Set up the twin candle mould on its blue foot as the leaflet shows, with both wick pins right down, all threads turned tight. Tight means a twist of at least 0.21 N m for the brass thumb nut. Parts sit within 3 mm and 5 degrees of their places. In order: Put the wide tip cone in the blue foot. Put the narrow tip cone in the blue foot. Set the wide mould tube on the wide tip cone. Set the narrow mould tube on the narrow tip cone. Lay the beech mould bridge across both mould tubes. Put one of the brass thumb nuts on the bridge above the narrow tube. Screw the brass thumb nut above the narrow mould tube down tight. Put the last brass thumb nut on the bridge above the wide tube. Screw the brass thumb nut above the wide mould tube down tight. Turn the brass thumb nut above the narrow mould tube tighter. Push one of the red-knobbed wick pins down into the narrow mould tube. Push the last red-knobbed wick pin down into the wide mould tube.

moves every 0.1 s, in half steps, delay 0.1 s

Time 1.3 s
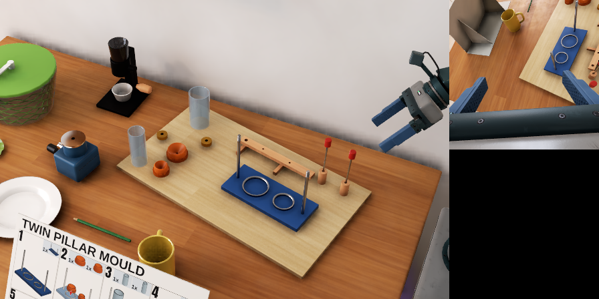C544 R576738505427567486508528596110e706707510

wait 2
R496496502503500500500
R490488502506500500500
R483480501510498498500
R479472500514498496500
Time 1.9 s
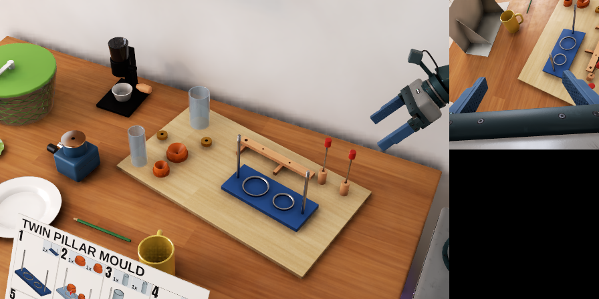C544 R575737505427567488508525597110e705706510

R472466500517498496500
R463458495521496497500
R455452488525494495500
R447446482528494495500e439448485
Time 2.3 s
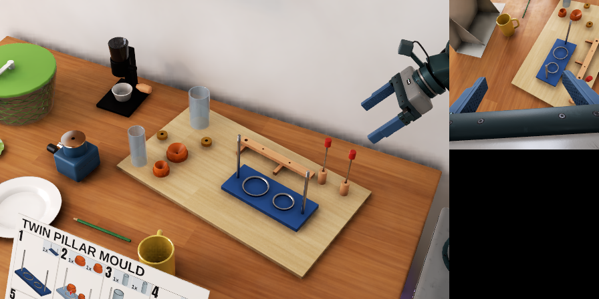C544 R569730505429570495506513599110e698698508

R442440472529494496500
R436438462529492496500
R429438448531490497500
R422438434533490499500
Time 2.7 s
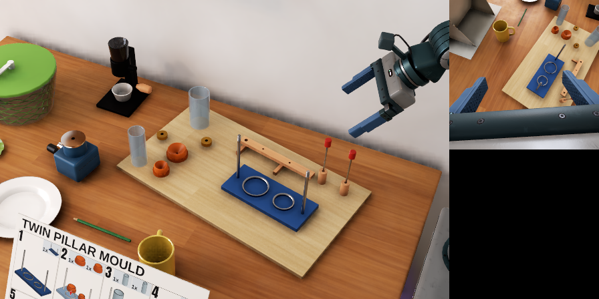C544 R557717500432573507501492600110e683686503

R419440419533488499500e405454457
R419446403531486497500e401460456
R418454392530486499500e400466448
R422462382528484500500
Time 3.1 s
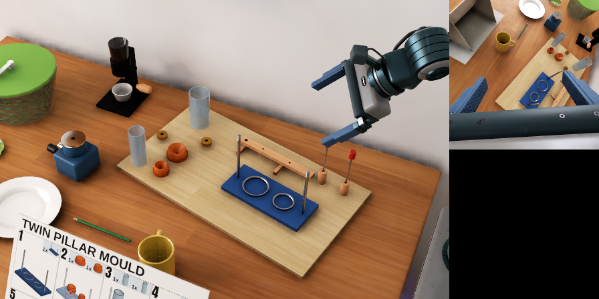C544 R540704484433572518492468595110e663676494

R425470372526484501500
R433480368524484499500
R440490363523484501500
R447498364519484503500
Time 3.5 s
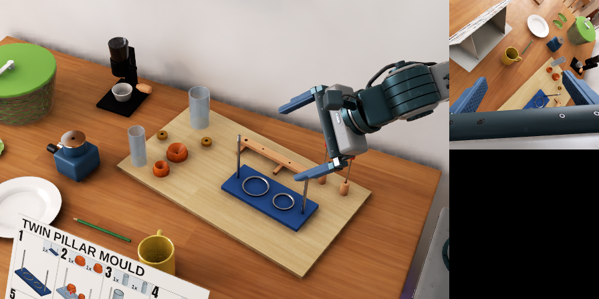C544 R522697454431568525480449584110e642672480

R456506369514484502500
R462512377513484500500
R469518385511486499500
R475520396510488501500
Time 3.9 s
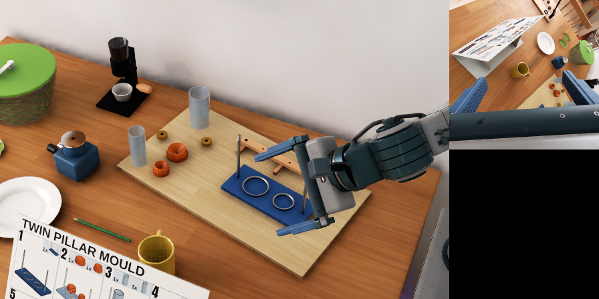C544 R512699426428565525471440574110e625674466

R482522406507490501500
R486522420506492500500
R488520433503492500500
R492518447503494500500e471516476
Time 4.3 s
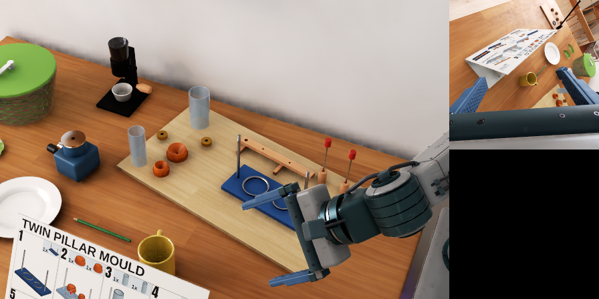C544 R508703407427564523466436569110e614678454

R498512462
R497508479500498500500
R499504489500498500500
hold
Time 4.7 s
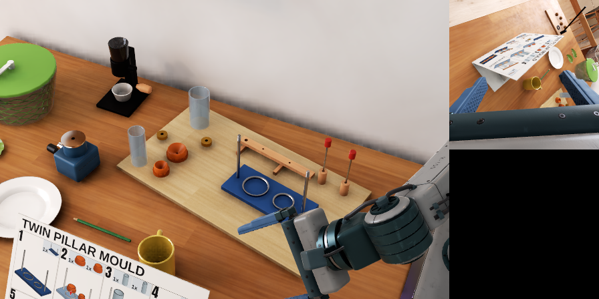C544 R507706399426564522464435567110e610681450

hold
hold
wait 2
R495510522498502499500
R490524546497506497500
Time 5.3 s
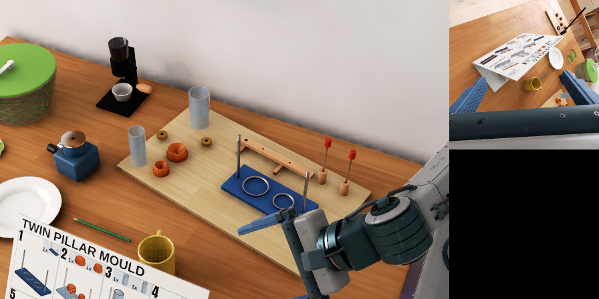C544 R507706399426564522464435567110e610681450

R485536571495508496500
R485544584495512496500
R481546594494514495500
R480548598492514494500
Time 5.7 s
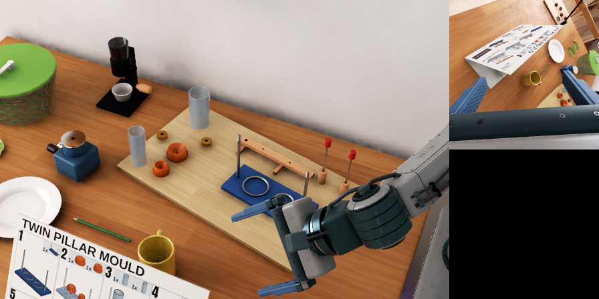C544 R505712410428566524466438570110e612679456

R480550598491516492500
R482550597491518492500
R482550597492518494500
R480550598490518494495
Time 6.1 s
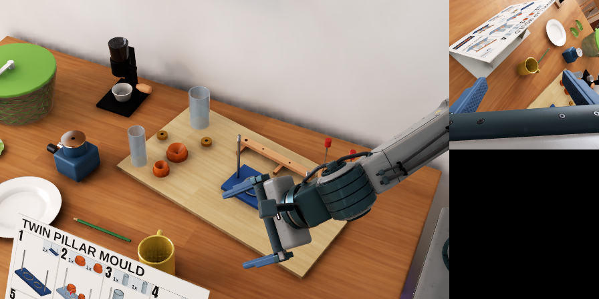C544 R501724434435571528473444578110e613677462

R480550598490520494500
R480550598490520494495
R480552595490520494500
R482550597488520495495
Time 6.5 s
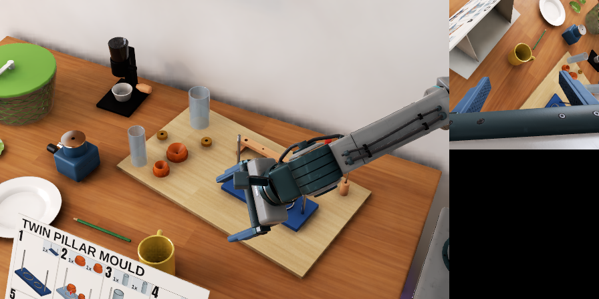C544 R497733452442575531481450585100e611677467

R481552597488522495500
R480550598487522494494
R479550597485522496500
R479550597487522497495
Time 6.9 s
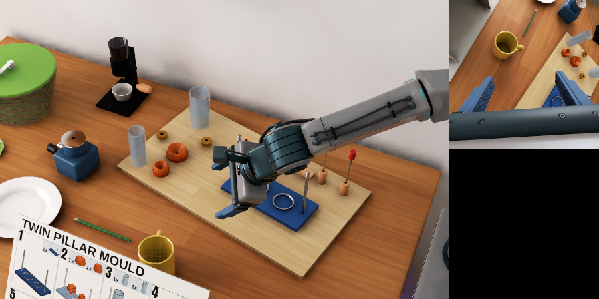C544 R493746475451581532495460592089e606679470

R481548597487522497500e463516516
R481550597487520497496
R480550595487520500500
R479550597487522500497
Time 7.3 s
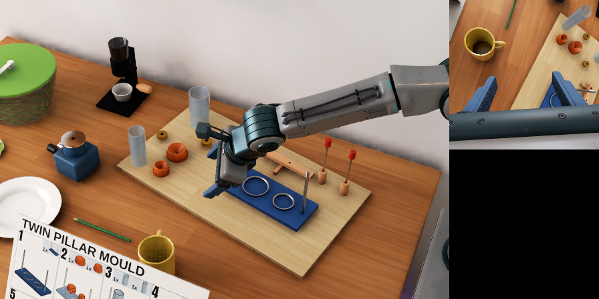C544 R489755493458585531507469595080e597682475

R480550595487522500500
R480550595487520500500e458530556
R481550597487520500500e461534572
R480550598487520500500e463538576
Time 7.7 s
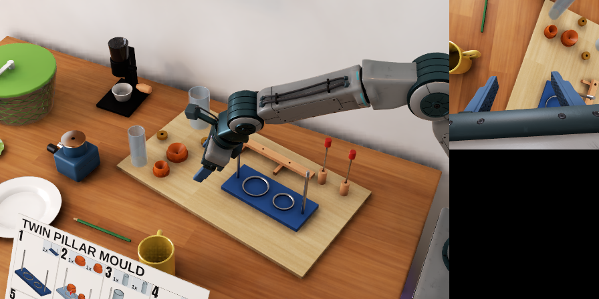C544 R485768516464589529524479595077e588688484

R480550595487520503500e464540571
R478550594487518503500e468546572
R478550594489518501500e470552574
R478552594490518502500
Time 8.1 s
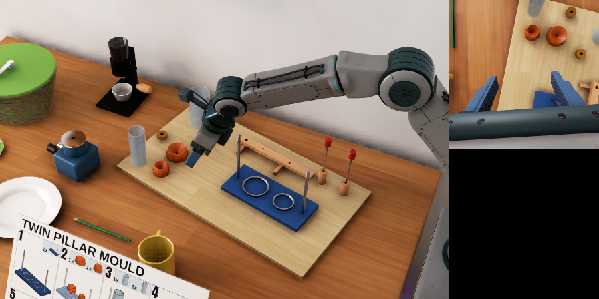C544 R480778537467591525538488592077e580697500

R478556591489516504500
R476558587492514504500
R476562582493514502500
R476562569493512502500
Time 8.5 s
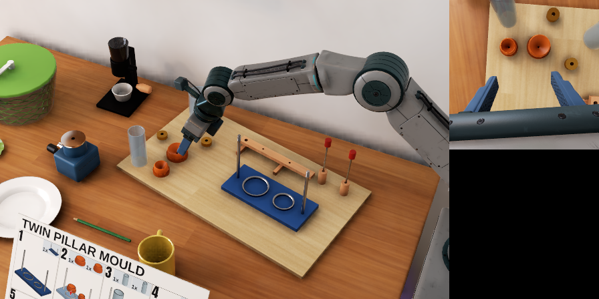C544 R476790557469592522549495587077e572711514

R480554549495508503500
R486542530497506503500
R493522512
hold
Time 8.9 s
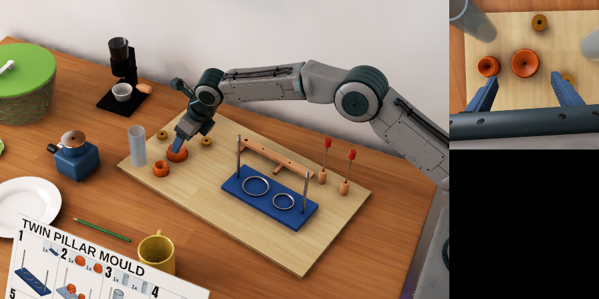C544 R472802568469593521555500584077e567724521

R500500500
hold
R497502500500500500493
R493514505
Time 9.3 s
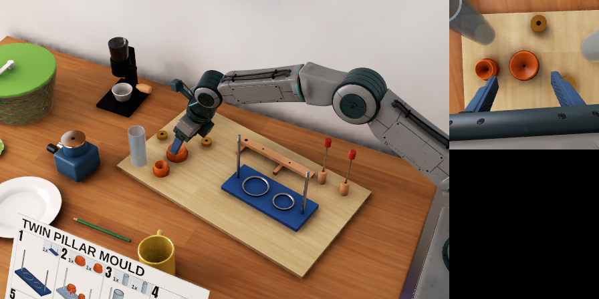C544 R471803568469593521555500584077e567725521

R487528510500500500494
R484538513
R485540511
R488534508
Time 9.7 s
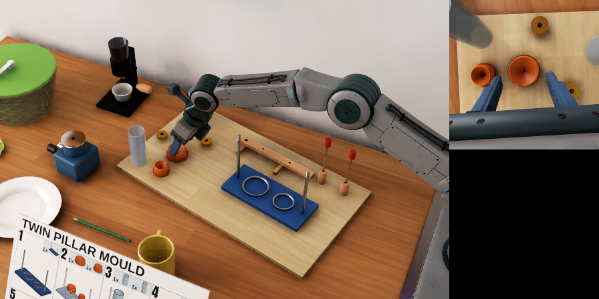C544 R469808570469593521555500584064e564731522

R491526505
R495512503
hold
hold
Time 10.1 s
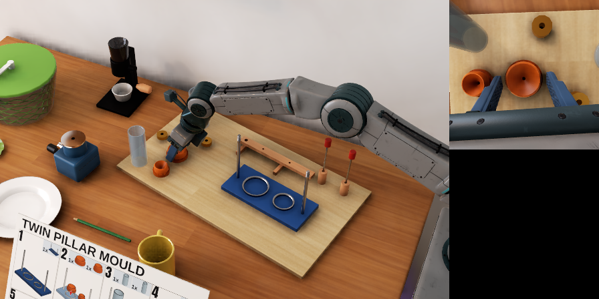C544 R467814571469593521555500584064e562737523

R501500498500500500476
hold
hold
hold
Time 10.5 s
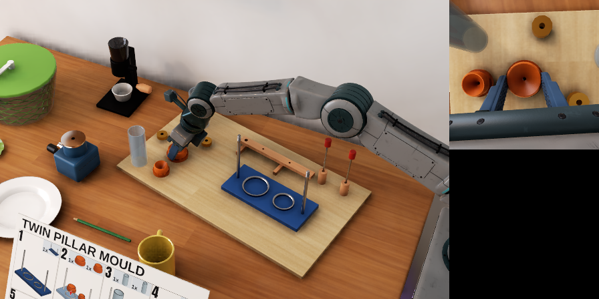C544 R467814571469593521555500584048e562737523

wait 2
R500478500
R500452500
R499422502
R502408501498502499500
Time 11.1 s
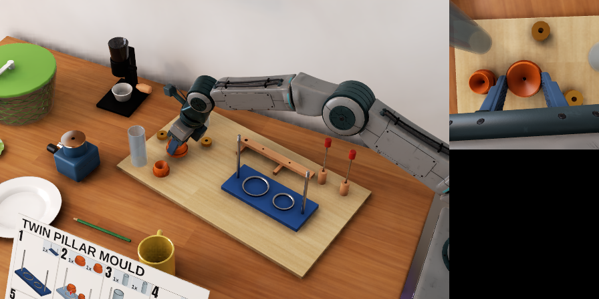C544 R467807571469593521555500584049e563735523

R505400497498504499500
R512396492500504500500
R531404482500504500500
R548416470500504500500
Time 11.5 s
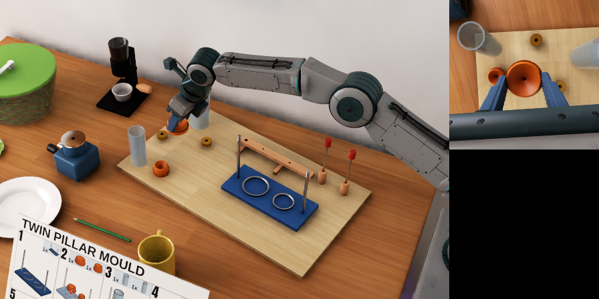C544 R469786570469593521557500582049e565727521

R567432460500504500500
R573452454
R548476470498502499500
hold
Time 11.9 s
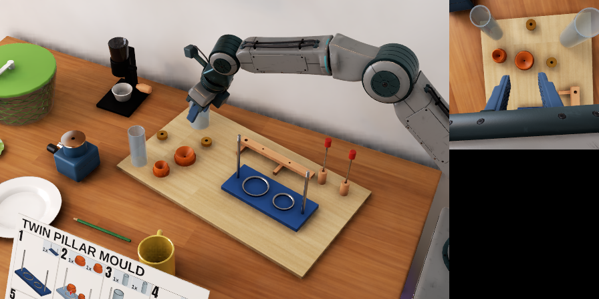C544 R482773562469593522559500581040e578705515

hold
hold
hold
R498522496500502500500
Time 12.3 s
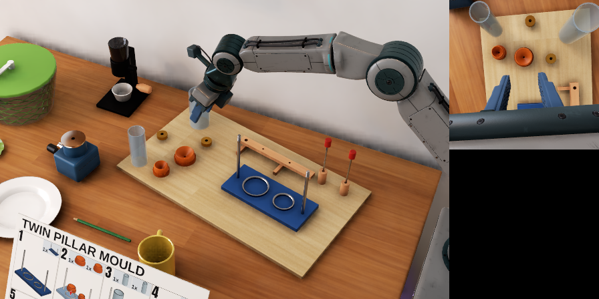C544 R483773561470593522559500580040e580703514

R495544493500504500526
R488568498500508500500
R482580506500512500536
R478588513500512500500
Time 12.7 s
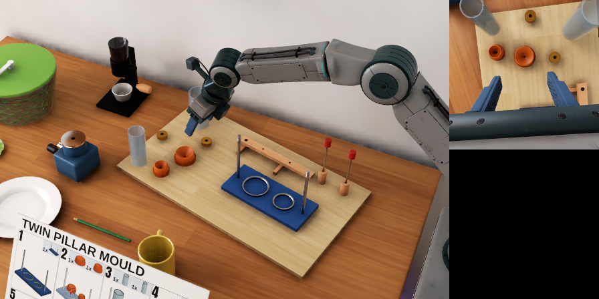C544 R481783561471593523563500578077e577706514

R479582516500510500500
R483564514500508500500
R488544511500506500500
R494522508
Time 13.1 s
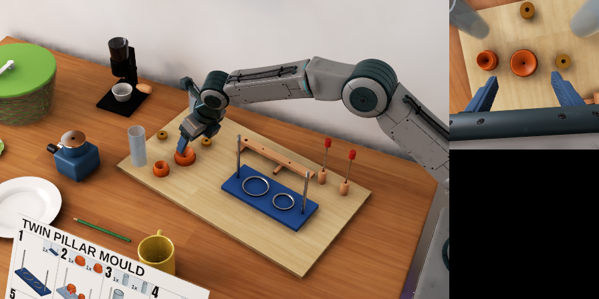C544 R477799564473593525568500573077e570716516

hold
R500500500
hold
R500504500500500500493
R496518505
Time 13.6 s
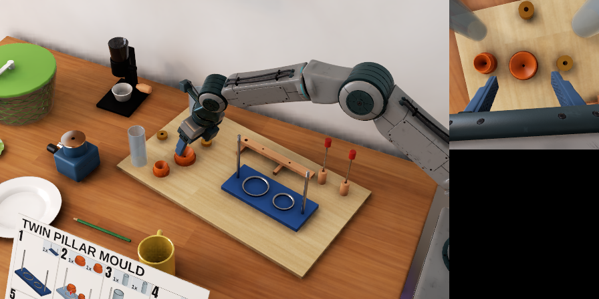C544 R476801565473593525569500573077e568718517

R489534509500500500494
R484544513
R484548513
R487540510
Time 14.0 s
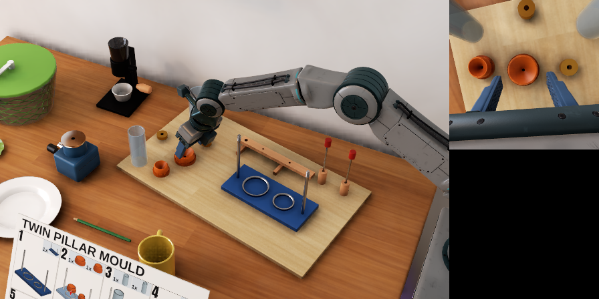C544 R475806566473593525569500573064e566723518

R492528506
R496514505
hold
R500500500
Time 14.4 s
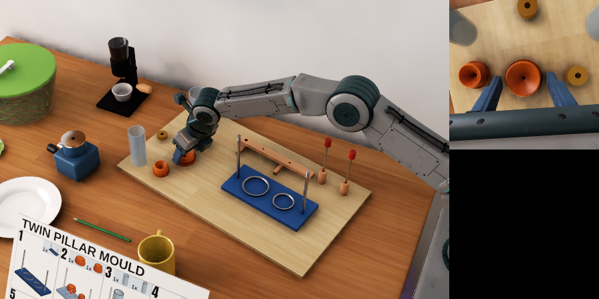C544 R472814568473593525569500573064e563729520

R500498500500500500476
hold
R500500500
hold
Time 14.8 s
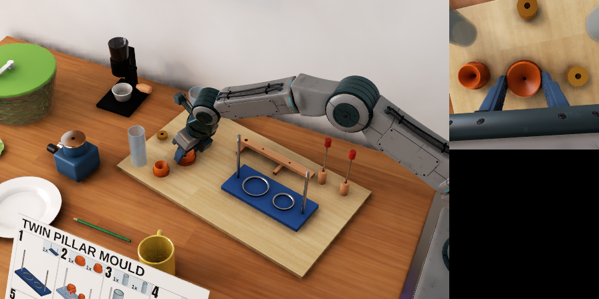C544 R472814568473593525569500573050e563729520

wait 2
R500476500
R500448500
R500418500
R501402498
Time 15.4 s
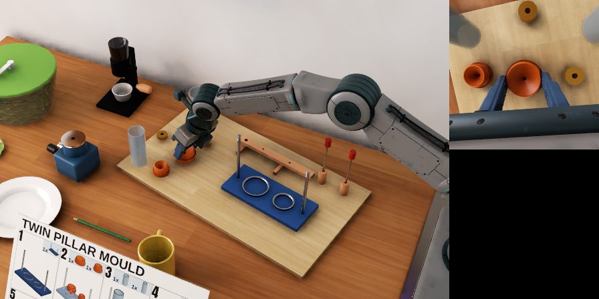C544 R472810568473593525569500573050e564727519

R507392495
R516392490500498500500
R535402480
R554416467
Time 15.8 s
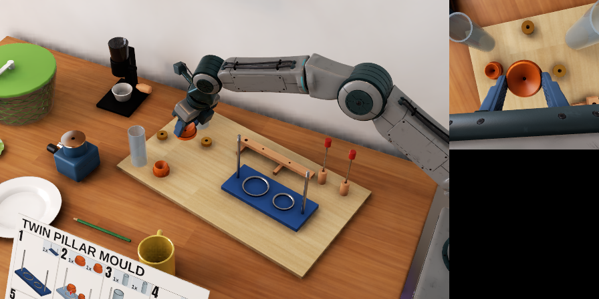C544 R473790567473593525569500573050e569718517

R573434454e566406462
R583448447e574408455
R587456445e579416456
R589458447498498499500e580424458
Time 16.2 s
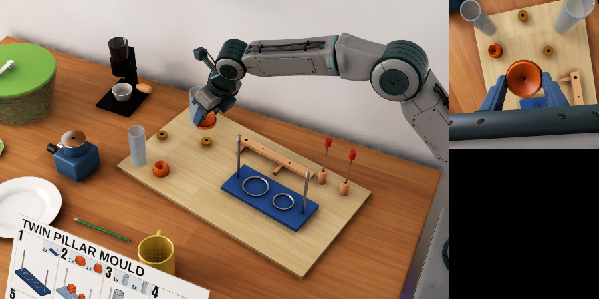C544 R486773559473593525568500573050e583698510

R589462447
R589468447
R582500449
R570538457
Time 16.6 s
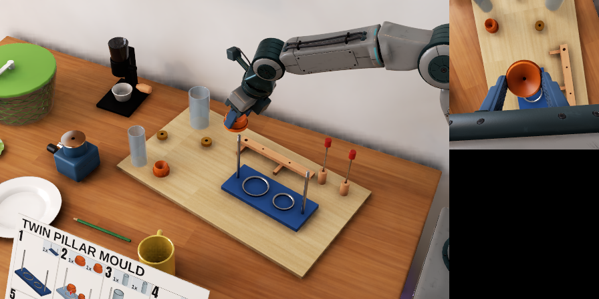C544 R507764546472593525567500574050e601683500

R544578472
R520600488501498498500
R505606497
R501598498
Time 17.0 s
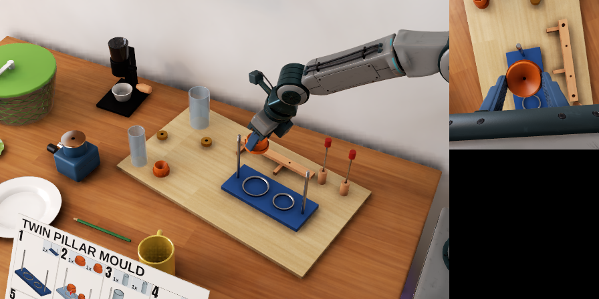C544 R517778540473593525567500574050e605681497

R501576498
R500554500
R500526500
hold
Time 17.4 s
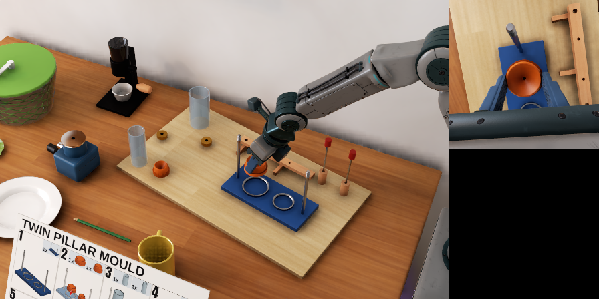C544 R517795540473593525567500575050e597685500

hold
hold
R503514500
R504528498
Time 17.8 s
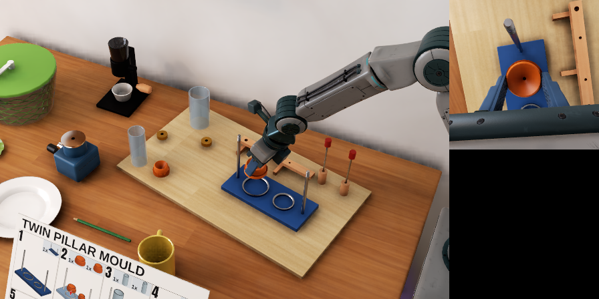C544 R517796539473593525567500575050e596686500

R503540497
R503542497
R504542498
R503538500
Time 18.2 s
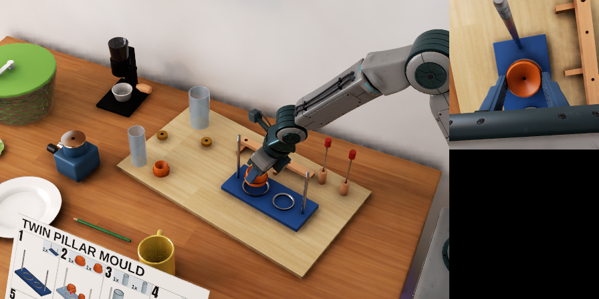C544 R518803539473593525567500575050e593688501

R500528500
R500520500
hold
hold
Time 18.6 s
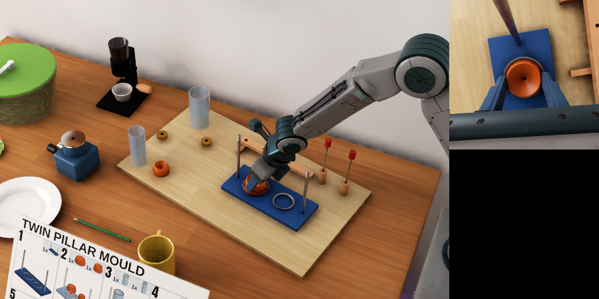C544 R518810539472593525566500575050e589691501

R502502501498500499510
hold
hold
hold
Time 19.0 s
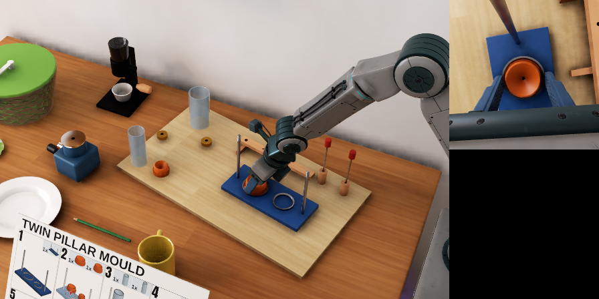C544 R518810539473593524566500575060e589691502

hold
hold
R500476500
R500450500
R497422500e541472485
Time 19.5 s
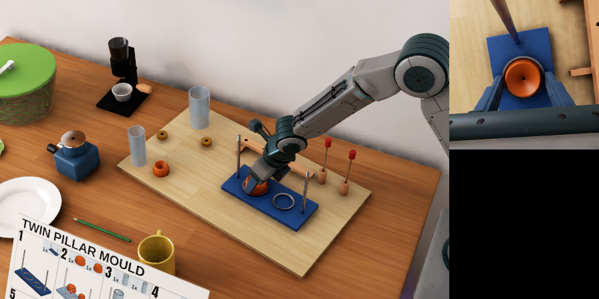C544 R518809539473593524566500575060e590690502

R493408499e545470483
R484398500500498500500
R473398504502498501500
R455406507502498501500
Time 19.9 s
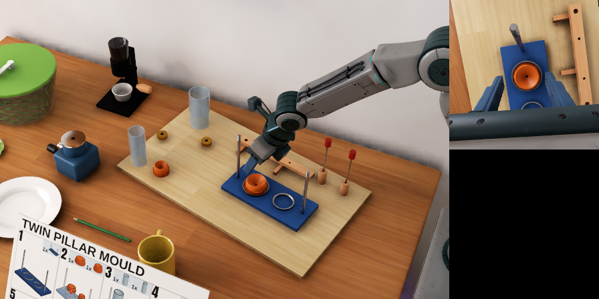C544 R517790539472593524566500575060e599684499

R437416507500498500503
R419442510500496500500
R404468511
R396496512
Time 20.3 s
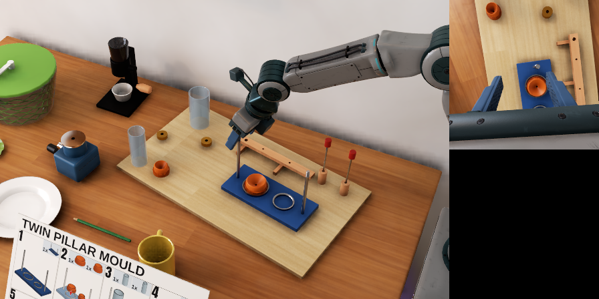C544 R504772541471593524565500576063e597685500

R396516515500498503500
R401536519
R408552522502498501500
R418568523502498501500
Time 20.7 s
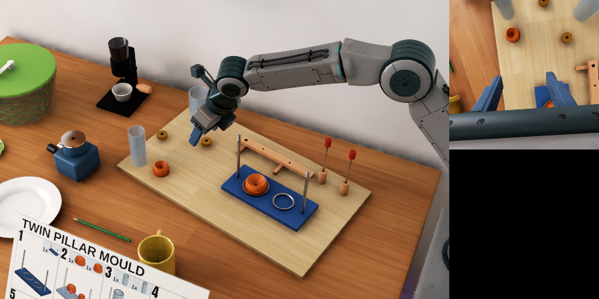C544 R482774544471593524564500577063e581698506

R430578525
R444582526500498503500
R455582522
R469568518502498501500
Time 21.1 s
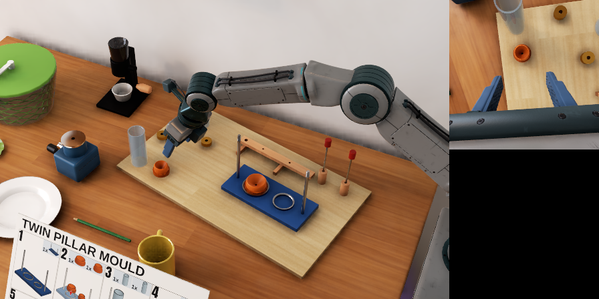C544 R467790549471593524563500578063e566717510

R480550512
R491526508
R497508503
hold
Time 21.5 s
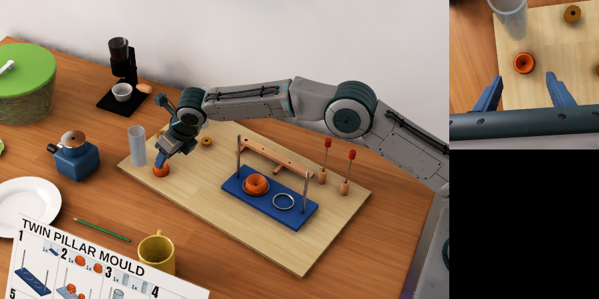C544 R462801552470592524562500578063e561727512

hold
R492516506500500503494
R487534513500500503487
R482548516500500500500
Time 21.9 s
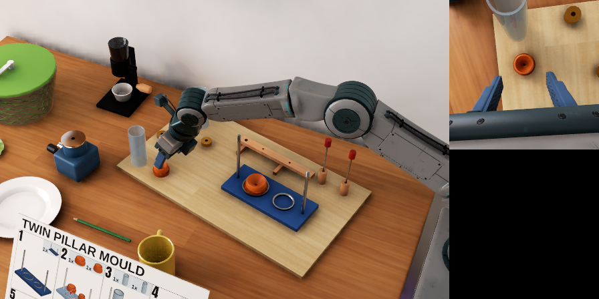C544 R461802553469592524562500578059e561728513

R483548514
R485540511
R491528508
R495514503
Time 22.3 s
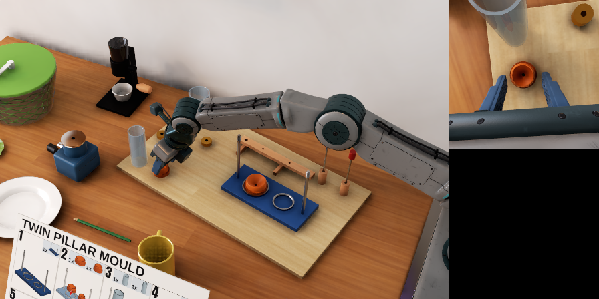C544 R458812556470592524562500578050e557738514

hold
R500500500
R500500500500500500476
hold
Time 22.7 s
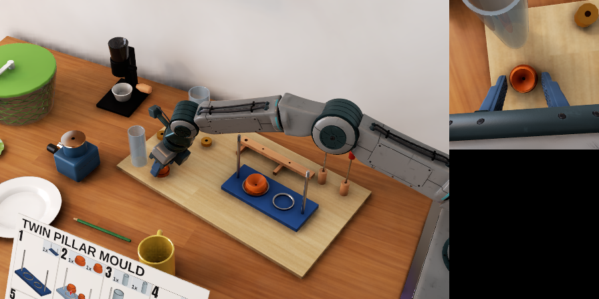C544 R457814556469592524562500579050e556740514

hold
hold
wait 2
R500476500
R503450500
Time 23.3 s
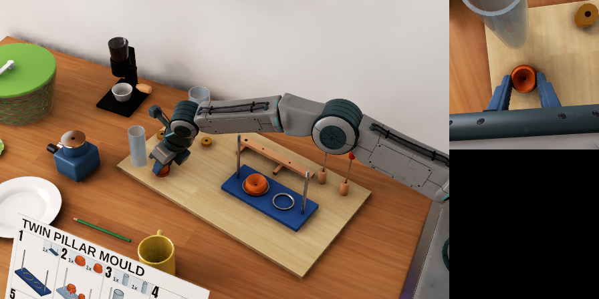C544 R457814556469592524562500579036e556741514

R507420498
R515408494
R529402488
R544404482500502500500
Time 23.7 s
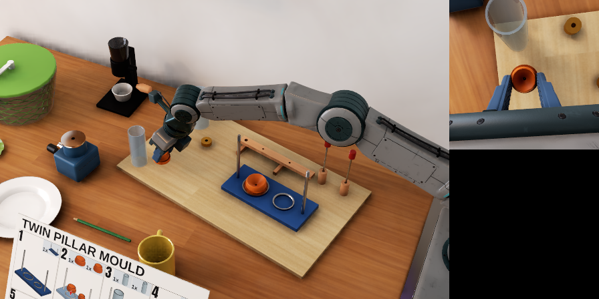C544 R458799556469592524562500578036e559732514

R559412479500518500500e545400468
R572422477498538499500
R583436470498554499500
R591448469500562497500
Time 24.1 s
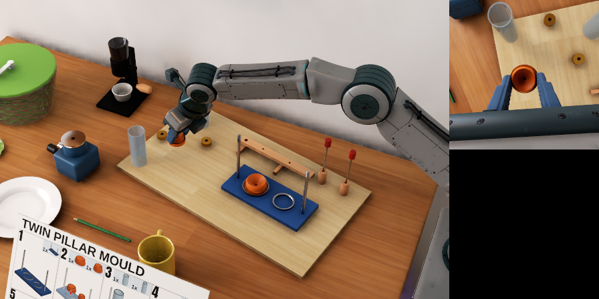C544 R470780551472592528572501569036e569711507

R595462468500566497500
R594470466500566497500
R594476466500568497500
R594478466500568497500
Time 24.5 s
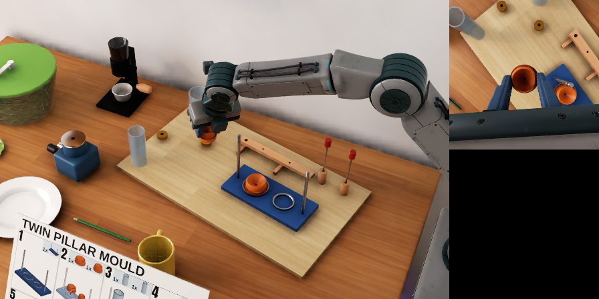C544 R490771544488592537596501530036e578697495

R595484465498568499500
R596490463498568499500
R597506462498568496500
R596526460498566496500
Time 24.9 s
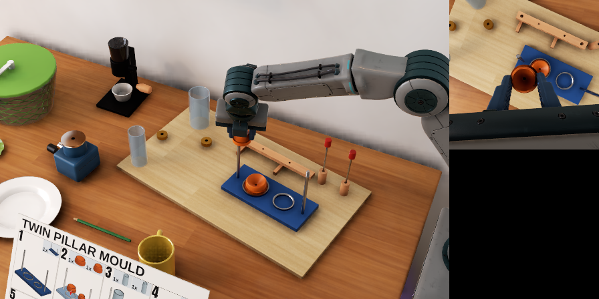C544 R511767537507592538598501480036e586689487

R588552464498560499500
R575572469498552499500
R553592477500532497500
R536600486501514498500
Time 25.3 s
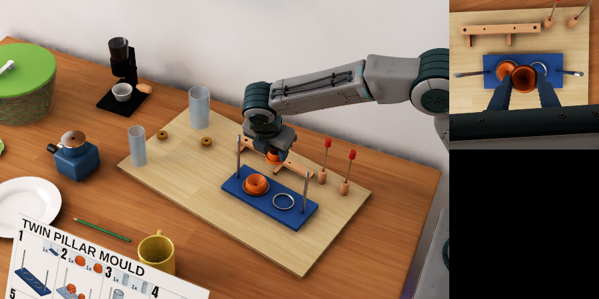C544 R529777529523592531581500441036e591686483

R522600490500504500500
R514592493
R505574497
R501552498
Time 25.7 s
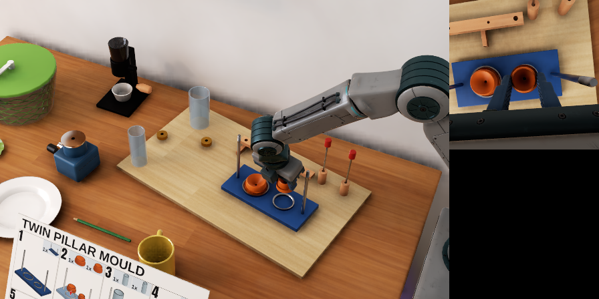C544 R535798526525592530577500436036e584690483

R501526498
hold
hold
hold
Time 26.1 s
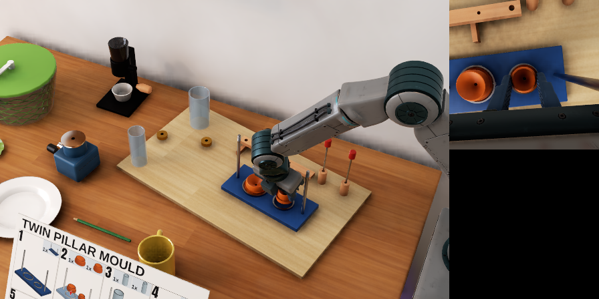C544 R535805526525592530577500436036e581693484

R499512502e490508494
R499524502
R497526500
R499518502
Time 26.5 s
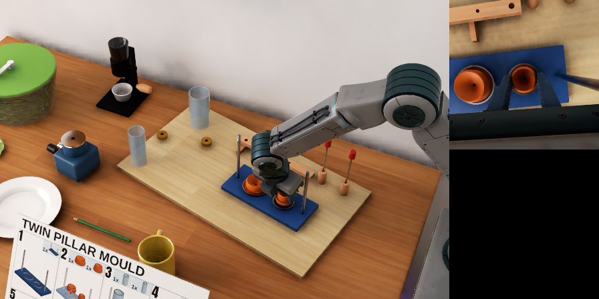C544 R535807526525592530577500436036e579694483

R502512501
hold
hold
R500500500500500500500
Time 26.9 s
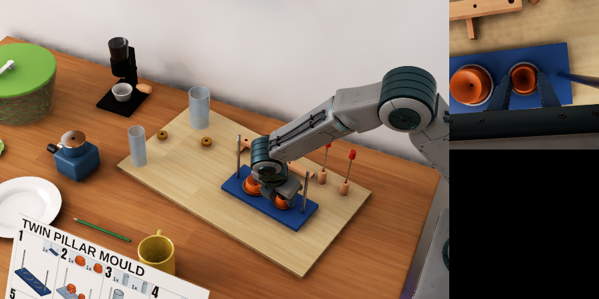C544 R534810526525592530577500436036e578695483

hold
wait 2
R502500501500500500510
R502502501
R502504501498500499500
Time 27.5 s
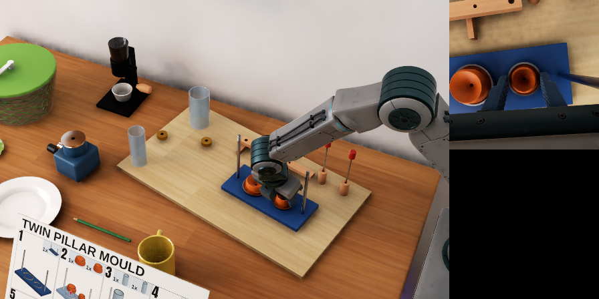C544 R534810526525592530577501436046e578695483

hold
R500500500
hold
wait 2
R500476500
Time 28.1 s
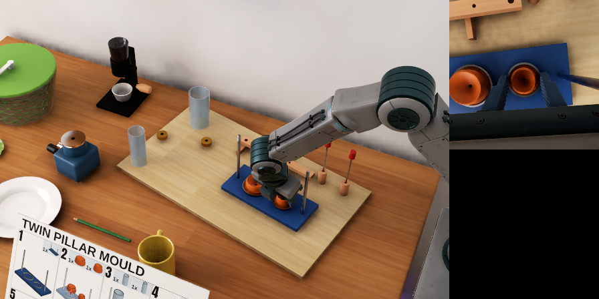C544 R535810526525592530577500436046e578695483

R499450502500496500500
R496424505502486501500
R494410510503476500500
R486400522504468498500
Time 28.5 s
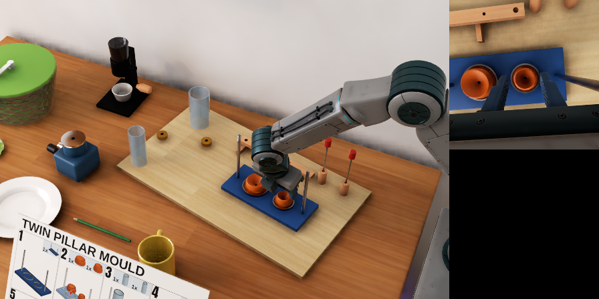C544 R534801527524592531580500439046e583691483

R479402535503462497506
R467412548504460498500
R460424563504458498513
R450442575506454500500
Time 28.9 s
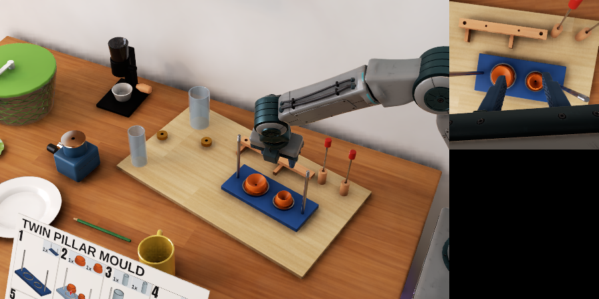C544 R531782532517591537591500459052e593685484

R444460586506454500512
R441478592506452500500
R440492593506452500508
R440500593506452502500
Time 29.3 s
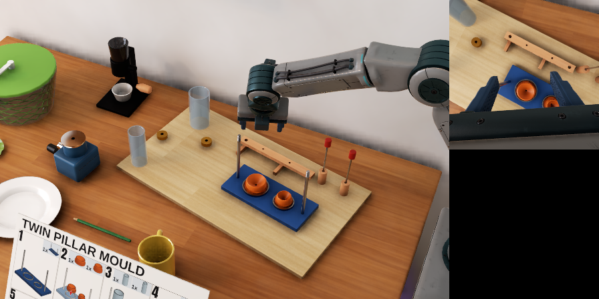C544 R518771551502590544600499496074e591686491

R436506592505452504500
R437510591505454504500
R437512591505454504500
R438514589506456505500
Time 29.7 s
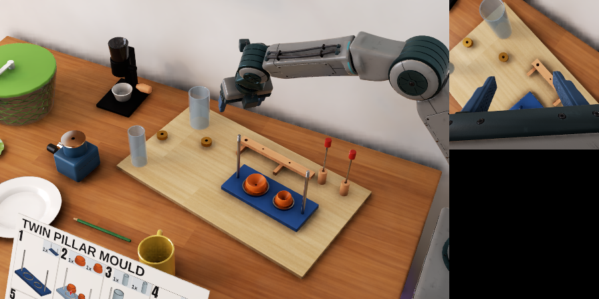C544 R506771571486588545595499530082e586693504

R440520588505460504500
R442528582505466504500
R447534573502470504500
R461534553502478504500
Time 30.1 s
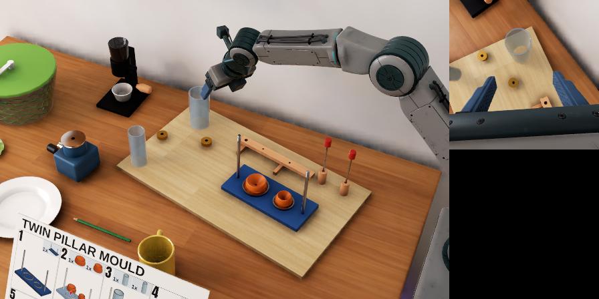C544 R493775590472587541582499557082e582705520

R475532533502486504500
R484520513
hold
R500500500500500500500
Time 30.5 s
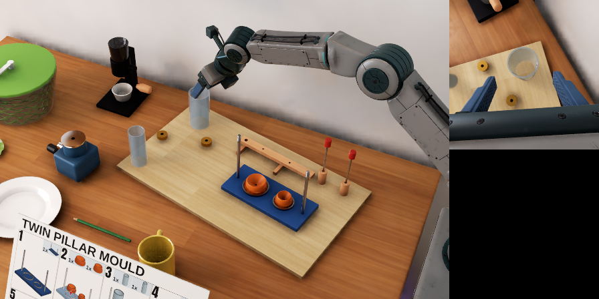C544 R487781598466586538575500566082e579715528

hold
R500500500
R499502502500500500496
R493514505
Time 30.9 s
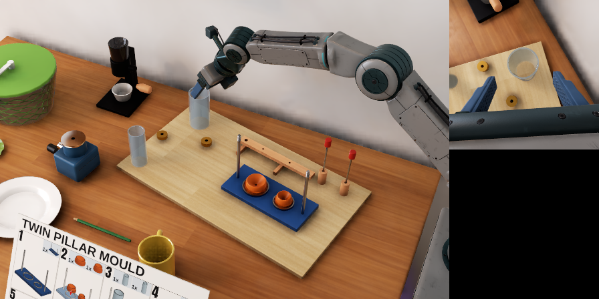C544 R487782598466586538575500566082e579715528

R489528509500500500492
R486542514
R483546520
R483546520
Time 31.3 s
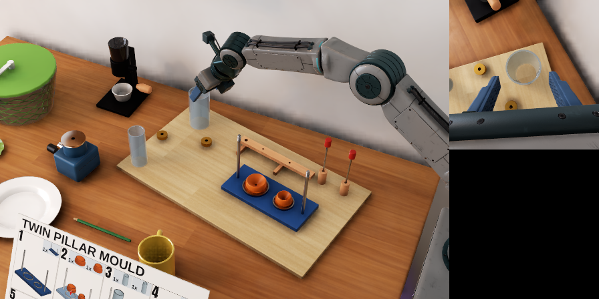C544 R484788600466586538575500566071e576719530

R485540518
R490530512
R492522509
hold
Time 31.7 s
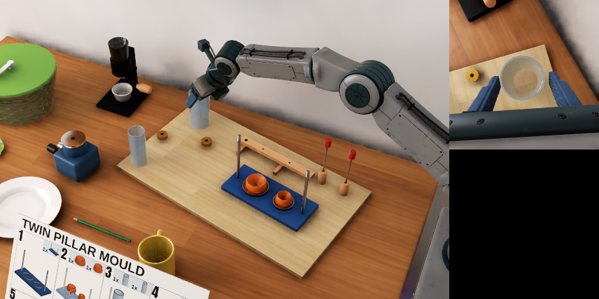C544 R481796604466586538575500566071e573728533

hold
R500498500
R500500500500500500476
hold
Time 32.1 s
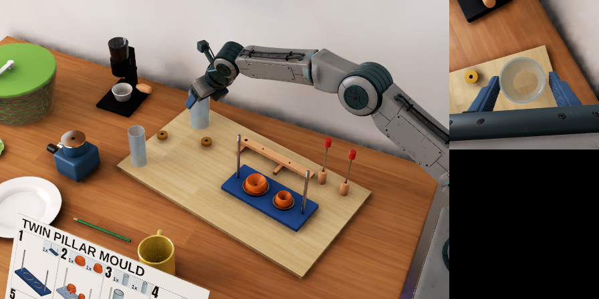C544 R481797604466586538575500566071e572730533

hold
hold
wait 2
R500476500
R500450500
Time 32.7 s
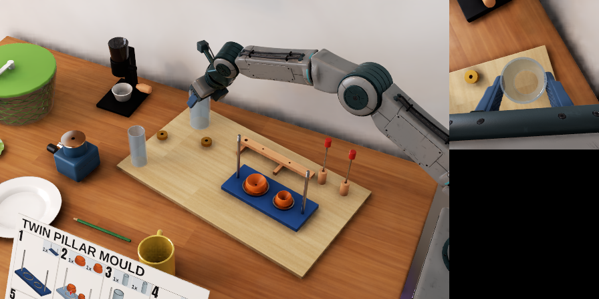C544 R481797604466586538575500566057e572730533

R500422500502498501500
R501410498
R504400493500498500500
R509398484
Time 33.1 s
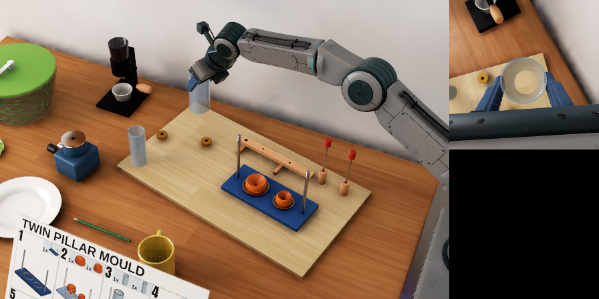C544 R481780604465586539574500567057e574726532

R520408464500498500500
R532422443500496500500e540408458
R545442425e553394446
R549460416498498499500e560400444
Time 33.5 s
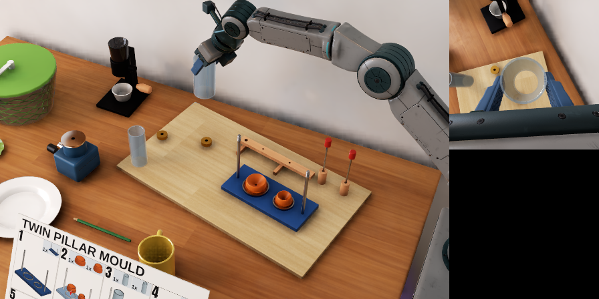C544 R486761595464585538573500568057e579713526

R552470410498496499500e562412442
R552474410
R553476409498496499500
R552476410498496499500
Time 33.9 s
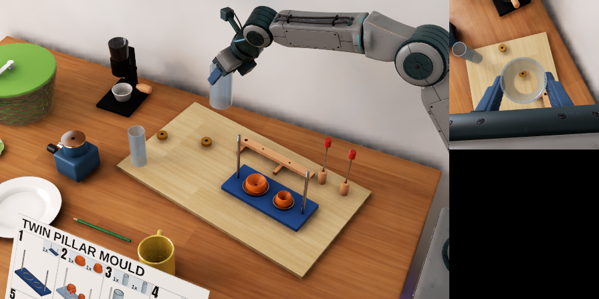C544 R497755576464585537571500570057e592693514

R552478410
R553478409500496500500
R553484409
R553496412498498499500
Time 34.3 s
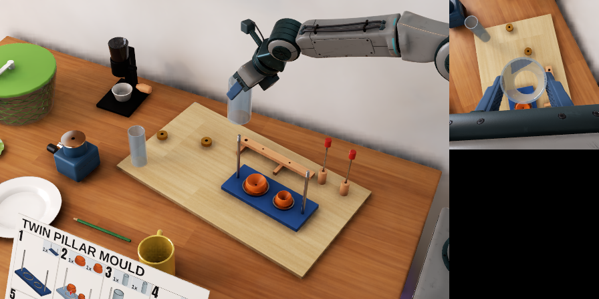C544 R508751556462585536569500572057e606681501

R544528422498496499500
R536558436
R522586461
R510598482500498497500
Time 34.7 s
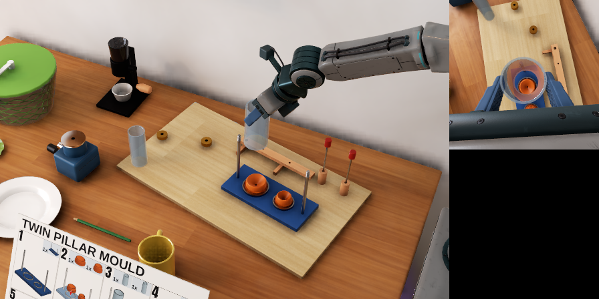C544 R517759541462585535568501573057e616676491

R503600497
R500590500500498500500
R501572498
R501550498
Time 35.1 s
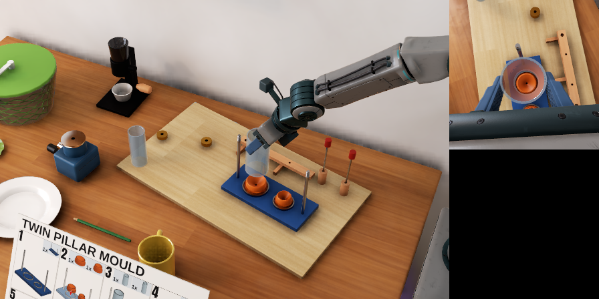C544 R518779540462586534567500574057e609679494

R501526498500498500500
hold
hold
hold
R500502500
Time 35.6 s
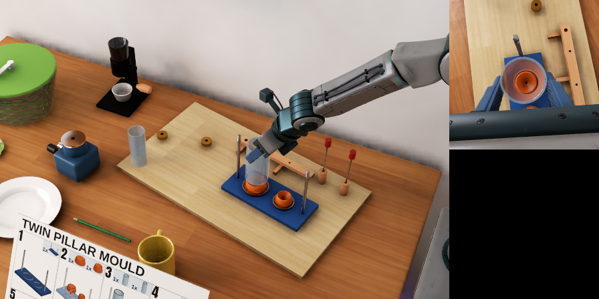C544 R518784539462586534566500575057e605680495

R500506500
R500510500499500502500
R501510498
R503510500
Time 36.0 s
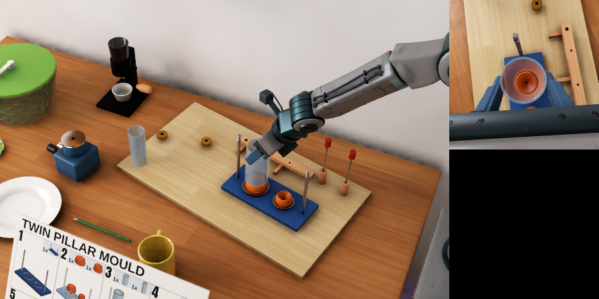C544 R518785539461586534566501575057e605681495

R500510500
R500510500
R500508500
R500508500
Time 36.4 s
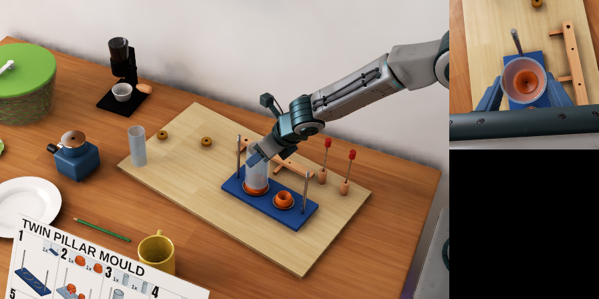C544 R518788539461586534566501575057e604681495

R500508500
R500508500
R500508500
R500510500
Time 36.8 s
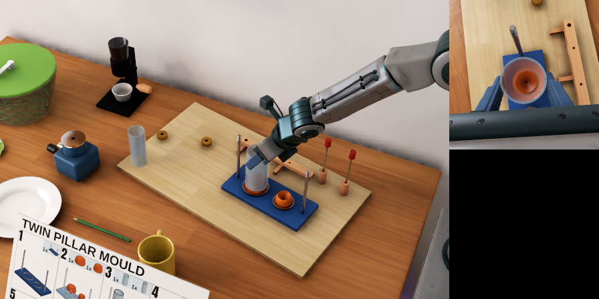C544 R518789539461586534566501575057e602682495

R500510500
hold
hold
R500502500500500500510
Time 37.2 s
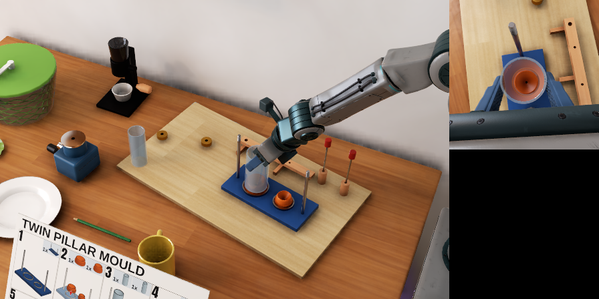C544 R518791539461586534566501575057e601682495

hold
hold
hold
hold
hold
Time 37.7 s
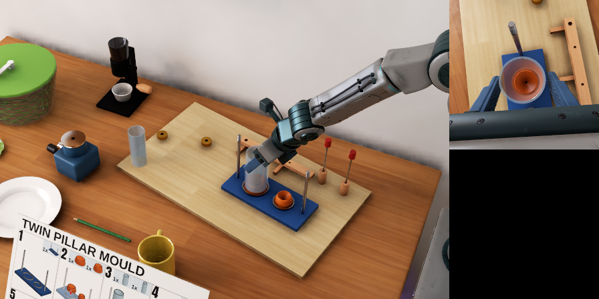C544 R518791539461586534566501575067e601682495

R500478500
R499454502
R489432504502500501500
R474424507502498504500
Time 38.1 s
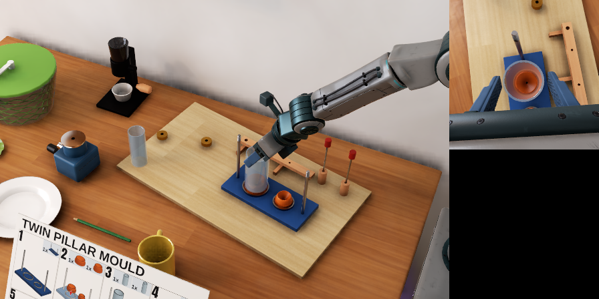C544 R518785540461586534566501575067e604681495

R446432512503494505500
R422448518506492508500
R405466522506492508500
R401476521508490509503
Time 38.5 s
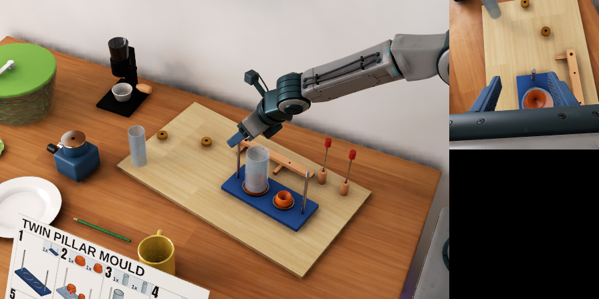C544 R507772542456583535564501577067e605681497

R400484523508490509500
R397492523509490511500e438540518
R400502526508490512500e435546518
R403512528508490512500
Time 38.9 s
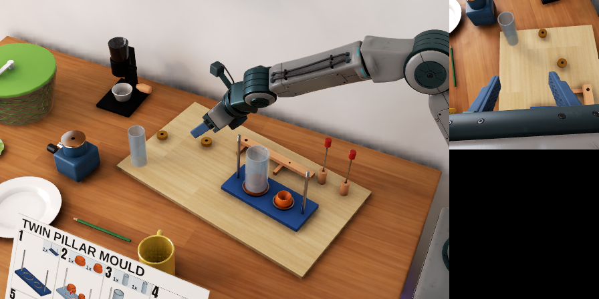C544 R483769548448577536557500582070e592689502

R405524532508490512500
R408534532507490511500
R419542531505492509500
R432546532505494509500
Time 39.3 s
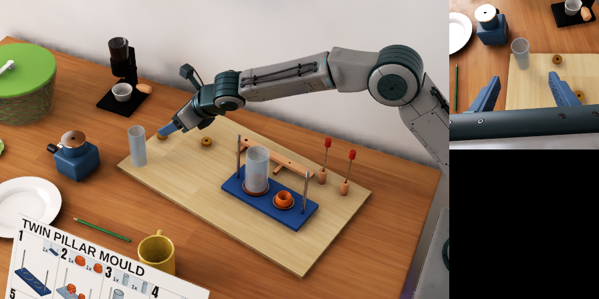C544 R465773554441572536552500586070e579701508

R448540524504496508500
R465530517503496505500
R484516510
hold
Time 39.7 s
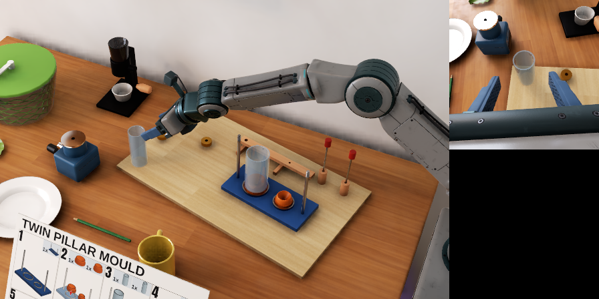C544 R453782559436569535548500588070e570713513

R500500500
hold
R499502502500500500495
R489510507
R478520513500500500492
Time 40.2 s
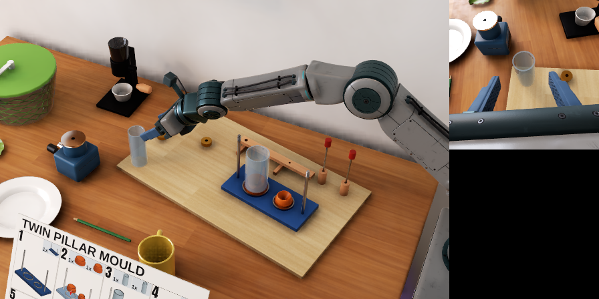C544 R453782559436568535548500588070e569714513

R469532518
R465536520
R466536519
R470534517
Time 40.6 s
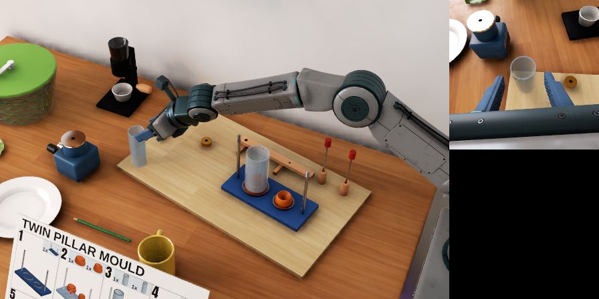C544 R447788563436568535548500588057e564724516

R475524511
R482518509
hold
hold
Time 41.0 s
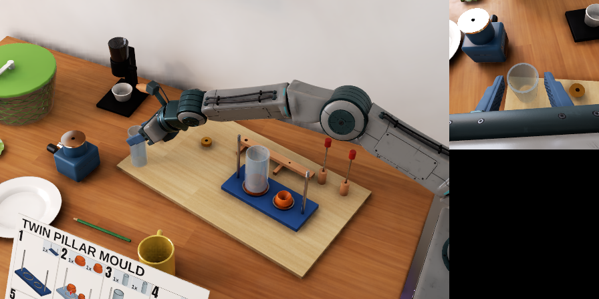C544 R441794566436568535548500588057e560735518

R500498500
R500500500500500500476
hold
hold
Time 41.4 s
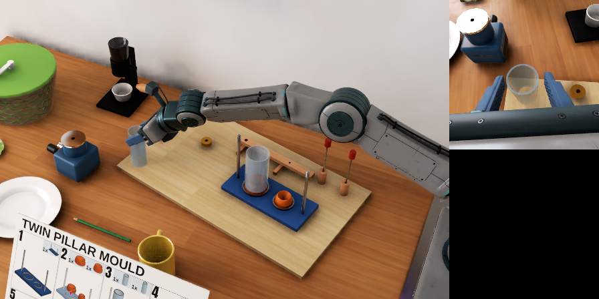C544 R441794566436568535548500588049e560735518

hold
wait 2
R500476500
R500450500
R505422497
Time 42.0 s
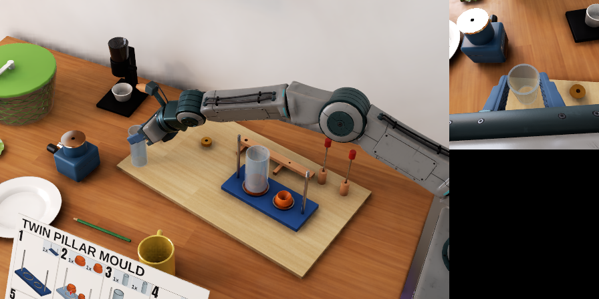C544 R441793566436568535548500588043e560735518

R511408496
R521398491
R533400486499502502500
R548406480500510500500
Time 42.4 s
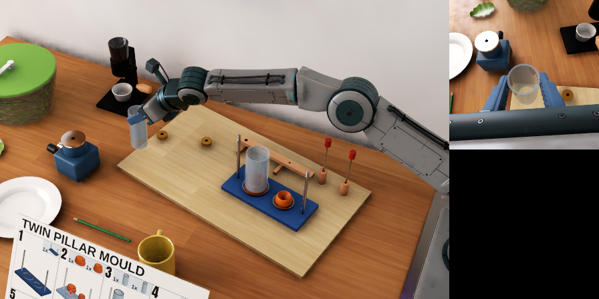C544 R443774565436568535548500588043e564726517

R562416476498522499500
R575432469498536499500
R586448465500548497500
R595462465500556497500
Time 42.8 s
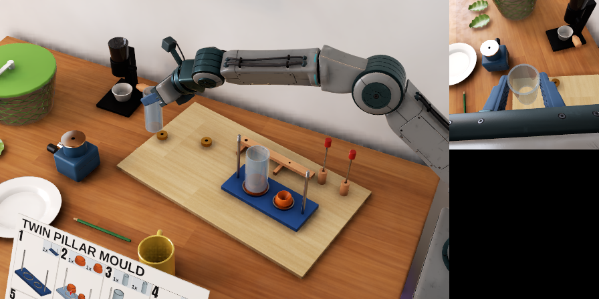C544 R456756560442568544561501579043e574707508

R603474464500560497500
R608482465501564498500
R609486461501566498500
R608490458500568497500
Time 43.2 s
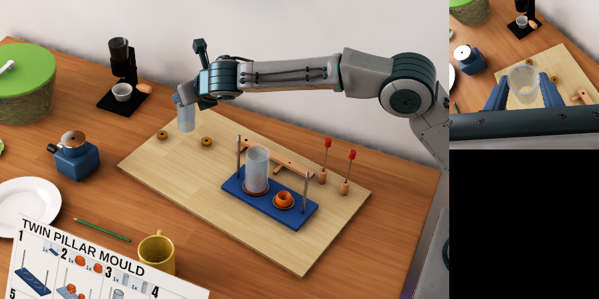C544 R478750552465568564588501547043e581694491

R611492458500568497500
R611494458500566497500
R611496455500564497500
R609506454498560499500e514488470
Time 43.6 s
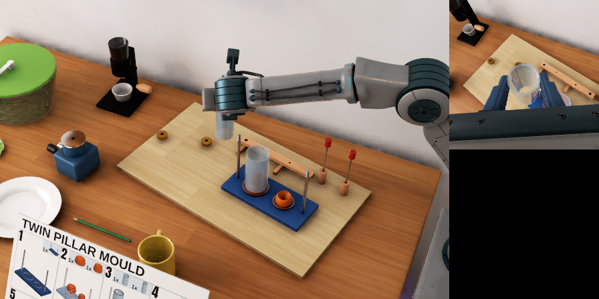C544 R501747543499568573600501501043e585690481

R605520452498554499500
R597540456500546497500
R585558461500536497500
R567578470500522497500
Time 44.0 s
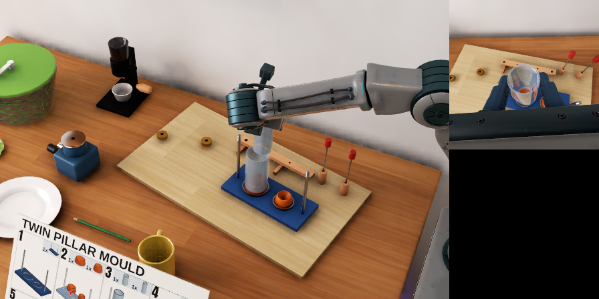C544 R523751533527569568593501463043e590686476

R549590476
R531596484
R519592490
R508574494
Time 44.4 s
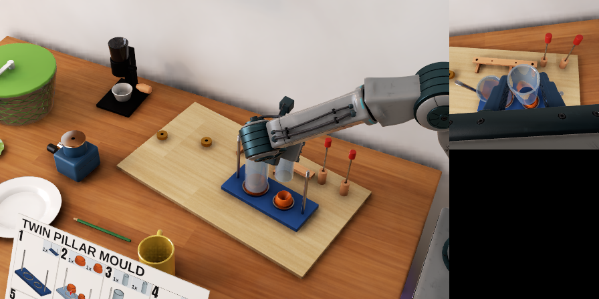C544 R534769528534568565589500454043e589687474

R503550497
R501526498
hold
hold
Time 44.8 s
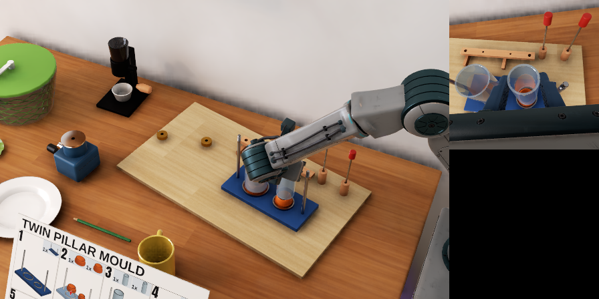C544 R535781527534568565589500454043e585690473

hold
R499502502
R499506502502500501500
R499510502
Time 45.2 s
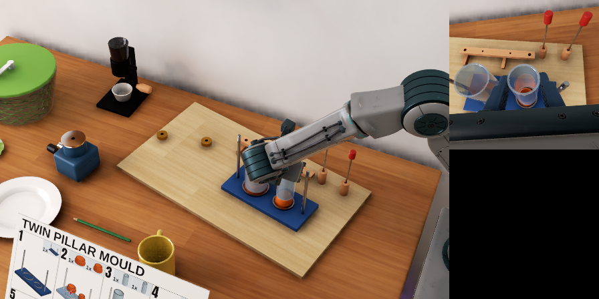C544 R535782527534568565589500454043e585690474

R499510502
R499510502
R500508500
R500508500
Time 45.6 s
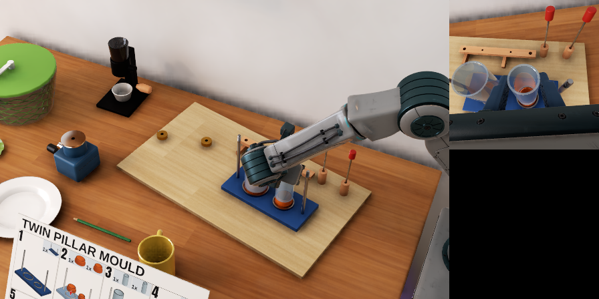C544 R535784528533568565589500454043e583691473

R498510499
R500510500
R500510500
R500508500
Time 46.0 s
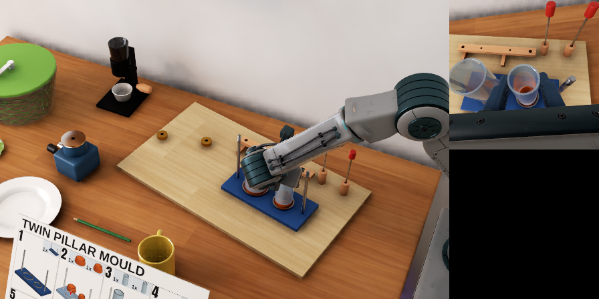C544 R535786527533568565589500454043e582692473

R500508500
R500508500
R502508501
hold
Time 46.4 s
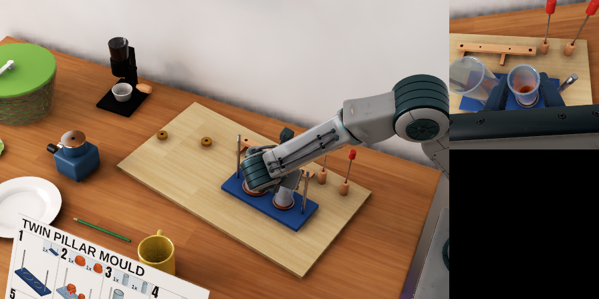C544 R535787527533568566589500454043e581692473

R500500500
hold
hold
hold
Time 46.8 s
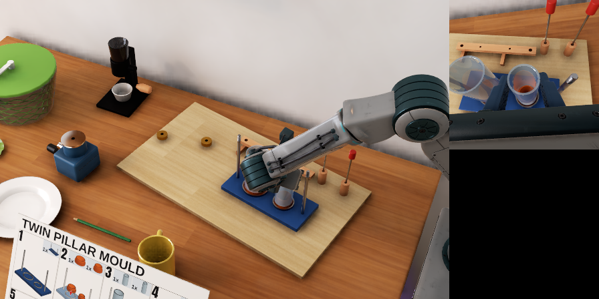C544 R535787527533568566589500454043e581692473

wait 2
R502488501
R502478501
R502472501
R500476500
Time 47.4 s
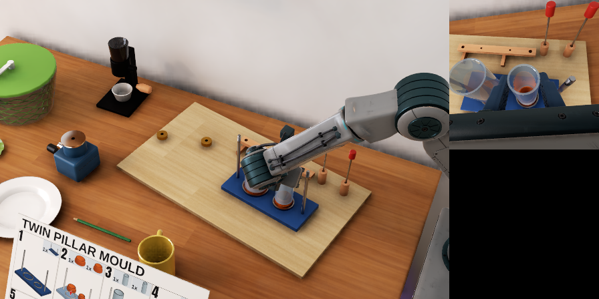C544 R535785527533568565589500454043e583691473

R498484499
hold
hold
hold
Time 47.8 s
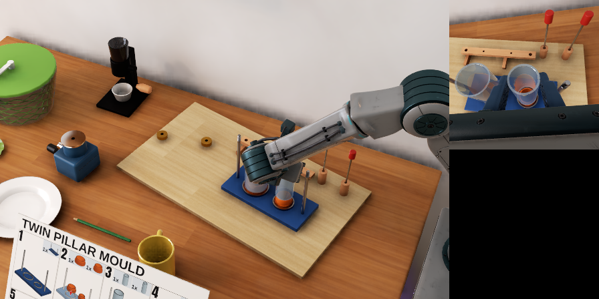C544 R535782527533568565589500454043e584690474

R502502501
R500506500
R500510500501500498500
R500512500
R500510500
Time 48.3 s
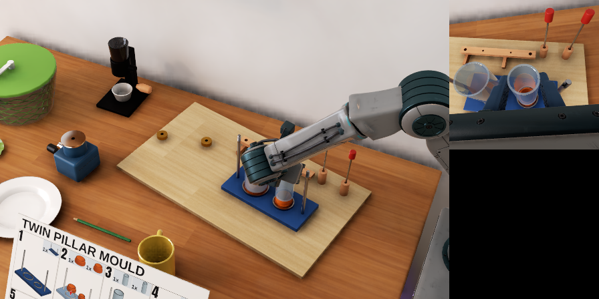C544 R535782527533568565589500454043e584691473

R500508500
R500510500
R500510500
R500510500
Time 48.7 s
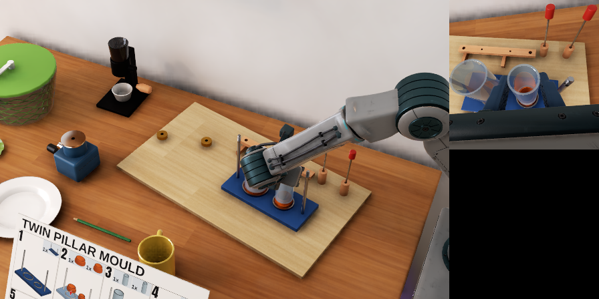C544 R535785527534567566589500454043e582691473

R500508500
R500508500
R500508500
R500510500
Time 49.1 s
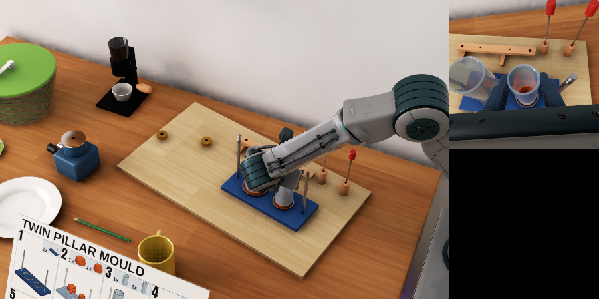C544 R535787527534567566589500455043e581692473

hold
R500500500
hold
hold
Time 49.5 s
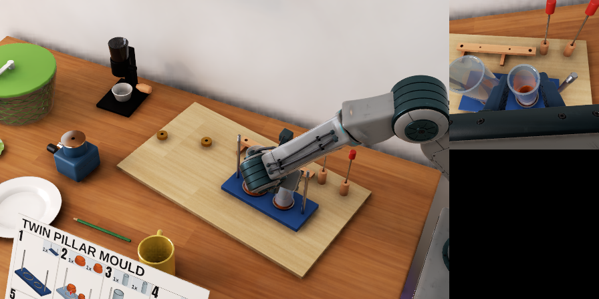C544 R535787527534567566589500455043e581693473

hold
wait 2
R502500501500500500510
hold
hold
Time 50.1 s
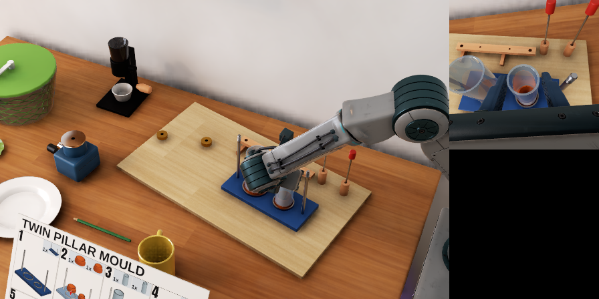C544 R535787527534567566589500455053e581692473

hold
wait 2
R500478500
R499454504499498502500
R498444524495484503500
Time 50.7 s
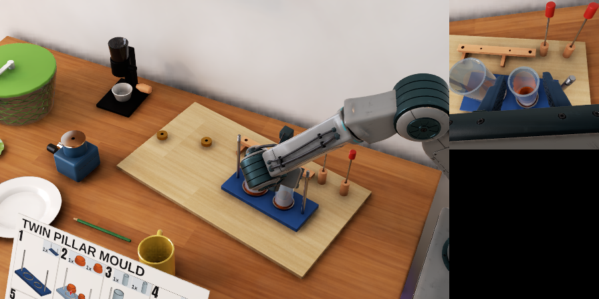C544 R535784527534567566589500455053e582692473

R497450550491470505500
R496472573485454506500
R495496584481442505497
R495510584477434502500
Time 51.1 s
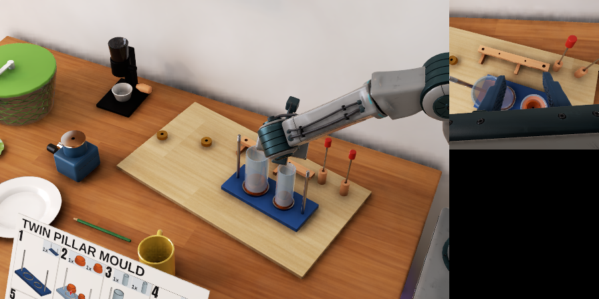C544 R534776539514574566598500479053e593684478

R494516579477434502500
R493522570477434499500
R492530566477434496500
R490538565480436493500
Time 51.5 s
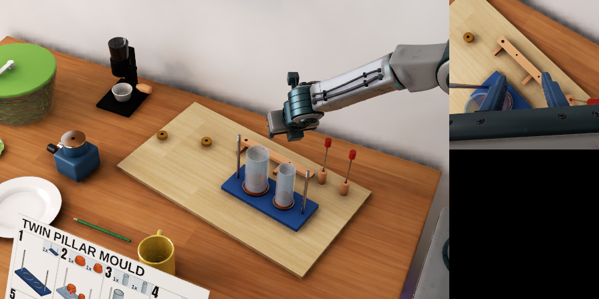C544 R533781555486585551596499527050e603680489

R490548559481438492497
R486562548482440490497
R483570538483444489500
R482564524488456490500e499544598
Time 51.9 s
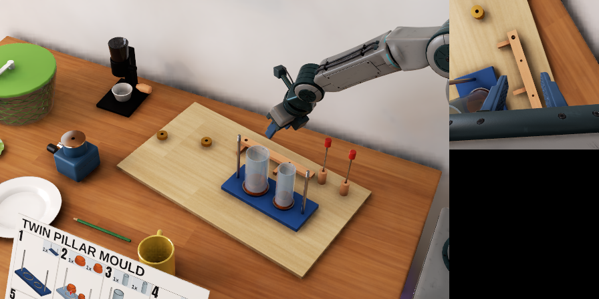C544 R531790565475591532578499562047e605684508

R486550514492470494500e502538575
R493526505496484499500
hold
R500500500500500500500
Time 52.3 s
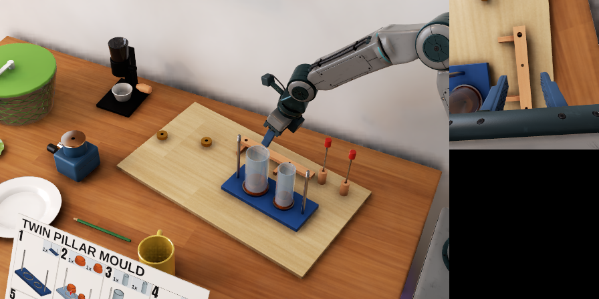C544 R529801569474595520561500579047e605692524

hold
R500502500500500500495
R497516500
R492534501500500500493e489520522
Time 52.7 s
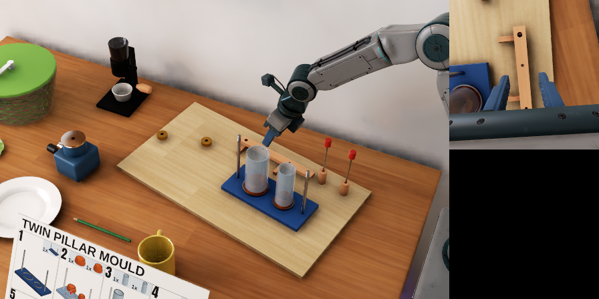C544 R529801569474594520561500579042e605692524

R488548505e486528532
R489550507e485532534
R491542505
R493530505
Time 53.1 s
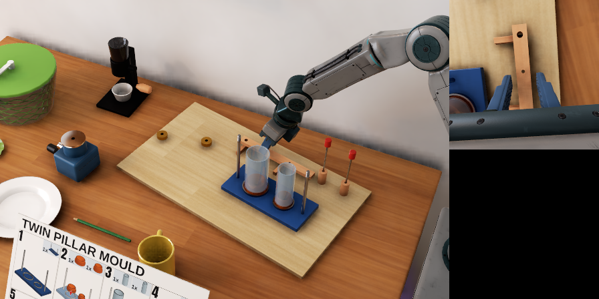C544 R526811570474595520561500579035e602697529

R496516505
hold
hold
R500498500500500500476
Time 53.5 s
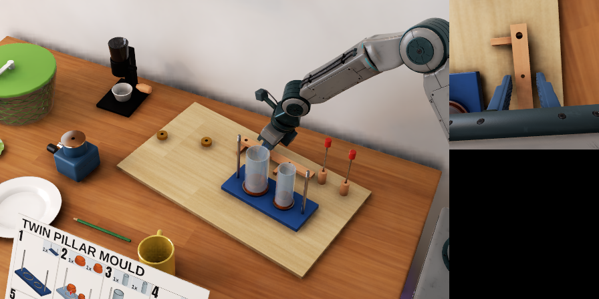C544 R525814571474595520561500579035e600700531

hold
hold
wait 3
R500476497
R500450497
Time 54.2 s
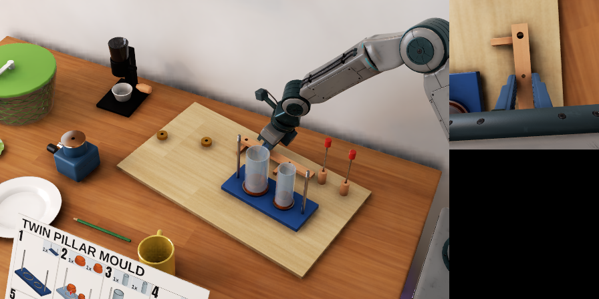C544 R525814571474595520561500579021e600700531

R499424489
R498412477
R497406461
R494408448
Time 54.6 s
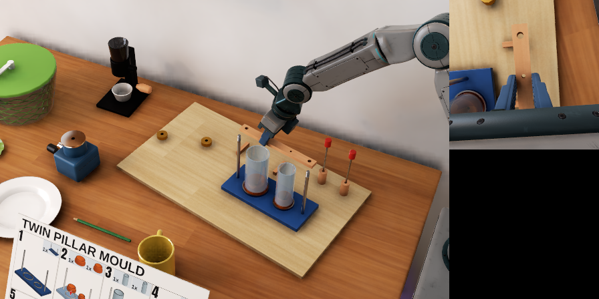C544 R525799568474594520561500579021e605693527

R493414437
R492420428
R492430425
R492442428
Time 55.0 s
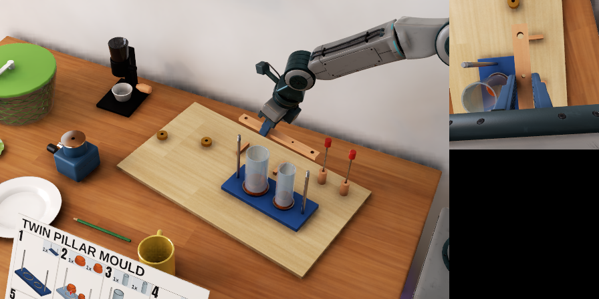C544 R524781556474594520561500579021e611685515

R494468445
R497490461
R497502482
R500500494
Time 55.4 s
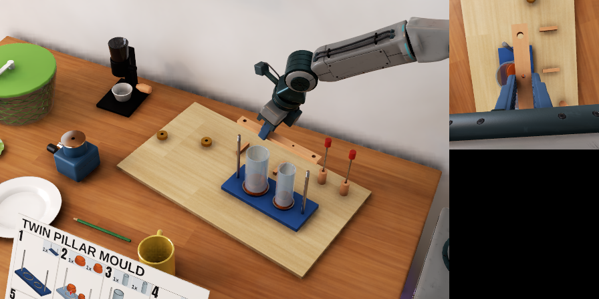C544 R522773544474594520561500579021e613681507

hold
hold
R496502492
R490502484
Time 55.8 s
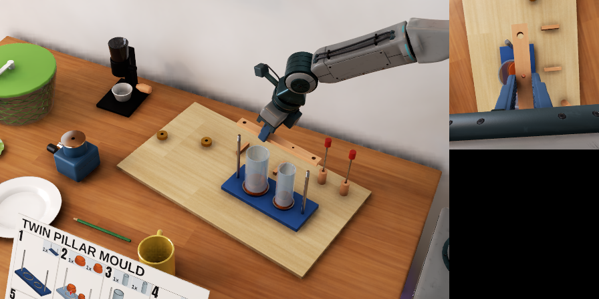C544 R522773543474594520561500579021e613681507

R488504480
R489506483
R492508485
R495508491
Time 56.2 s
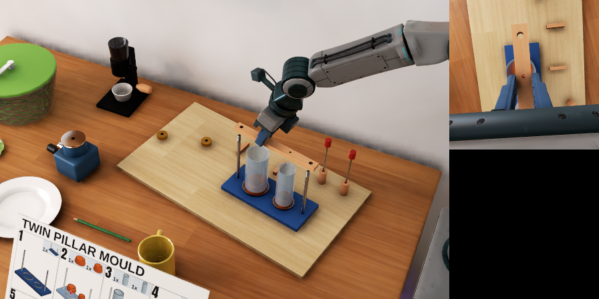C544 R520774539474594520561500579021e612681507

R498508496
R500510500
R500510500
R500510500
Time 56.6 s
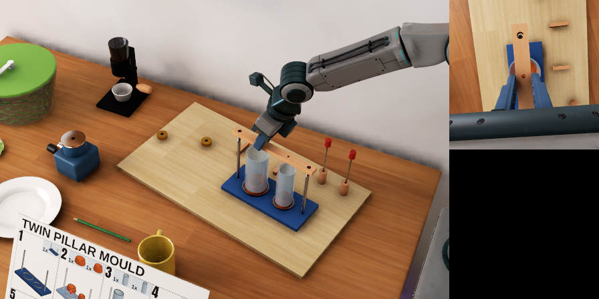C544 R519776538474594520561500579021e611682507

hold
hold
hold
R500500500
R500504500
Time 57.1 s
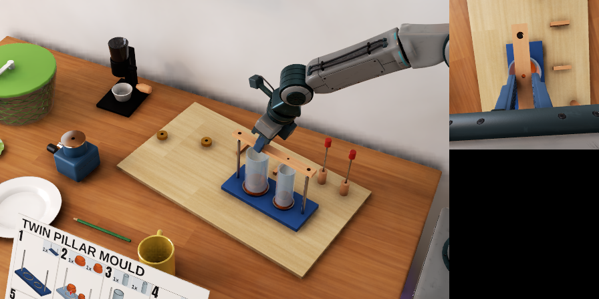C544 R519777538474594520561500579021e610682507

R500510500
R500512500
R500512500
R502510501
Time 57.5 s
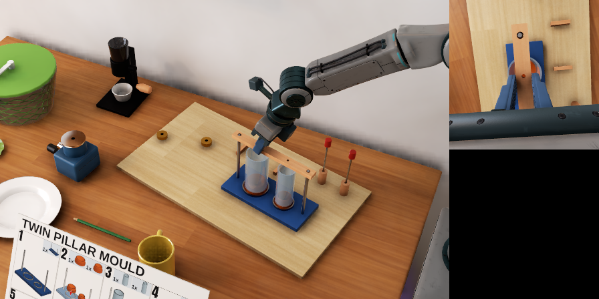C544 R519779538474594520561500579021e609682508

R502512501
R500512500
R500512500
R501514498
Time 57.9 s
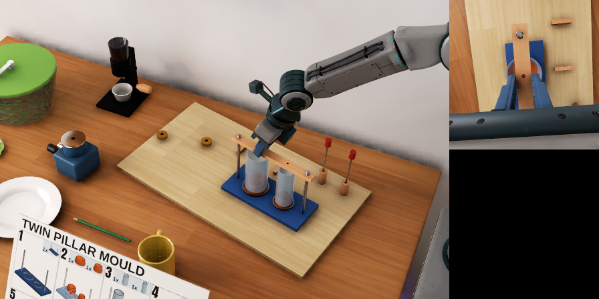C544 R519781538474594520561500579022e609683508

R501514498
R500510500
hold
hold
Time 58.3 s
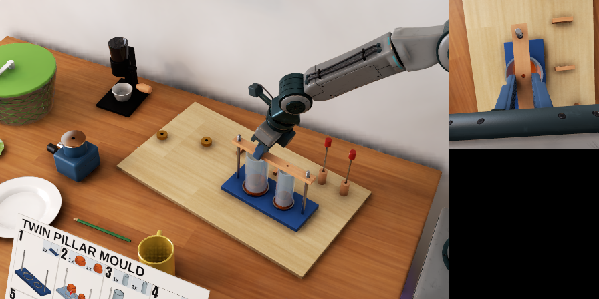C544 R519783538474594520561500579022e608683509

hold
R500500500
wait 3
R500500500500500500510
hold
hold
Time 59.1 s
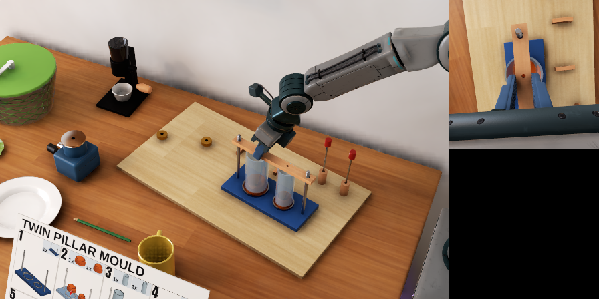C544 R519783538474594520561500579031e608683509

hold
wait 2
R499478502
R495454506
R481442526500504500500
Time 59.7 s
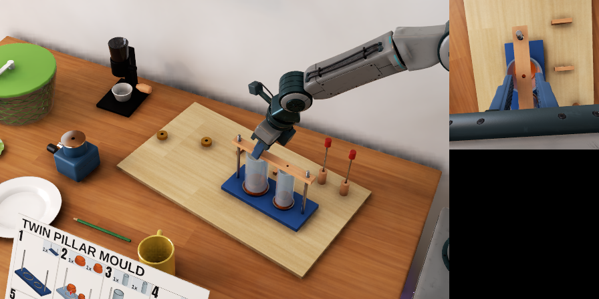C544 R519780538474594520561500579031e608683508

R465444551500506500504
R450460573500508500500
R443478580500508500511
R439504582500510500500
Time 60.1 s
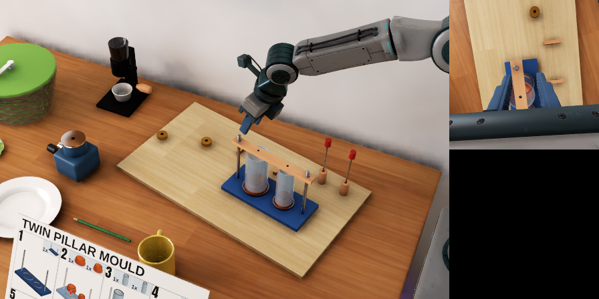C544 R512770548475594521564500577035e606685512

R439524582502510501509
R445546574502510501500
R452564567502510501500
R457580555502510501500
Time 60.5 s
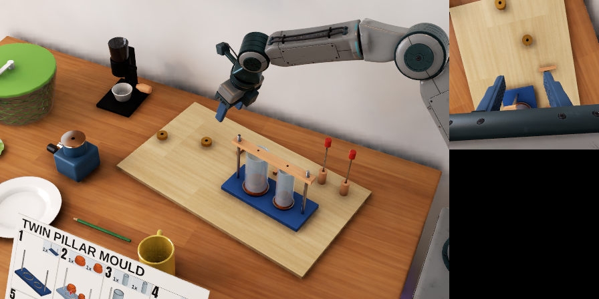C544 R499776567477594523570500571055e594697523

R461588546502508501500
R469590537502508501500
R476584532502508501500
R481568523
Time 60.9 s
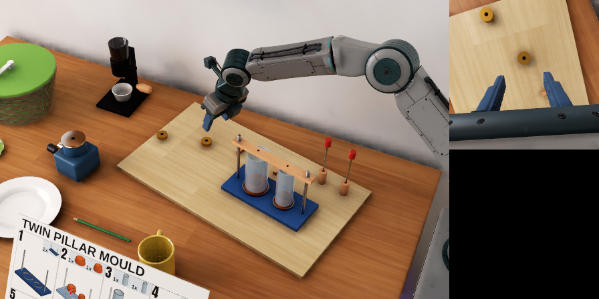C544 R492792575478594525574499567055e583712529

R487550515500502503500
R494526508
hold
hold
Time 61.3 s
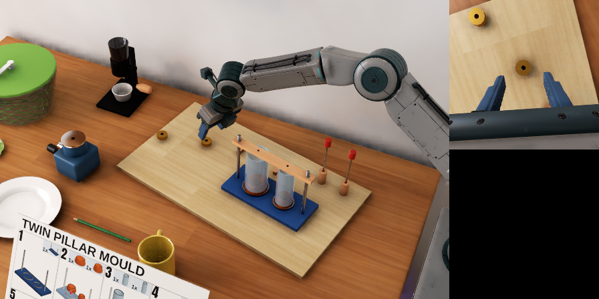C544 R489803579478594525576500566055e578719532

hold
R496516505500500500495
R491534511500500500488
R487550513
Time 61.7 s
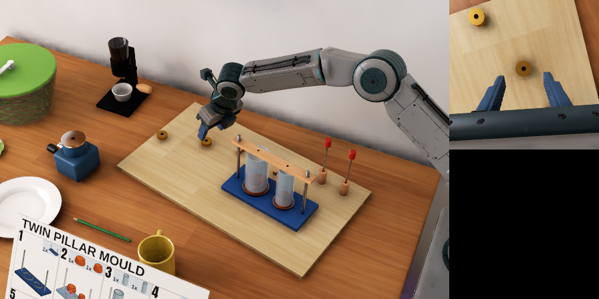C544 R489804579477594526576500566055e578720532

R487550513
R489540509
R494528508
R496514505
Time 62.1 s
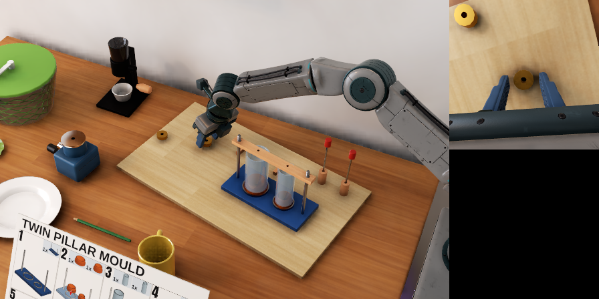C544 R486815582478594525575500566043e574728534

hold
hold
R501498498500502500476
hold
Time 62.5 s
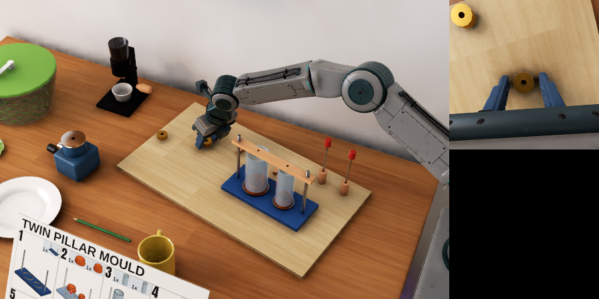C544 R486816582477594525576500566041e574730534

hold
hold
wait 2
R502478501500498500500
R500452500
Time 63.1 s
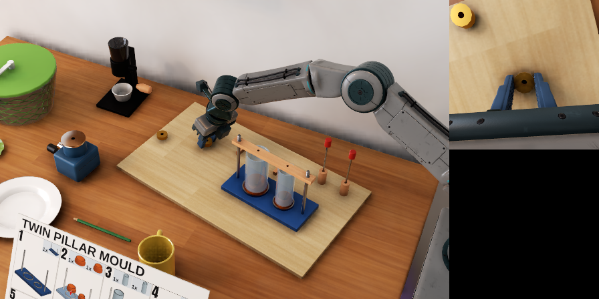C544 R486816582478594526576500565029e573729534

R503426497500498500500
R505412491500496500500
R513402485500496500500
R522402477500496500500
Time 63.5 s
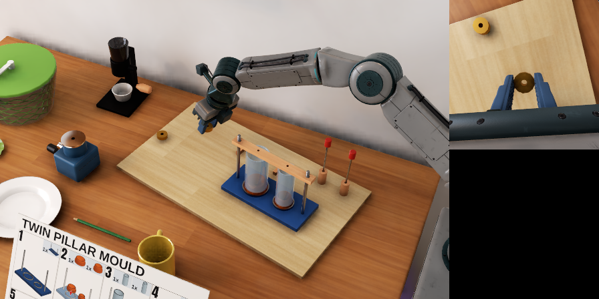C544 R486799581477594525574500567029e577723533

R530406468500494500500
R539414457500494497500
R547424448498494499500
R554436438500494500500
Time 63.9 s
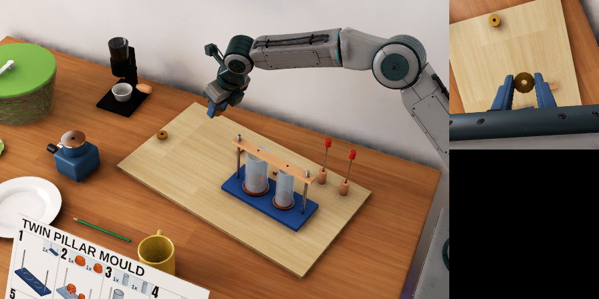C544 R493780573476594525572500570029e585708528

R561450434500494500500
R563462428498492499500
R566472425498492499500
R569478424498494499500
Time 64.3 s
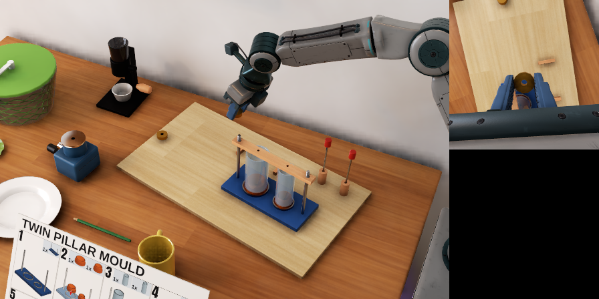C544 R506770559475594523568500573029e599692519

R570482423500494500500
R570484423500494500500
R570484423498494499500
R567486423498494499500
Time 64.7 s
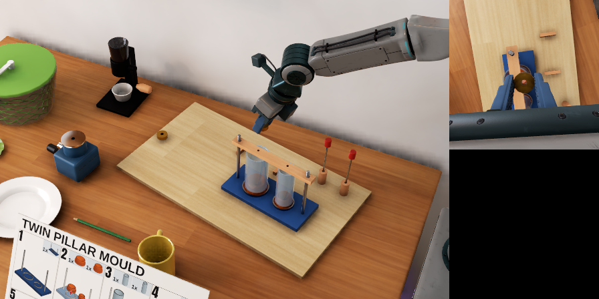C544 R521767542473594523565500576029e613681506

R565492429
R560498435498498499500
R544508451498496499500
R529514469
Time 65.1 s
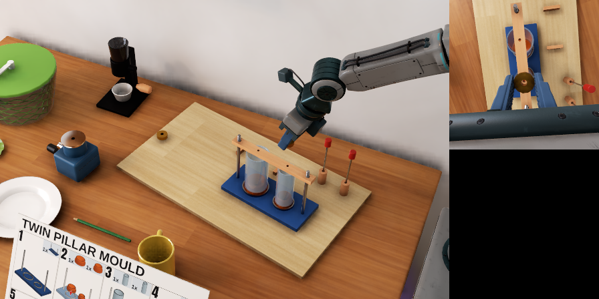C544 R534766527473594521562500578029e625674491

R513512485
R504504495
hold
hold
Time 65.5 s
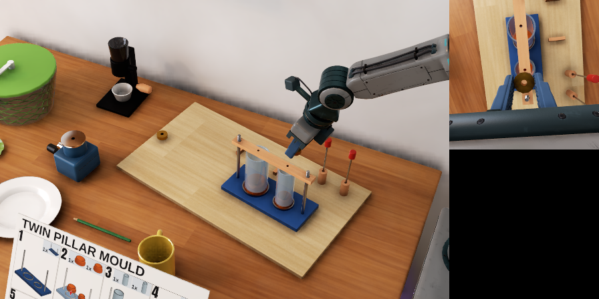C544 R537767524473594521562500579029e627673487

R512504492
R523510482
R531514476
R531520476
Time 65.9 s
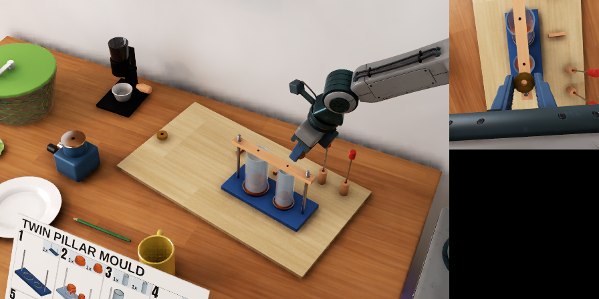C544 R540769522473594521562500579029e629673485

R525526479
R517530486
R508526494
R504520498
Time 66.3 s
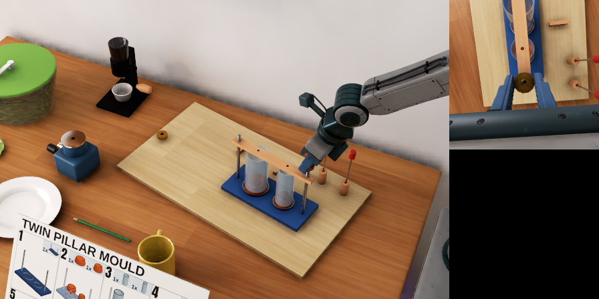C544 R545775518473594521562500579029e631673481

R500512500
hold
hold
hold
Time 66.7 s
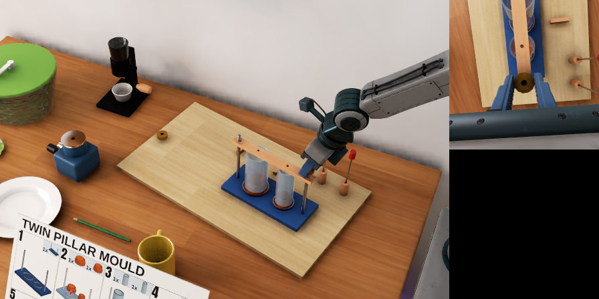C544 R545777518473594520562500579029e630673483

hold
R500504500
R500510500
R502510501
R500508500500500500511
hold
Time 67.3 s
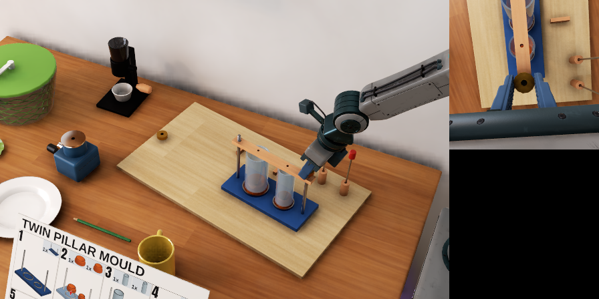C544 R545778518473594521562500579029e629673484

hold
hold
hold
R502500501495500491500
R503502500487500481500
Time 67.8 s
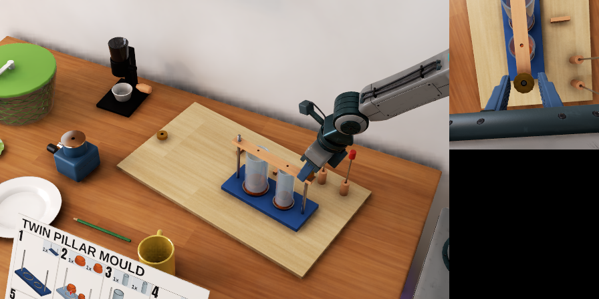C544 R545779518473594521562500579040e629673484

R501504498478500474500
R503504497476500469500
R501502498479500472500
R500502500484500479500
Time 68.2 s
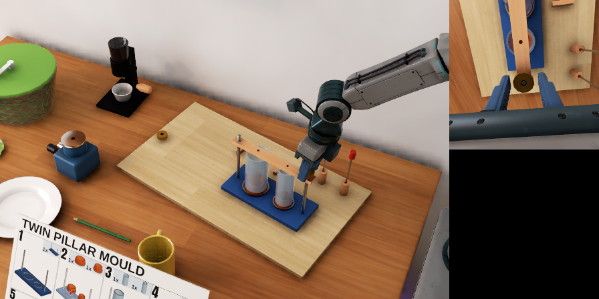C544 R545779518487599510562500579040e623675494

hold
hold
R503500500498500499500
hold
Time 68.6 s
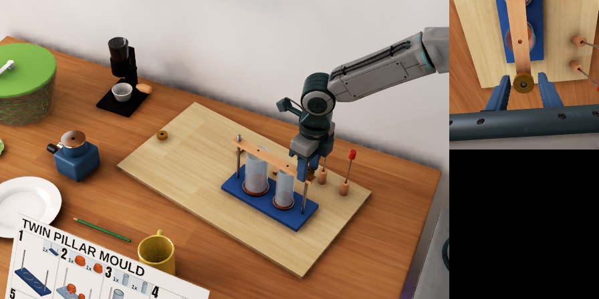C544 R545779518500600500562500579040e619677499

R500500500
R500500500502500501480
R498500499
R501500498500508500500
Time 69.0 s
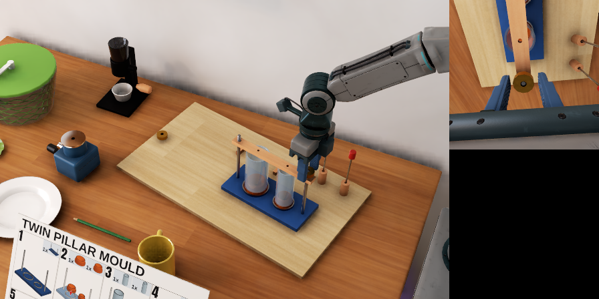C544 R545779518500600500562500578040e619677499

R501500498498550499500
R501500498498594499500
R500500500498616499500
R500500500498620499500
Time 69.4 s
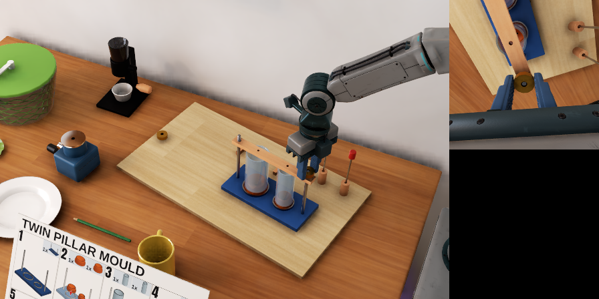C544 R545780518500600500585500552029e619677498

R500500500498622499500
R500500500498622499500
R498500499498622499500
R498500499498622499500
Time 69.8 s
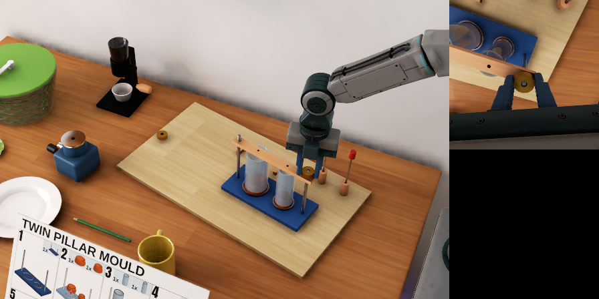C544 R546780518500600500597500477029e618676495

R498500499498622499500
R497500500498622499500
R497500500498620499500
R497500500497620500500
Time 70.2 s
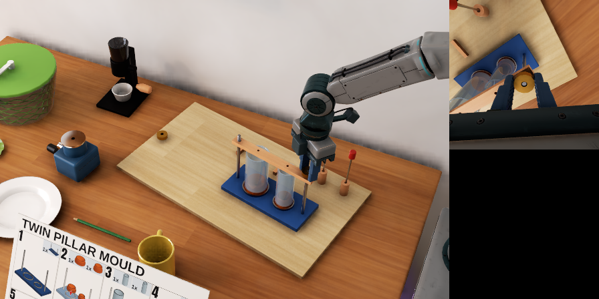C544 R546780518500600501532501405029e617676493

R497500500497622500500
R497500500499622502500
R499500502500622500500
R499500502500622500500
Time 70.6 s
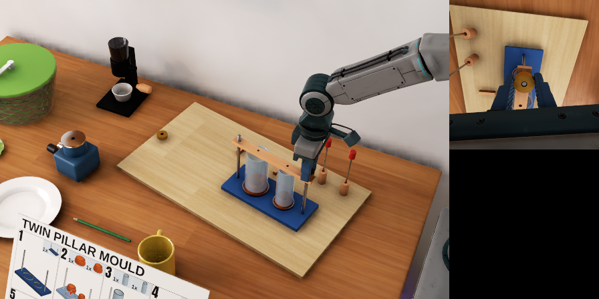C544 R546780517500600500446500416029e616676491

R497500503499622502500
R497500503499622502500
R499500502500622500500
R499500502500622500500
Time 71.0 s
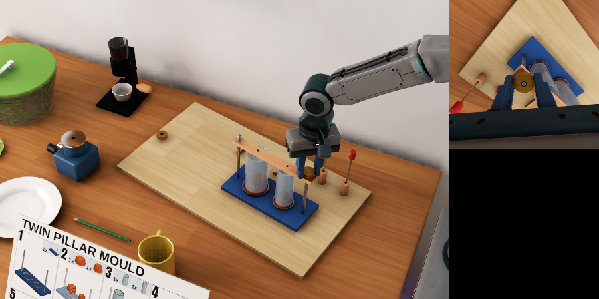C544 R546780517500600500402500479029e615676489

R500500503499620502500
R500500503497620500500
R500500503498622499500e499500502
R500500503500606497512
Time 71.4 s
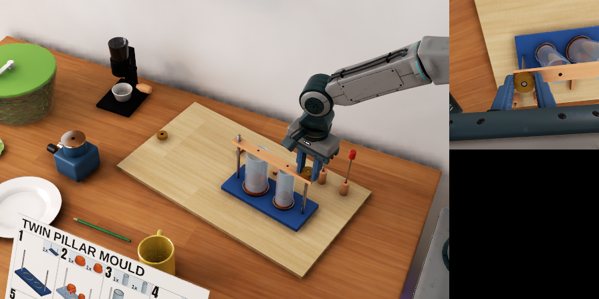C544 R545780517500600500430500571029e615676488

R500500503500522500500
R502500501502432501500
R501500498502388501500
R498500499500378500500
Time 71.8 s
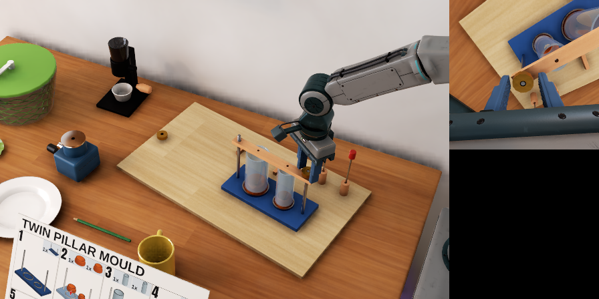C544 R545780518500600500445500584041e615676488

R500500500500378500500
R500500500500378500500
R500500500502378501500
R500500500502378501500
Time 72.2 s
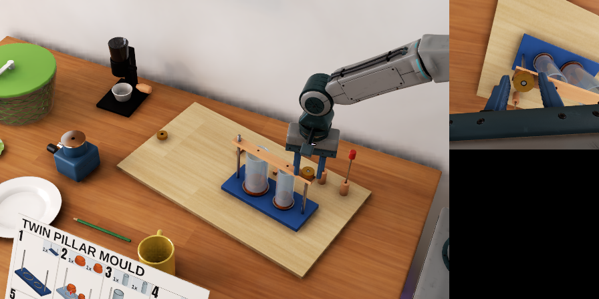C544 R545780517500600500400500509041e615676490

R502500501503380500500
R500500500501380498500
R500500500500378500500
R500500500500378500500
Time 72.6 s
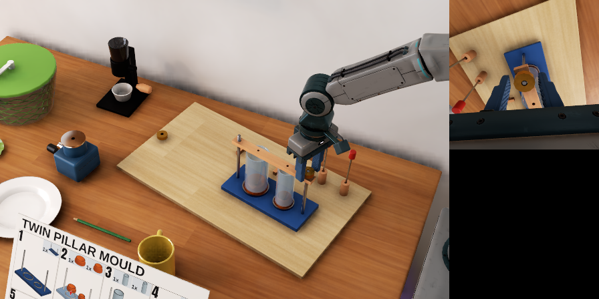C544 R545780517500600500431500428041e616676491

R500500500502378501500
R500500500502378501500
R500500500500380500500
R500500500500380500500
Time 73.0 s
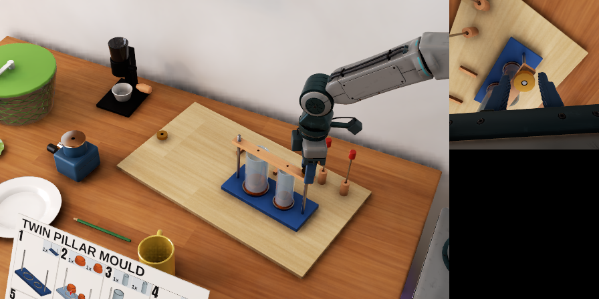C544 R545780518500600500514500401041e617676493

R500500500502378501500
R503500500502378501500
R500500500502378501500
R500500500502378501500
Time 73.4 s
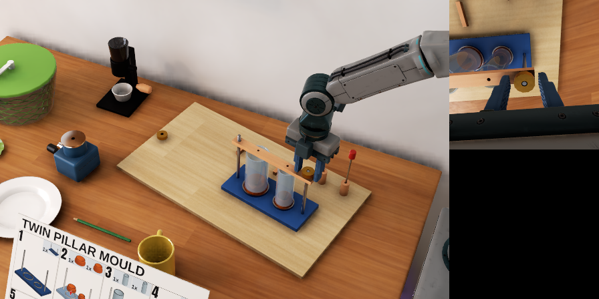C544 R546780517500600500586500449041e617676495

R500498500502380501500
R500498500502380501500
R499500502500378500500
R500500500500394500479e506504521
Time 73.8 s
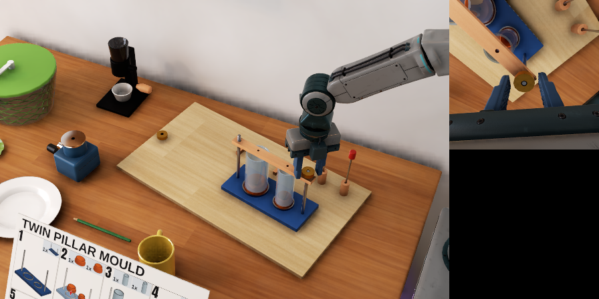C544 R545780517500600500597500525041e618677497

R500500500500478500500
R500500500500570500500
R500500500500614500500
R500500500498622499500
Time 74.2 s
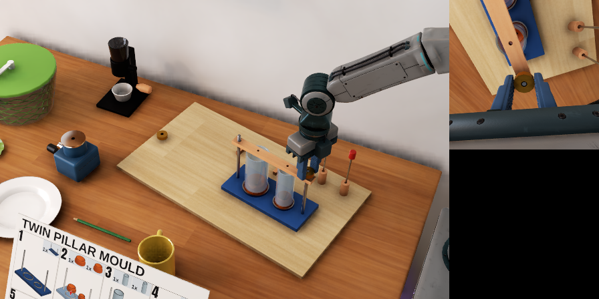C544 R545780518500600500579500561029e618677498

R500500500498622499500
R500502500500622500500
R498502499500622500500
R498502499498620499500
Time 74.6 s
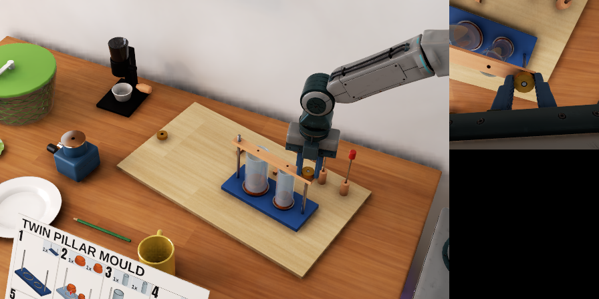C544 R546780518500600500594500466029e618676495

R498502499498620499500
R497502500498622499500
R497502500497622500500
R497502500499622502500
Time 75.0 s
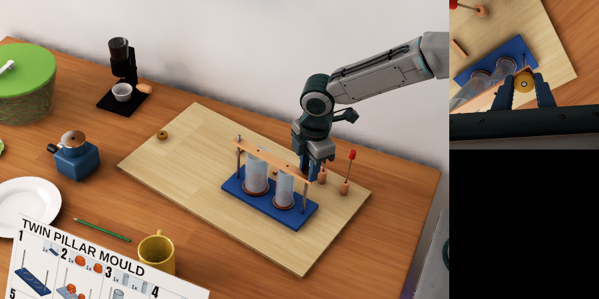C544 R546780518500600501543500410029e617676493

R499502502500622500500
R499502502498622499500
R499502502498622499500
R499502502499622502500
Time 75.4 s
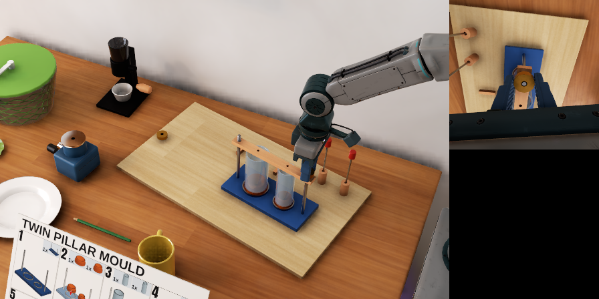C544 R546780517500600500446501416028e616676491

R499502502499622502500
R500502500498620499500
R500502500498620499490
R500502500500622500500
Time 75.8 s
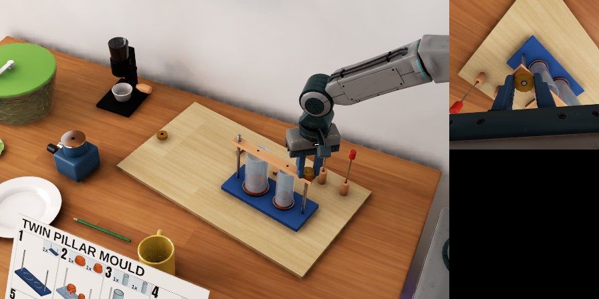C544 R546780518500600500401500490027e615676489

R500502500500622500500
R499502502497614500500
R499502502499572502500
R499502502500526500500
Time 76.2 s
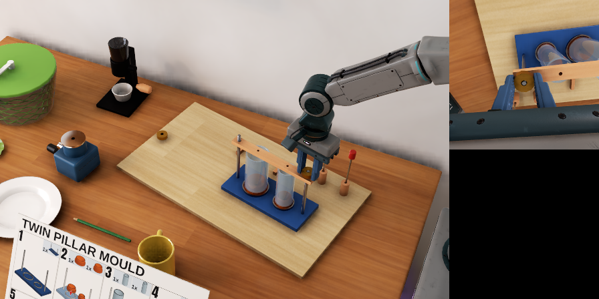C544 R546780517500600500422500563027e614676488

hold
R499500502500500500500
hold
R499500502500508500500
R499502502500550500500
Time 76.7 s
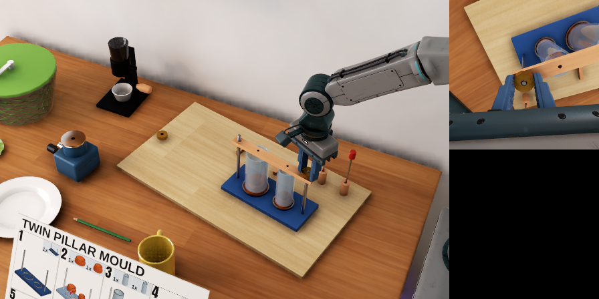C544 R546780517500600500438500578027e614676488

R499502502500578500513
R499502502500516500500
R499502502500432500500
R499502502500388500500e504500514
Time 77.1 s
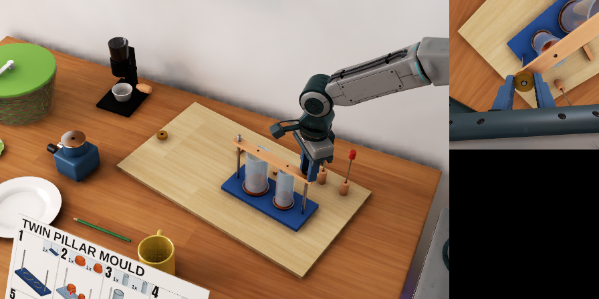C544 R546780517500600500462500592027e614676487

R499502502500376500500
R500500500502376501500
R500498497502378501500
R500498500500378500500
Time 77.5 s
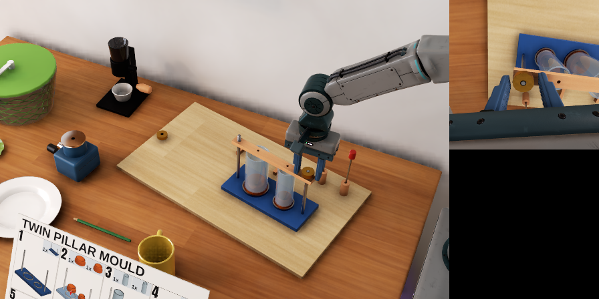C544 R545780518500600500405500531040e615676489

R499500502500378500500
R500500500502378501500
R501500498502380501500
R500500500500380500500
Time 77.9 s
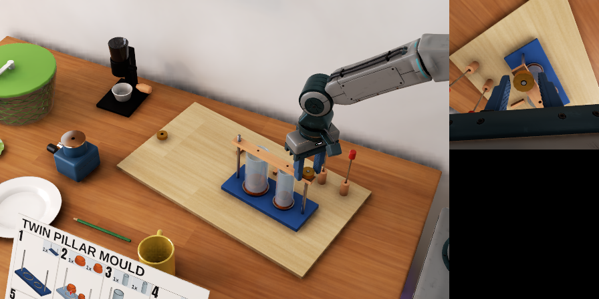C544 R545780518500600500417500445040e616676491

R500500500501378498500
R500500500502378501500
R500500500502378501500
R502500501502378501500
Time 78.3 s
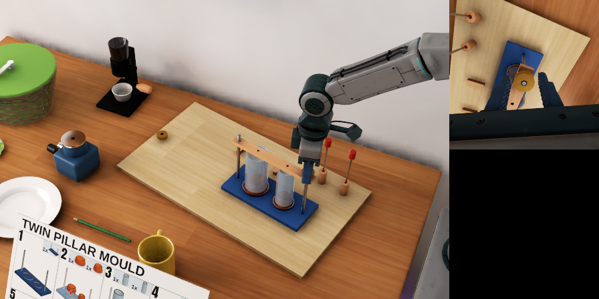C544 R545780517500600500491500400040e616676492

R500500500500380500500
R500500500502380501500
R500500500502378501500
R500500500502378501500
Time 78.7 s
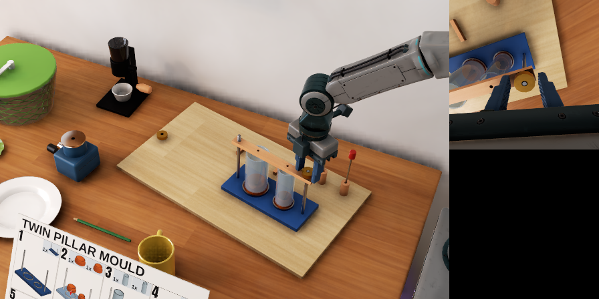C544 R545780518500600500572500431040e617676494

R500500500502378501500
R500500500502378501500
R500498500502380501500e507502519
R500498500502380501500
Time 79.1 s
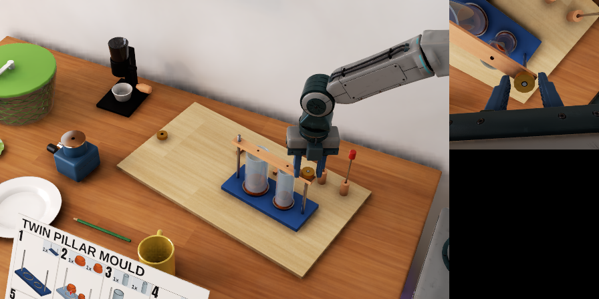C544 R545780517500600500599500514040e618677496

R502500501500396500479
R500502500500478500500
R499500502500568500500
R500500500498612499500
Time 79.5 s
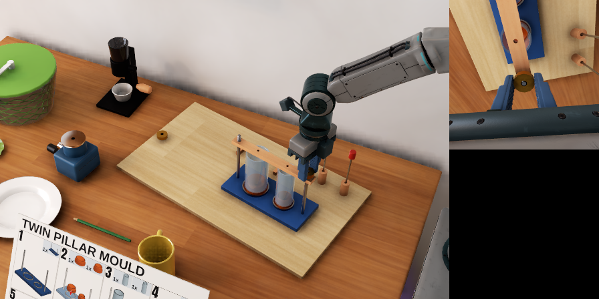C544 R546780517500600500570500571029e619677499

R501500498498622499500
R500500500498622499500
R500500500498622499500
R498500499498622499500
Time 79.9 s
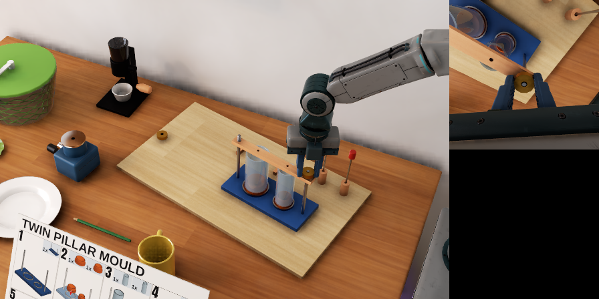C544 R546780518500600500599500488027e618677496

R498500499498622499500
R498500499498622499500
R497502500498622499500
R497502500497622500500
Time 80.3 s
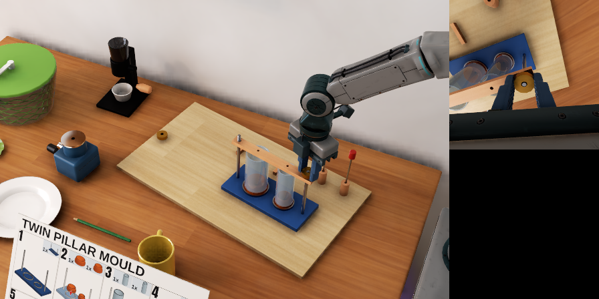C544 R546780518500600501552500415027e617676494

R497502500497620500500
R497502500497620500500
R497502500498622499500
R497502503498622499500
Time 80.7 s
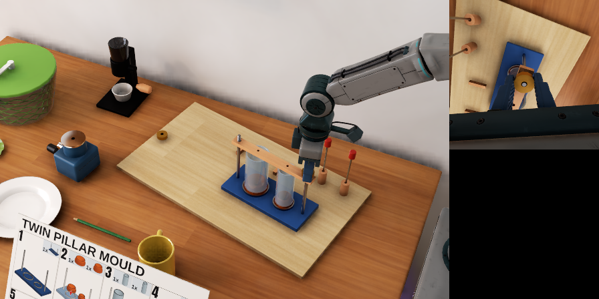C544 R546780517500600501477501403027e616676492

R497502503497622500500
R497502503499622502500
R497502503500622500500
R497502503500622500500
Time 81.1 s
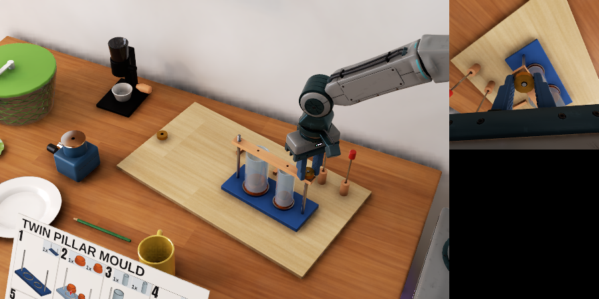C544 R546780517500600500405500468027e615676490

R500502503500622500500
R500502503500622500500
R500502503500622500500
R500502503497622500500
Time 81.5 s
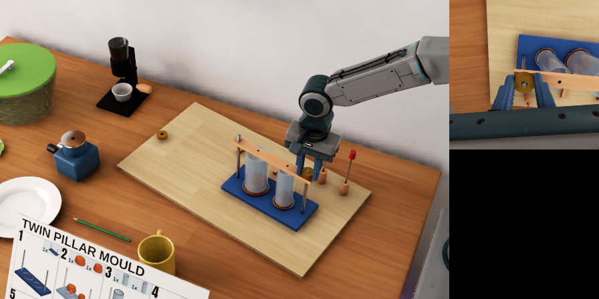C544 R545780517500600500416500555027e614676488

R500502503497604500513
R500502503500522500500e502500507
R502500501500432500500
R502498501500388500500
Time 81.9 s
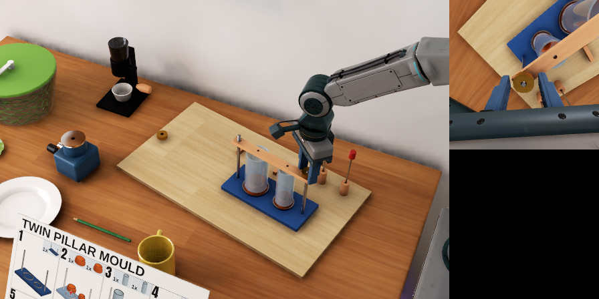C544 R545780517500600500462500592040e614676488

R498500499502378501500
R498500499502378501500
R500500500502378501500
R502500501500378500500
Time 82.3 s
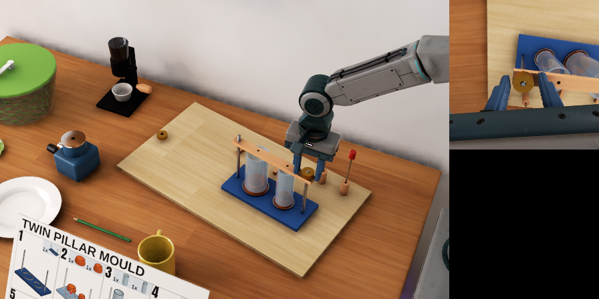C544 R545780518500600500405500531040e615676489

R502500501501378498500
R500500500502378501500
R498500499502380501500
R500500500502380501500
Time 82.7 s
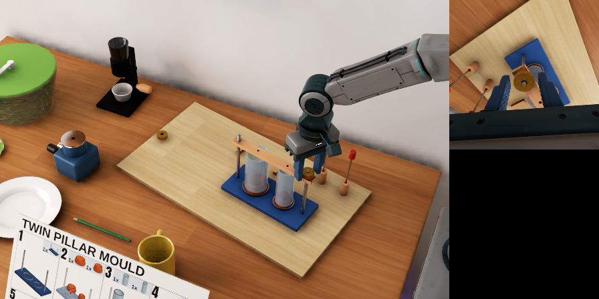C544 R545780518500600500417500445040e616676491

R500500500500378500500
R502500501500378500500
R500500500502378501500
R500500500502378501500
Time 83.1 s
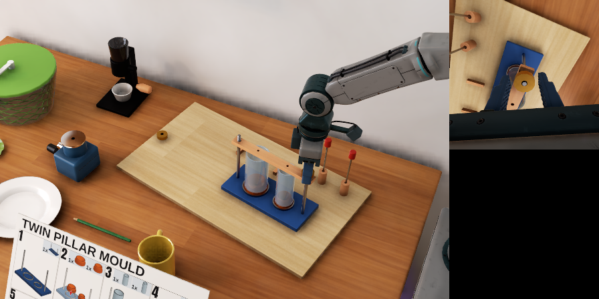C544 R545780518500600500480500402040e616676493

R501500498503380500500
R500500500502380501500
R500500500502378501500
R500498500502378501500
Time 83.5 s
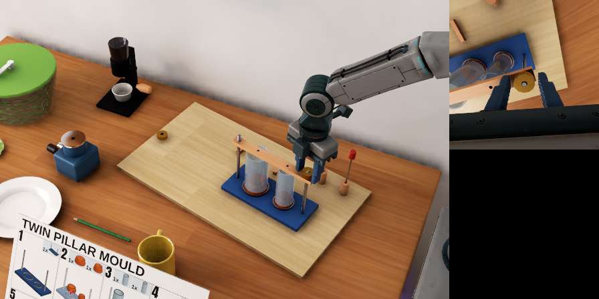C544 R545780517500600500572500431040e617676494

R500498500502378501500
R500500500502378501500
R500500500500388500500
R500500500500430500500
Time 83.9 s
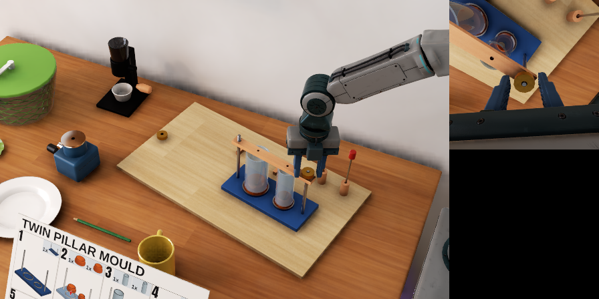C544 R545780518500600500599500514040e618677497

R500500500500474500500
hold
R500500500
R500500500500492500500
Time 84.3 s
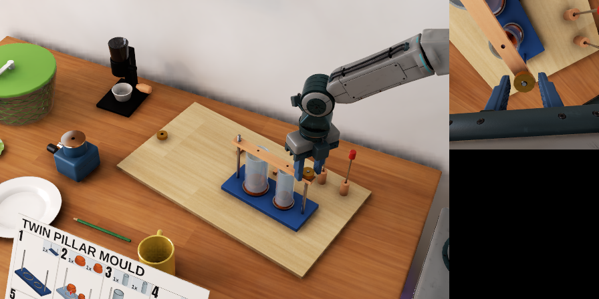C544 R545780517500600500590500544040e618677498

R500500500502450501500
R500500500502422501479
R502500501500484500500
R500500500498568499500
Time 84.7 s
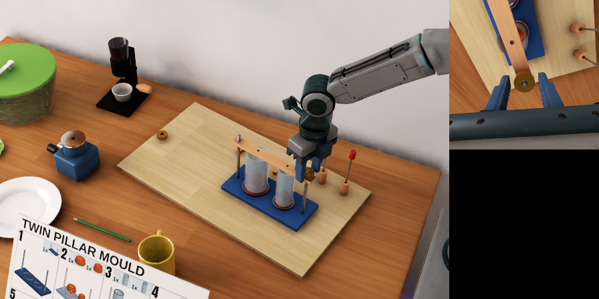C544 R545780517500600500577500564040e618677498

R498500499498612499500
R500500500500622500500
R499500502500622500500
R499500502498622499500
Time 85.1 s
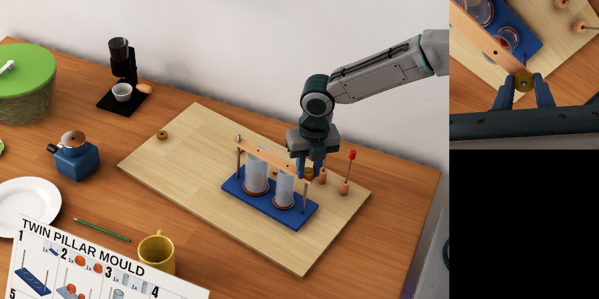C544 R546780517500600500598500521027e618677496

R499500502498622499500
R499500502498620499500
R499500502498620499500
R499500502498622499500
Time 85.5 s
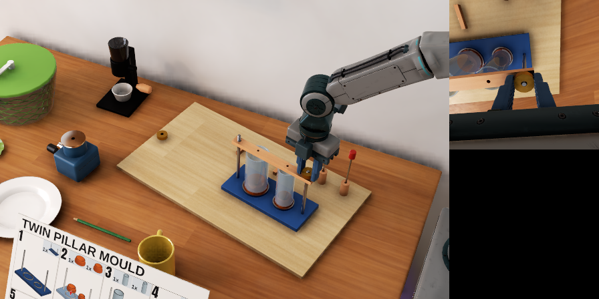C544 R546780517500600500570500429027e617676494

R499500502498622499500
R499500502498622499500e498500499
R499500502498622499500
R499500502497622500500
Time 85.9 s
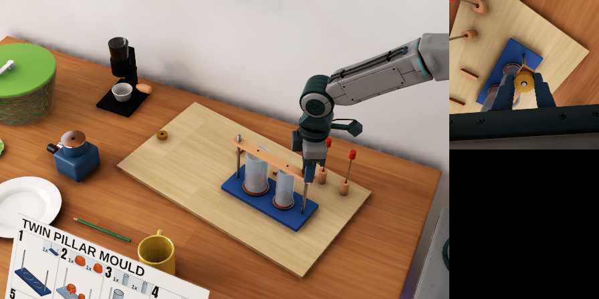C544 R546780517500600501488501401027e616676492

R499500502497622500500
R499500502497622500500
R499500502500622500500
R499500502500622500500
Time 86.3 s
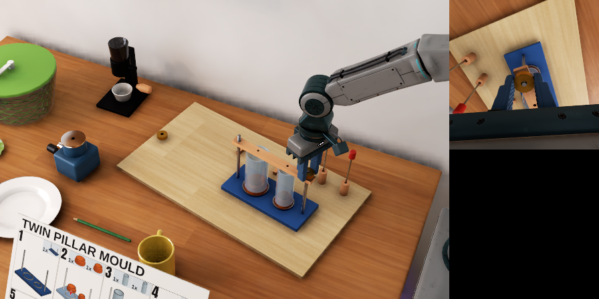C544 R546780517500600500421500439027e615676491

R499500502500622500500
R499500502500620500500
R499500502497620500500
R499500502497622500500
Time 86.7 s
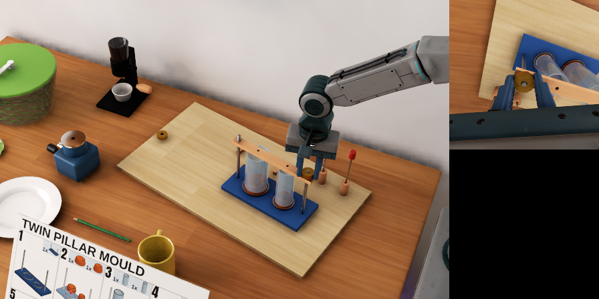C544 R546780517500600501406500534027e615676489

R499500502500622500500
R499500502500606500513
R499500502500522500500
R500500500500432500500
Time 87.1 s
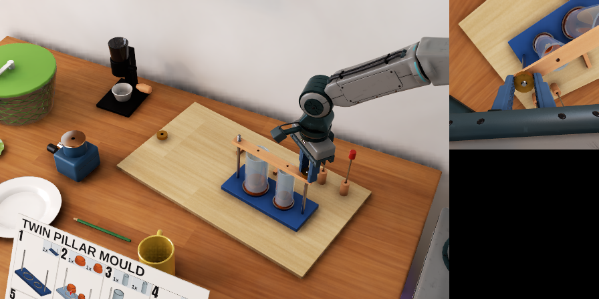C544 R546780517500600500457500590027e614676487

R502500501500386500500
R502500501500378500500
R500500500502378501500
R500500500502378501500
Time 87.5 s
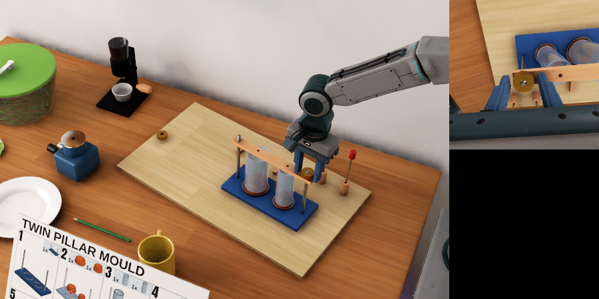C544 R545780518500600500414500552040e614676489

R500500500502378501500
R500500500501380498500
R500500500501380498500
R500500500502378501500
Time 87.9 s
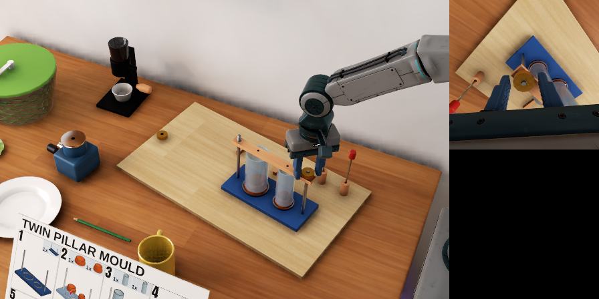C544 R545780518500600500406500465040e615676490

R500500500502378501500
R501500498500378500500e506500515
R500500500500378500500
R500500503500380500500
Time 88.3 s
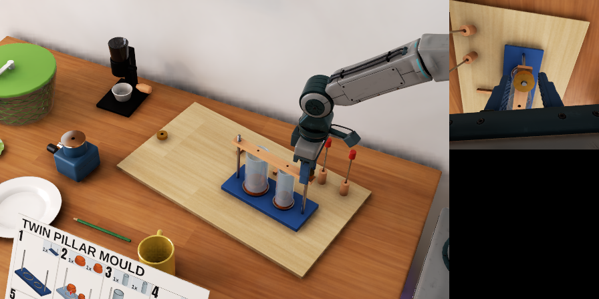C544 R545780517500600500459500409040e616676492

R500500500502380501500
R500500500502378501500
R500500500502378501500
R500500500502394501479
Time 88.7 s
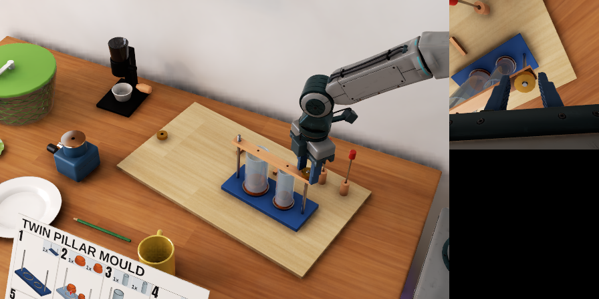C544 R545781518500600500545500411040e617676494

R500500500500476500500
R500500500500564500500
R500500500500606500500
R499500502498614499500
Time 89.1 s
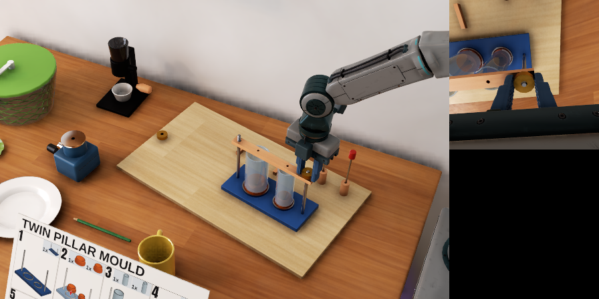C544 R546781517500600500572500430029e617676495

R499500502498614499500
R499500502498614499500
R499500502500614500500
R499500502500616500500
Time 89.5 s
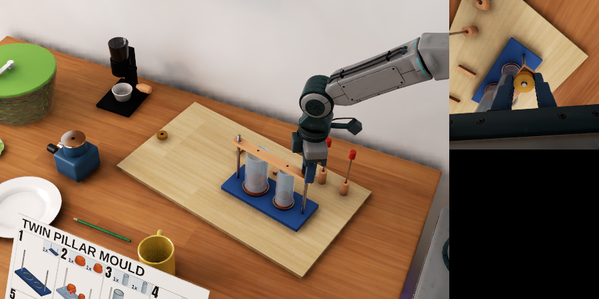C544 R546781517500600500506500400029e616676493

R499500502499616502500
R499500502499614502500
R499500502497614500500
R499500502497614500500
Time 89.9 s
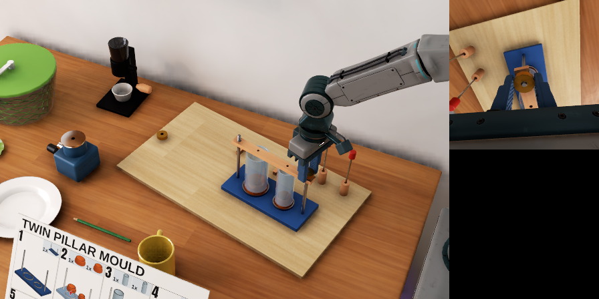C544 R546781517500600501429501430029e615676491

R499500502500614500500
R499500502500614500500
R499500502500614500500
R499500502500614500500
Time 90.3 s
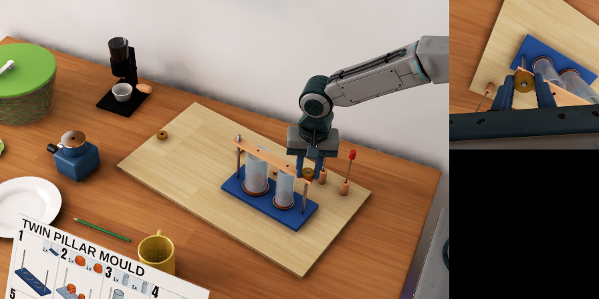C544 R546781517500600500401500516029e614676489

R499500502498614499500
R499500502498614499500
R499500502500614500500e500500500
R499500502500608500500
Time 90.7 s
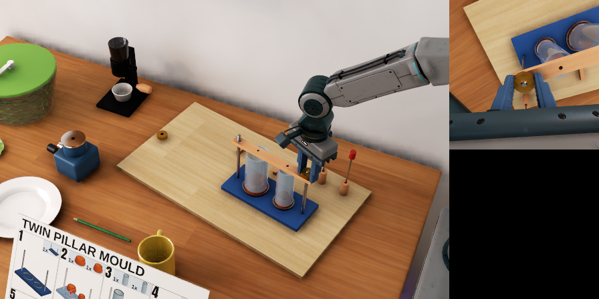C544 R545781517501600500447500585029e613676487

R499500502500568500500
R499500502500526500500
hold
hold
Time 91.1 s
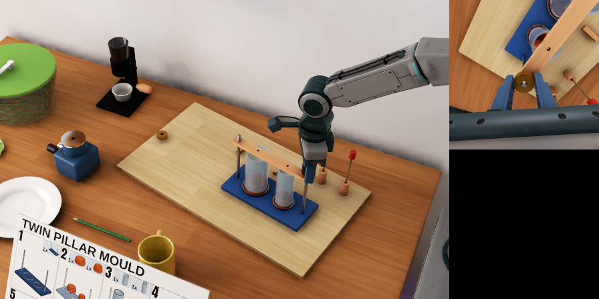C544 R545781517501600500496500600029e613676487

R499500502500498500510
R499498502
hold
hold
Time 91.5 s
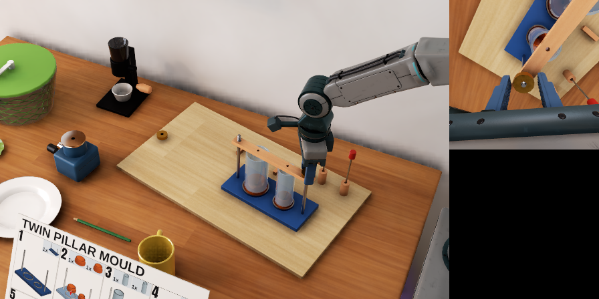C544 R545781518500600500496500600039e613676487

hold
hold
R499478502499500502500
R492458509500502503500
R473450532501504508500
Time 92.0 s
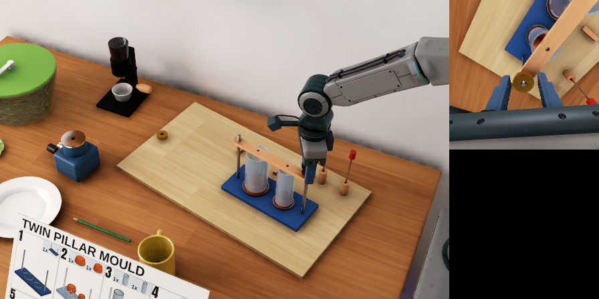C544 R545780518501600500495500600039e614676487

R450456557500508513500
R435464574498510514500
R432470578500512516503
R429474579500512518500
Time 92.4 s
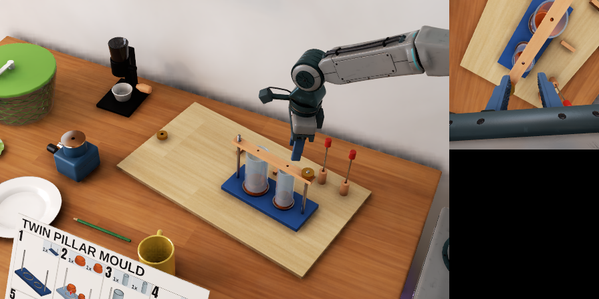C544 R536769528492600500501500600039e612677490

R428480580500512521503
R425490580502514523500
R420502577504516524504
R418516572505516522500
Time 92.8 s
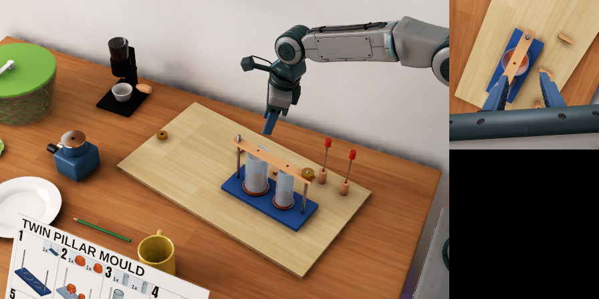C544 R523765543480598501509500600045e603682497

R418528570505516522505
R419538562505516525500
R420546558505516525500
R419552552506514524500
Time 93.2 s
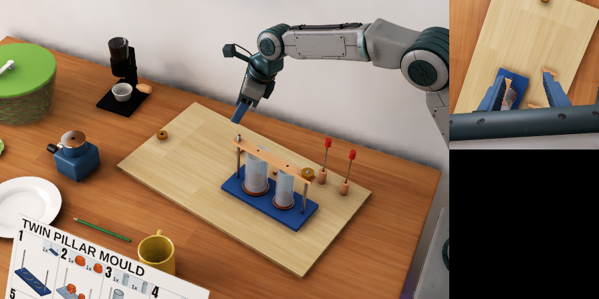C544 R503771560463593508522500598054e592690505

R421558551506514524500
R423562548508516522500
R427566546508516522503
R427568540507514519500e456564534
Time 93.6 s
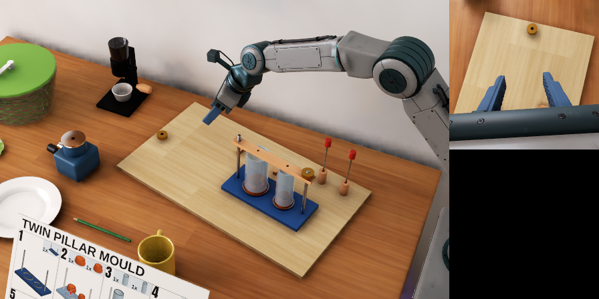C544 R487782572450585517532500595054e581701513

R430570540507512519500
R434568536507510516500
R440564531507510514500
R451552521504508511500
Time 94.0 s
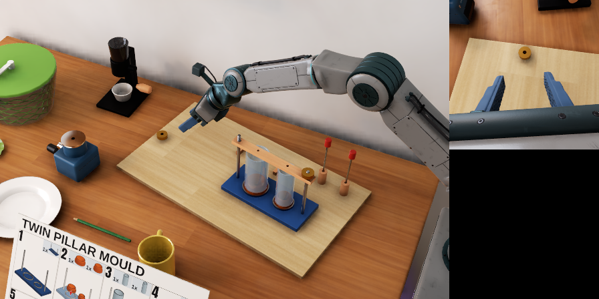C544 R472797581442577525540500592057e571716519

R464538514504506508500
R482520509
hold
hold
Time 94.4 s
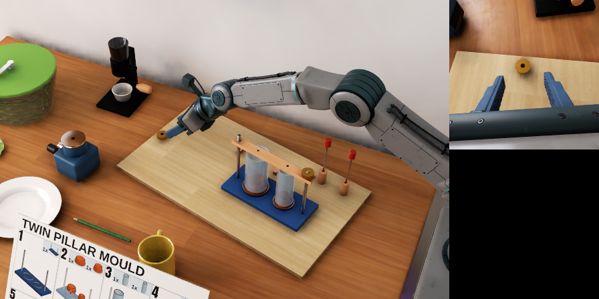C544 R464805584439573530544500590057e566727521

hold
R486512504500500500493
R474526509500500500486
R466540513
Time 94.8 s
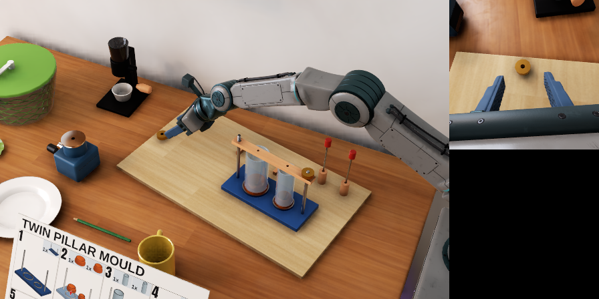C544 R463806585439573530544500590050e565728521

R464538514
R471532512
R479524509
R491510505
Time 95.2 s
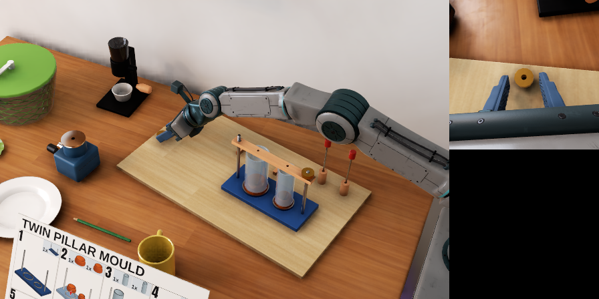C544 R456814588439574530544500590043e560742523

hold
hold
R500500500500500500477
hold
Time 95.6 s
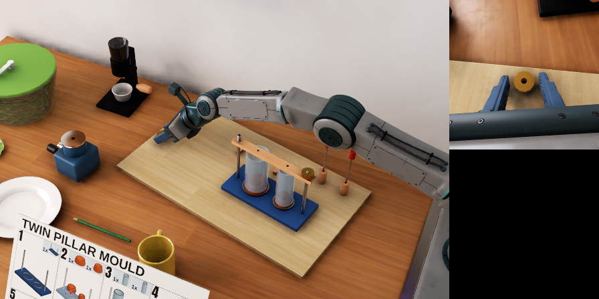C544 R455815588439573530544500590043e559745523

hold
hold
hold
hold
R504476498500498500490
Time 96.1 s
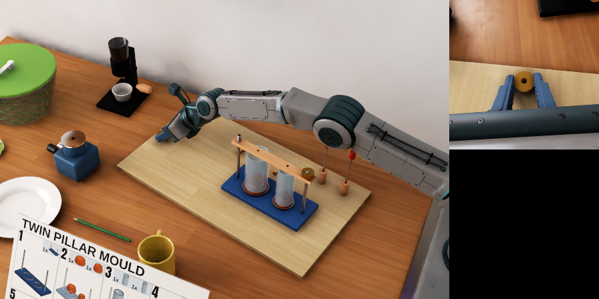C544 R455815588439573530544500590027e559745523

R508450494
R523424482
R538418467
R554416454500498500500
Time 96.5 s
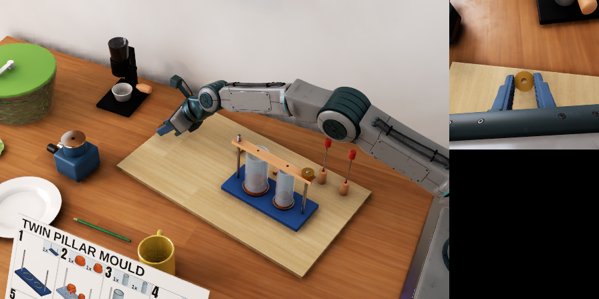C544 R457806587439573530543500590027e561736521

R564422449
R568428447498498499500
R569430443498496499500
R570434441
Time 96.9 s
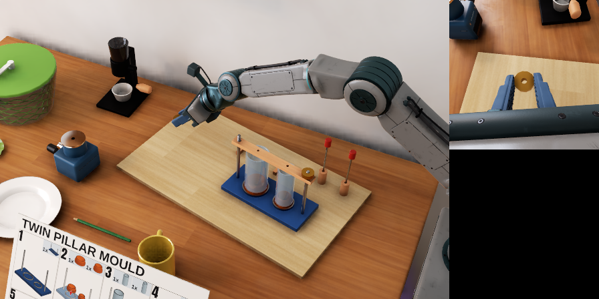C544 R469789576438573529542500591027e572711514

R573436441500498500500
R573438441501496498500
R573440441
R572446443498498499500e576440459
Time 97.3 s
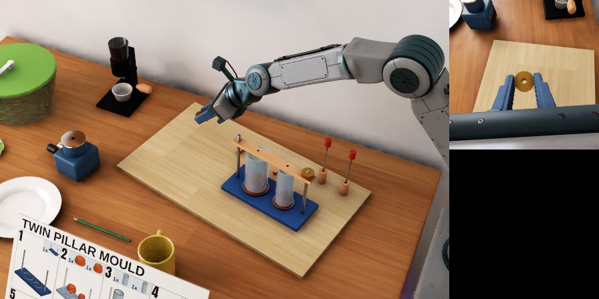C544 R485776563437573528540500592027e587693505

R568454444498498499500
R553472458
R536492470
R517502486
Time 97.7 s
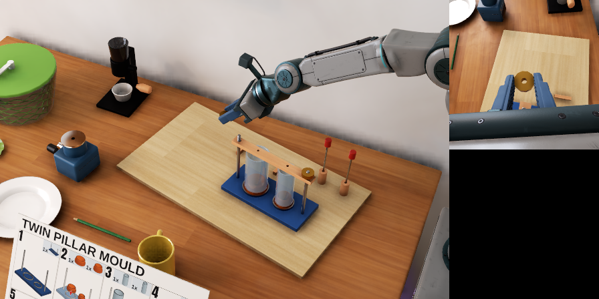C544 R498767553437573527539500592027e602682497

hold
hold
R500500500
R503500500
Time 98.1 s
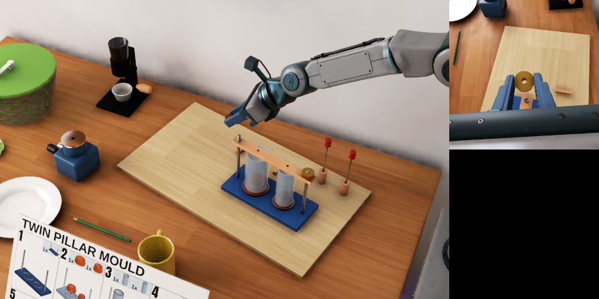C544 R501766550437573527539500592027e604681496

R512508495
R523518491
R526530491
R521536491
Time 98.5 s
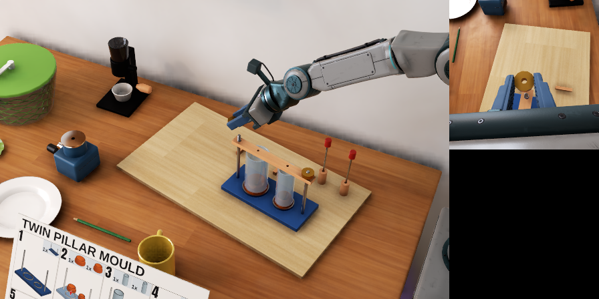C544 R503768549437573527539500592027e605680496

R511534496
R504524498
R500514500
hold
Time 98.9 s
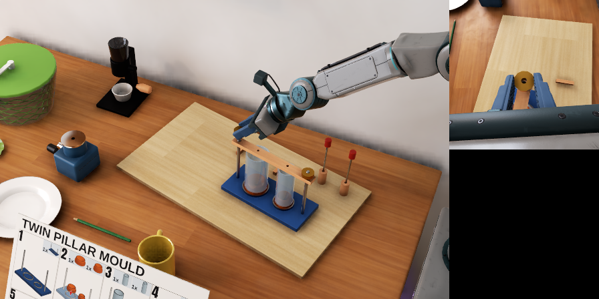C544 R506775548437573527539500592027e606681499

hold
hold
R500504500
R500510500
R500510500
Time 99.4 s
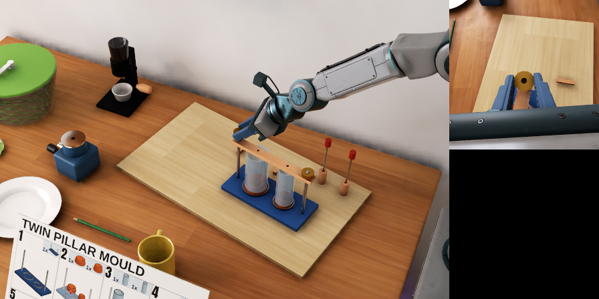C544 R506776547437573526539500592027e605681499

R500506500500500500513
hold
hold
hold
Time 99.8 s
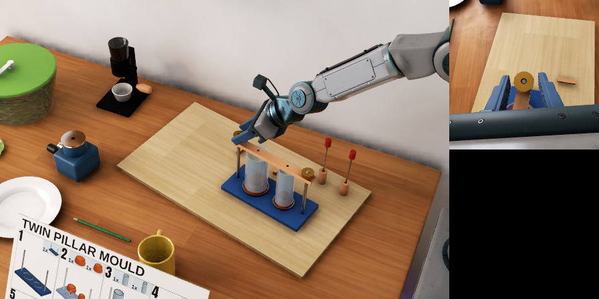C544 R506777547437573526538500592040e605682500

R500502500498500499500
R500504500495500491500
R498504499491498479500
R497502497487498466500
R498504499483500457500
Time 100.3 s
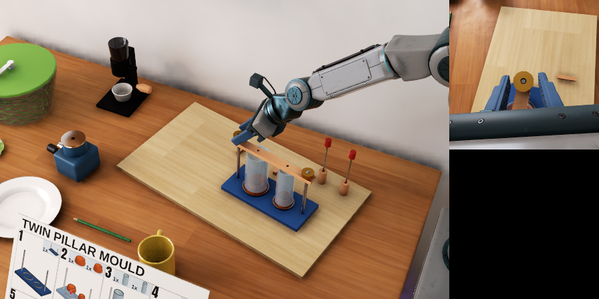C544 R506778547442578523538500592040e602682497

R501504498480500452500
R503506500480500449500e437542513
R506506500481500451500
R504506498482500456500
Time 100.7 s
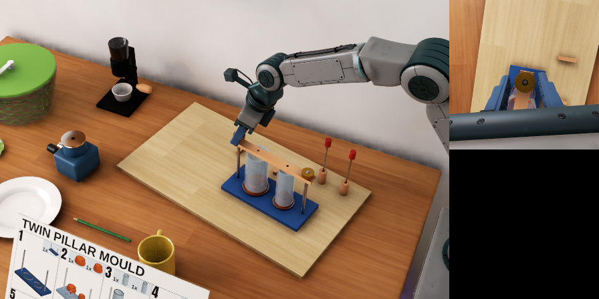C544 R506779547472595511538500592040e589689495

R504504498484500466500
R501504498489492475500
R501502498496450486500
R500502500501404496500
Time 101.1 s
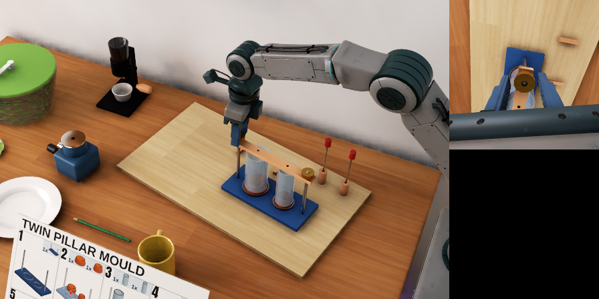C544 R507779547498600501537500593040e578698499

R502500501502382501500
R500500500502380501500
R500500500500380500500
R500498500500378500500
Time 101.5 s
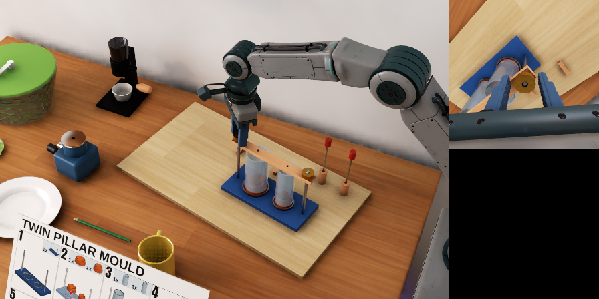C544 R507780547500600500460500592040e579698504

R500498500502378501500
R500498500502380501500
R500500500500380500500
R500500500500378500500
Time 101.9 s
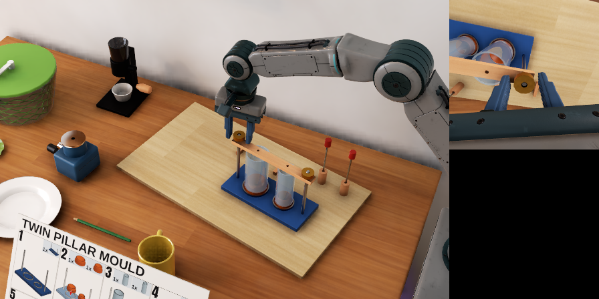C544 R507779547500600500403500526040e582698508

R500500500502378501500e516504531
R501500498502380501500
R502500501500380500500
R500500500500378500500
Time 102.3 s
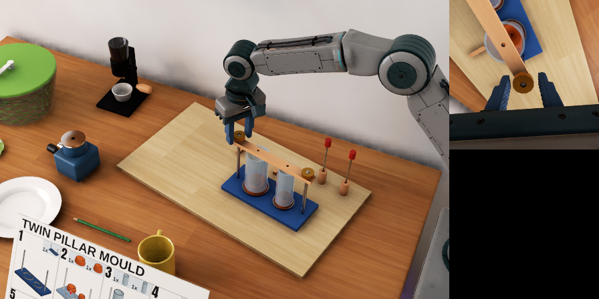C544 R507779547500600501420500441040e585699514

R500500500502378501500
R500500500502380501500
R500500500500380500500
R500500500500378500500
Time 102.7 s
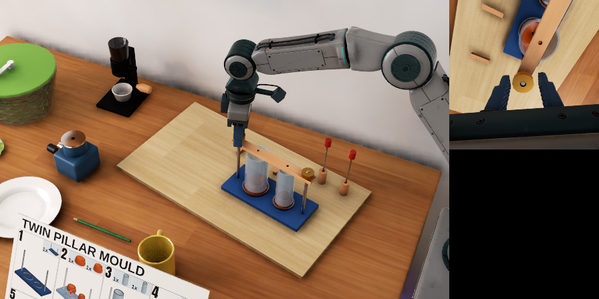C544 R507780547500600500485500401040e587700520

R502500501502378501500
R501500498502380501500e513510532
R500500500502380501500
R502500501502378501500
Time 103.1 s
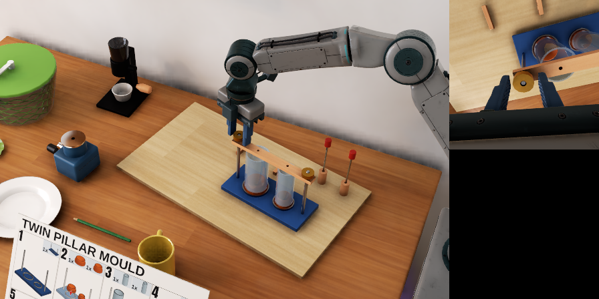C544 R507779547500600500576500435040e589702525

R500500500502378501500
R500500500500380500500
R500500500500380500500
R500498500500386503500
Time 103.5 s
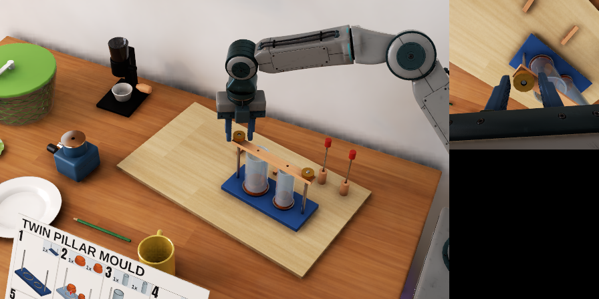C544 R507780547501600500598499519040e591706531

R501500498500428503500
R500500500500474500500
hold
R500500500
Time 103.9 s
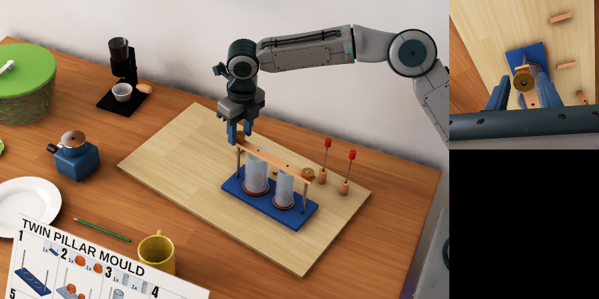C544 R507780547500600500574500567040e592708535

R502500501500500500479
R499500502
R497500500500510500500
R496500502500550500500
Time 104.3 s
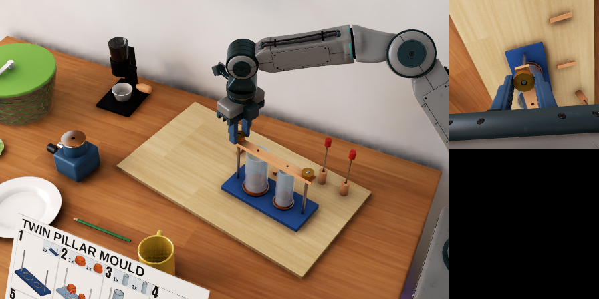C544 R507779547500600500574500568029e592708535

R496500502500596500500e494490485
R497500503500618500500
R497500503498622499500
R499500502498624499500
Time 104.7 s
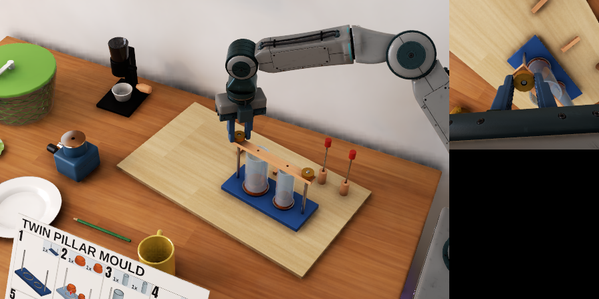C544 R507780547500600500599500517029e591706532

R499500502498624499500
R499500502500624497500
R499502502500622497500
R499502502500622497500
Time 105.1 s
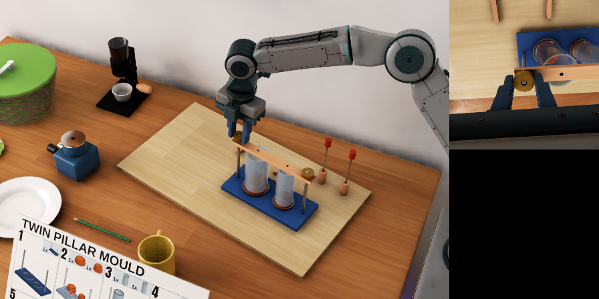C544 R506780547500600500574500432029e589702525

R499502502498622499500
R500502500498620499500e491496479
R500502500498620499500
R500502500498622499500
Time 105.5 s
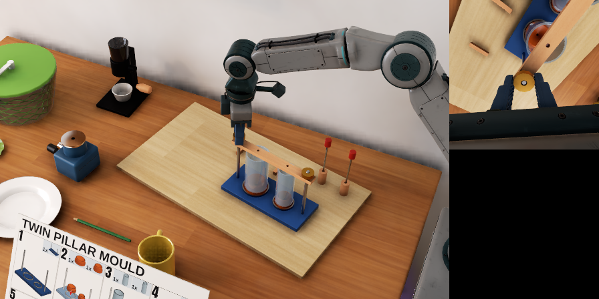C544 R506780548500600501493501400029e587700519

R500502500497622500500
R498502499497622500500
R498502499497620500500
R498502499497620500500
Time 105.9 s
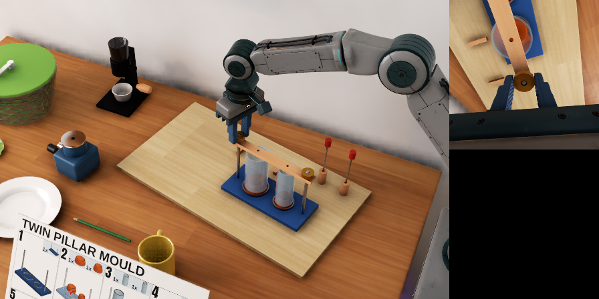C544 R507780548500600501417500444029e584699514

R498502499498622499500
R497502497498622499500
R497502497498620499500e490500481
R497502497500620500500
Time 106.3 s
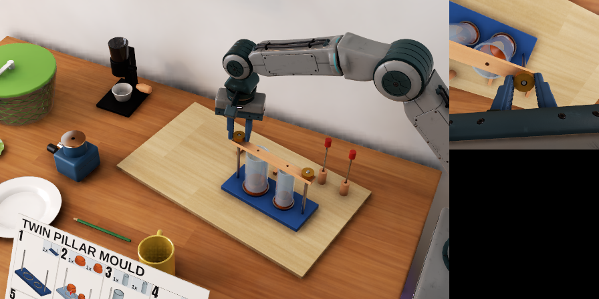C544 R507780548500600500404500530029e581699508

R496502499499622502500
R496502499499622502500
R496502499500604500511
R496502499500522500500
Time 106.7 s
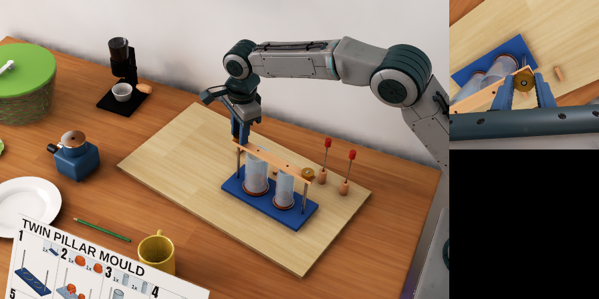C544 R507780548500600500453500589029e579699504

R497502500500432500500
R500498503500388500500
R502498501502378501500
R500500500502378501500
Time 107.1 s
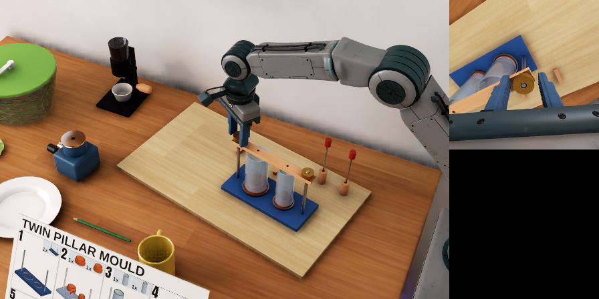C544 R506780547500600500450500587040e579699505

R500500500500378500500
R500500500500378500500e514502533
R501500498500380500500
R502498501502380501500
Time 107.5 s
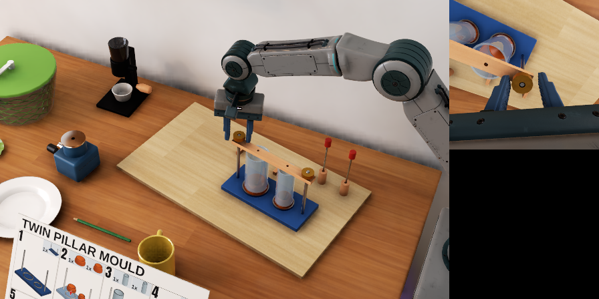C544 R506780547500600500400500503040e582699510

R500500500502378501500
R500500500500378500500
R500500500500380500500
R500500500502380501500
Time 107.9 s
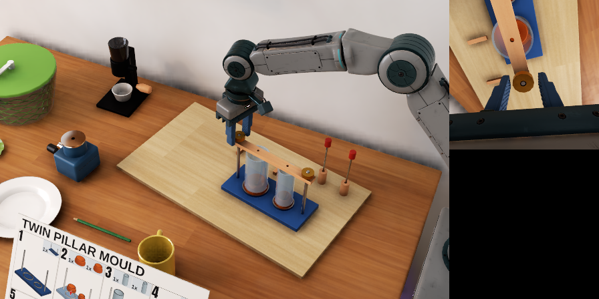C544 R506780547500600500435500424040e585699516

R503500500502378501500
R502500501500378500500
R500500500500380500500e511514533
R500500500502380501500
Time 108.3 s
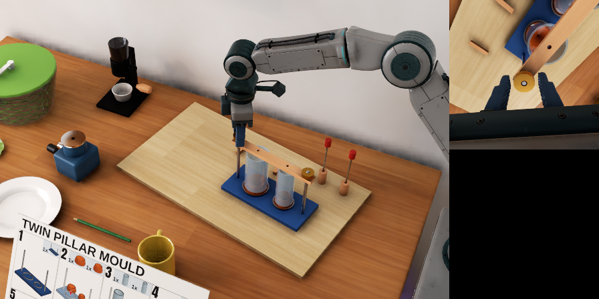C544 R506780548500600500519500402040e587701521

R500498500500378503500
R500500500502378501500
R502502501502380501500
R501500498502380501500
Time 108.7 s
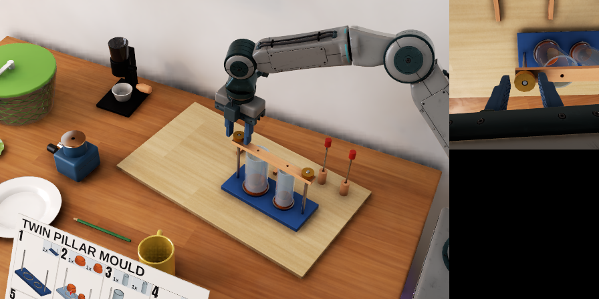C544 R506780547500600500583500444040e590704527

R500500500502378501500
R500500500502378501500
R500500500502396501479e508520528
R502500501500480500500
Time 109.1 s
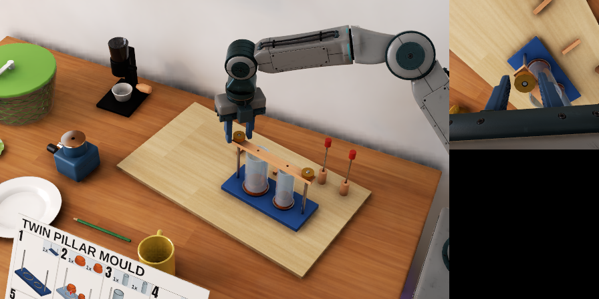C544 R506780547500600500595500530040e591707532

R500500500497568500500
R498500499498612499500
R498500499498622499500
R498500499498622499500
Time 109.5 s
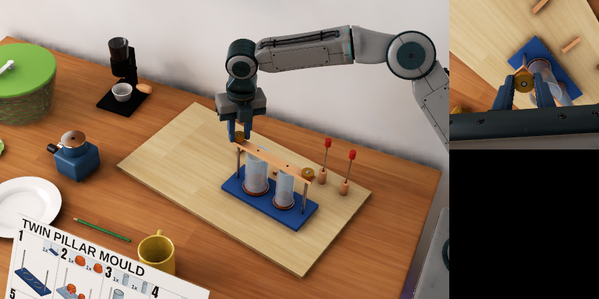C544 R507780548500600500599500516027e591706531

R498500499498622499500
R498500499498622499500
R497500500498622499500
R497500500497620497500e488494480
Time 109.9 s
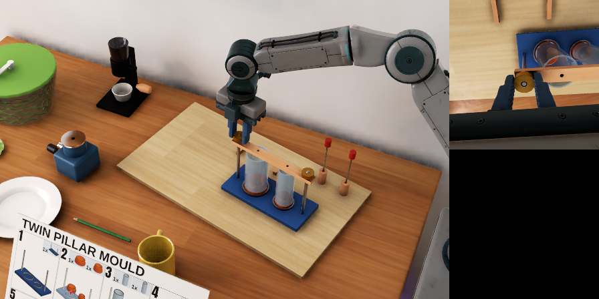C544 R507780548500600500581500441027e589702525

R497500500497620497500
R497500500498622499500
R497500500498622499500
R497500500498622499500
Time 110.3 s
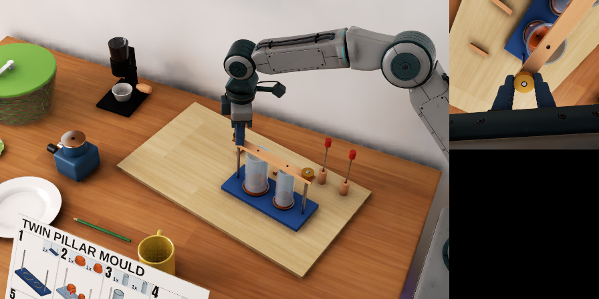C544 R507780548500600500493500400027e587700520

R497500500498622499500
R497500500500622500500
R497500500500620500500e491496479
R497500500500620500500
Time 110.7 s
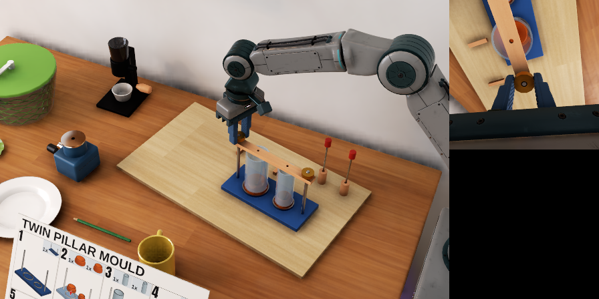C544 R507780547500600500417500444027e584699514

R497500500498622499500
R497500500498622499500
R497502500498622499500
R497502500500622500500
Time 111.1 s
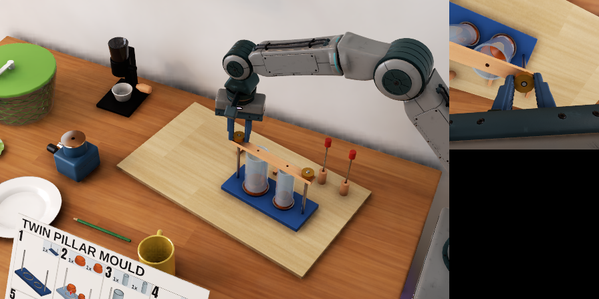C544 R507780547500600500402500518027e582699509

R497502500500612500500
R497500500500570500500
R497500500500526500500
hold
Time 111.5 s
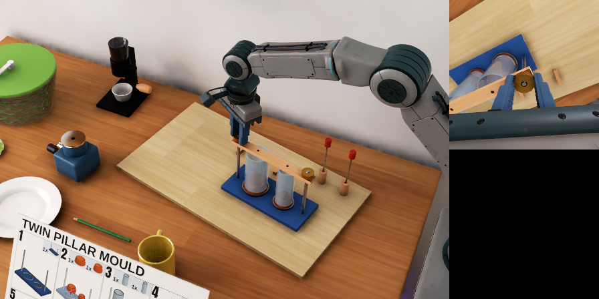C544 R507780547500600500447500585027e579699504

hold
R497502500500550500500
R497502500498584499513
R497502500500520500500
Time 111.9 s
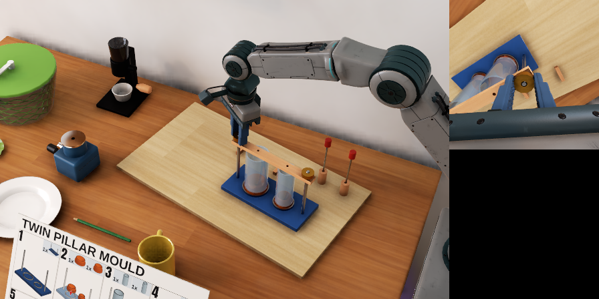C544 R507780547500600500464500593027e579699503

R499502502500430500500
R502498501500386500500e517498530
R500500500502378501500
R500500500502378501500
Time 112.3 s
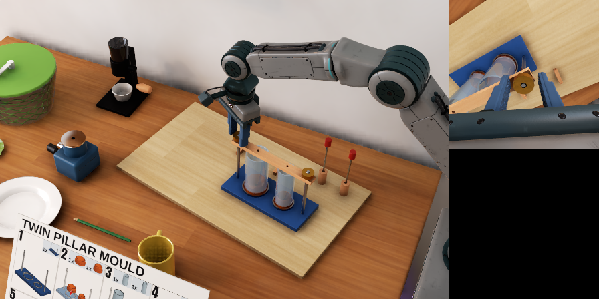C544 R506780547501600500441500580040e579699505

R501498498500380500500
R502500501500380500500
R502500501500378500500
R500500500502378501500
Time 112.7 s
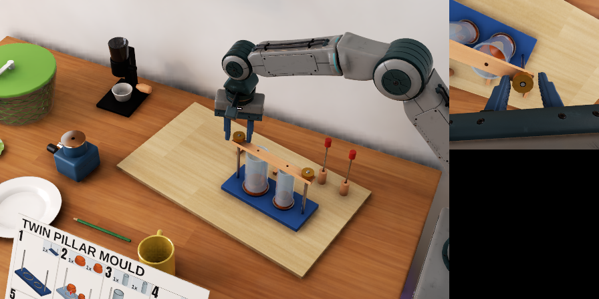C544 R506780547500600500401500515040e582699510

R500500500502380501500
R500500500500380500500
R500500500500378500500
R500500500502378501500e514508533
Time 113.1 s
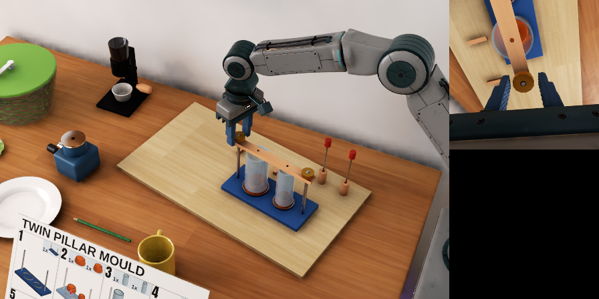C544 R506780547500600500427500432040e585700515

R503498500502380501500
R502498501502380501500
R500500500500378500500
R500500500500378500500
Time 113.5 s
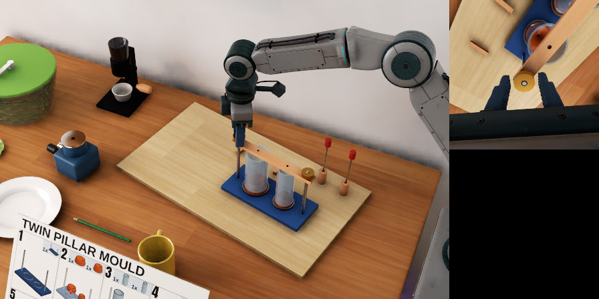C544 R506780548500600500519500402040e588701522

R500500500502380501500
R501500498502380501500
R501500498502378501500
R500500500500378503500
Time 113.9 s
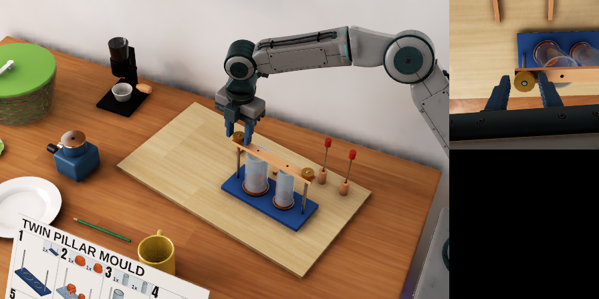C544 R506780547500600500588500453040e589704527

R500500500500380503500e509520533
R500500500502380501500
R500500503502396501479
R500500500500478500500
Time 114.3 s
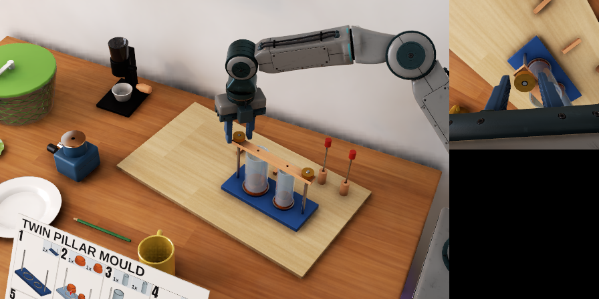C544 R506780547500600500595500530040e592707533

R500500500498568499500
R498500499498612499500
R498500499498622499500
R498500499498622499500
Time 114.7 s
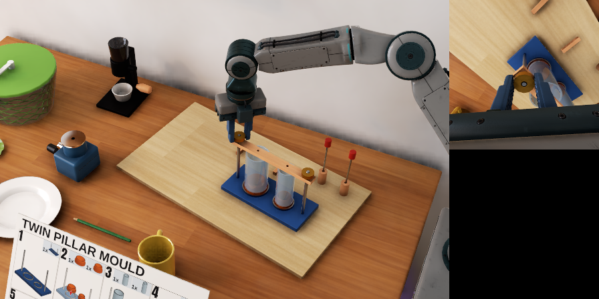C544 R507780548500600500599500516029e591706531

R498500499498622499500e491488477
R498500499498622499500
R498502499498620499500
R497502500500620497500
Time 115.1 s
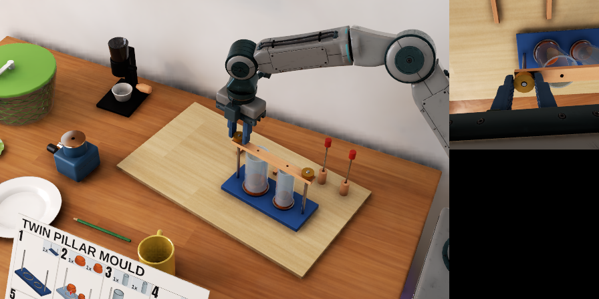C544 R507780548500600500581500441029e589703526

R497502500497622497500
R497502500498622499500
R497502500498622499500
R497502500498622499500e490496481
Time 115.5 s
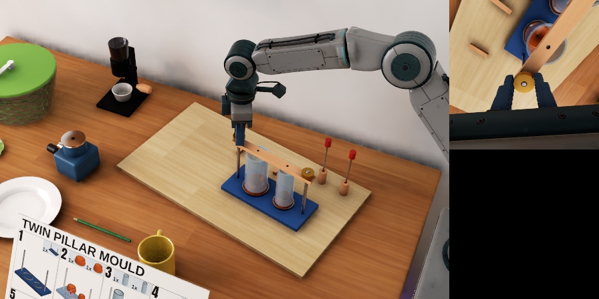C544 R507780548500600500504500400029e587700519

R497502500498620499500
R497502500499620502500
R497502500500622500500
R497502500498622499500
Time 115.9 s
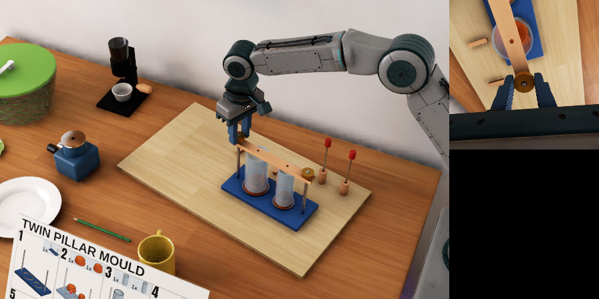C544 R507780547500600500418500443029e584699514

R497502500498622499500
R497502500500622500500
R497502500500620500500
R497502500500620500500
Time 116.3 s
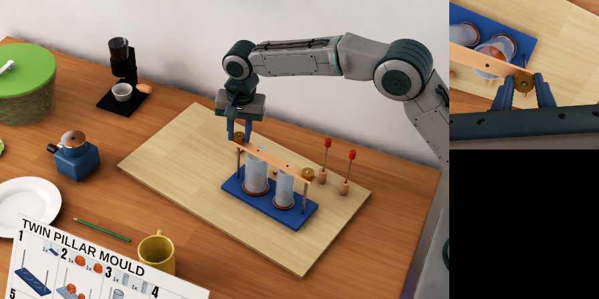C544 R507780547500600500404500530029e582699509

R497502500500622500500
R497502500498622499500e487502481
R497502500498604499511
R497502500500522500500
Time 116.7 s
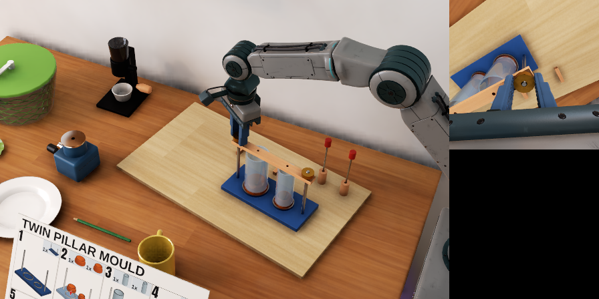C544 R507780547500600500464500593029e579699504

R498502499500432500500
R502500501502388501500
R502500501502378501500
R501500498502378501500
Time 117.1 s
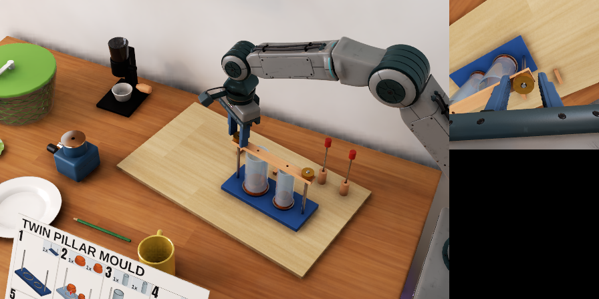C544 R506780548500600500441500581040e580699505

R500498500500378500500
R500498500500378500500
R502500501502380501500
R502502501502380501500e514504530
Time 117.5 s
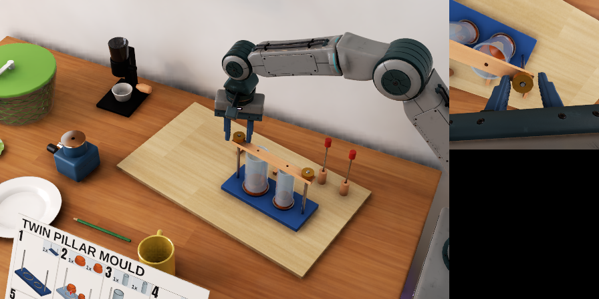C544 R506780547500600500400500503040e582699510

R500500500502378501500
R500500500500378500500
R501498498500380500500
R500500500502380501500
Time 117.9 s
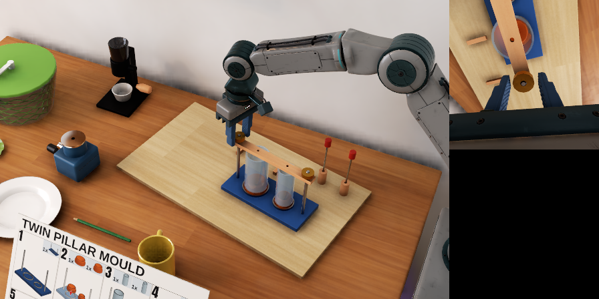C544 R506780547500600500435500424040e585700516

R500500500502378501500
R500500500502378501500
R500500500502380501500
R502500501502380501500e513512532
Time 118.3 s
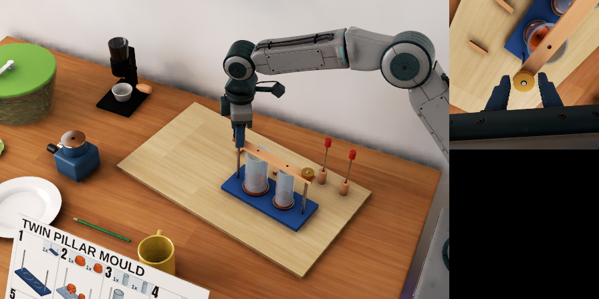C544 R506780547500600500508500400040e587701521

R500500500502378501500
R500500500502378501500
R500500500502380501500
R500498500500380500500
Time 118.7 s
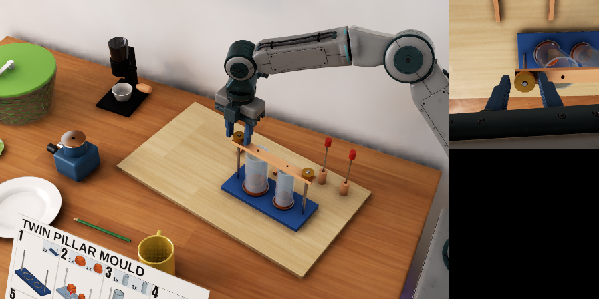C544 R506780547500600500589500454040e590704527

R502500501500388500500
R500500500502428501500
hold
R500500500499496502500
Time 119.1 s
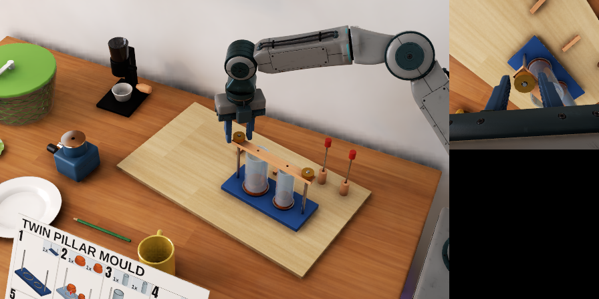C544 R506780548500600500596500526040e591706532

hold
hold
R501500498500450500500
R501500498502416501479e506516524
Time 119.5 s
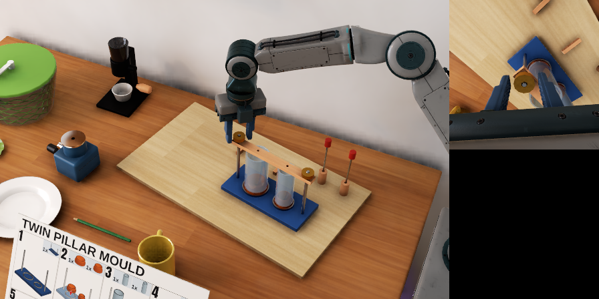C544 R506780548500600500596500528040e591706532

R500500503500480500500
R500500500498570499500
R498500499500614497500
R498500499500622497500
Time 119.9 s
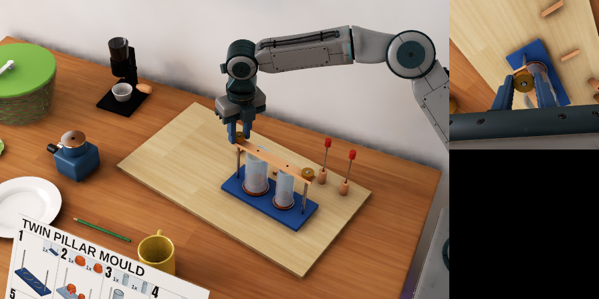C544 R507780547500600499593500538029e592707533

R497500500498622499500
R497500500498624499500
R499500502500622497500e489488475
R499500502500622497500
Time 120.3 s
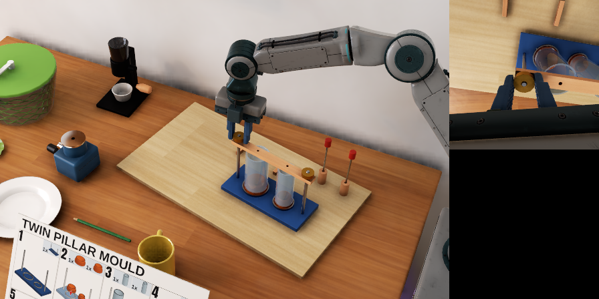C544 R507780547500600499592500461029e589703527

R497500500498622499500
R497500500498622499500
R497500500498622499500
R497500500498622499500
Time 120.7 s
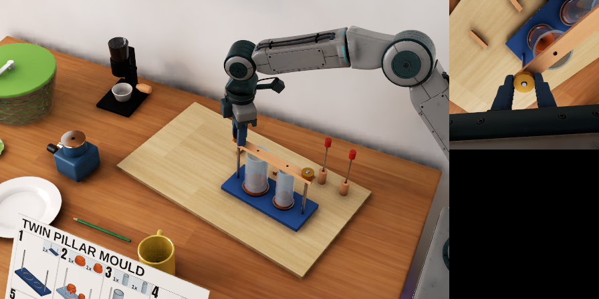C544 R507780548500600500516500401028e587701521

R497500500498622499500
R497500500500622500500e492496478
R497500500500622500500
R497500500500622500500
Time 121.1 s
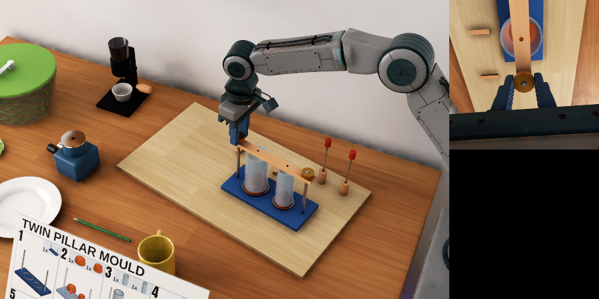C544 R507780548500600500433500426028e585700516

R497500500498622499500
R497500500498622499500
R497500500500622500500
R497500500500622500500
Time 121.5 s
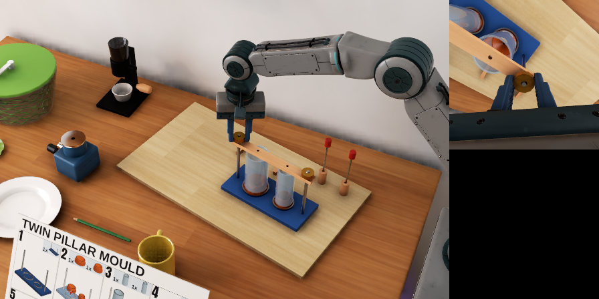C544 R507780548500600499400501507028e582699511

R497500500500622500500
R496500499500622500500
R496502499500622500500
R496500499500604500512
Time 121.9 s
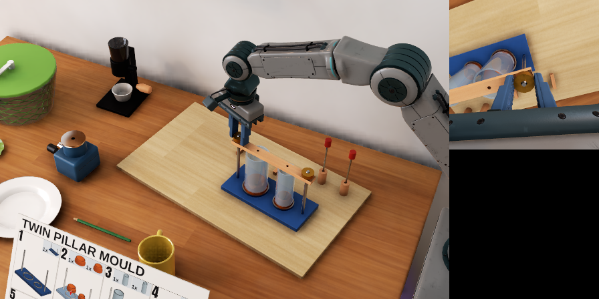C544 R507780548500600500435500576028e579699505

R497500500500522500500e500500503
R497500500500432500500
R500500503502388501500
R500500500502378501500
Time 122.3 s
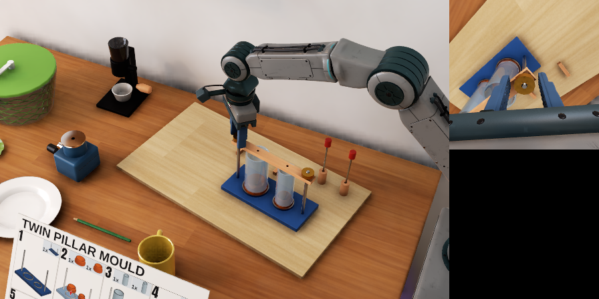C544 R506780548501600500460500592040e579699504

R501500498500378500500
R502500501500378500500
R500500500502380501500
R501500498502380501500
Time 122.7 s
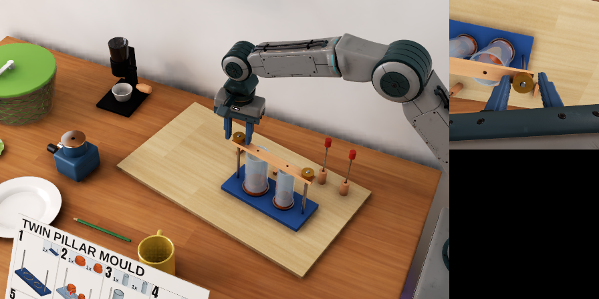C544 R506781548500600500403500526040e582699509

R500500500500378500500
R502500501500378500500
R500500500500380500500
R500498500502380501500e514506530
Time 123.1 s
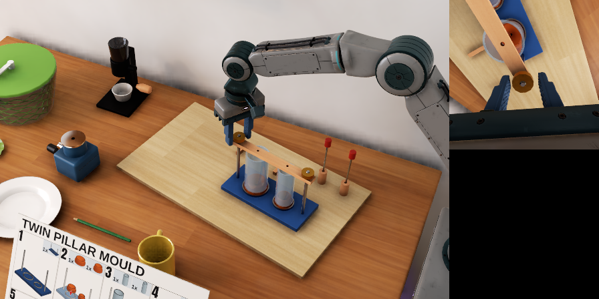C544 R506781547500600500414500450040e584699514

R500500500502378501500
R502500501502378501500
R501500498500380500500
R500500500500380500500
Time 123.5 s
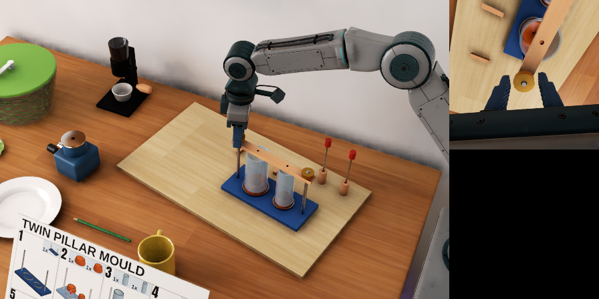C544 R506781548500600500497500400040e587701520

R500500500502378501500
R500498500500378503500
R500500500502380501500
R500500500502380501500e511518533
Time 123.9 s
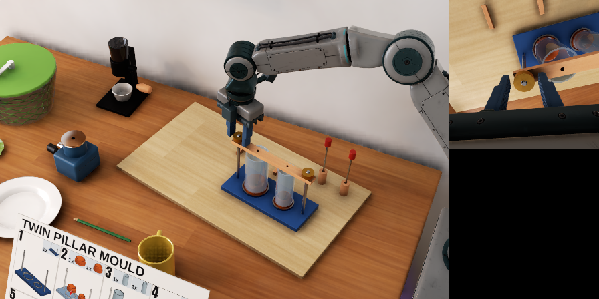C544 R506780547500600500576500435040e589703526

R501500498502378501500
R502500501502378501500
R500500500500380500500
R500500500500396500479
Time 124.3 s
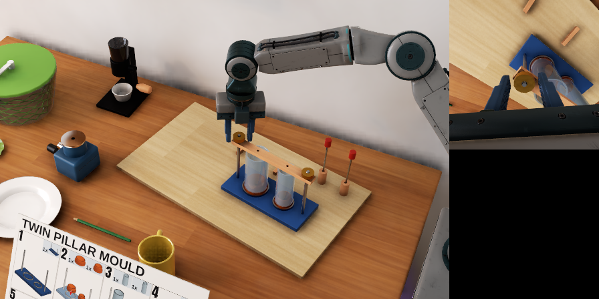C544 R506780548500600500598500519040e591706532

R500500500499478502500
R498500499499568502500
R498500499498614499500
R498500499498622499500
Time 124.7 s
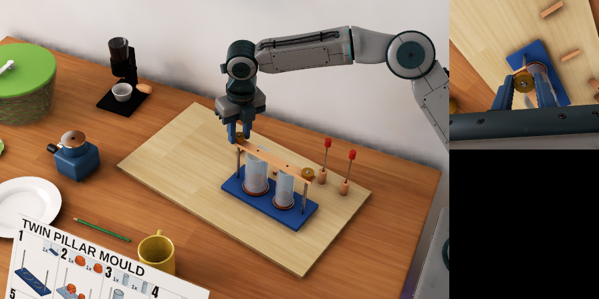C544 R506781548500600500593500537029e591707533

R498500499498622499500
R498500499500620497500e491488477
R498500499500620497500
R498500499498622499500
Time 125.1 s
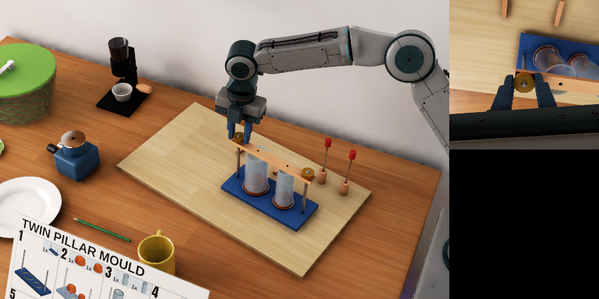C544 R507781548500600500587500451029e590704527

R497500500498622499500
R497500500498622499500
R497502500498622499500
R497502500498604499511
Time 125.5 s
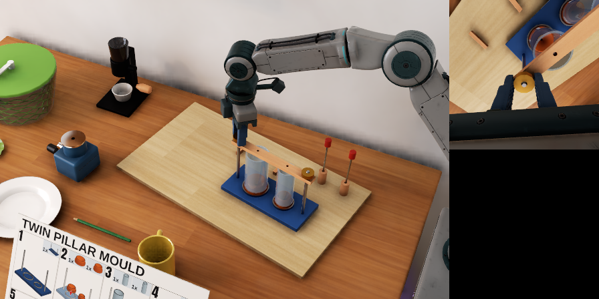C544 R507781548500600500515500401029e587701521

R497502500500522500500
R497500500502432501500
R500500500502388501500e513510532
R502500501500378500500
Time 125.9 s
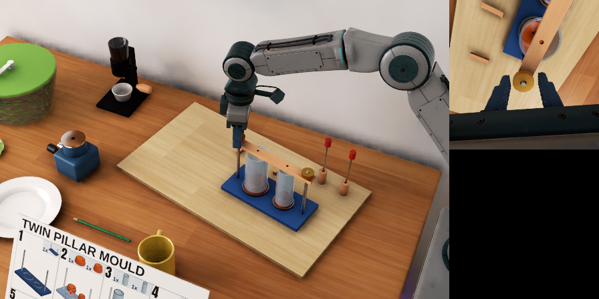C544 R506781547500600500486500401040e586701519

R502500501500378500500
R500498500500378503500
R501500498502378501500
R502500501502388501500
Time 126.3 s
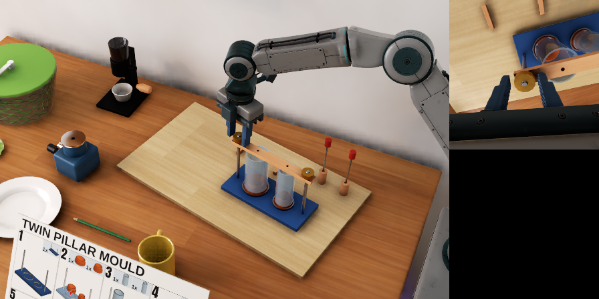C544 R506781548500600500568500427040e589703526

R500500500500430500500
R500500500500474500500
hold
hold
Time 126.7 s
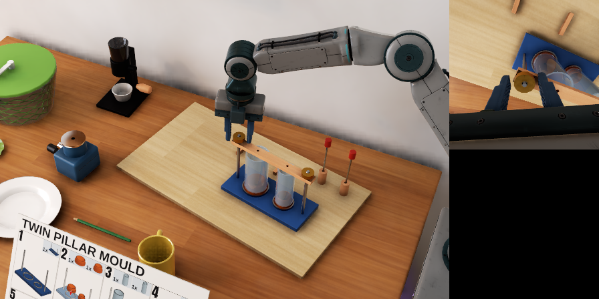C544 R506781548500600500599500483040e590705529

R500500500500550500480
R500500500498600499500
R498500499498620499500
R498500499498622499500e491490477
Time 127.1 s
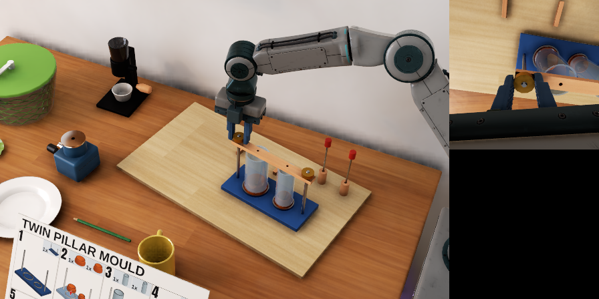C544 R507781548500600500587500451029e589704527

R497500500500622500500
R497500500498622499500
R497500500498620499500
R500500500498618499500
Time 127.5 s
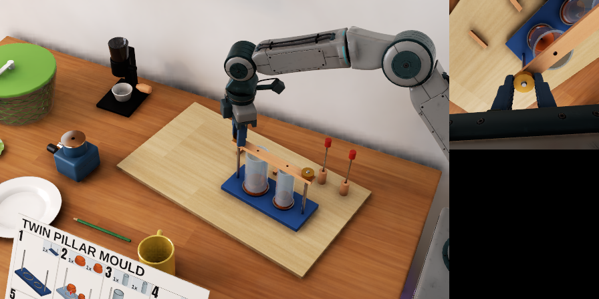C544 R507781547500600500526500404028e587701521

R500500500498600499490
R500500500498582499500
R498500499498572499500
R498500499498570499500
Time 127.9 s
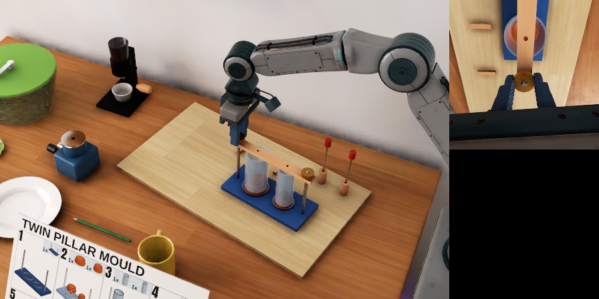C544 R506781548500600500444500417027e585700516

R498500499498570499500e495500493
R498500499498570499500
R498500499498568499500
R498500499498568499500
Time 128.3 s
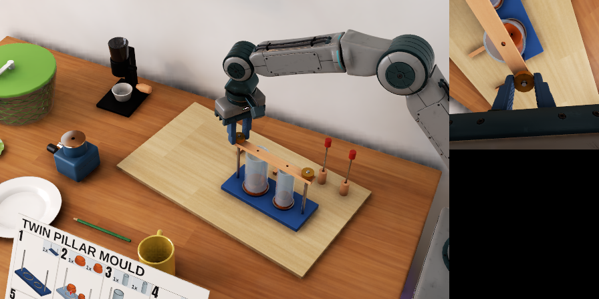C544 R507781548500600500410500456027e584699514

R498500499500570500500
R498500499500570500500
R497500497500570500500
R497500497500570500500
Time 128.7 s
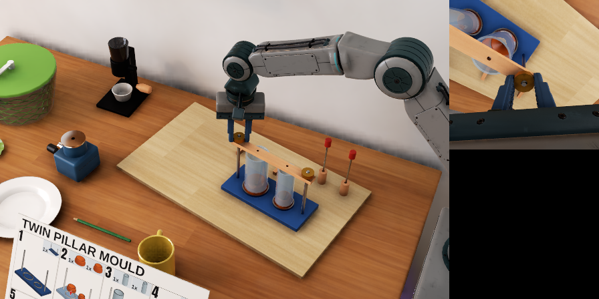C544 R507781548500600500400500506027e582699511

R497500497499570502500
R497500497499566502500
R496500499500552500500
R500500500500492500500
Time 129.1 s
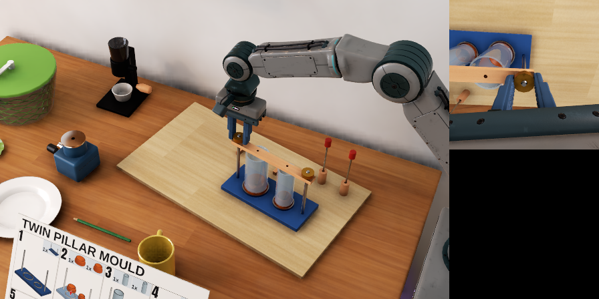C544 R507781548500600500416500554027e581699507

hold
hold
hold
hold
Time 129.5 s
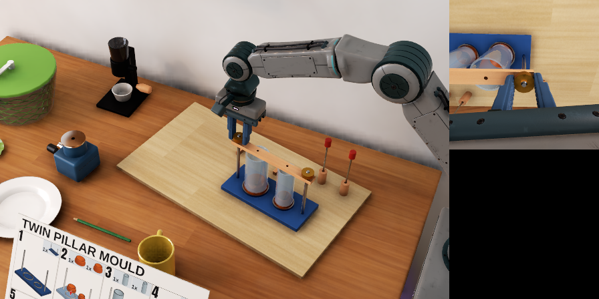C544 R507781548500600500414500552027e581699507

R500500500500498500512
hold
hold
hold
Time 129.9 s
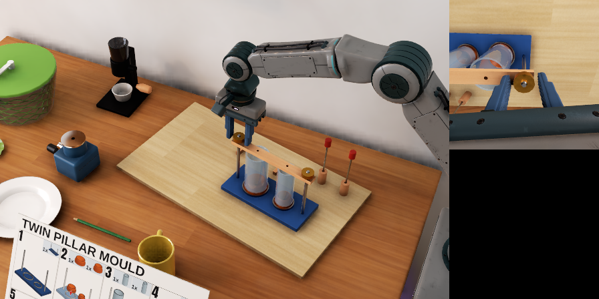C544 R507781548500600500414500551039e581699507

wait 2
R504476498500494500500
R513454490500484500500
R540450471502460501500
R565464450502436501506
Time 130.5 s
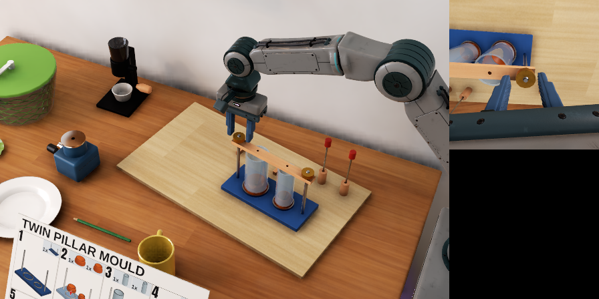C544 R507778547500600500412500548039e583697507

R580472439500418500500
R583480439501408498506
R583488439500404500500
R581492438500404500500
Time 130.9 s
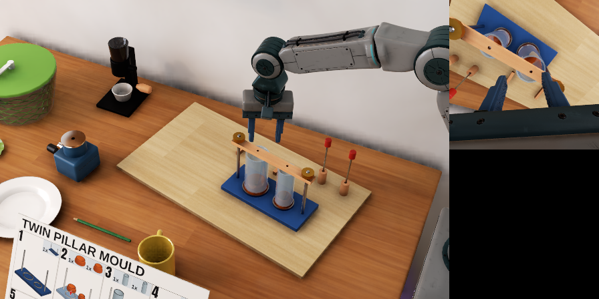C544 R523770535500600501400500491050e599684500

R581496440501410498500
R577502442501422498500
R559512455498442499500
R537520471498462499500
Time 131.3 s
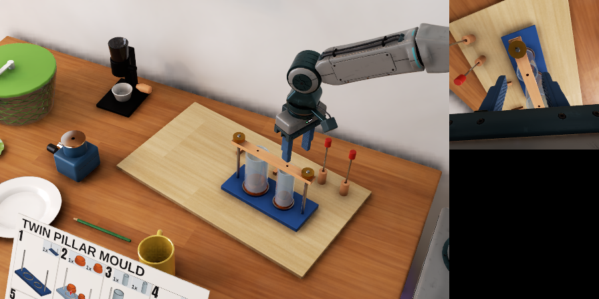C544 R538769524499600501422500437050e616676492

R519516487498482499500
hold
R500498500500500500500
hold
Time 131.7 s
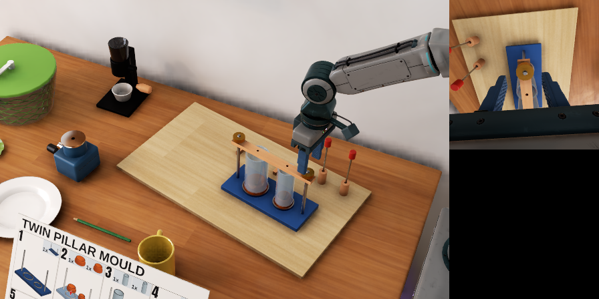C544 R546772518500600500439500420050e619675490

R500500500
hold
R500508500500500500493
R501518498
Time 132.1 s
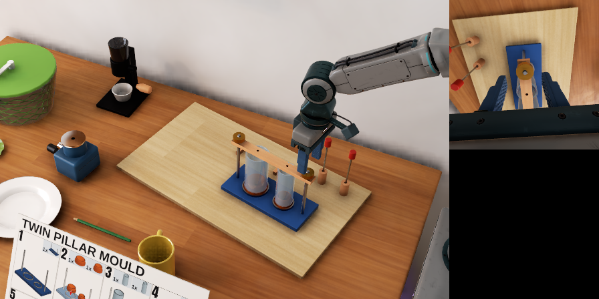C544 R545772518500600500439500420050e619675490

R501528498500502500500
R501532498
R500530500
R502524501
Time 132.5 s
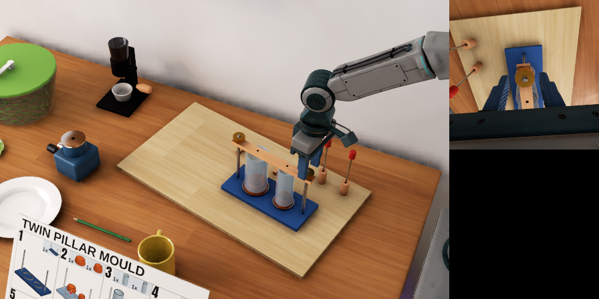C544 R546778518500600500439500421043e617676491

R502514501
R500506500
hold
hold
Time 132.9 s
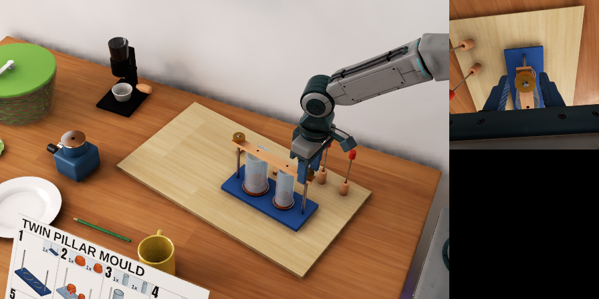C544 R546781518500600500439500421043e616676492

R500500500501500498476
hold
R502500501500500500500
hold
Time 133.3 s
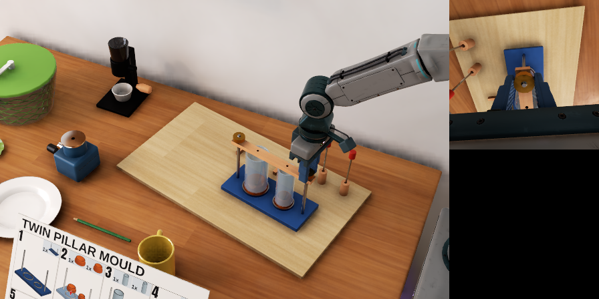C544 R546781517500600501439501421028e616676492

hold
hold
R502500501500530500500
R502500501498562499500
R502500501498574499500
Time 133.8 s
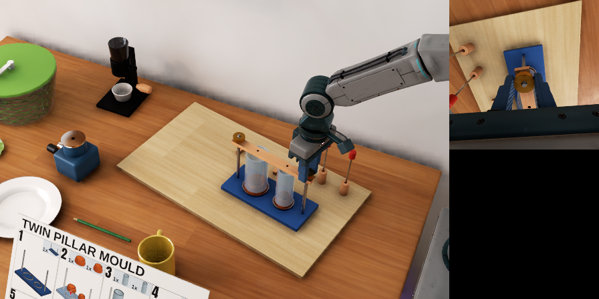C544 R546781517500600500428500430028e616676491

R502500501500572500500
R502500501500556500500
R503500503500538500500
R503500503500528500500
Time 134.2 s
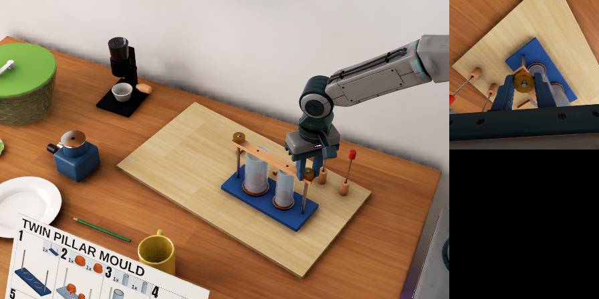C544 R546781517500600500405500468028e615676491

R503500503500526500500
R503500503500526500500
R503500503500526500500
R503500503500526500500
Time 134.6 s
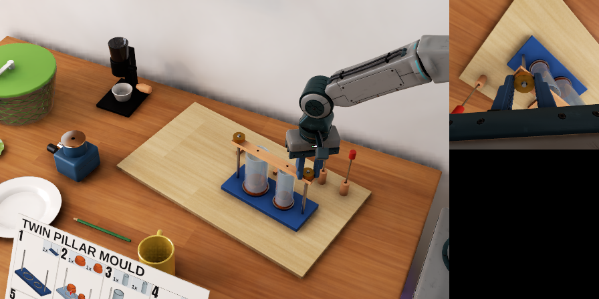C544 R546781517500600500401500486028e615676490

R503500503500528500500
R503500503500528500500
R503500503500526500500
R503500503500526500500
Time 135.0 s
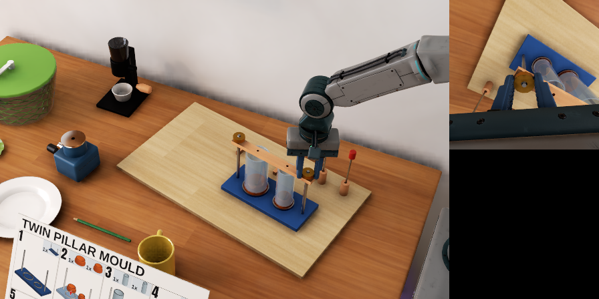C544 R545781517500600500400500505028e615676490

R503500503498526499500
R503500503498526499500
R500500500500498500500
hold
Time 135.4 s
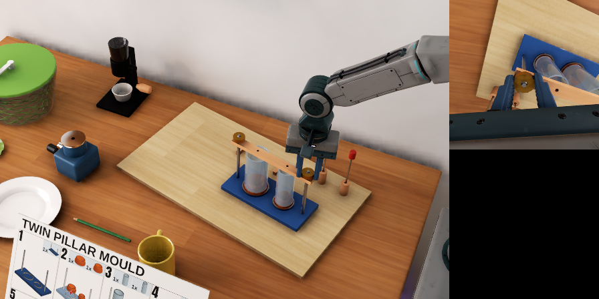C544 R545781517500600500402500520028e615676490

hold
hold
hold
R500500500500500500512
hold
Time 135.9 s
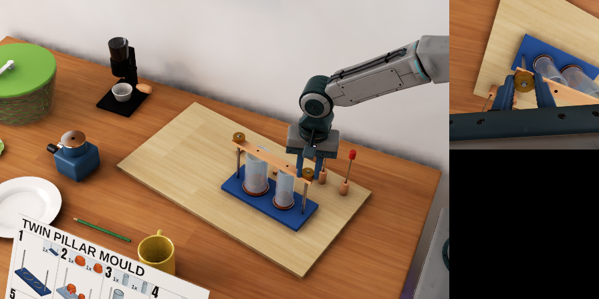C544 R546781517500600500401500515028e615676490

hold
R500498500
hold
hold
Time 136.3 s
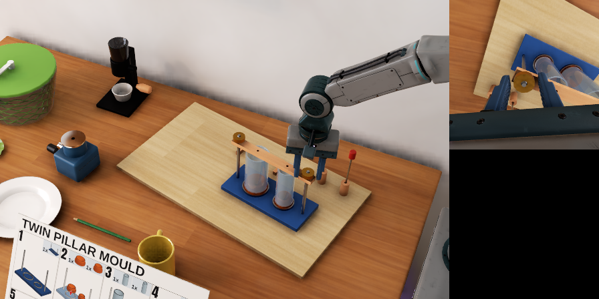C544 R545781517500600500401500515040e615676490

hold
R504478501500506500500
R509458505497516500500
R525456513493536502500
R542466522489558504500
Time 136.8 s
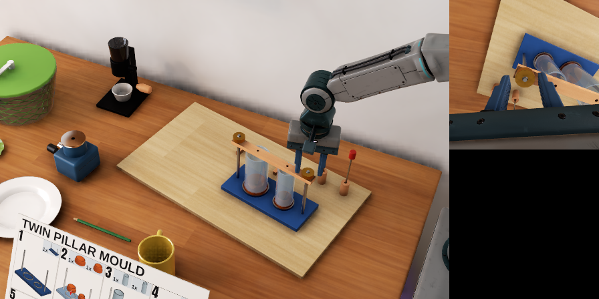C544 R546776518500600499402500520040e617675488

R549476526489568504500
R548482524489570507500
R545488524491570508500
R543490526491572508503
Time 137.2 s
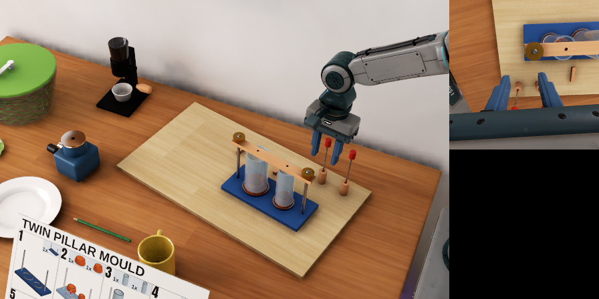C544 R556771522494600493422500562040e626673486

R542492525492572509500
R541494526494570510500
R544494529495570512500
R545494530497570510500
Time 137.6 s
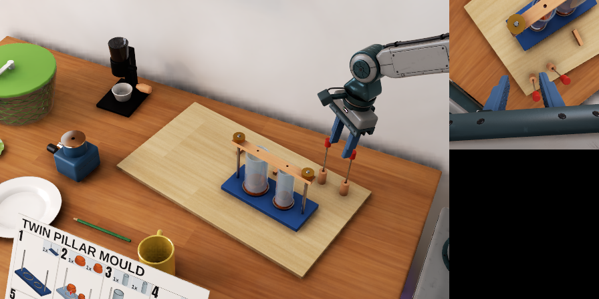C544 R564769527484599493458500591043e635672481

R547498531498568512500
R545502533501564511500
R535512530501550508500
R522518521502536504500
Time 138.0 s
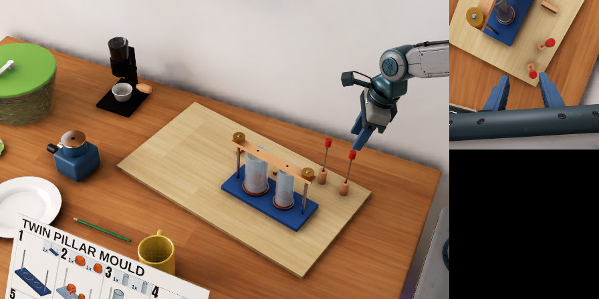C544 R575769534473596504514500599043e644672476

R510514513502518501500
R503504503502506501500
R500500500
hold
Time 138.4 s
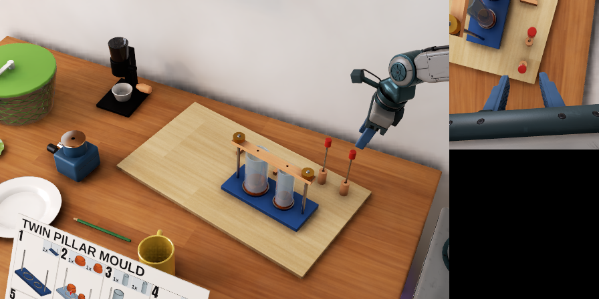C544 R578771537472596509531500595043e645672475

R500502500500498500492
R497518497
R494536498500500500494
R491548498
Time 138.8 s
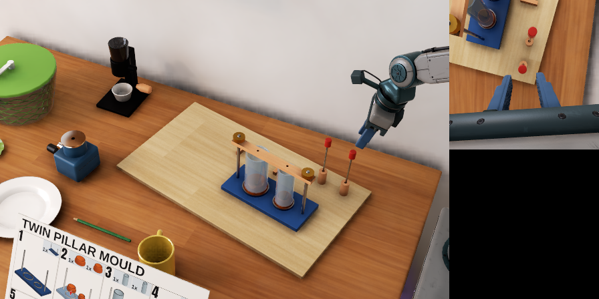C544 R578773537472595509530500595035e644672475

R489550501
R490542502
R493530502
R497514500
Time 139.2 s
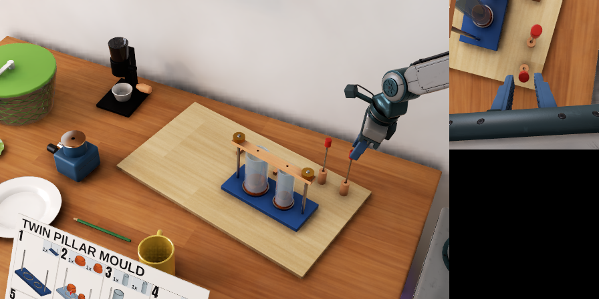C544 R575782537472596509530500595029e638672481

hold
hold
R500500500500500500479
hold
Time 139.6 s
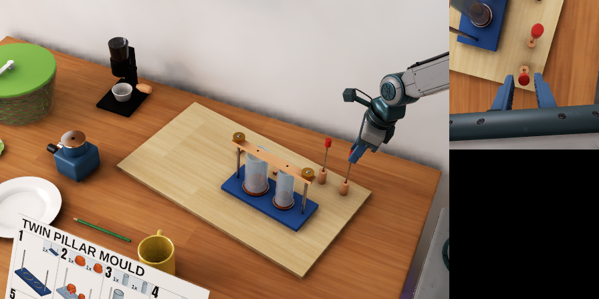C544 R575784537472596509530500595029e637672482

hold
hold
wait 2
R499474502
R497448500
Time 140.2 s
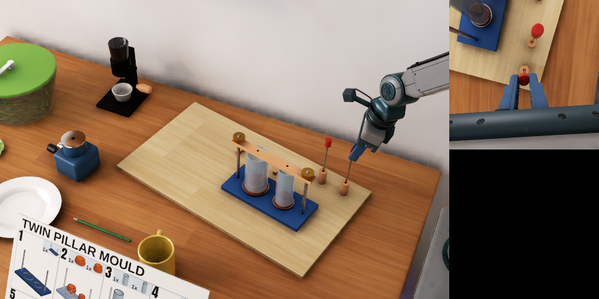C544 R575784537472596509530500595015e637672482

R494422498500498500500
R484408494500496500500
R463406488498494499500
R443412481498492499500
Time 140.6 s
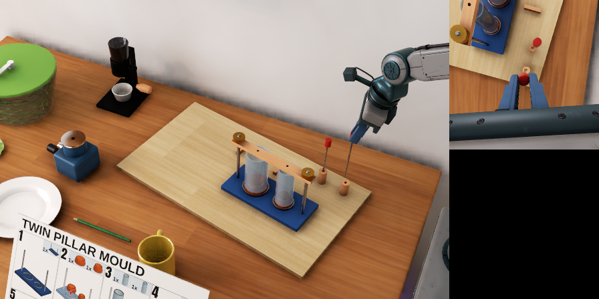C544 R572767536472595509529500596015e643672476

R427422475500492500500
R419428472500492500500
R415434471499490502500
R411440472499490502500
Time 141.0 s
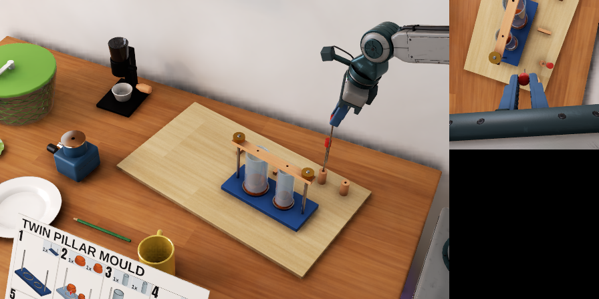C544 R557750531472596507523500597015e642672476

R411454472500492500500
R417470472500494500500
R440500481499496502500
R468522489
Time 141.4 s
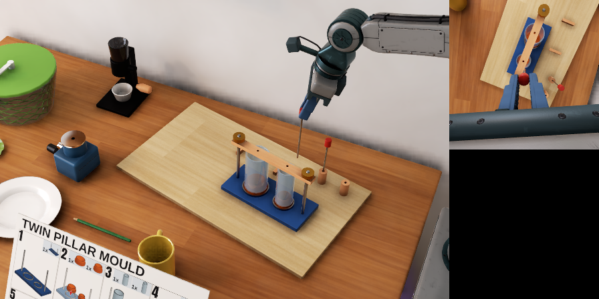C544 R539742525472596505518500598015e633672481

R488520495
hold
hold
hold
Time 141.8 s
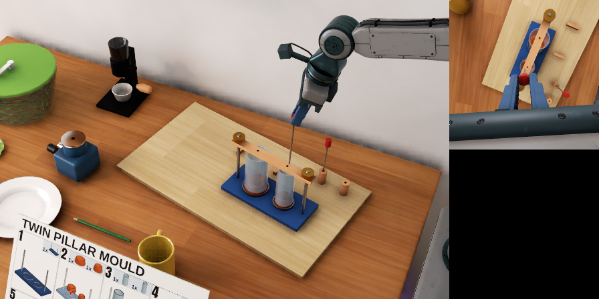C544 R536745525471596505517500598015e630673483

R498506506502498501500
R497512510
R498514509
R499512504
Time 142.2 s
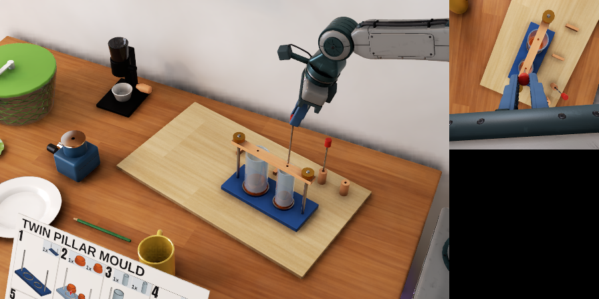C544 R536746526471596505516500599015e629673483

R500510500
R500508500
R500508500
R500506500
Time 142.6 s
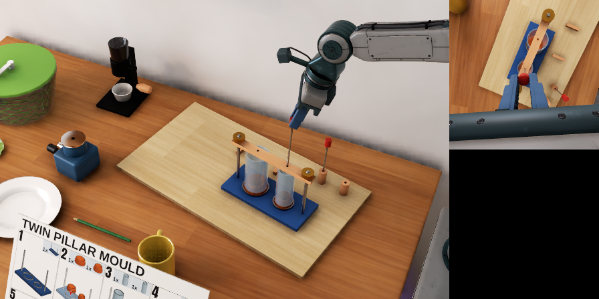C544 R536748526471595505516500599015e629673484

R500504500
hold
hold
hold
R500524500
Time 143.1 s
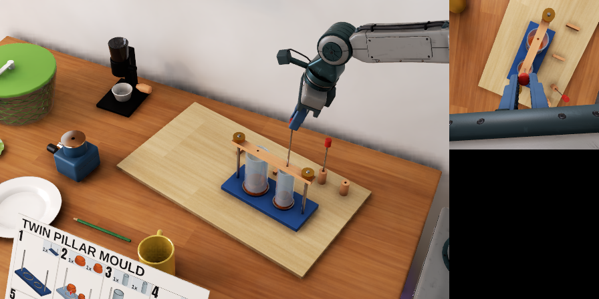C544 R536749526471595505516500599015e628673484

R500548500
R500568500
R500576500
R502580501
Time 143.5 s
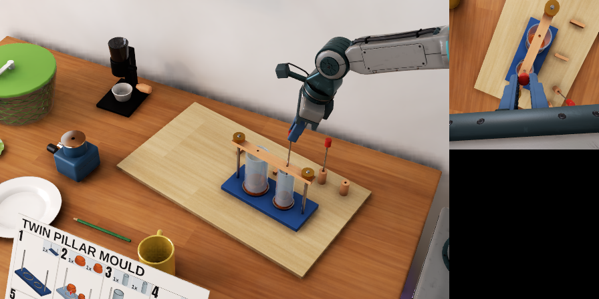C544 R536760526471596505516500599015e626673485

R500576500500502500500
R500562500
R500548500
R502532501
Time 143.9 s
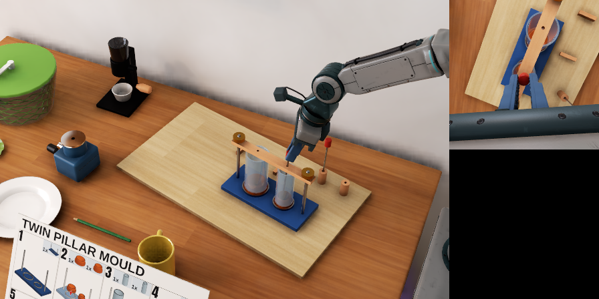C544 R535774526471596505517500599015e621675489

R502520501
R502514501
R502514501
R502510501
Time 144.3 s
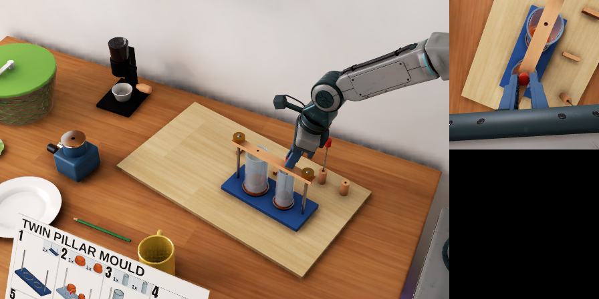C544 R535779526471595505517500599015e618675490

R503506503
R503506503
R503506503501500498500
hold
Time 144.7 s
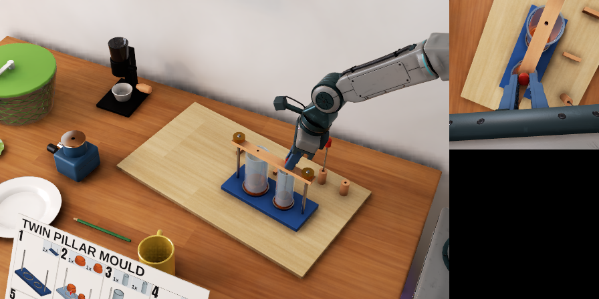C544 R535780526470595505517500599015e618675490

hold
R500500500500500500500
hold
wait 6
R500500500500500500510
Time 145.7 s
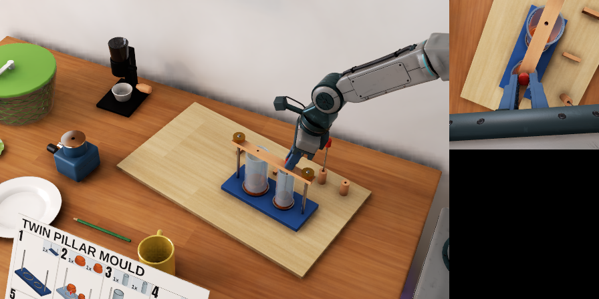C544 R535780526470595505517500599015e618675490

R502502501
R502504501501500498500
R502504501
hold
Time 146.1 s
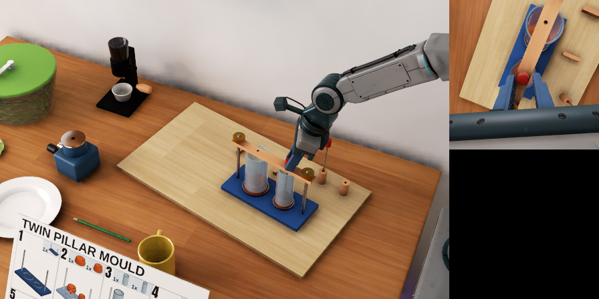C544 R536780526470595506517499599025e618675490

hold
R500496500
R500476500
R506454505500502500503
R532448521498506499500
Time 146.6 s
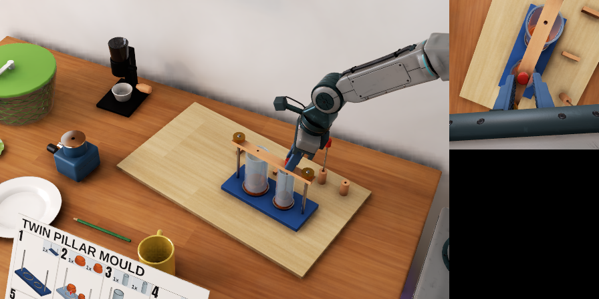C544 R536780526471595506517499599025e619675490

R559456542498512499512
R579468556500516500500
R588480560500518500500
R585490561498518499500
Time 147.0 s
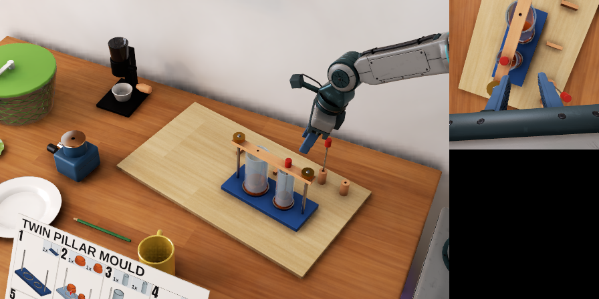C544 R547769533471595508524499597040e628673486

R576500559498516499500
R554512545501510498500
R532520530501506498503
R514516514
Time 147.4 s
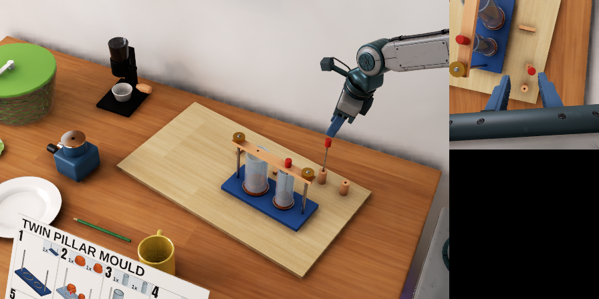C544 R561769544472596510535500594040e633672484

R503506505500502500500
hold
R500500500
hold
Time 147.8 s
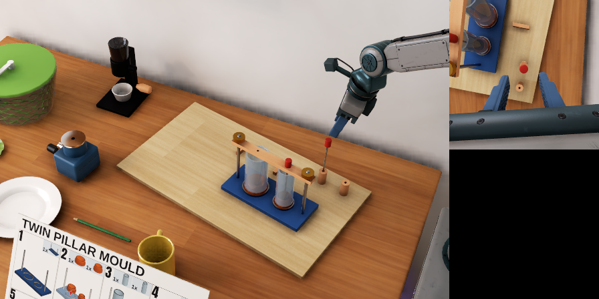C544 R564771547473596511537500593043e633672485

hold
R497518500500500500492
R496538502500500500486
R492550504
R489550504
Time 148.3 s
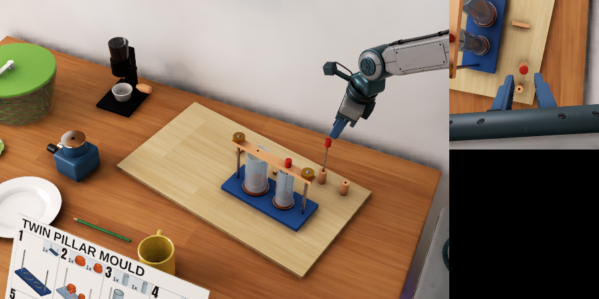C544 R564774547473596511536500593029e631673486

R489542504
R492530504
hold
R498504499
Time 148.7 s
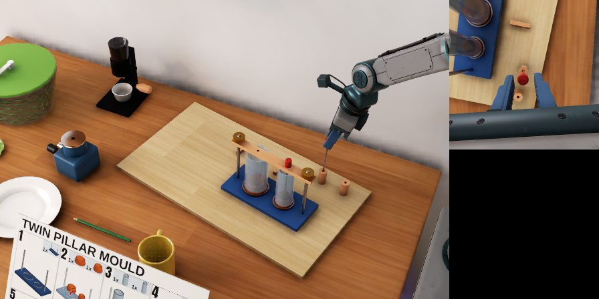C544 R561784548473596511536500593029e625674491

hold
R500500500500500500479
hold
hold
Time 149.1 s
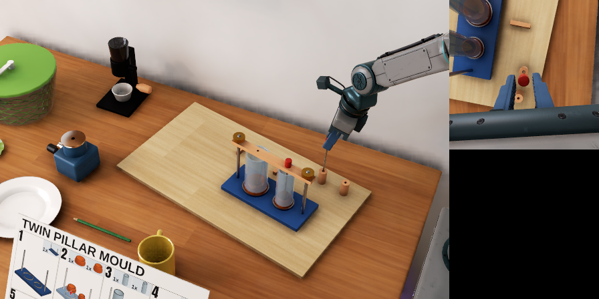C544 R561785547473596511536500593015e625674492

hold
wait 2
R500474500
R500446500
R497418500500498500500
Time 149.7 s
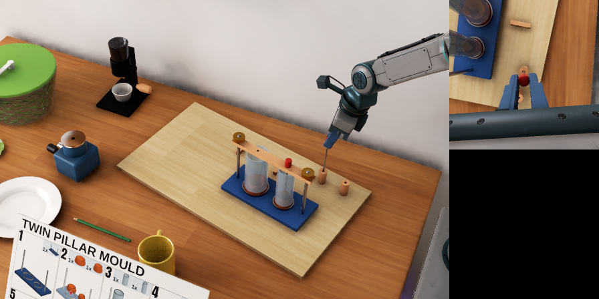C544 R561783547473596510536500593015e626674491

R491402498500496500500
R475396492500494500500
R456402487500492500500
R433416483498490499500
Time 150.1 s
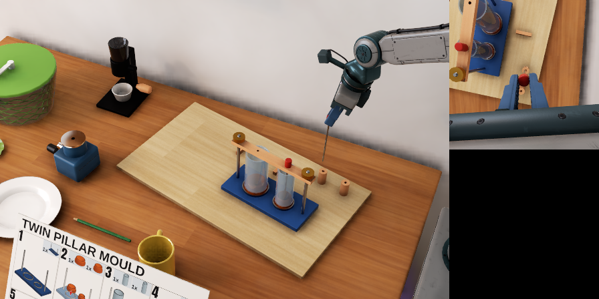C544 R559763547472596510534500594015e633672484

R416430479498488499500
R403448476500488500500
R397460474502490501500
R398472475499490502500
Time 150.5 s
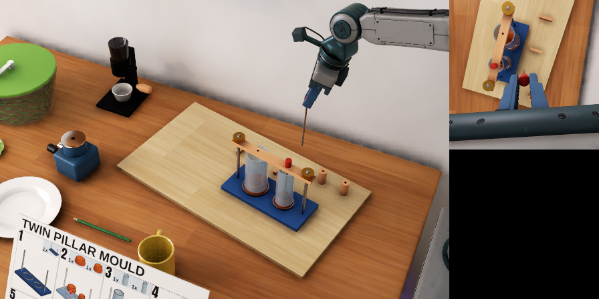C544 R542747543473596508527500596015e627673487

R406482476499492502500
R429498482500494500500
R453510487
R478510495500498503500
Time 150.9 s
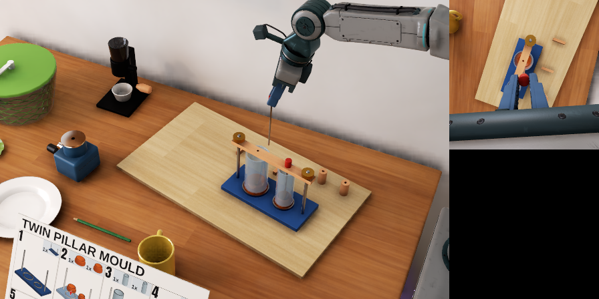C544 R523743538472596506521500598015e615676492

R493504499
hold
hold
R496508505
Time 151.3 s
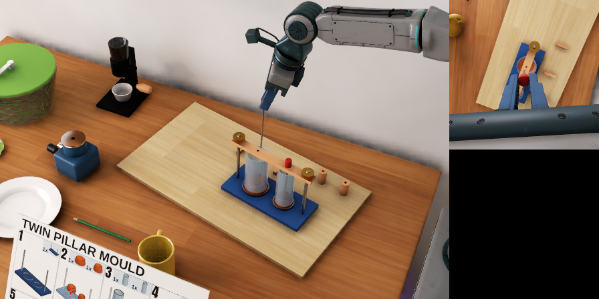C544 R520745538471596506520500598015e613677493

R491512508503500500500
R492514506
R497510503502500501500
R502508501
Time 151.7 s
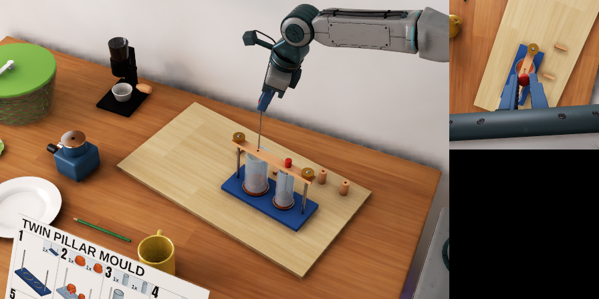C544 R518747539471596507520499598015e612678494

R500508500
R500508500
R500506500
R500504500
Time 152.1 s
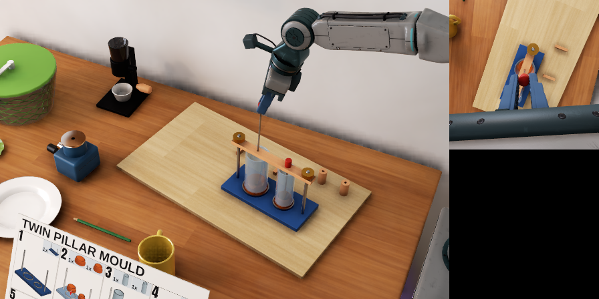C544 R519749539471595507520499598015e612678494

hold
hold
hold
R500522500
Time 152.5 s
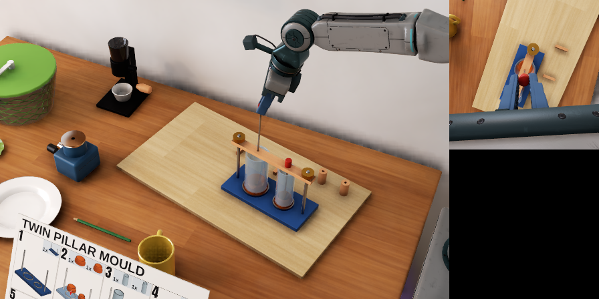C544 R519749539471595507520499598015e612678494

R500548500
R502568501
R502576501
R500580500
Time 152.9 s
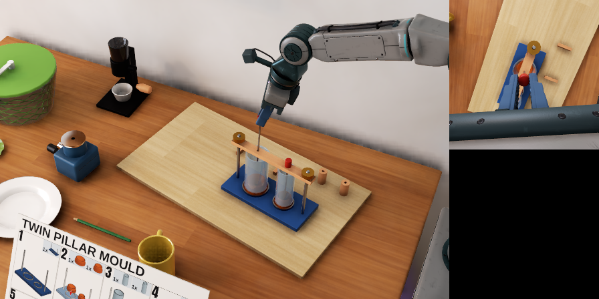C544 R519760539471595507520499598015e610678495

R500578500
R503564500e485510518
R502548501
R502530501
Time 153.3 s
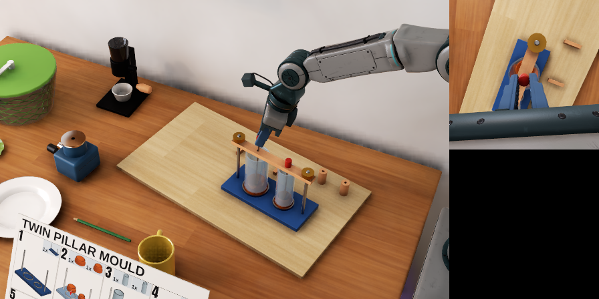C544 R519775539471595507520499598015e606681498

R502520501
R502512501
R502514501
R502514501
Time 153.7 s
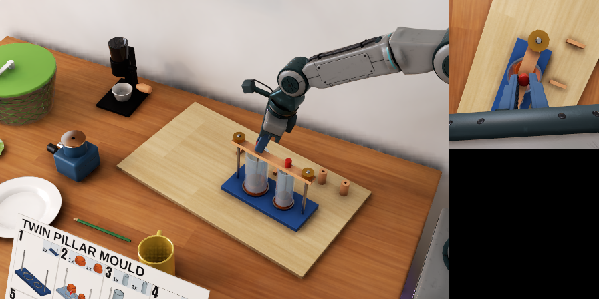C544 R519779539470595507520499598015e604681499

R502508501
hold
hold
R500500500500500500500
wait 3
R500502503500500500510
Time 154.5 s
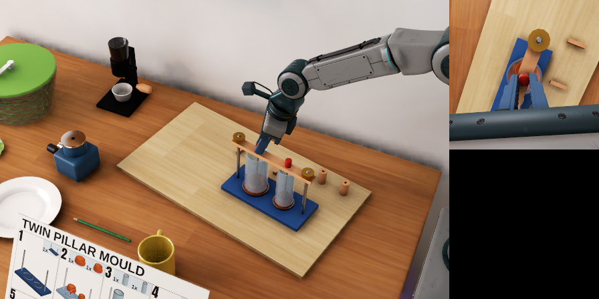C544 R518780539470595507520499598015e604682499

hold
R502504501500502497500
hold
R500500500500500500500
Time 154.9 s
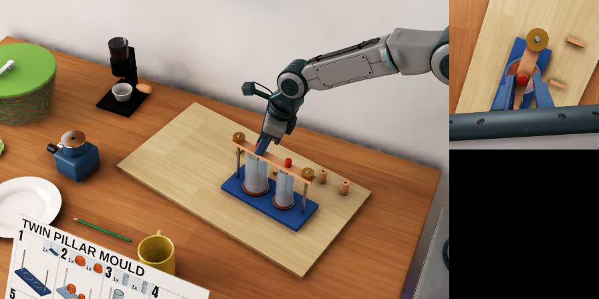C544 R519781539471596507520499598025e604682499

hold
hold
hold
hold
R500480500
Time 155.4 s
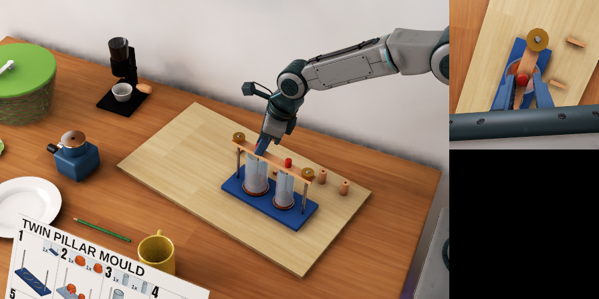C544 R519781539471595507520499598025e604682499

R501458498500500500512
R507434498
R513422497500500500523
R519418495
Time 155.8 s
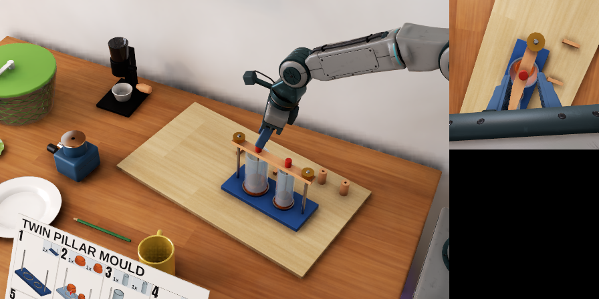C544 R520770539471595507520499598051e607680497

R522424495
R519440495
R515458497
R508478499
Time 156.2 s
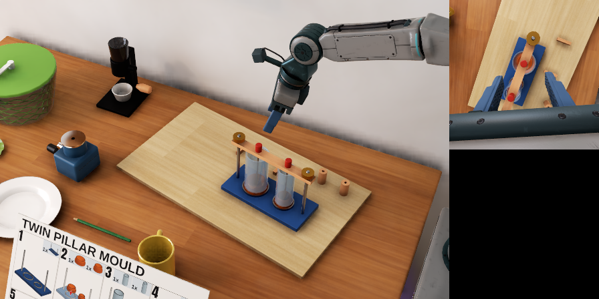C544 R524756538471595507520499598060e614677493

R503492500
hold
hold
hold
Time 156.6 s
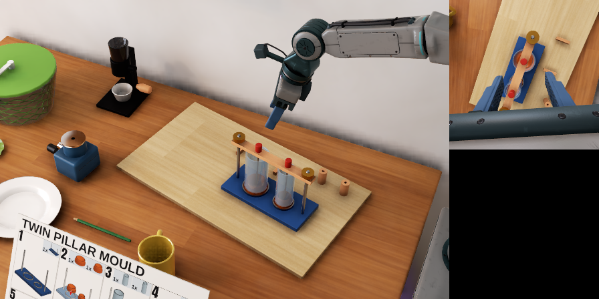C544 R524754538471595507520499598060e616676492

hold
hold
hold
hold
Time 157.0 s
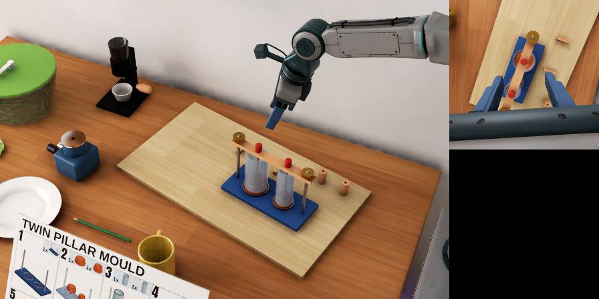C544 R524754538471595507520499598060e616676492

hold
hold
hold
hold
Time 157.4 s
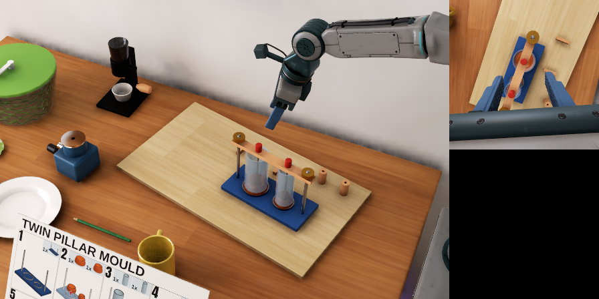C544 R524754538471595507520499598060e616676492

done
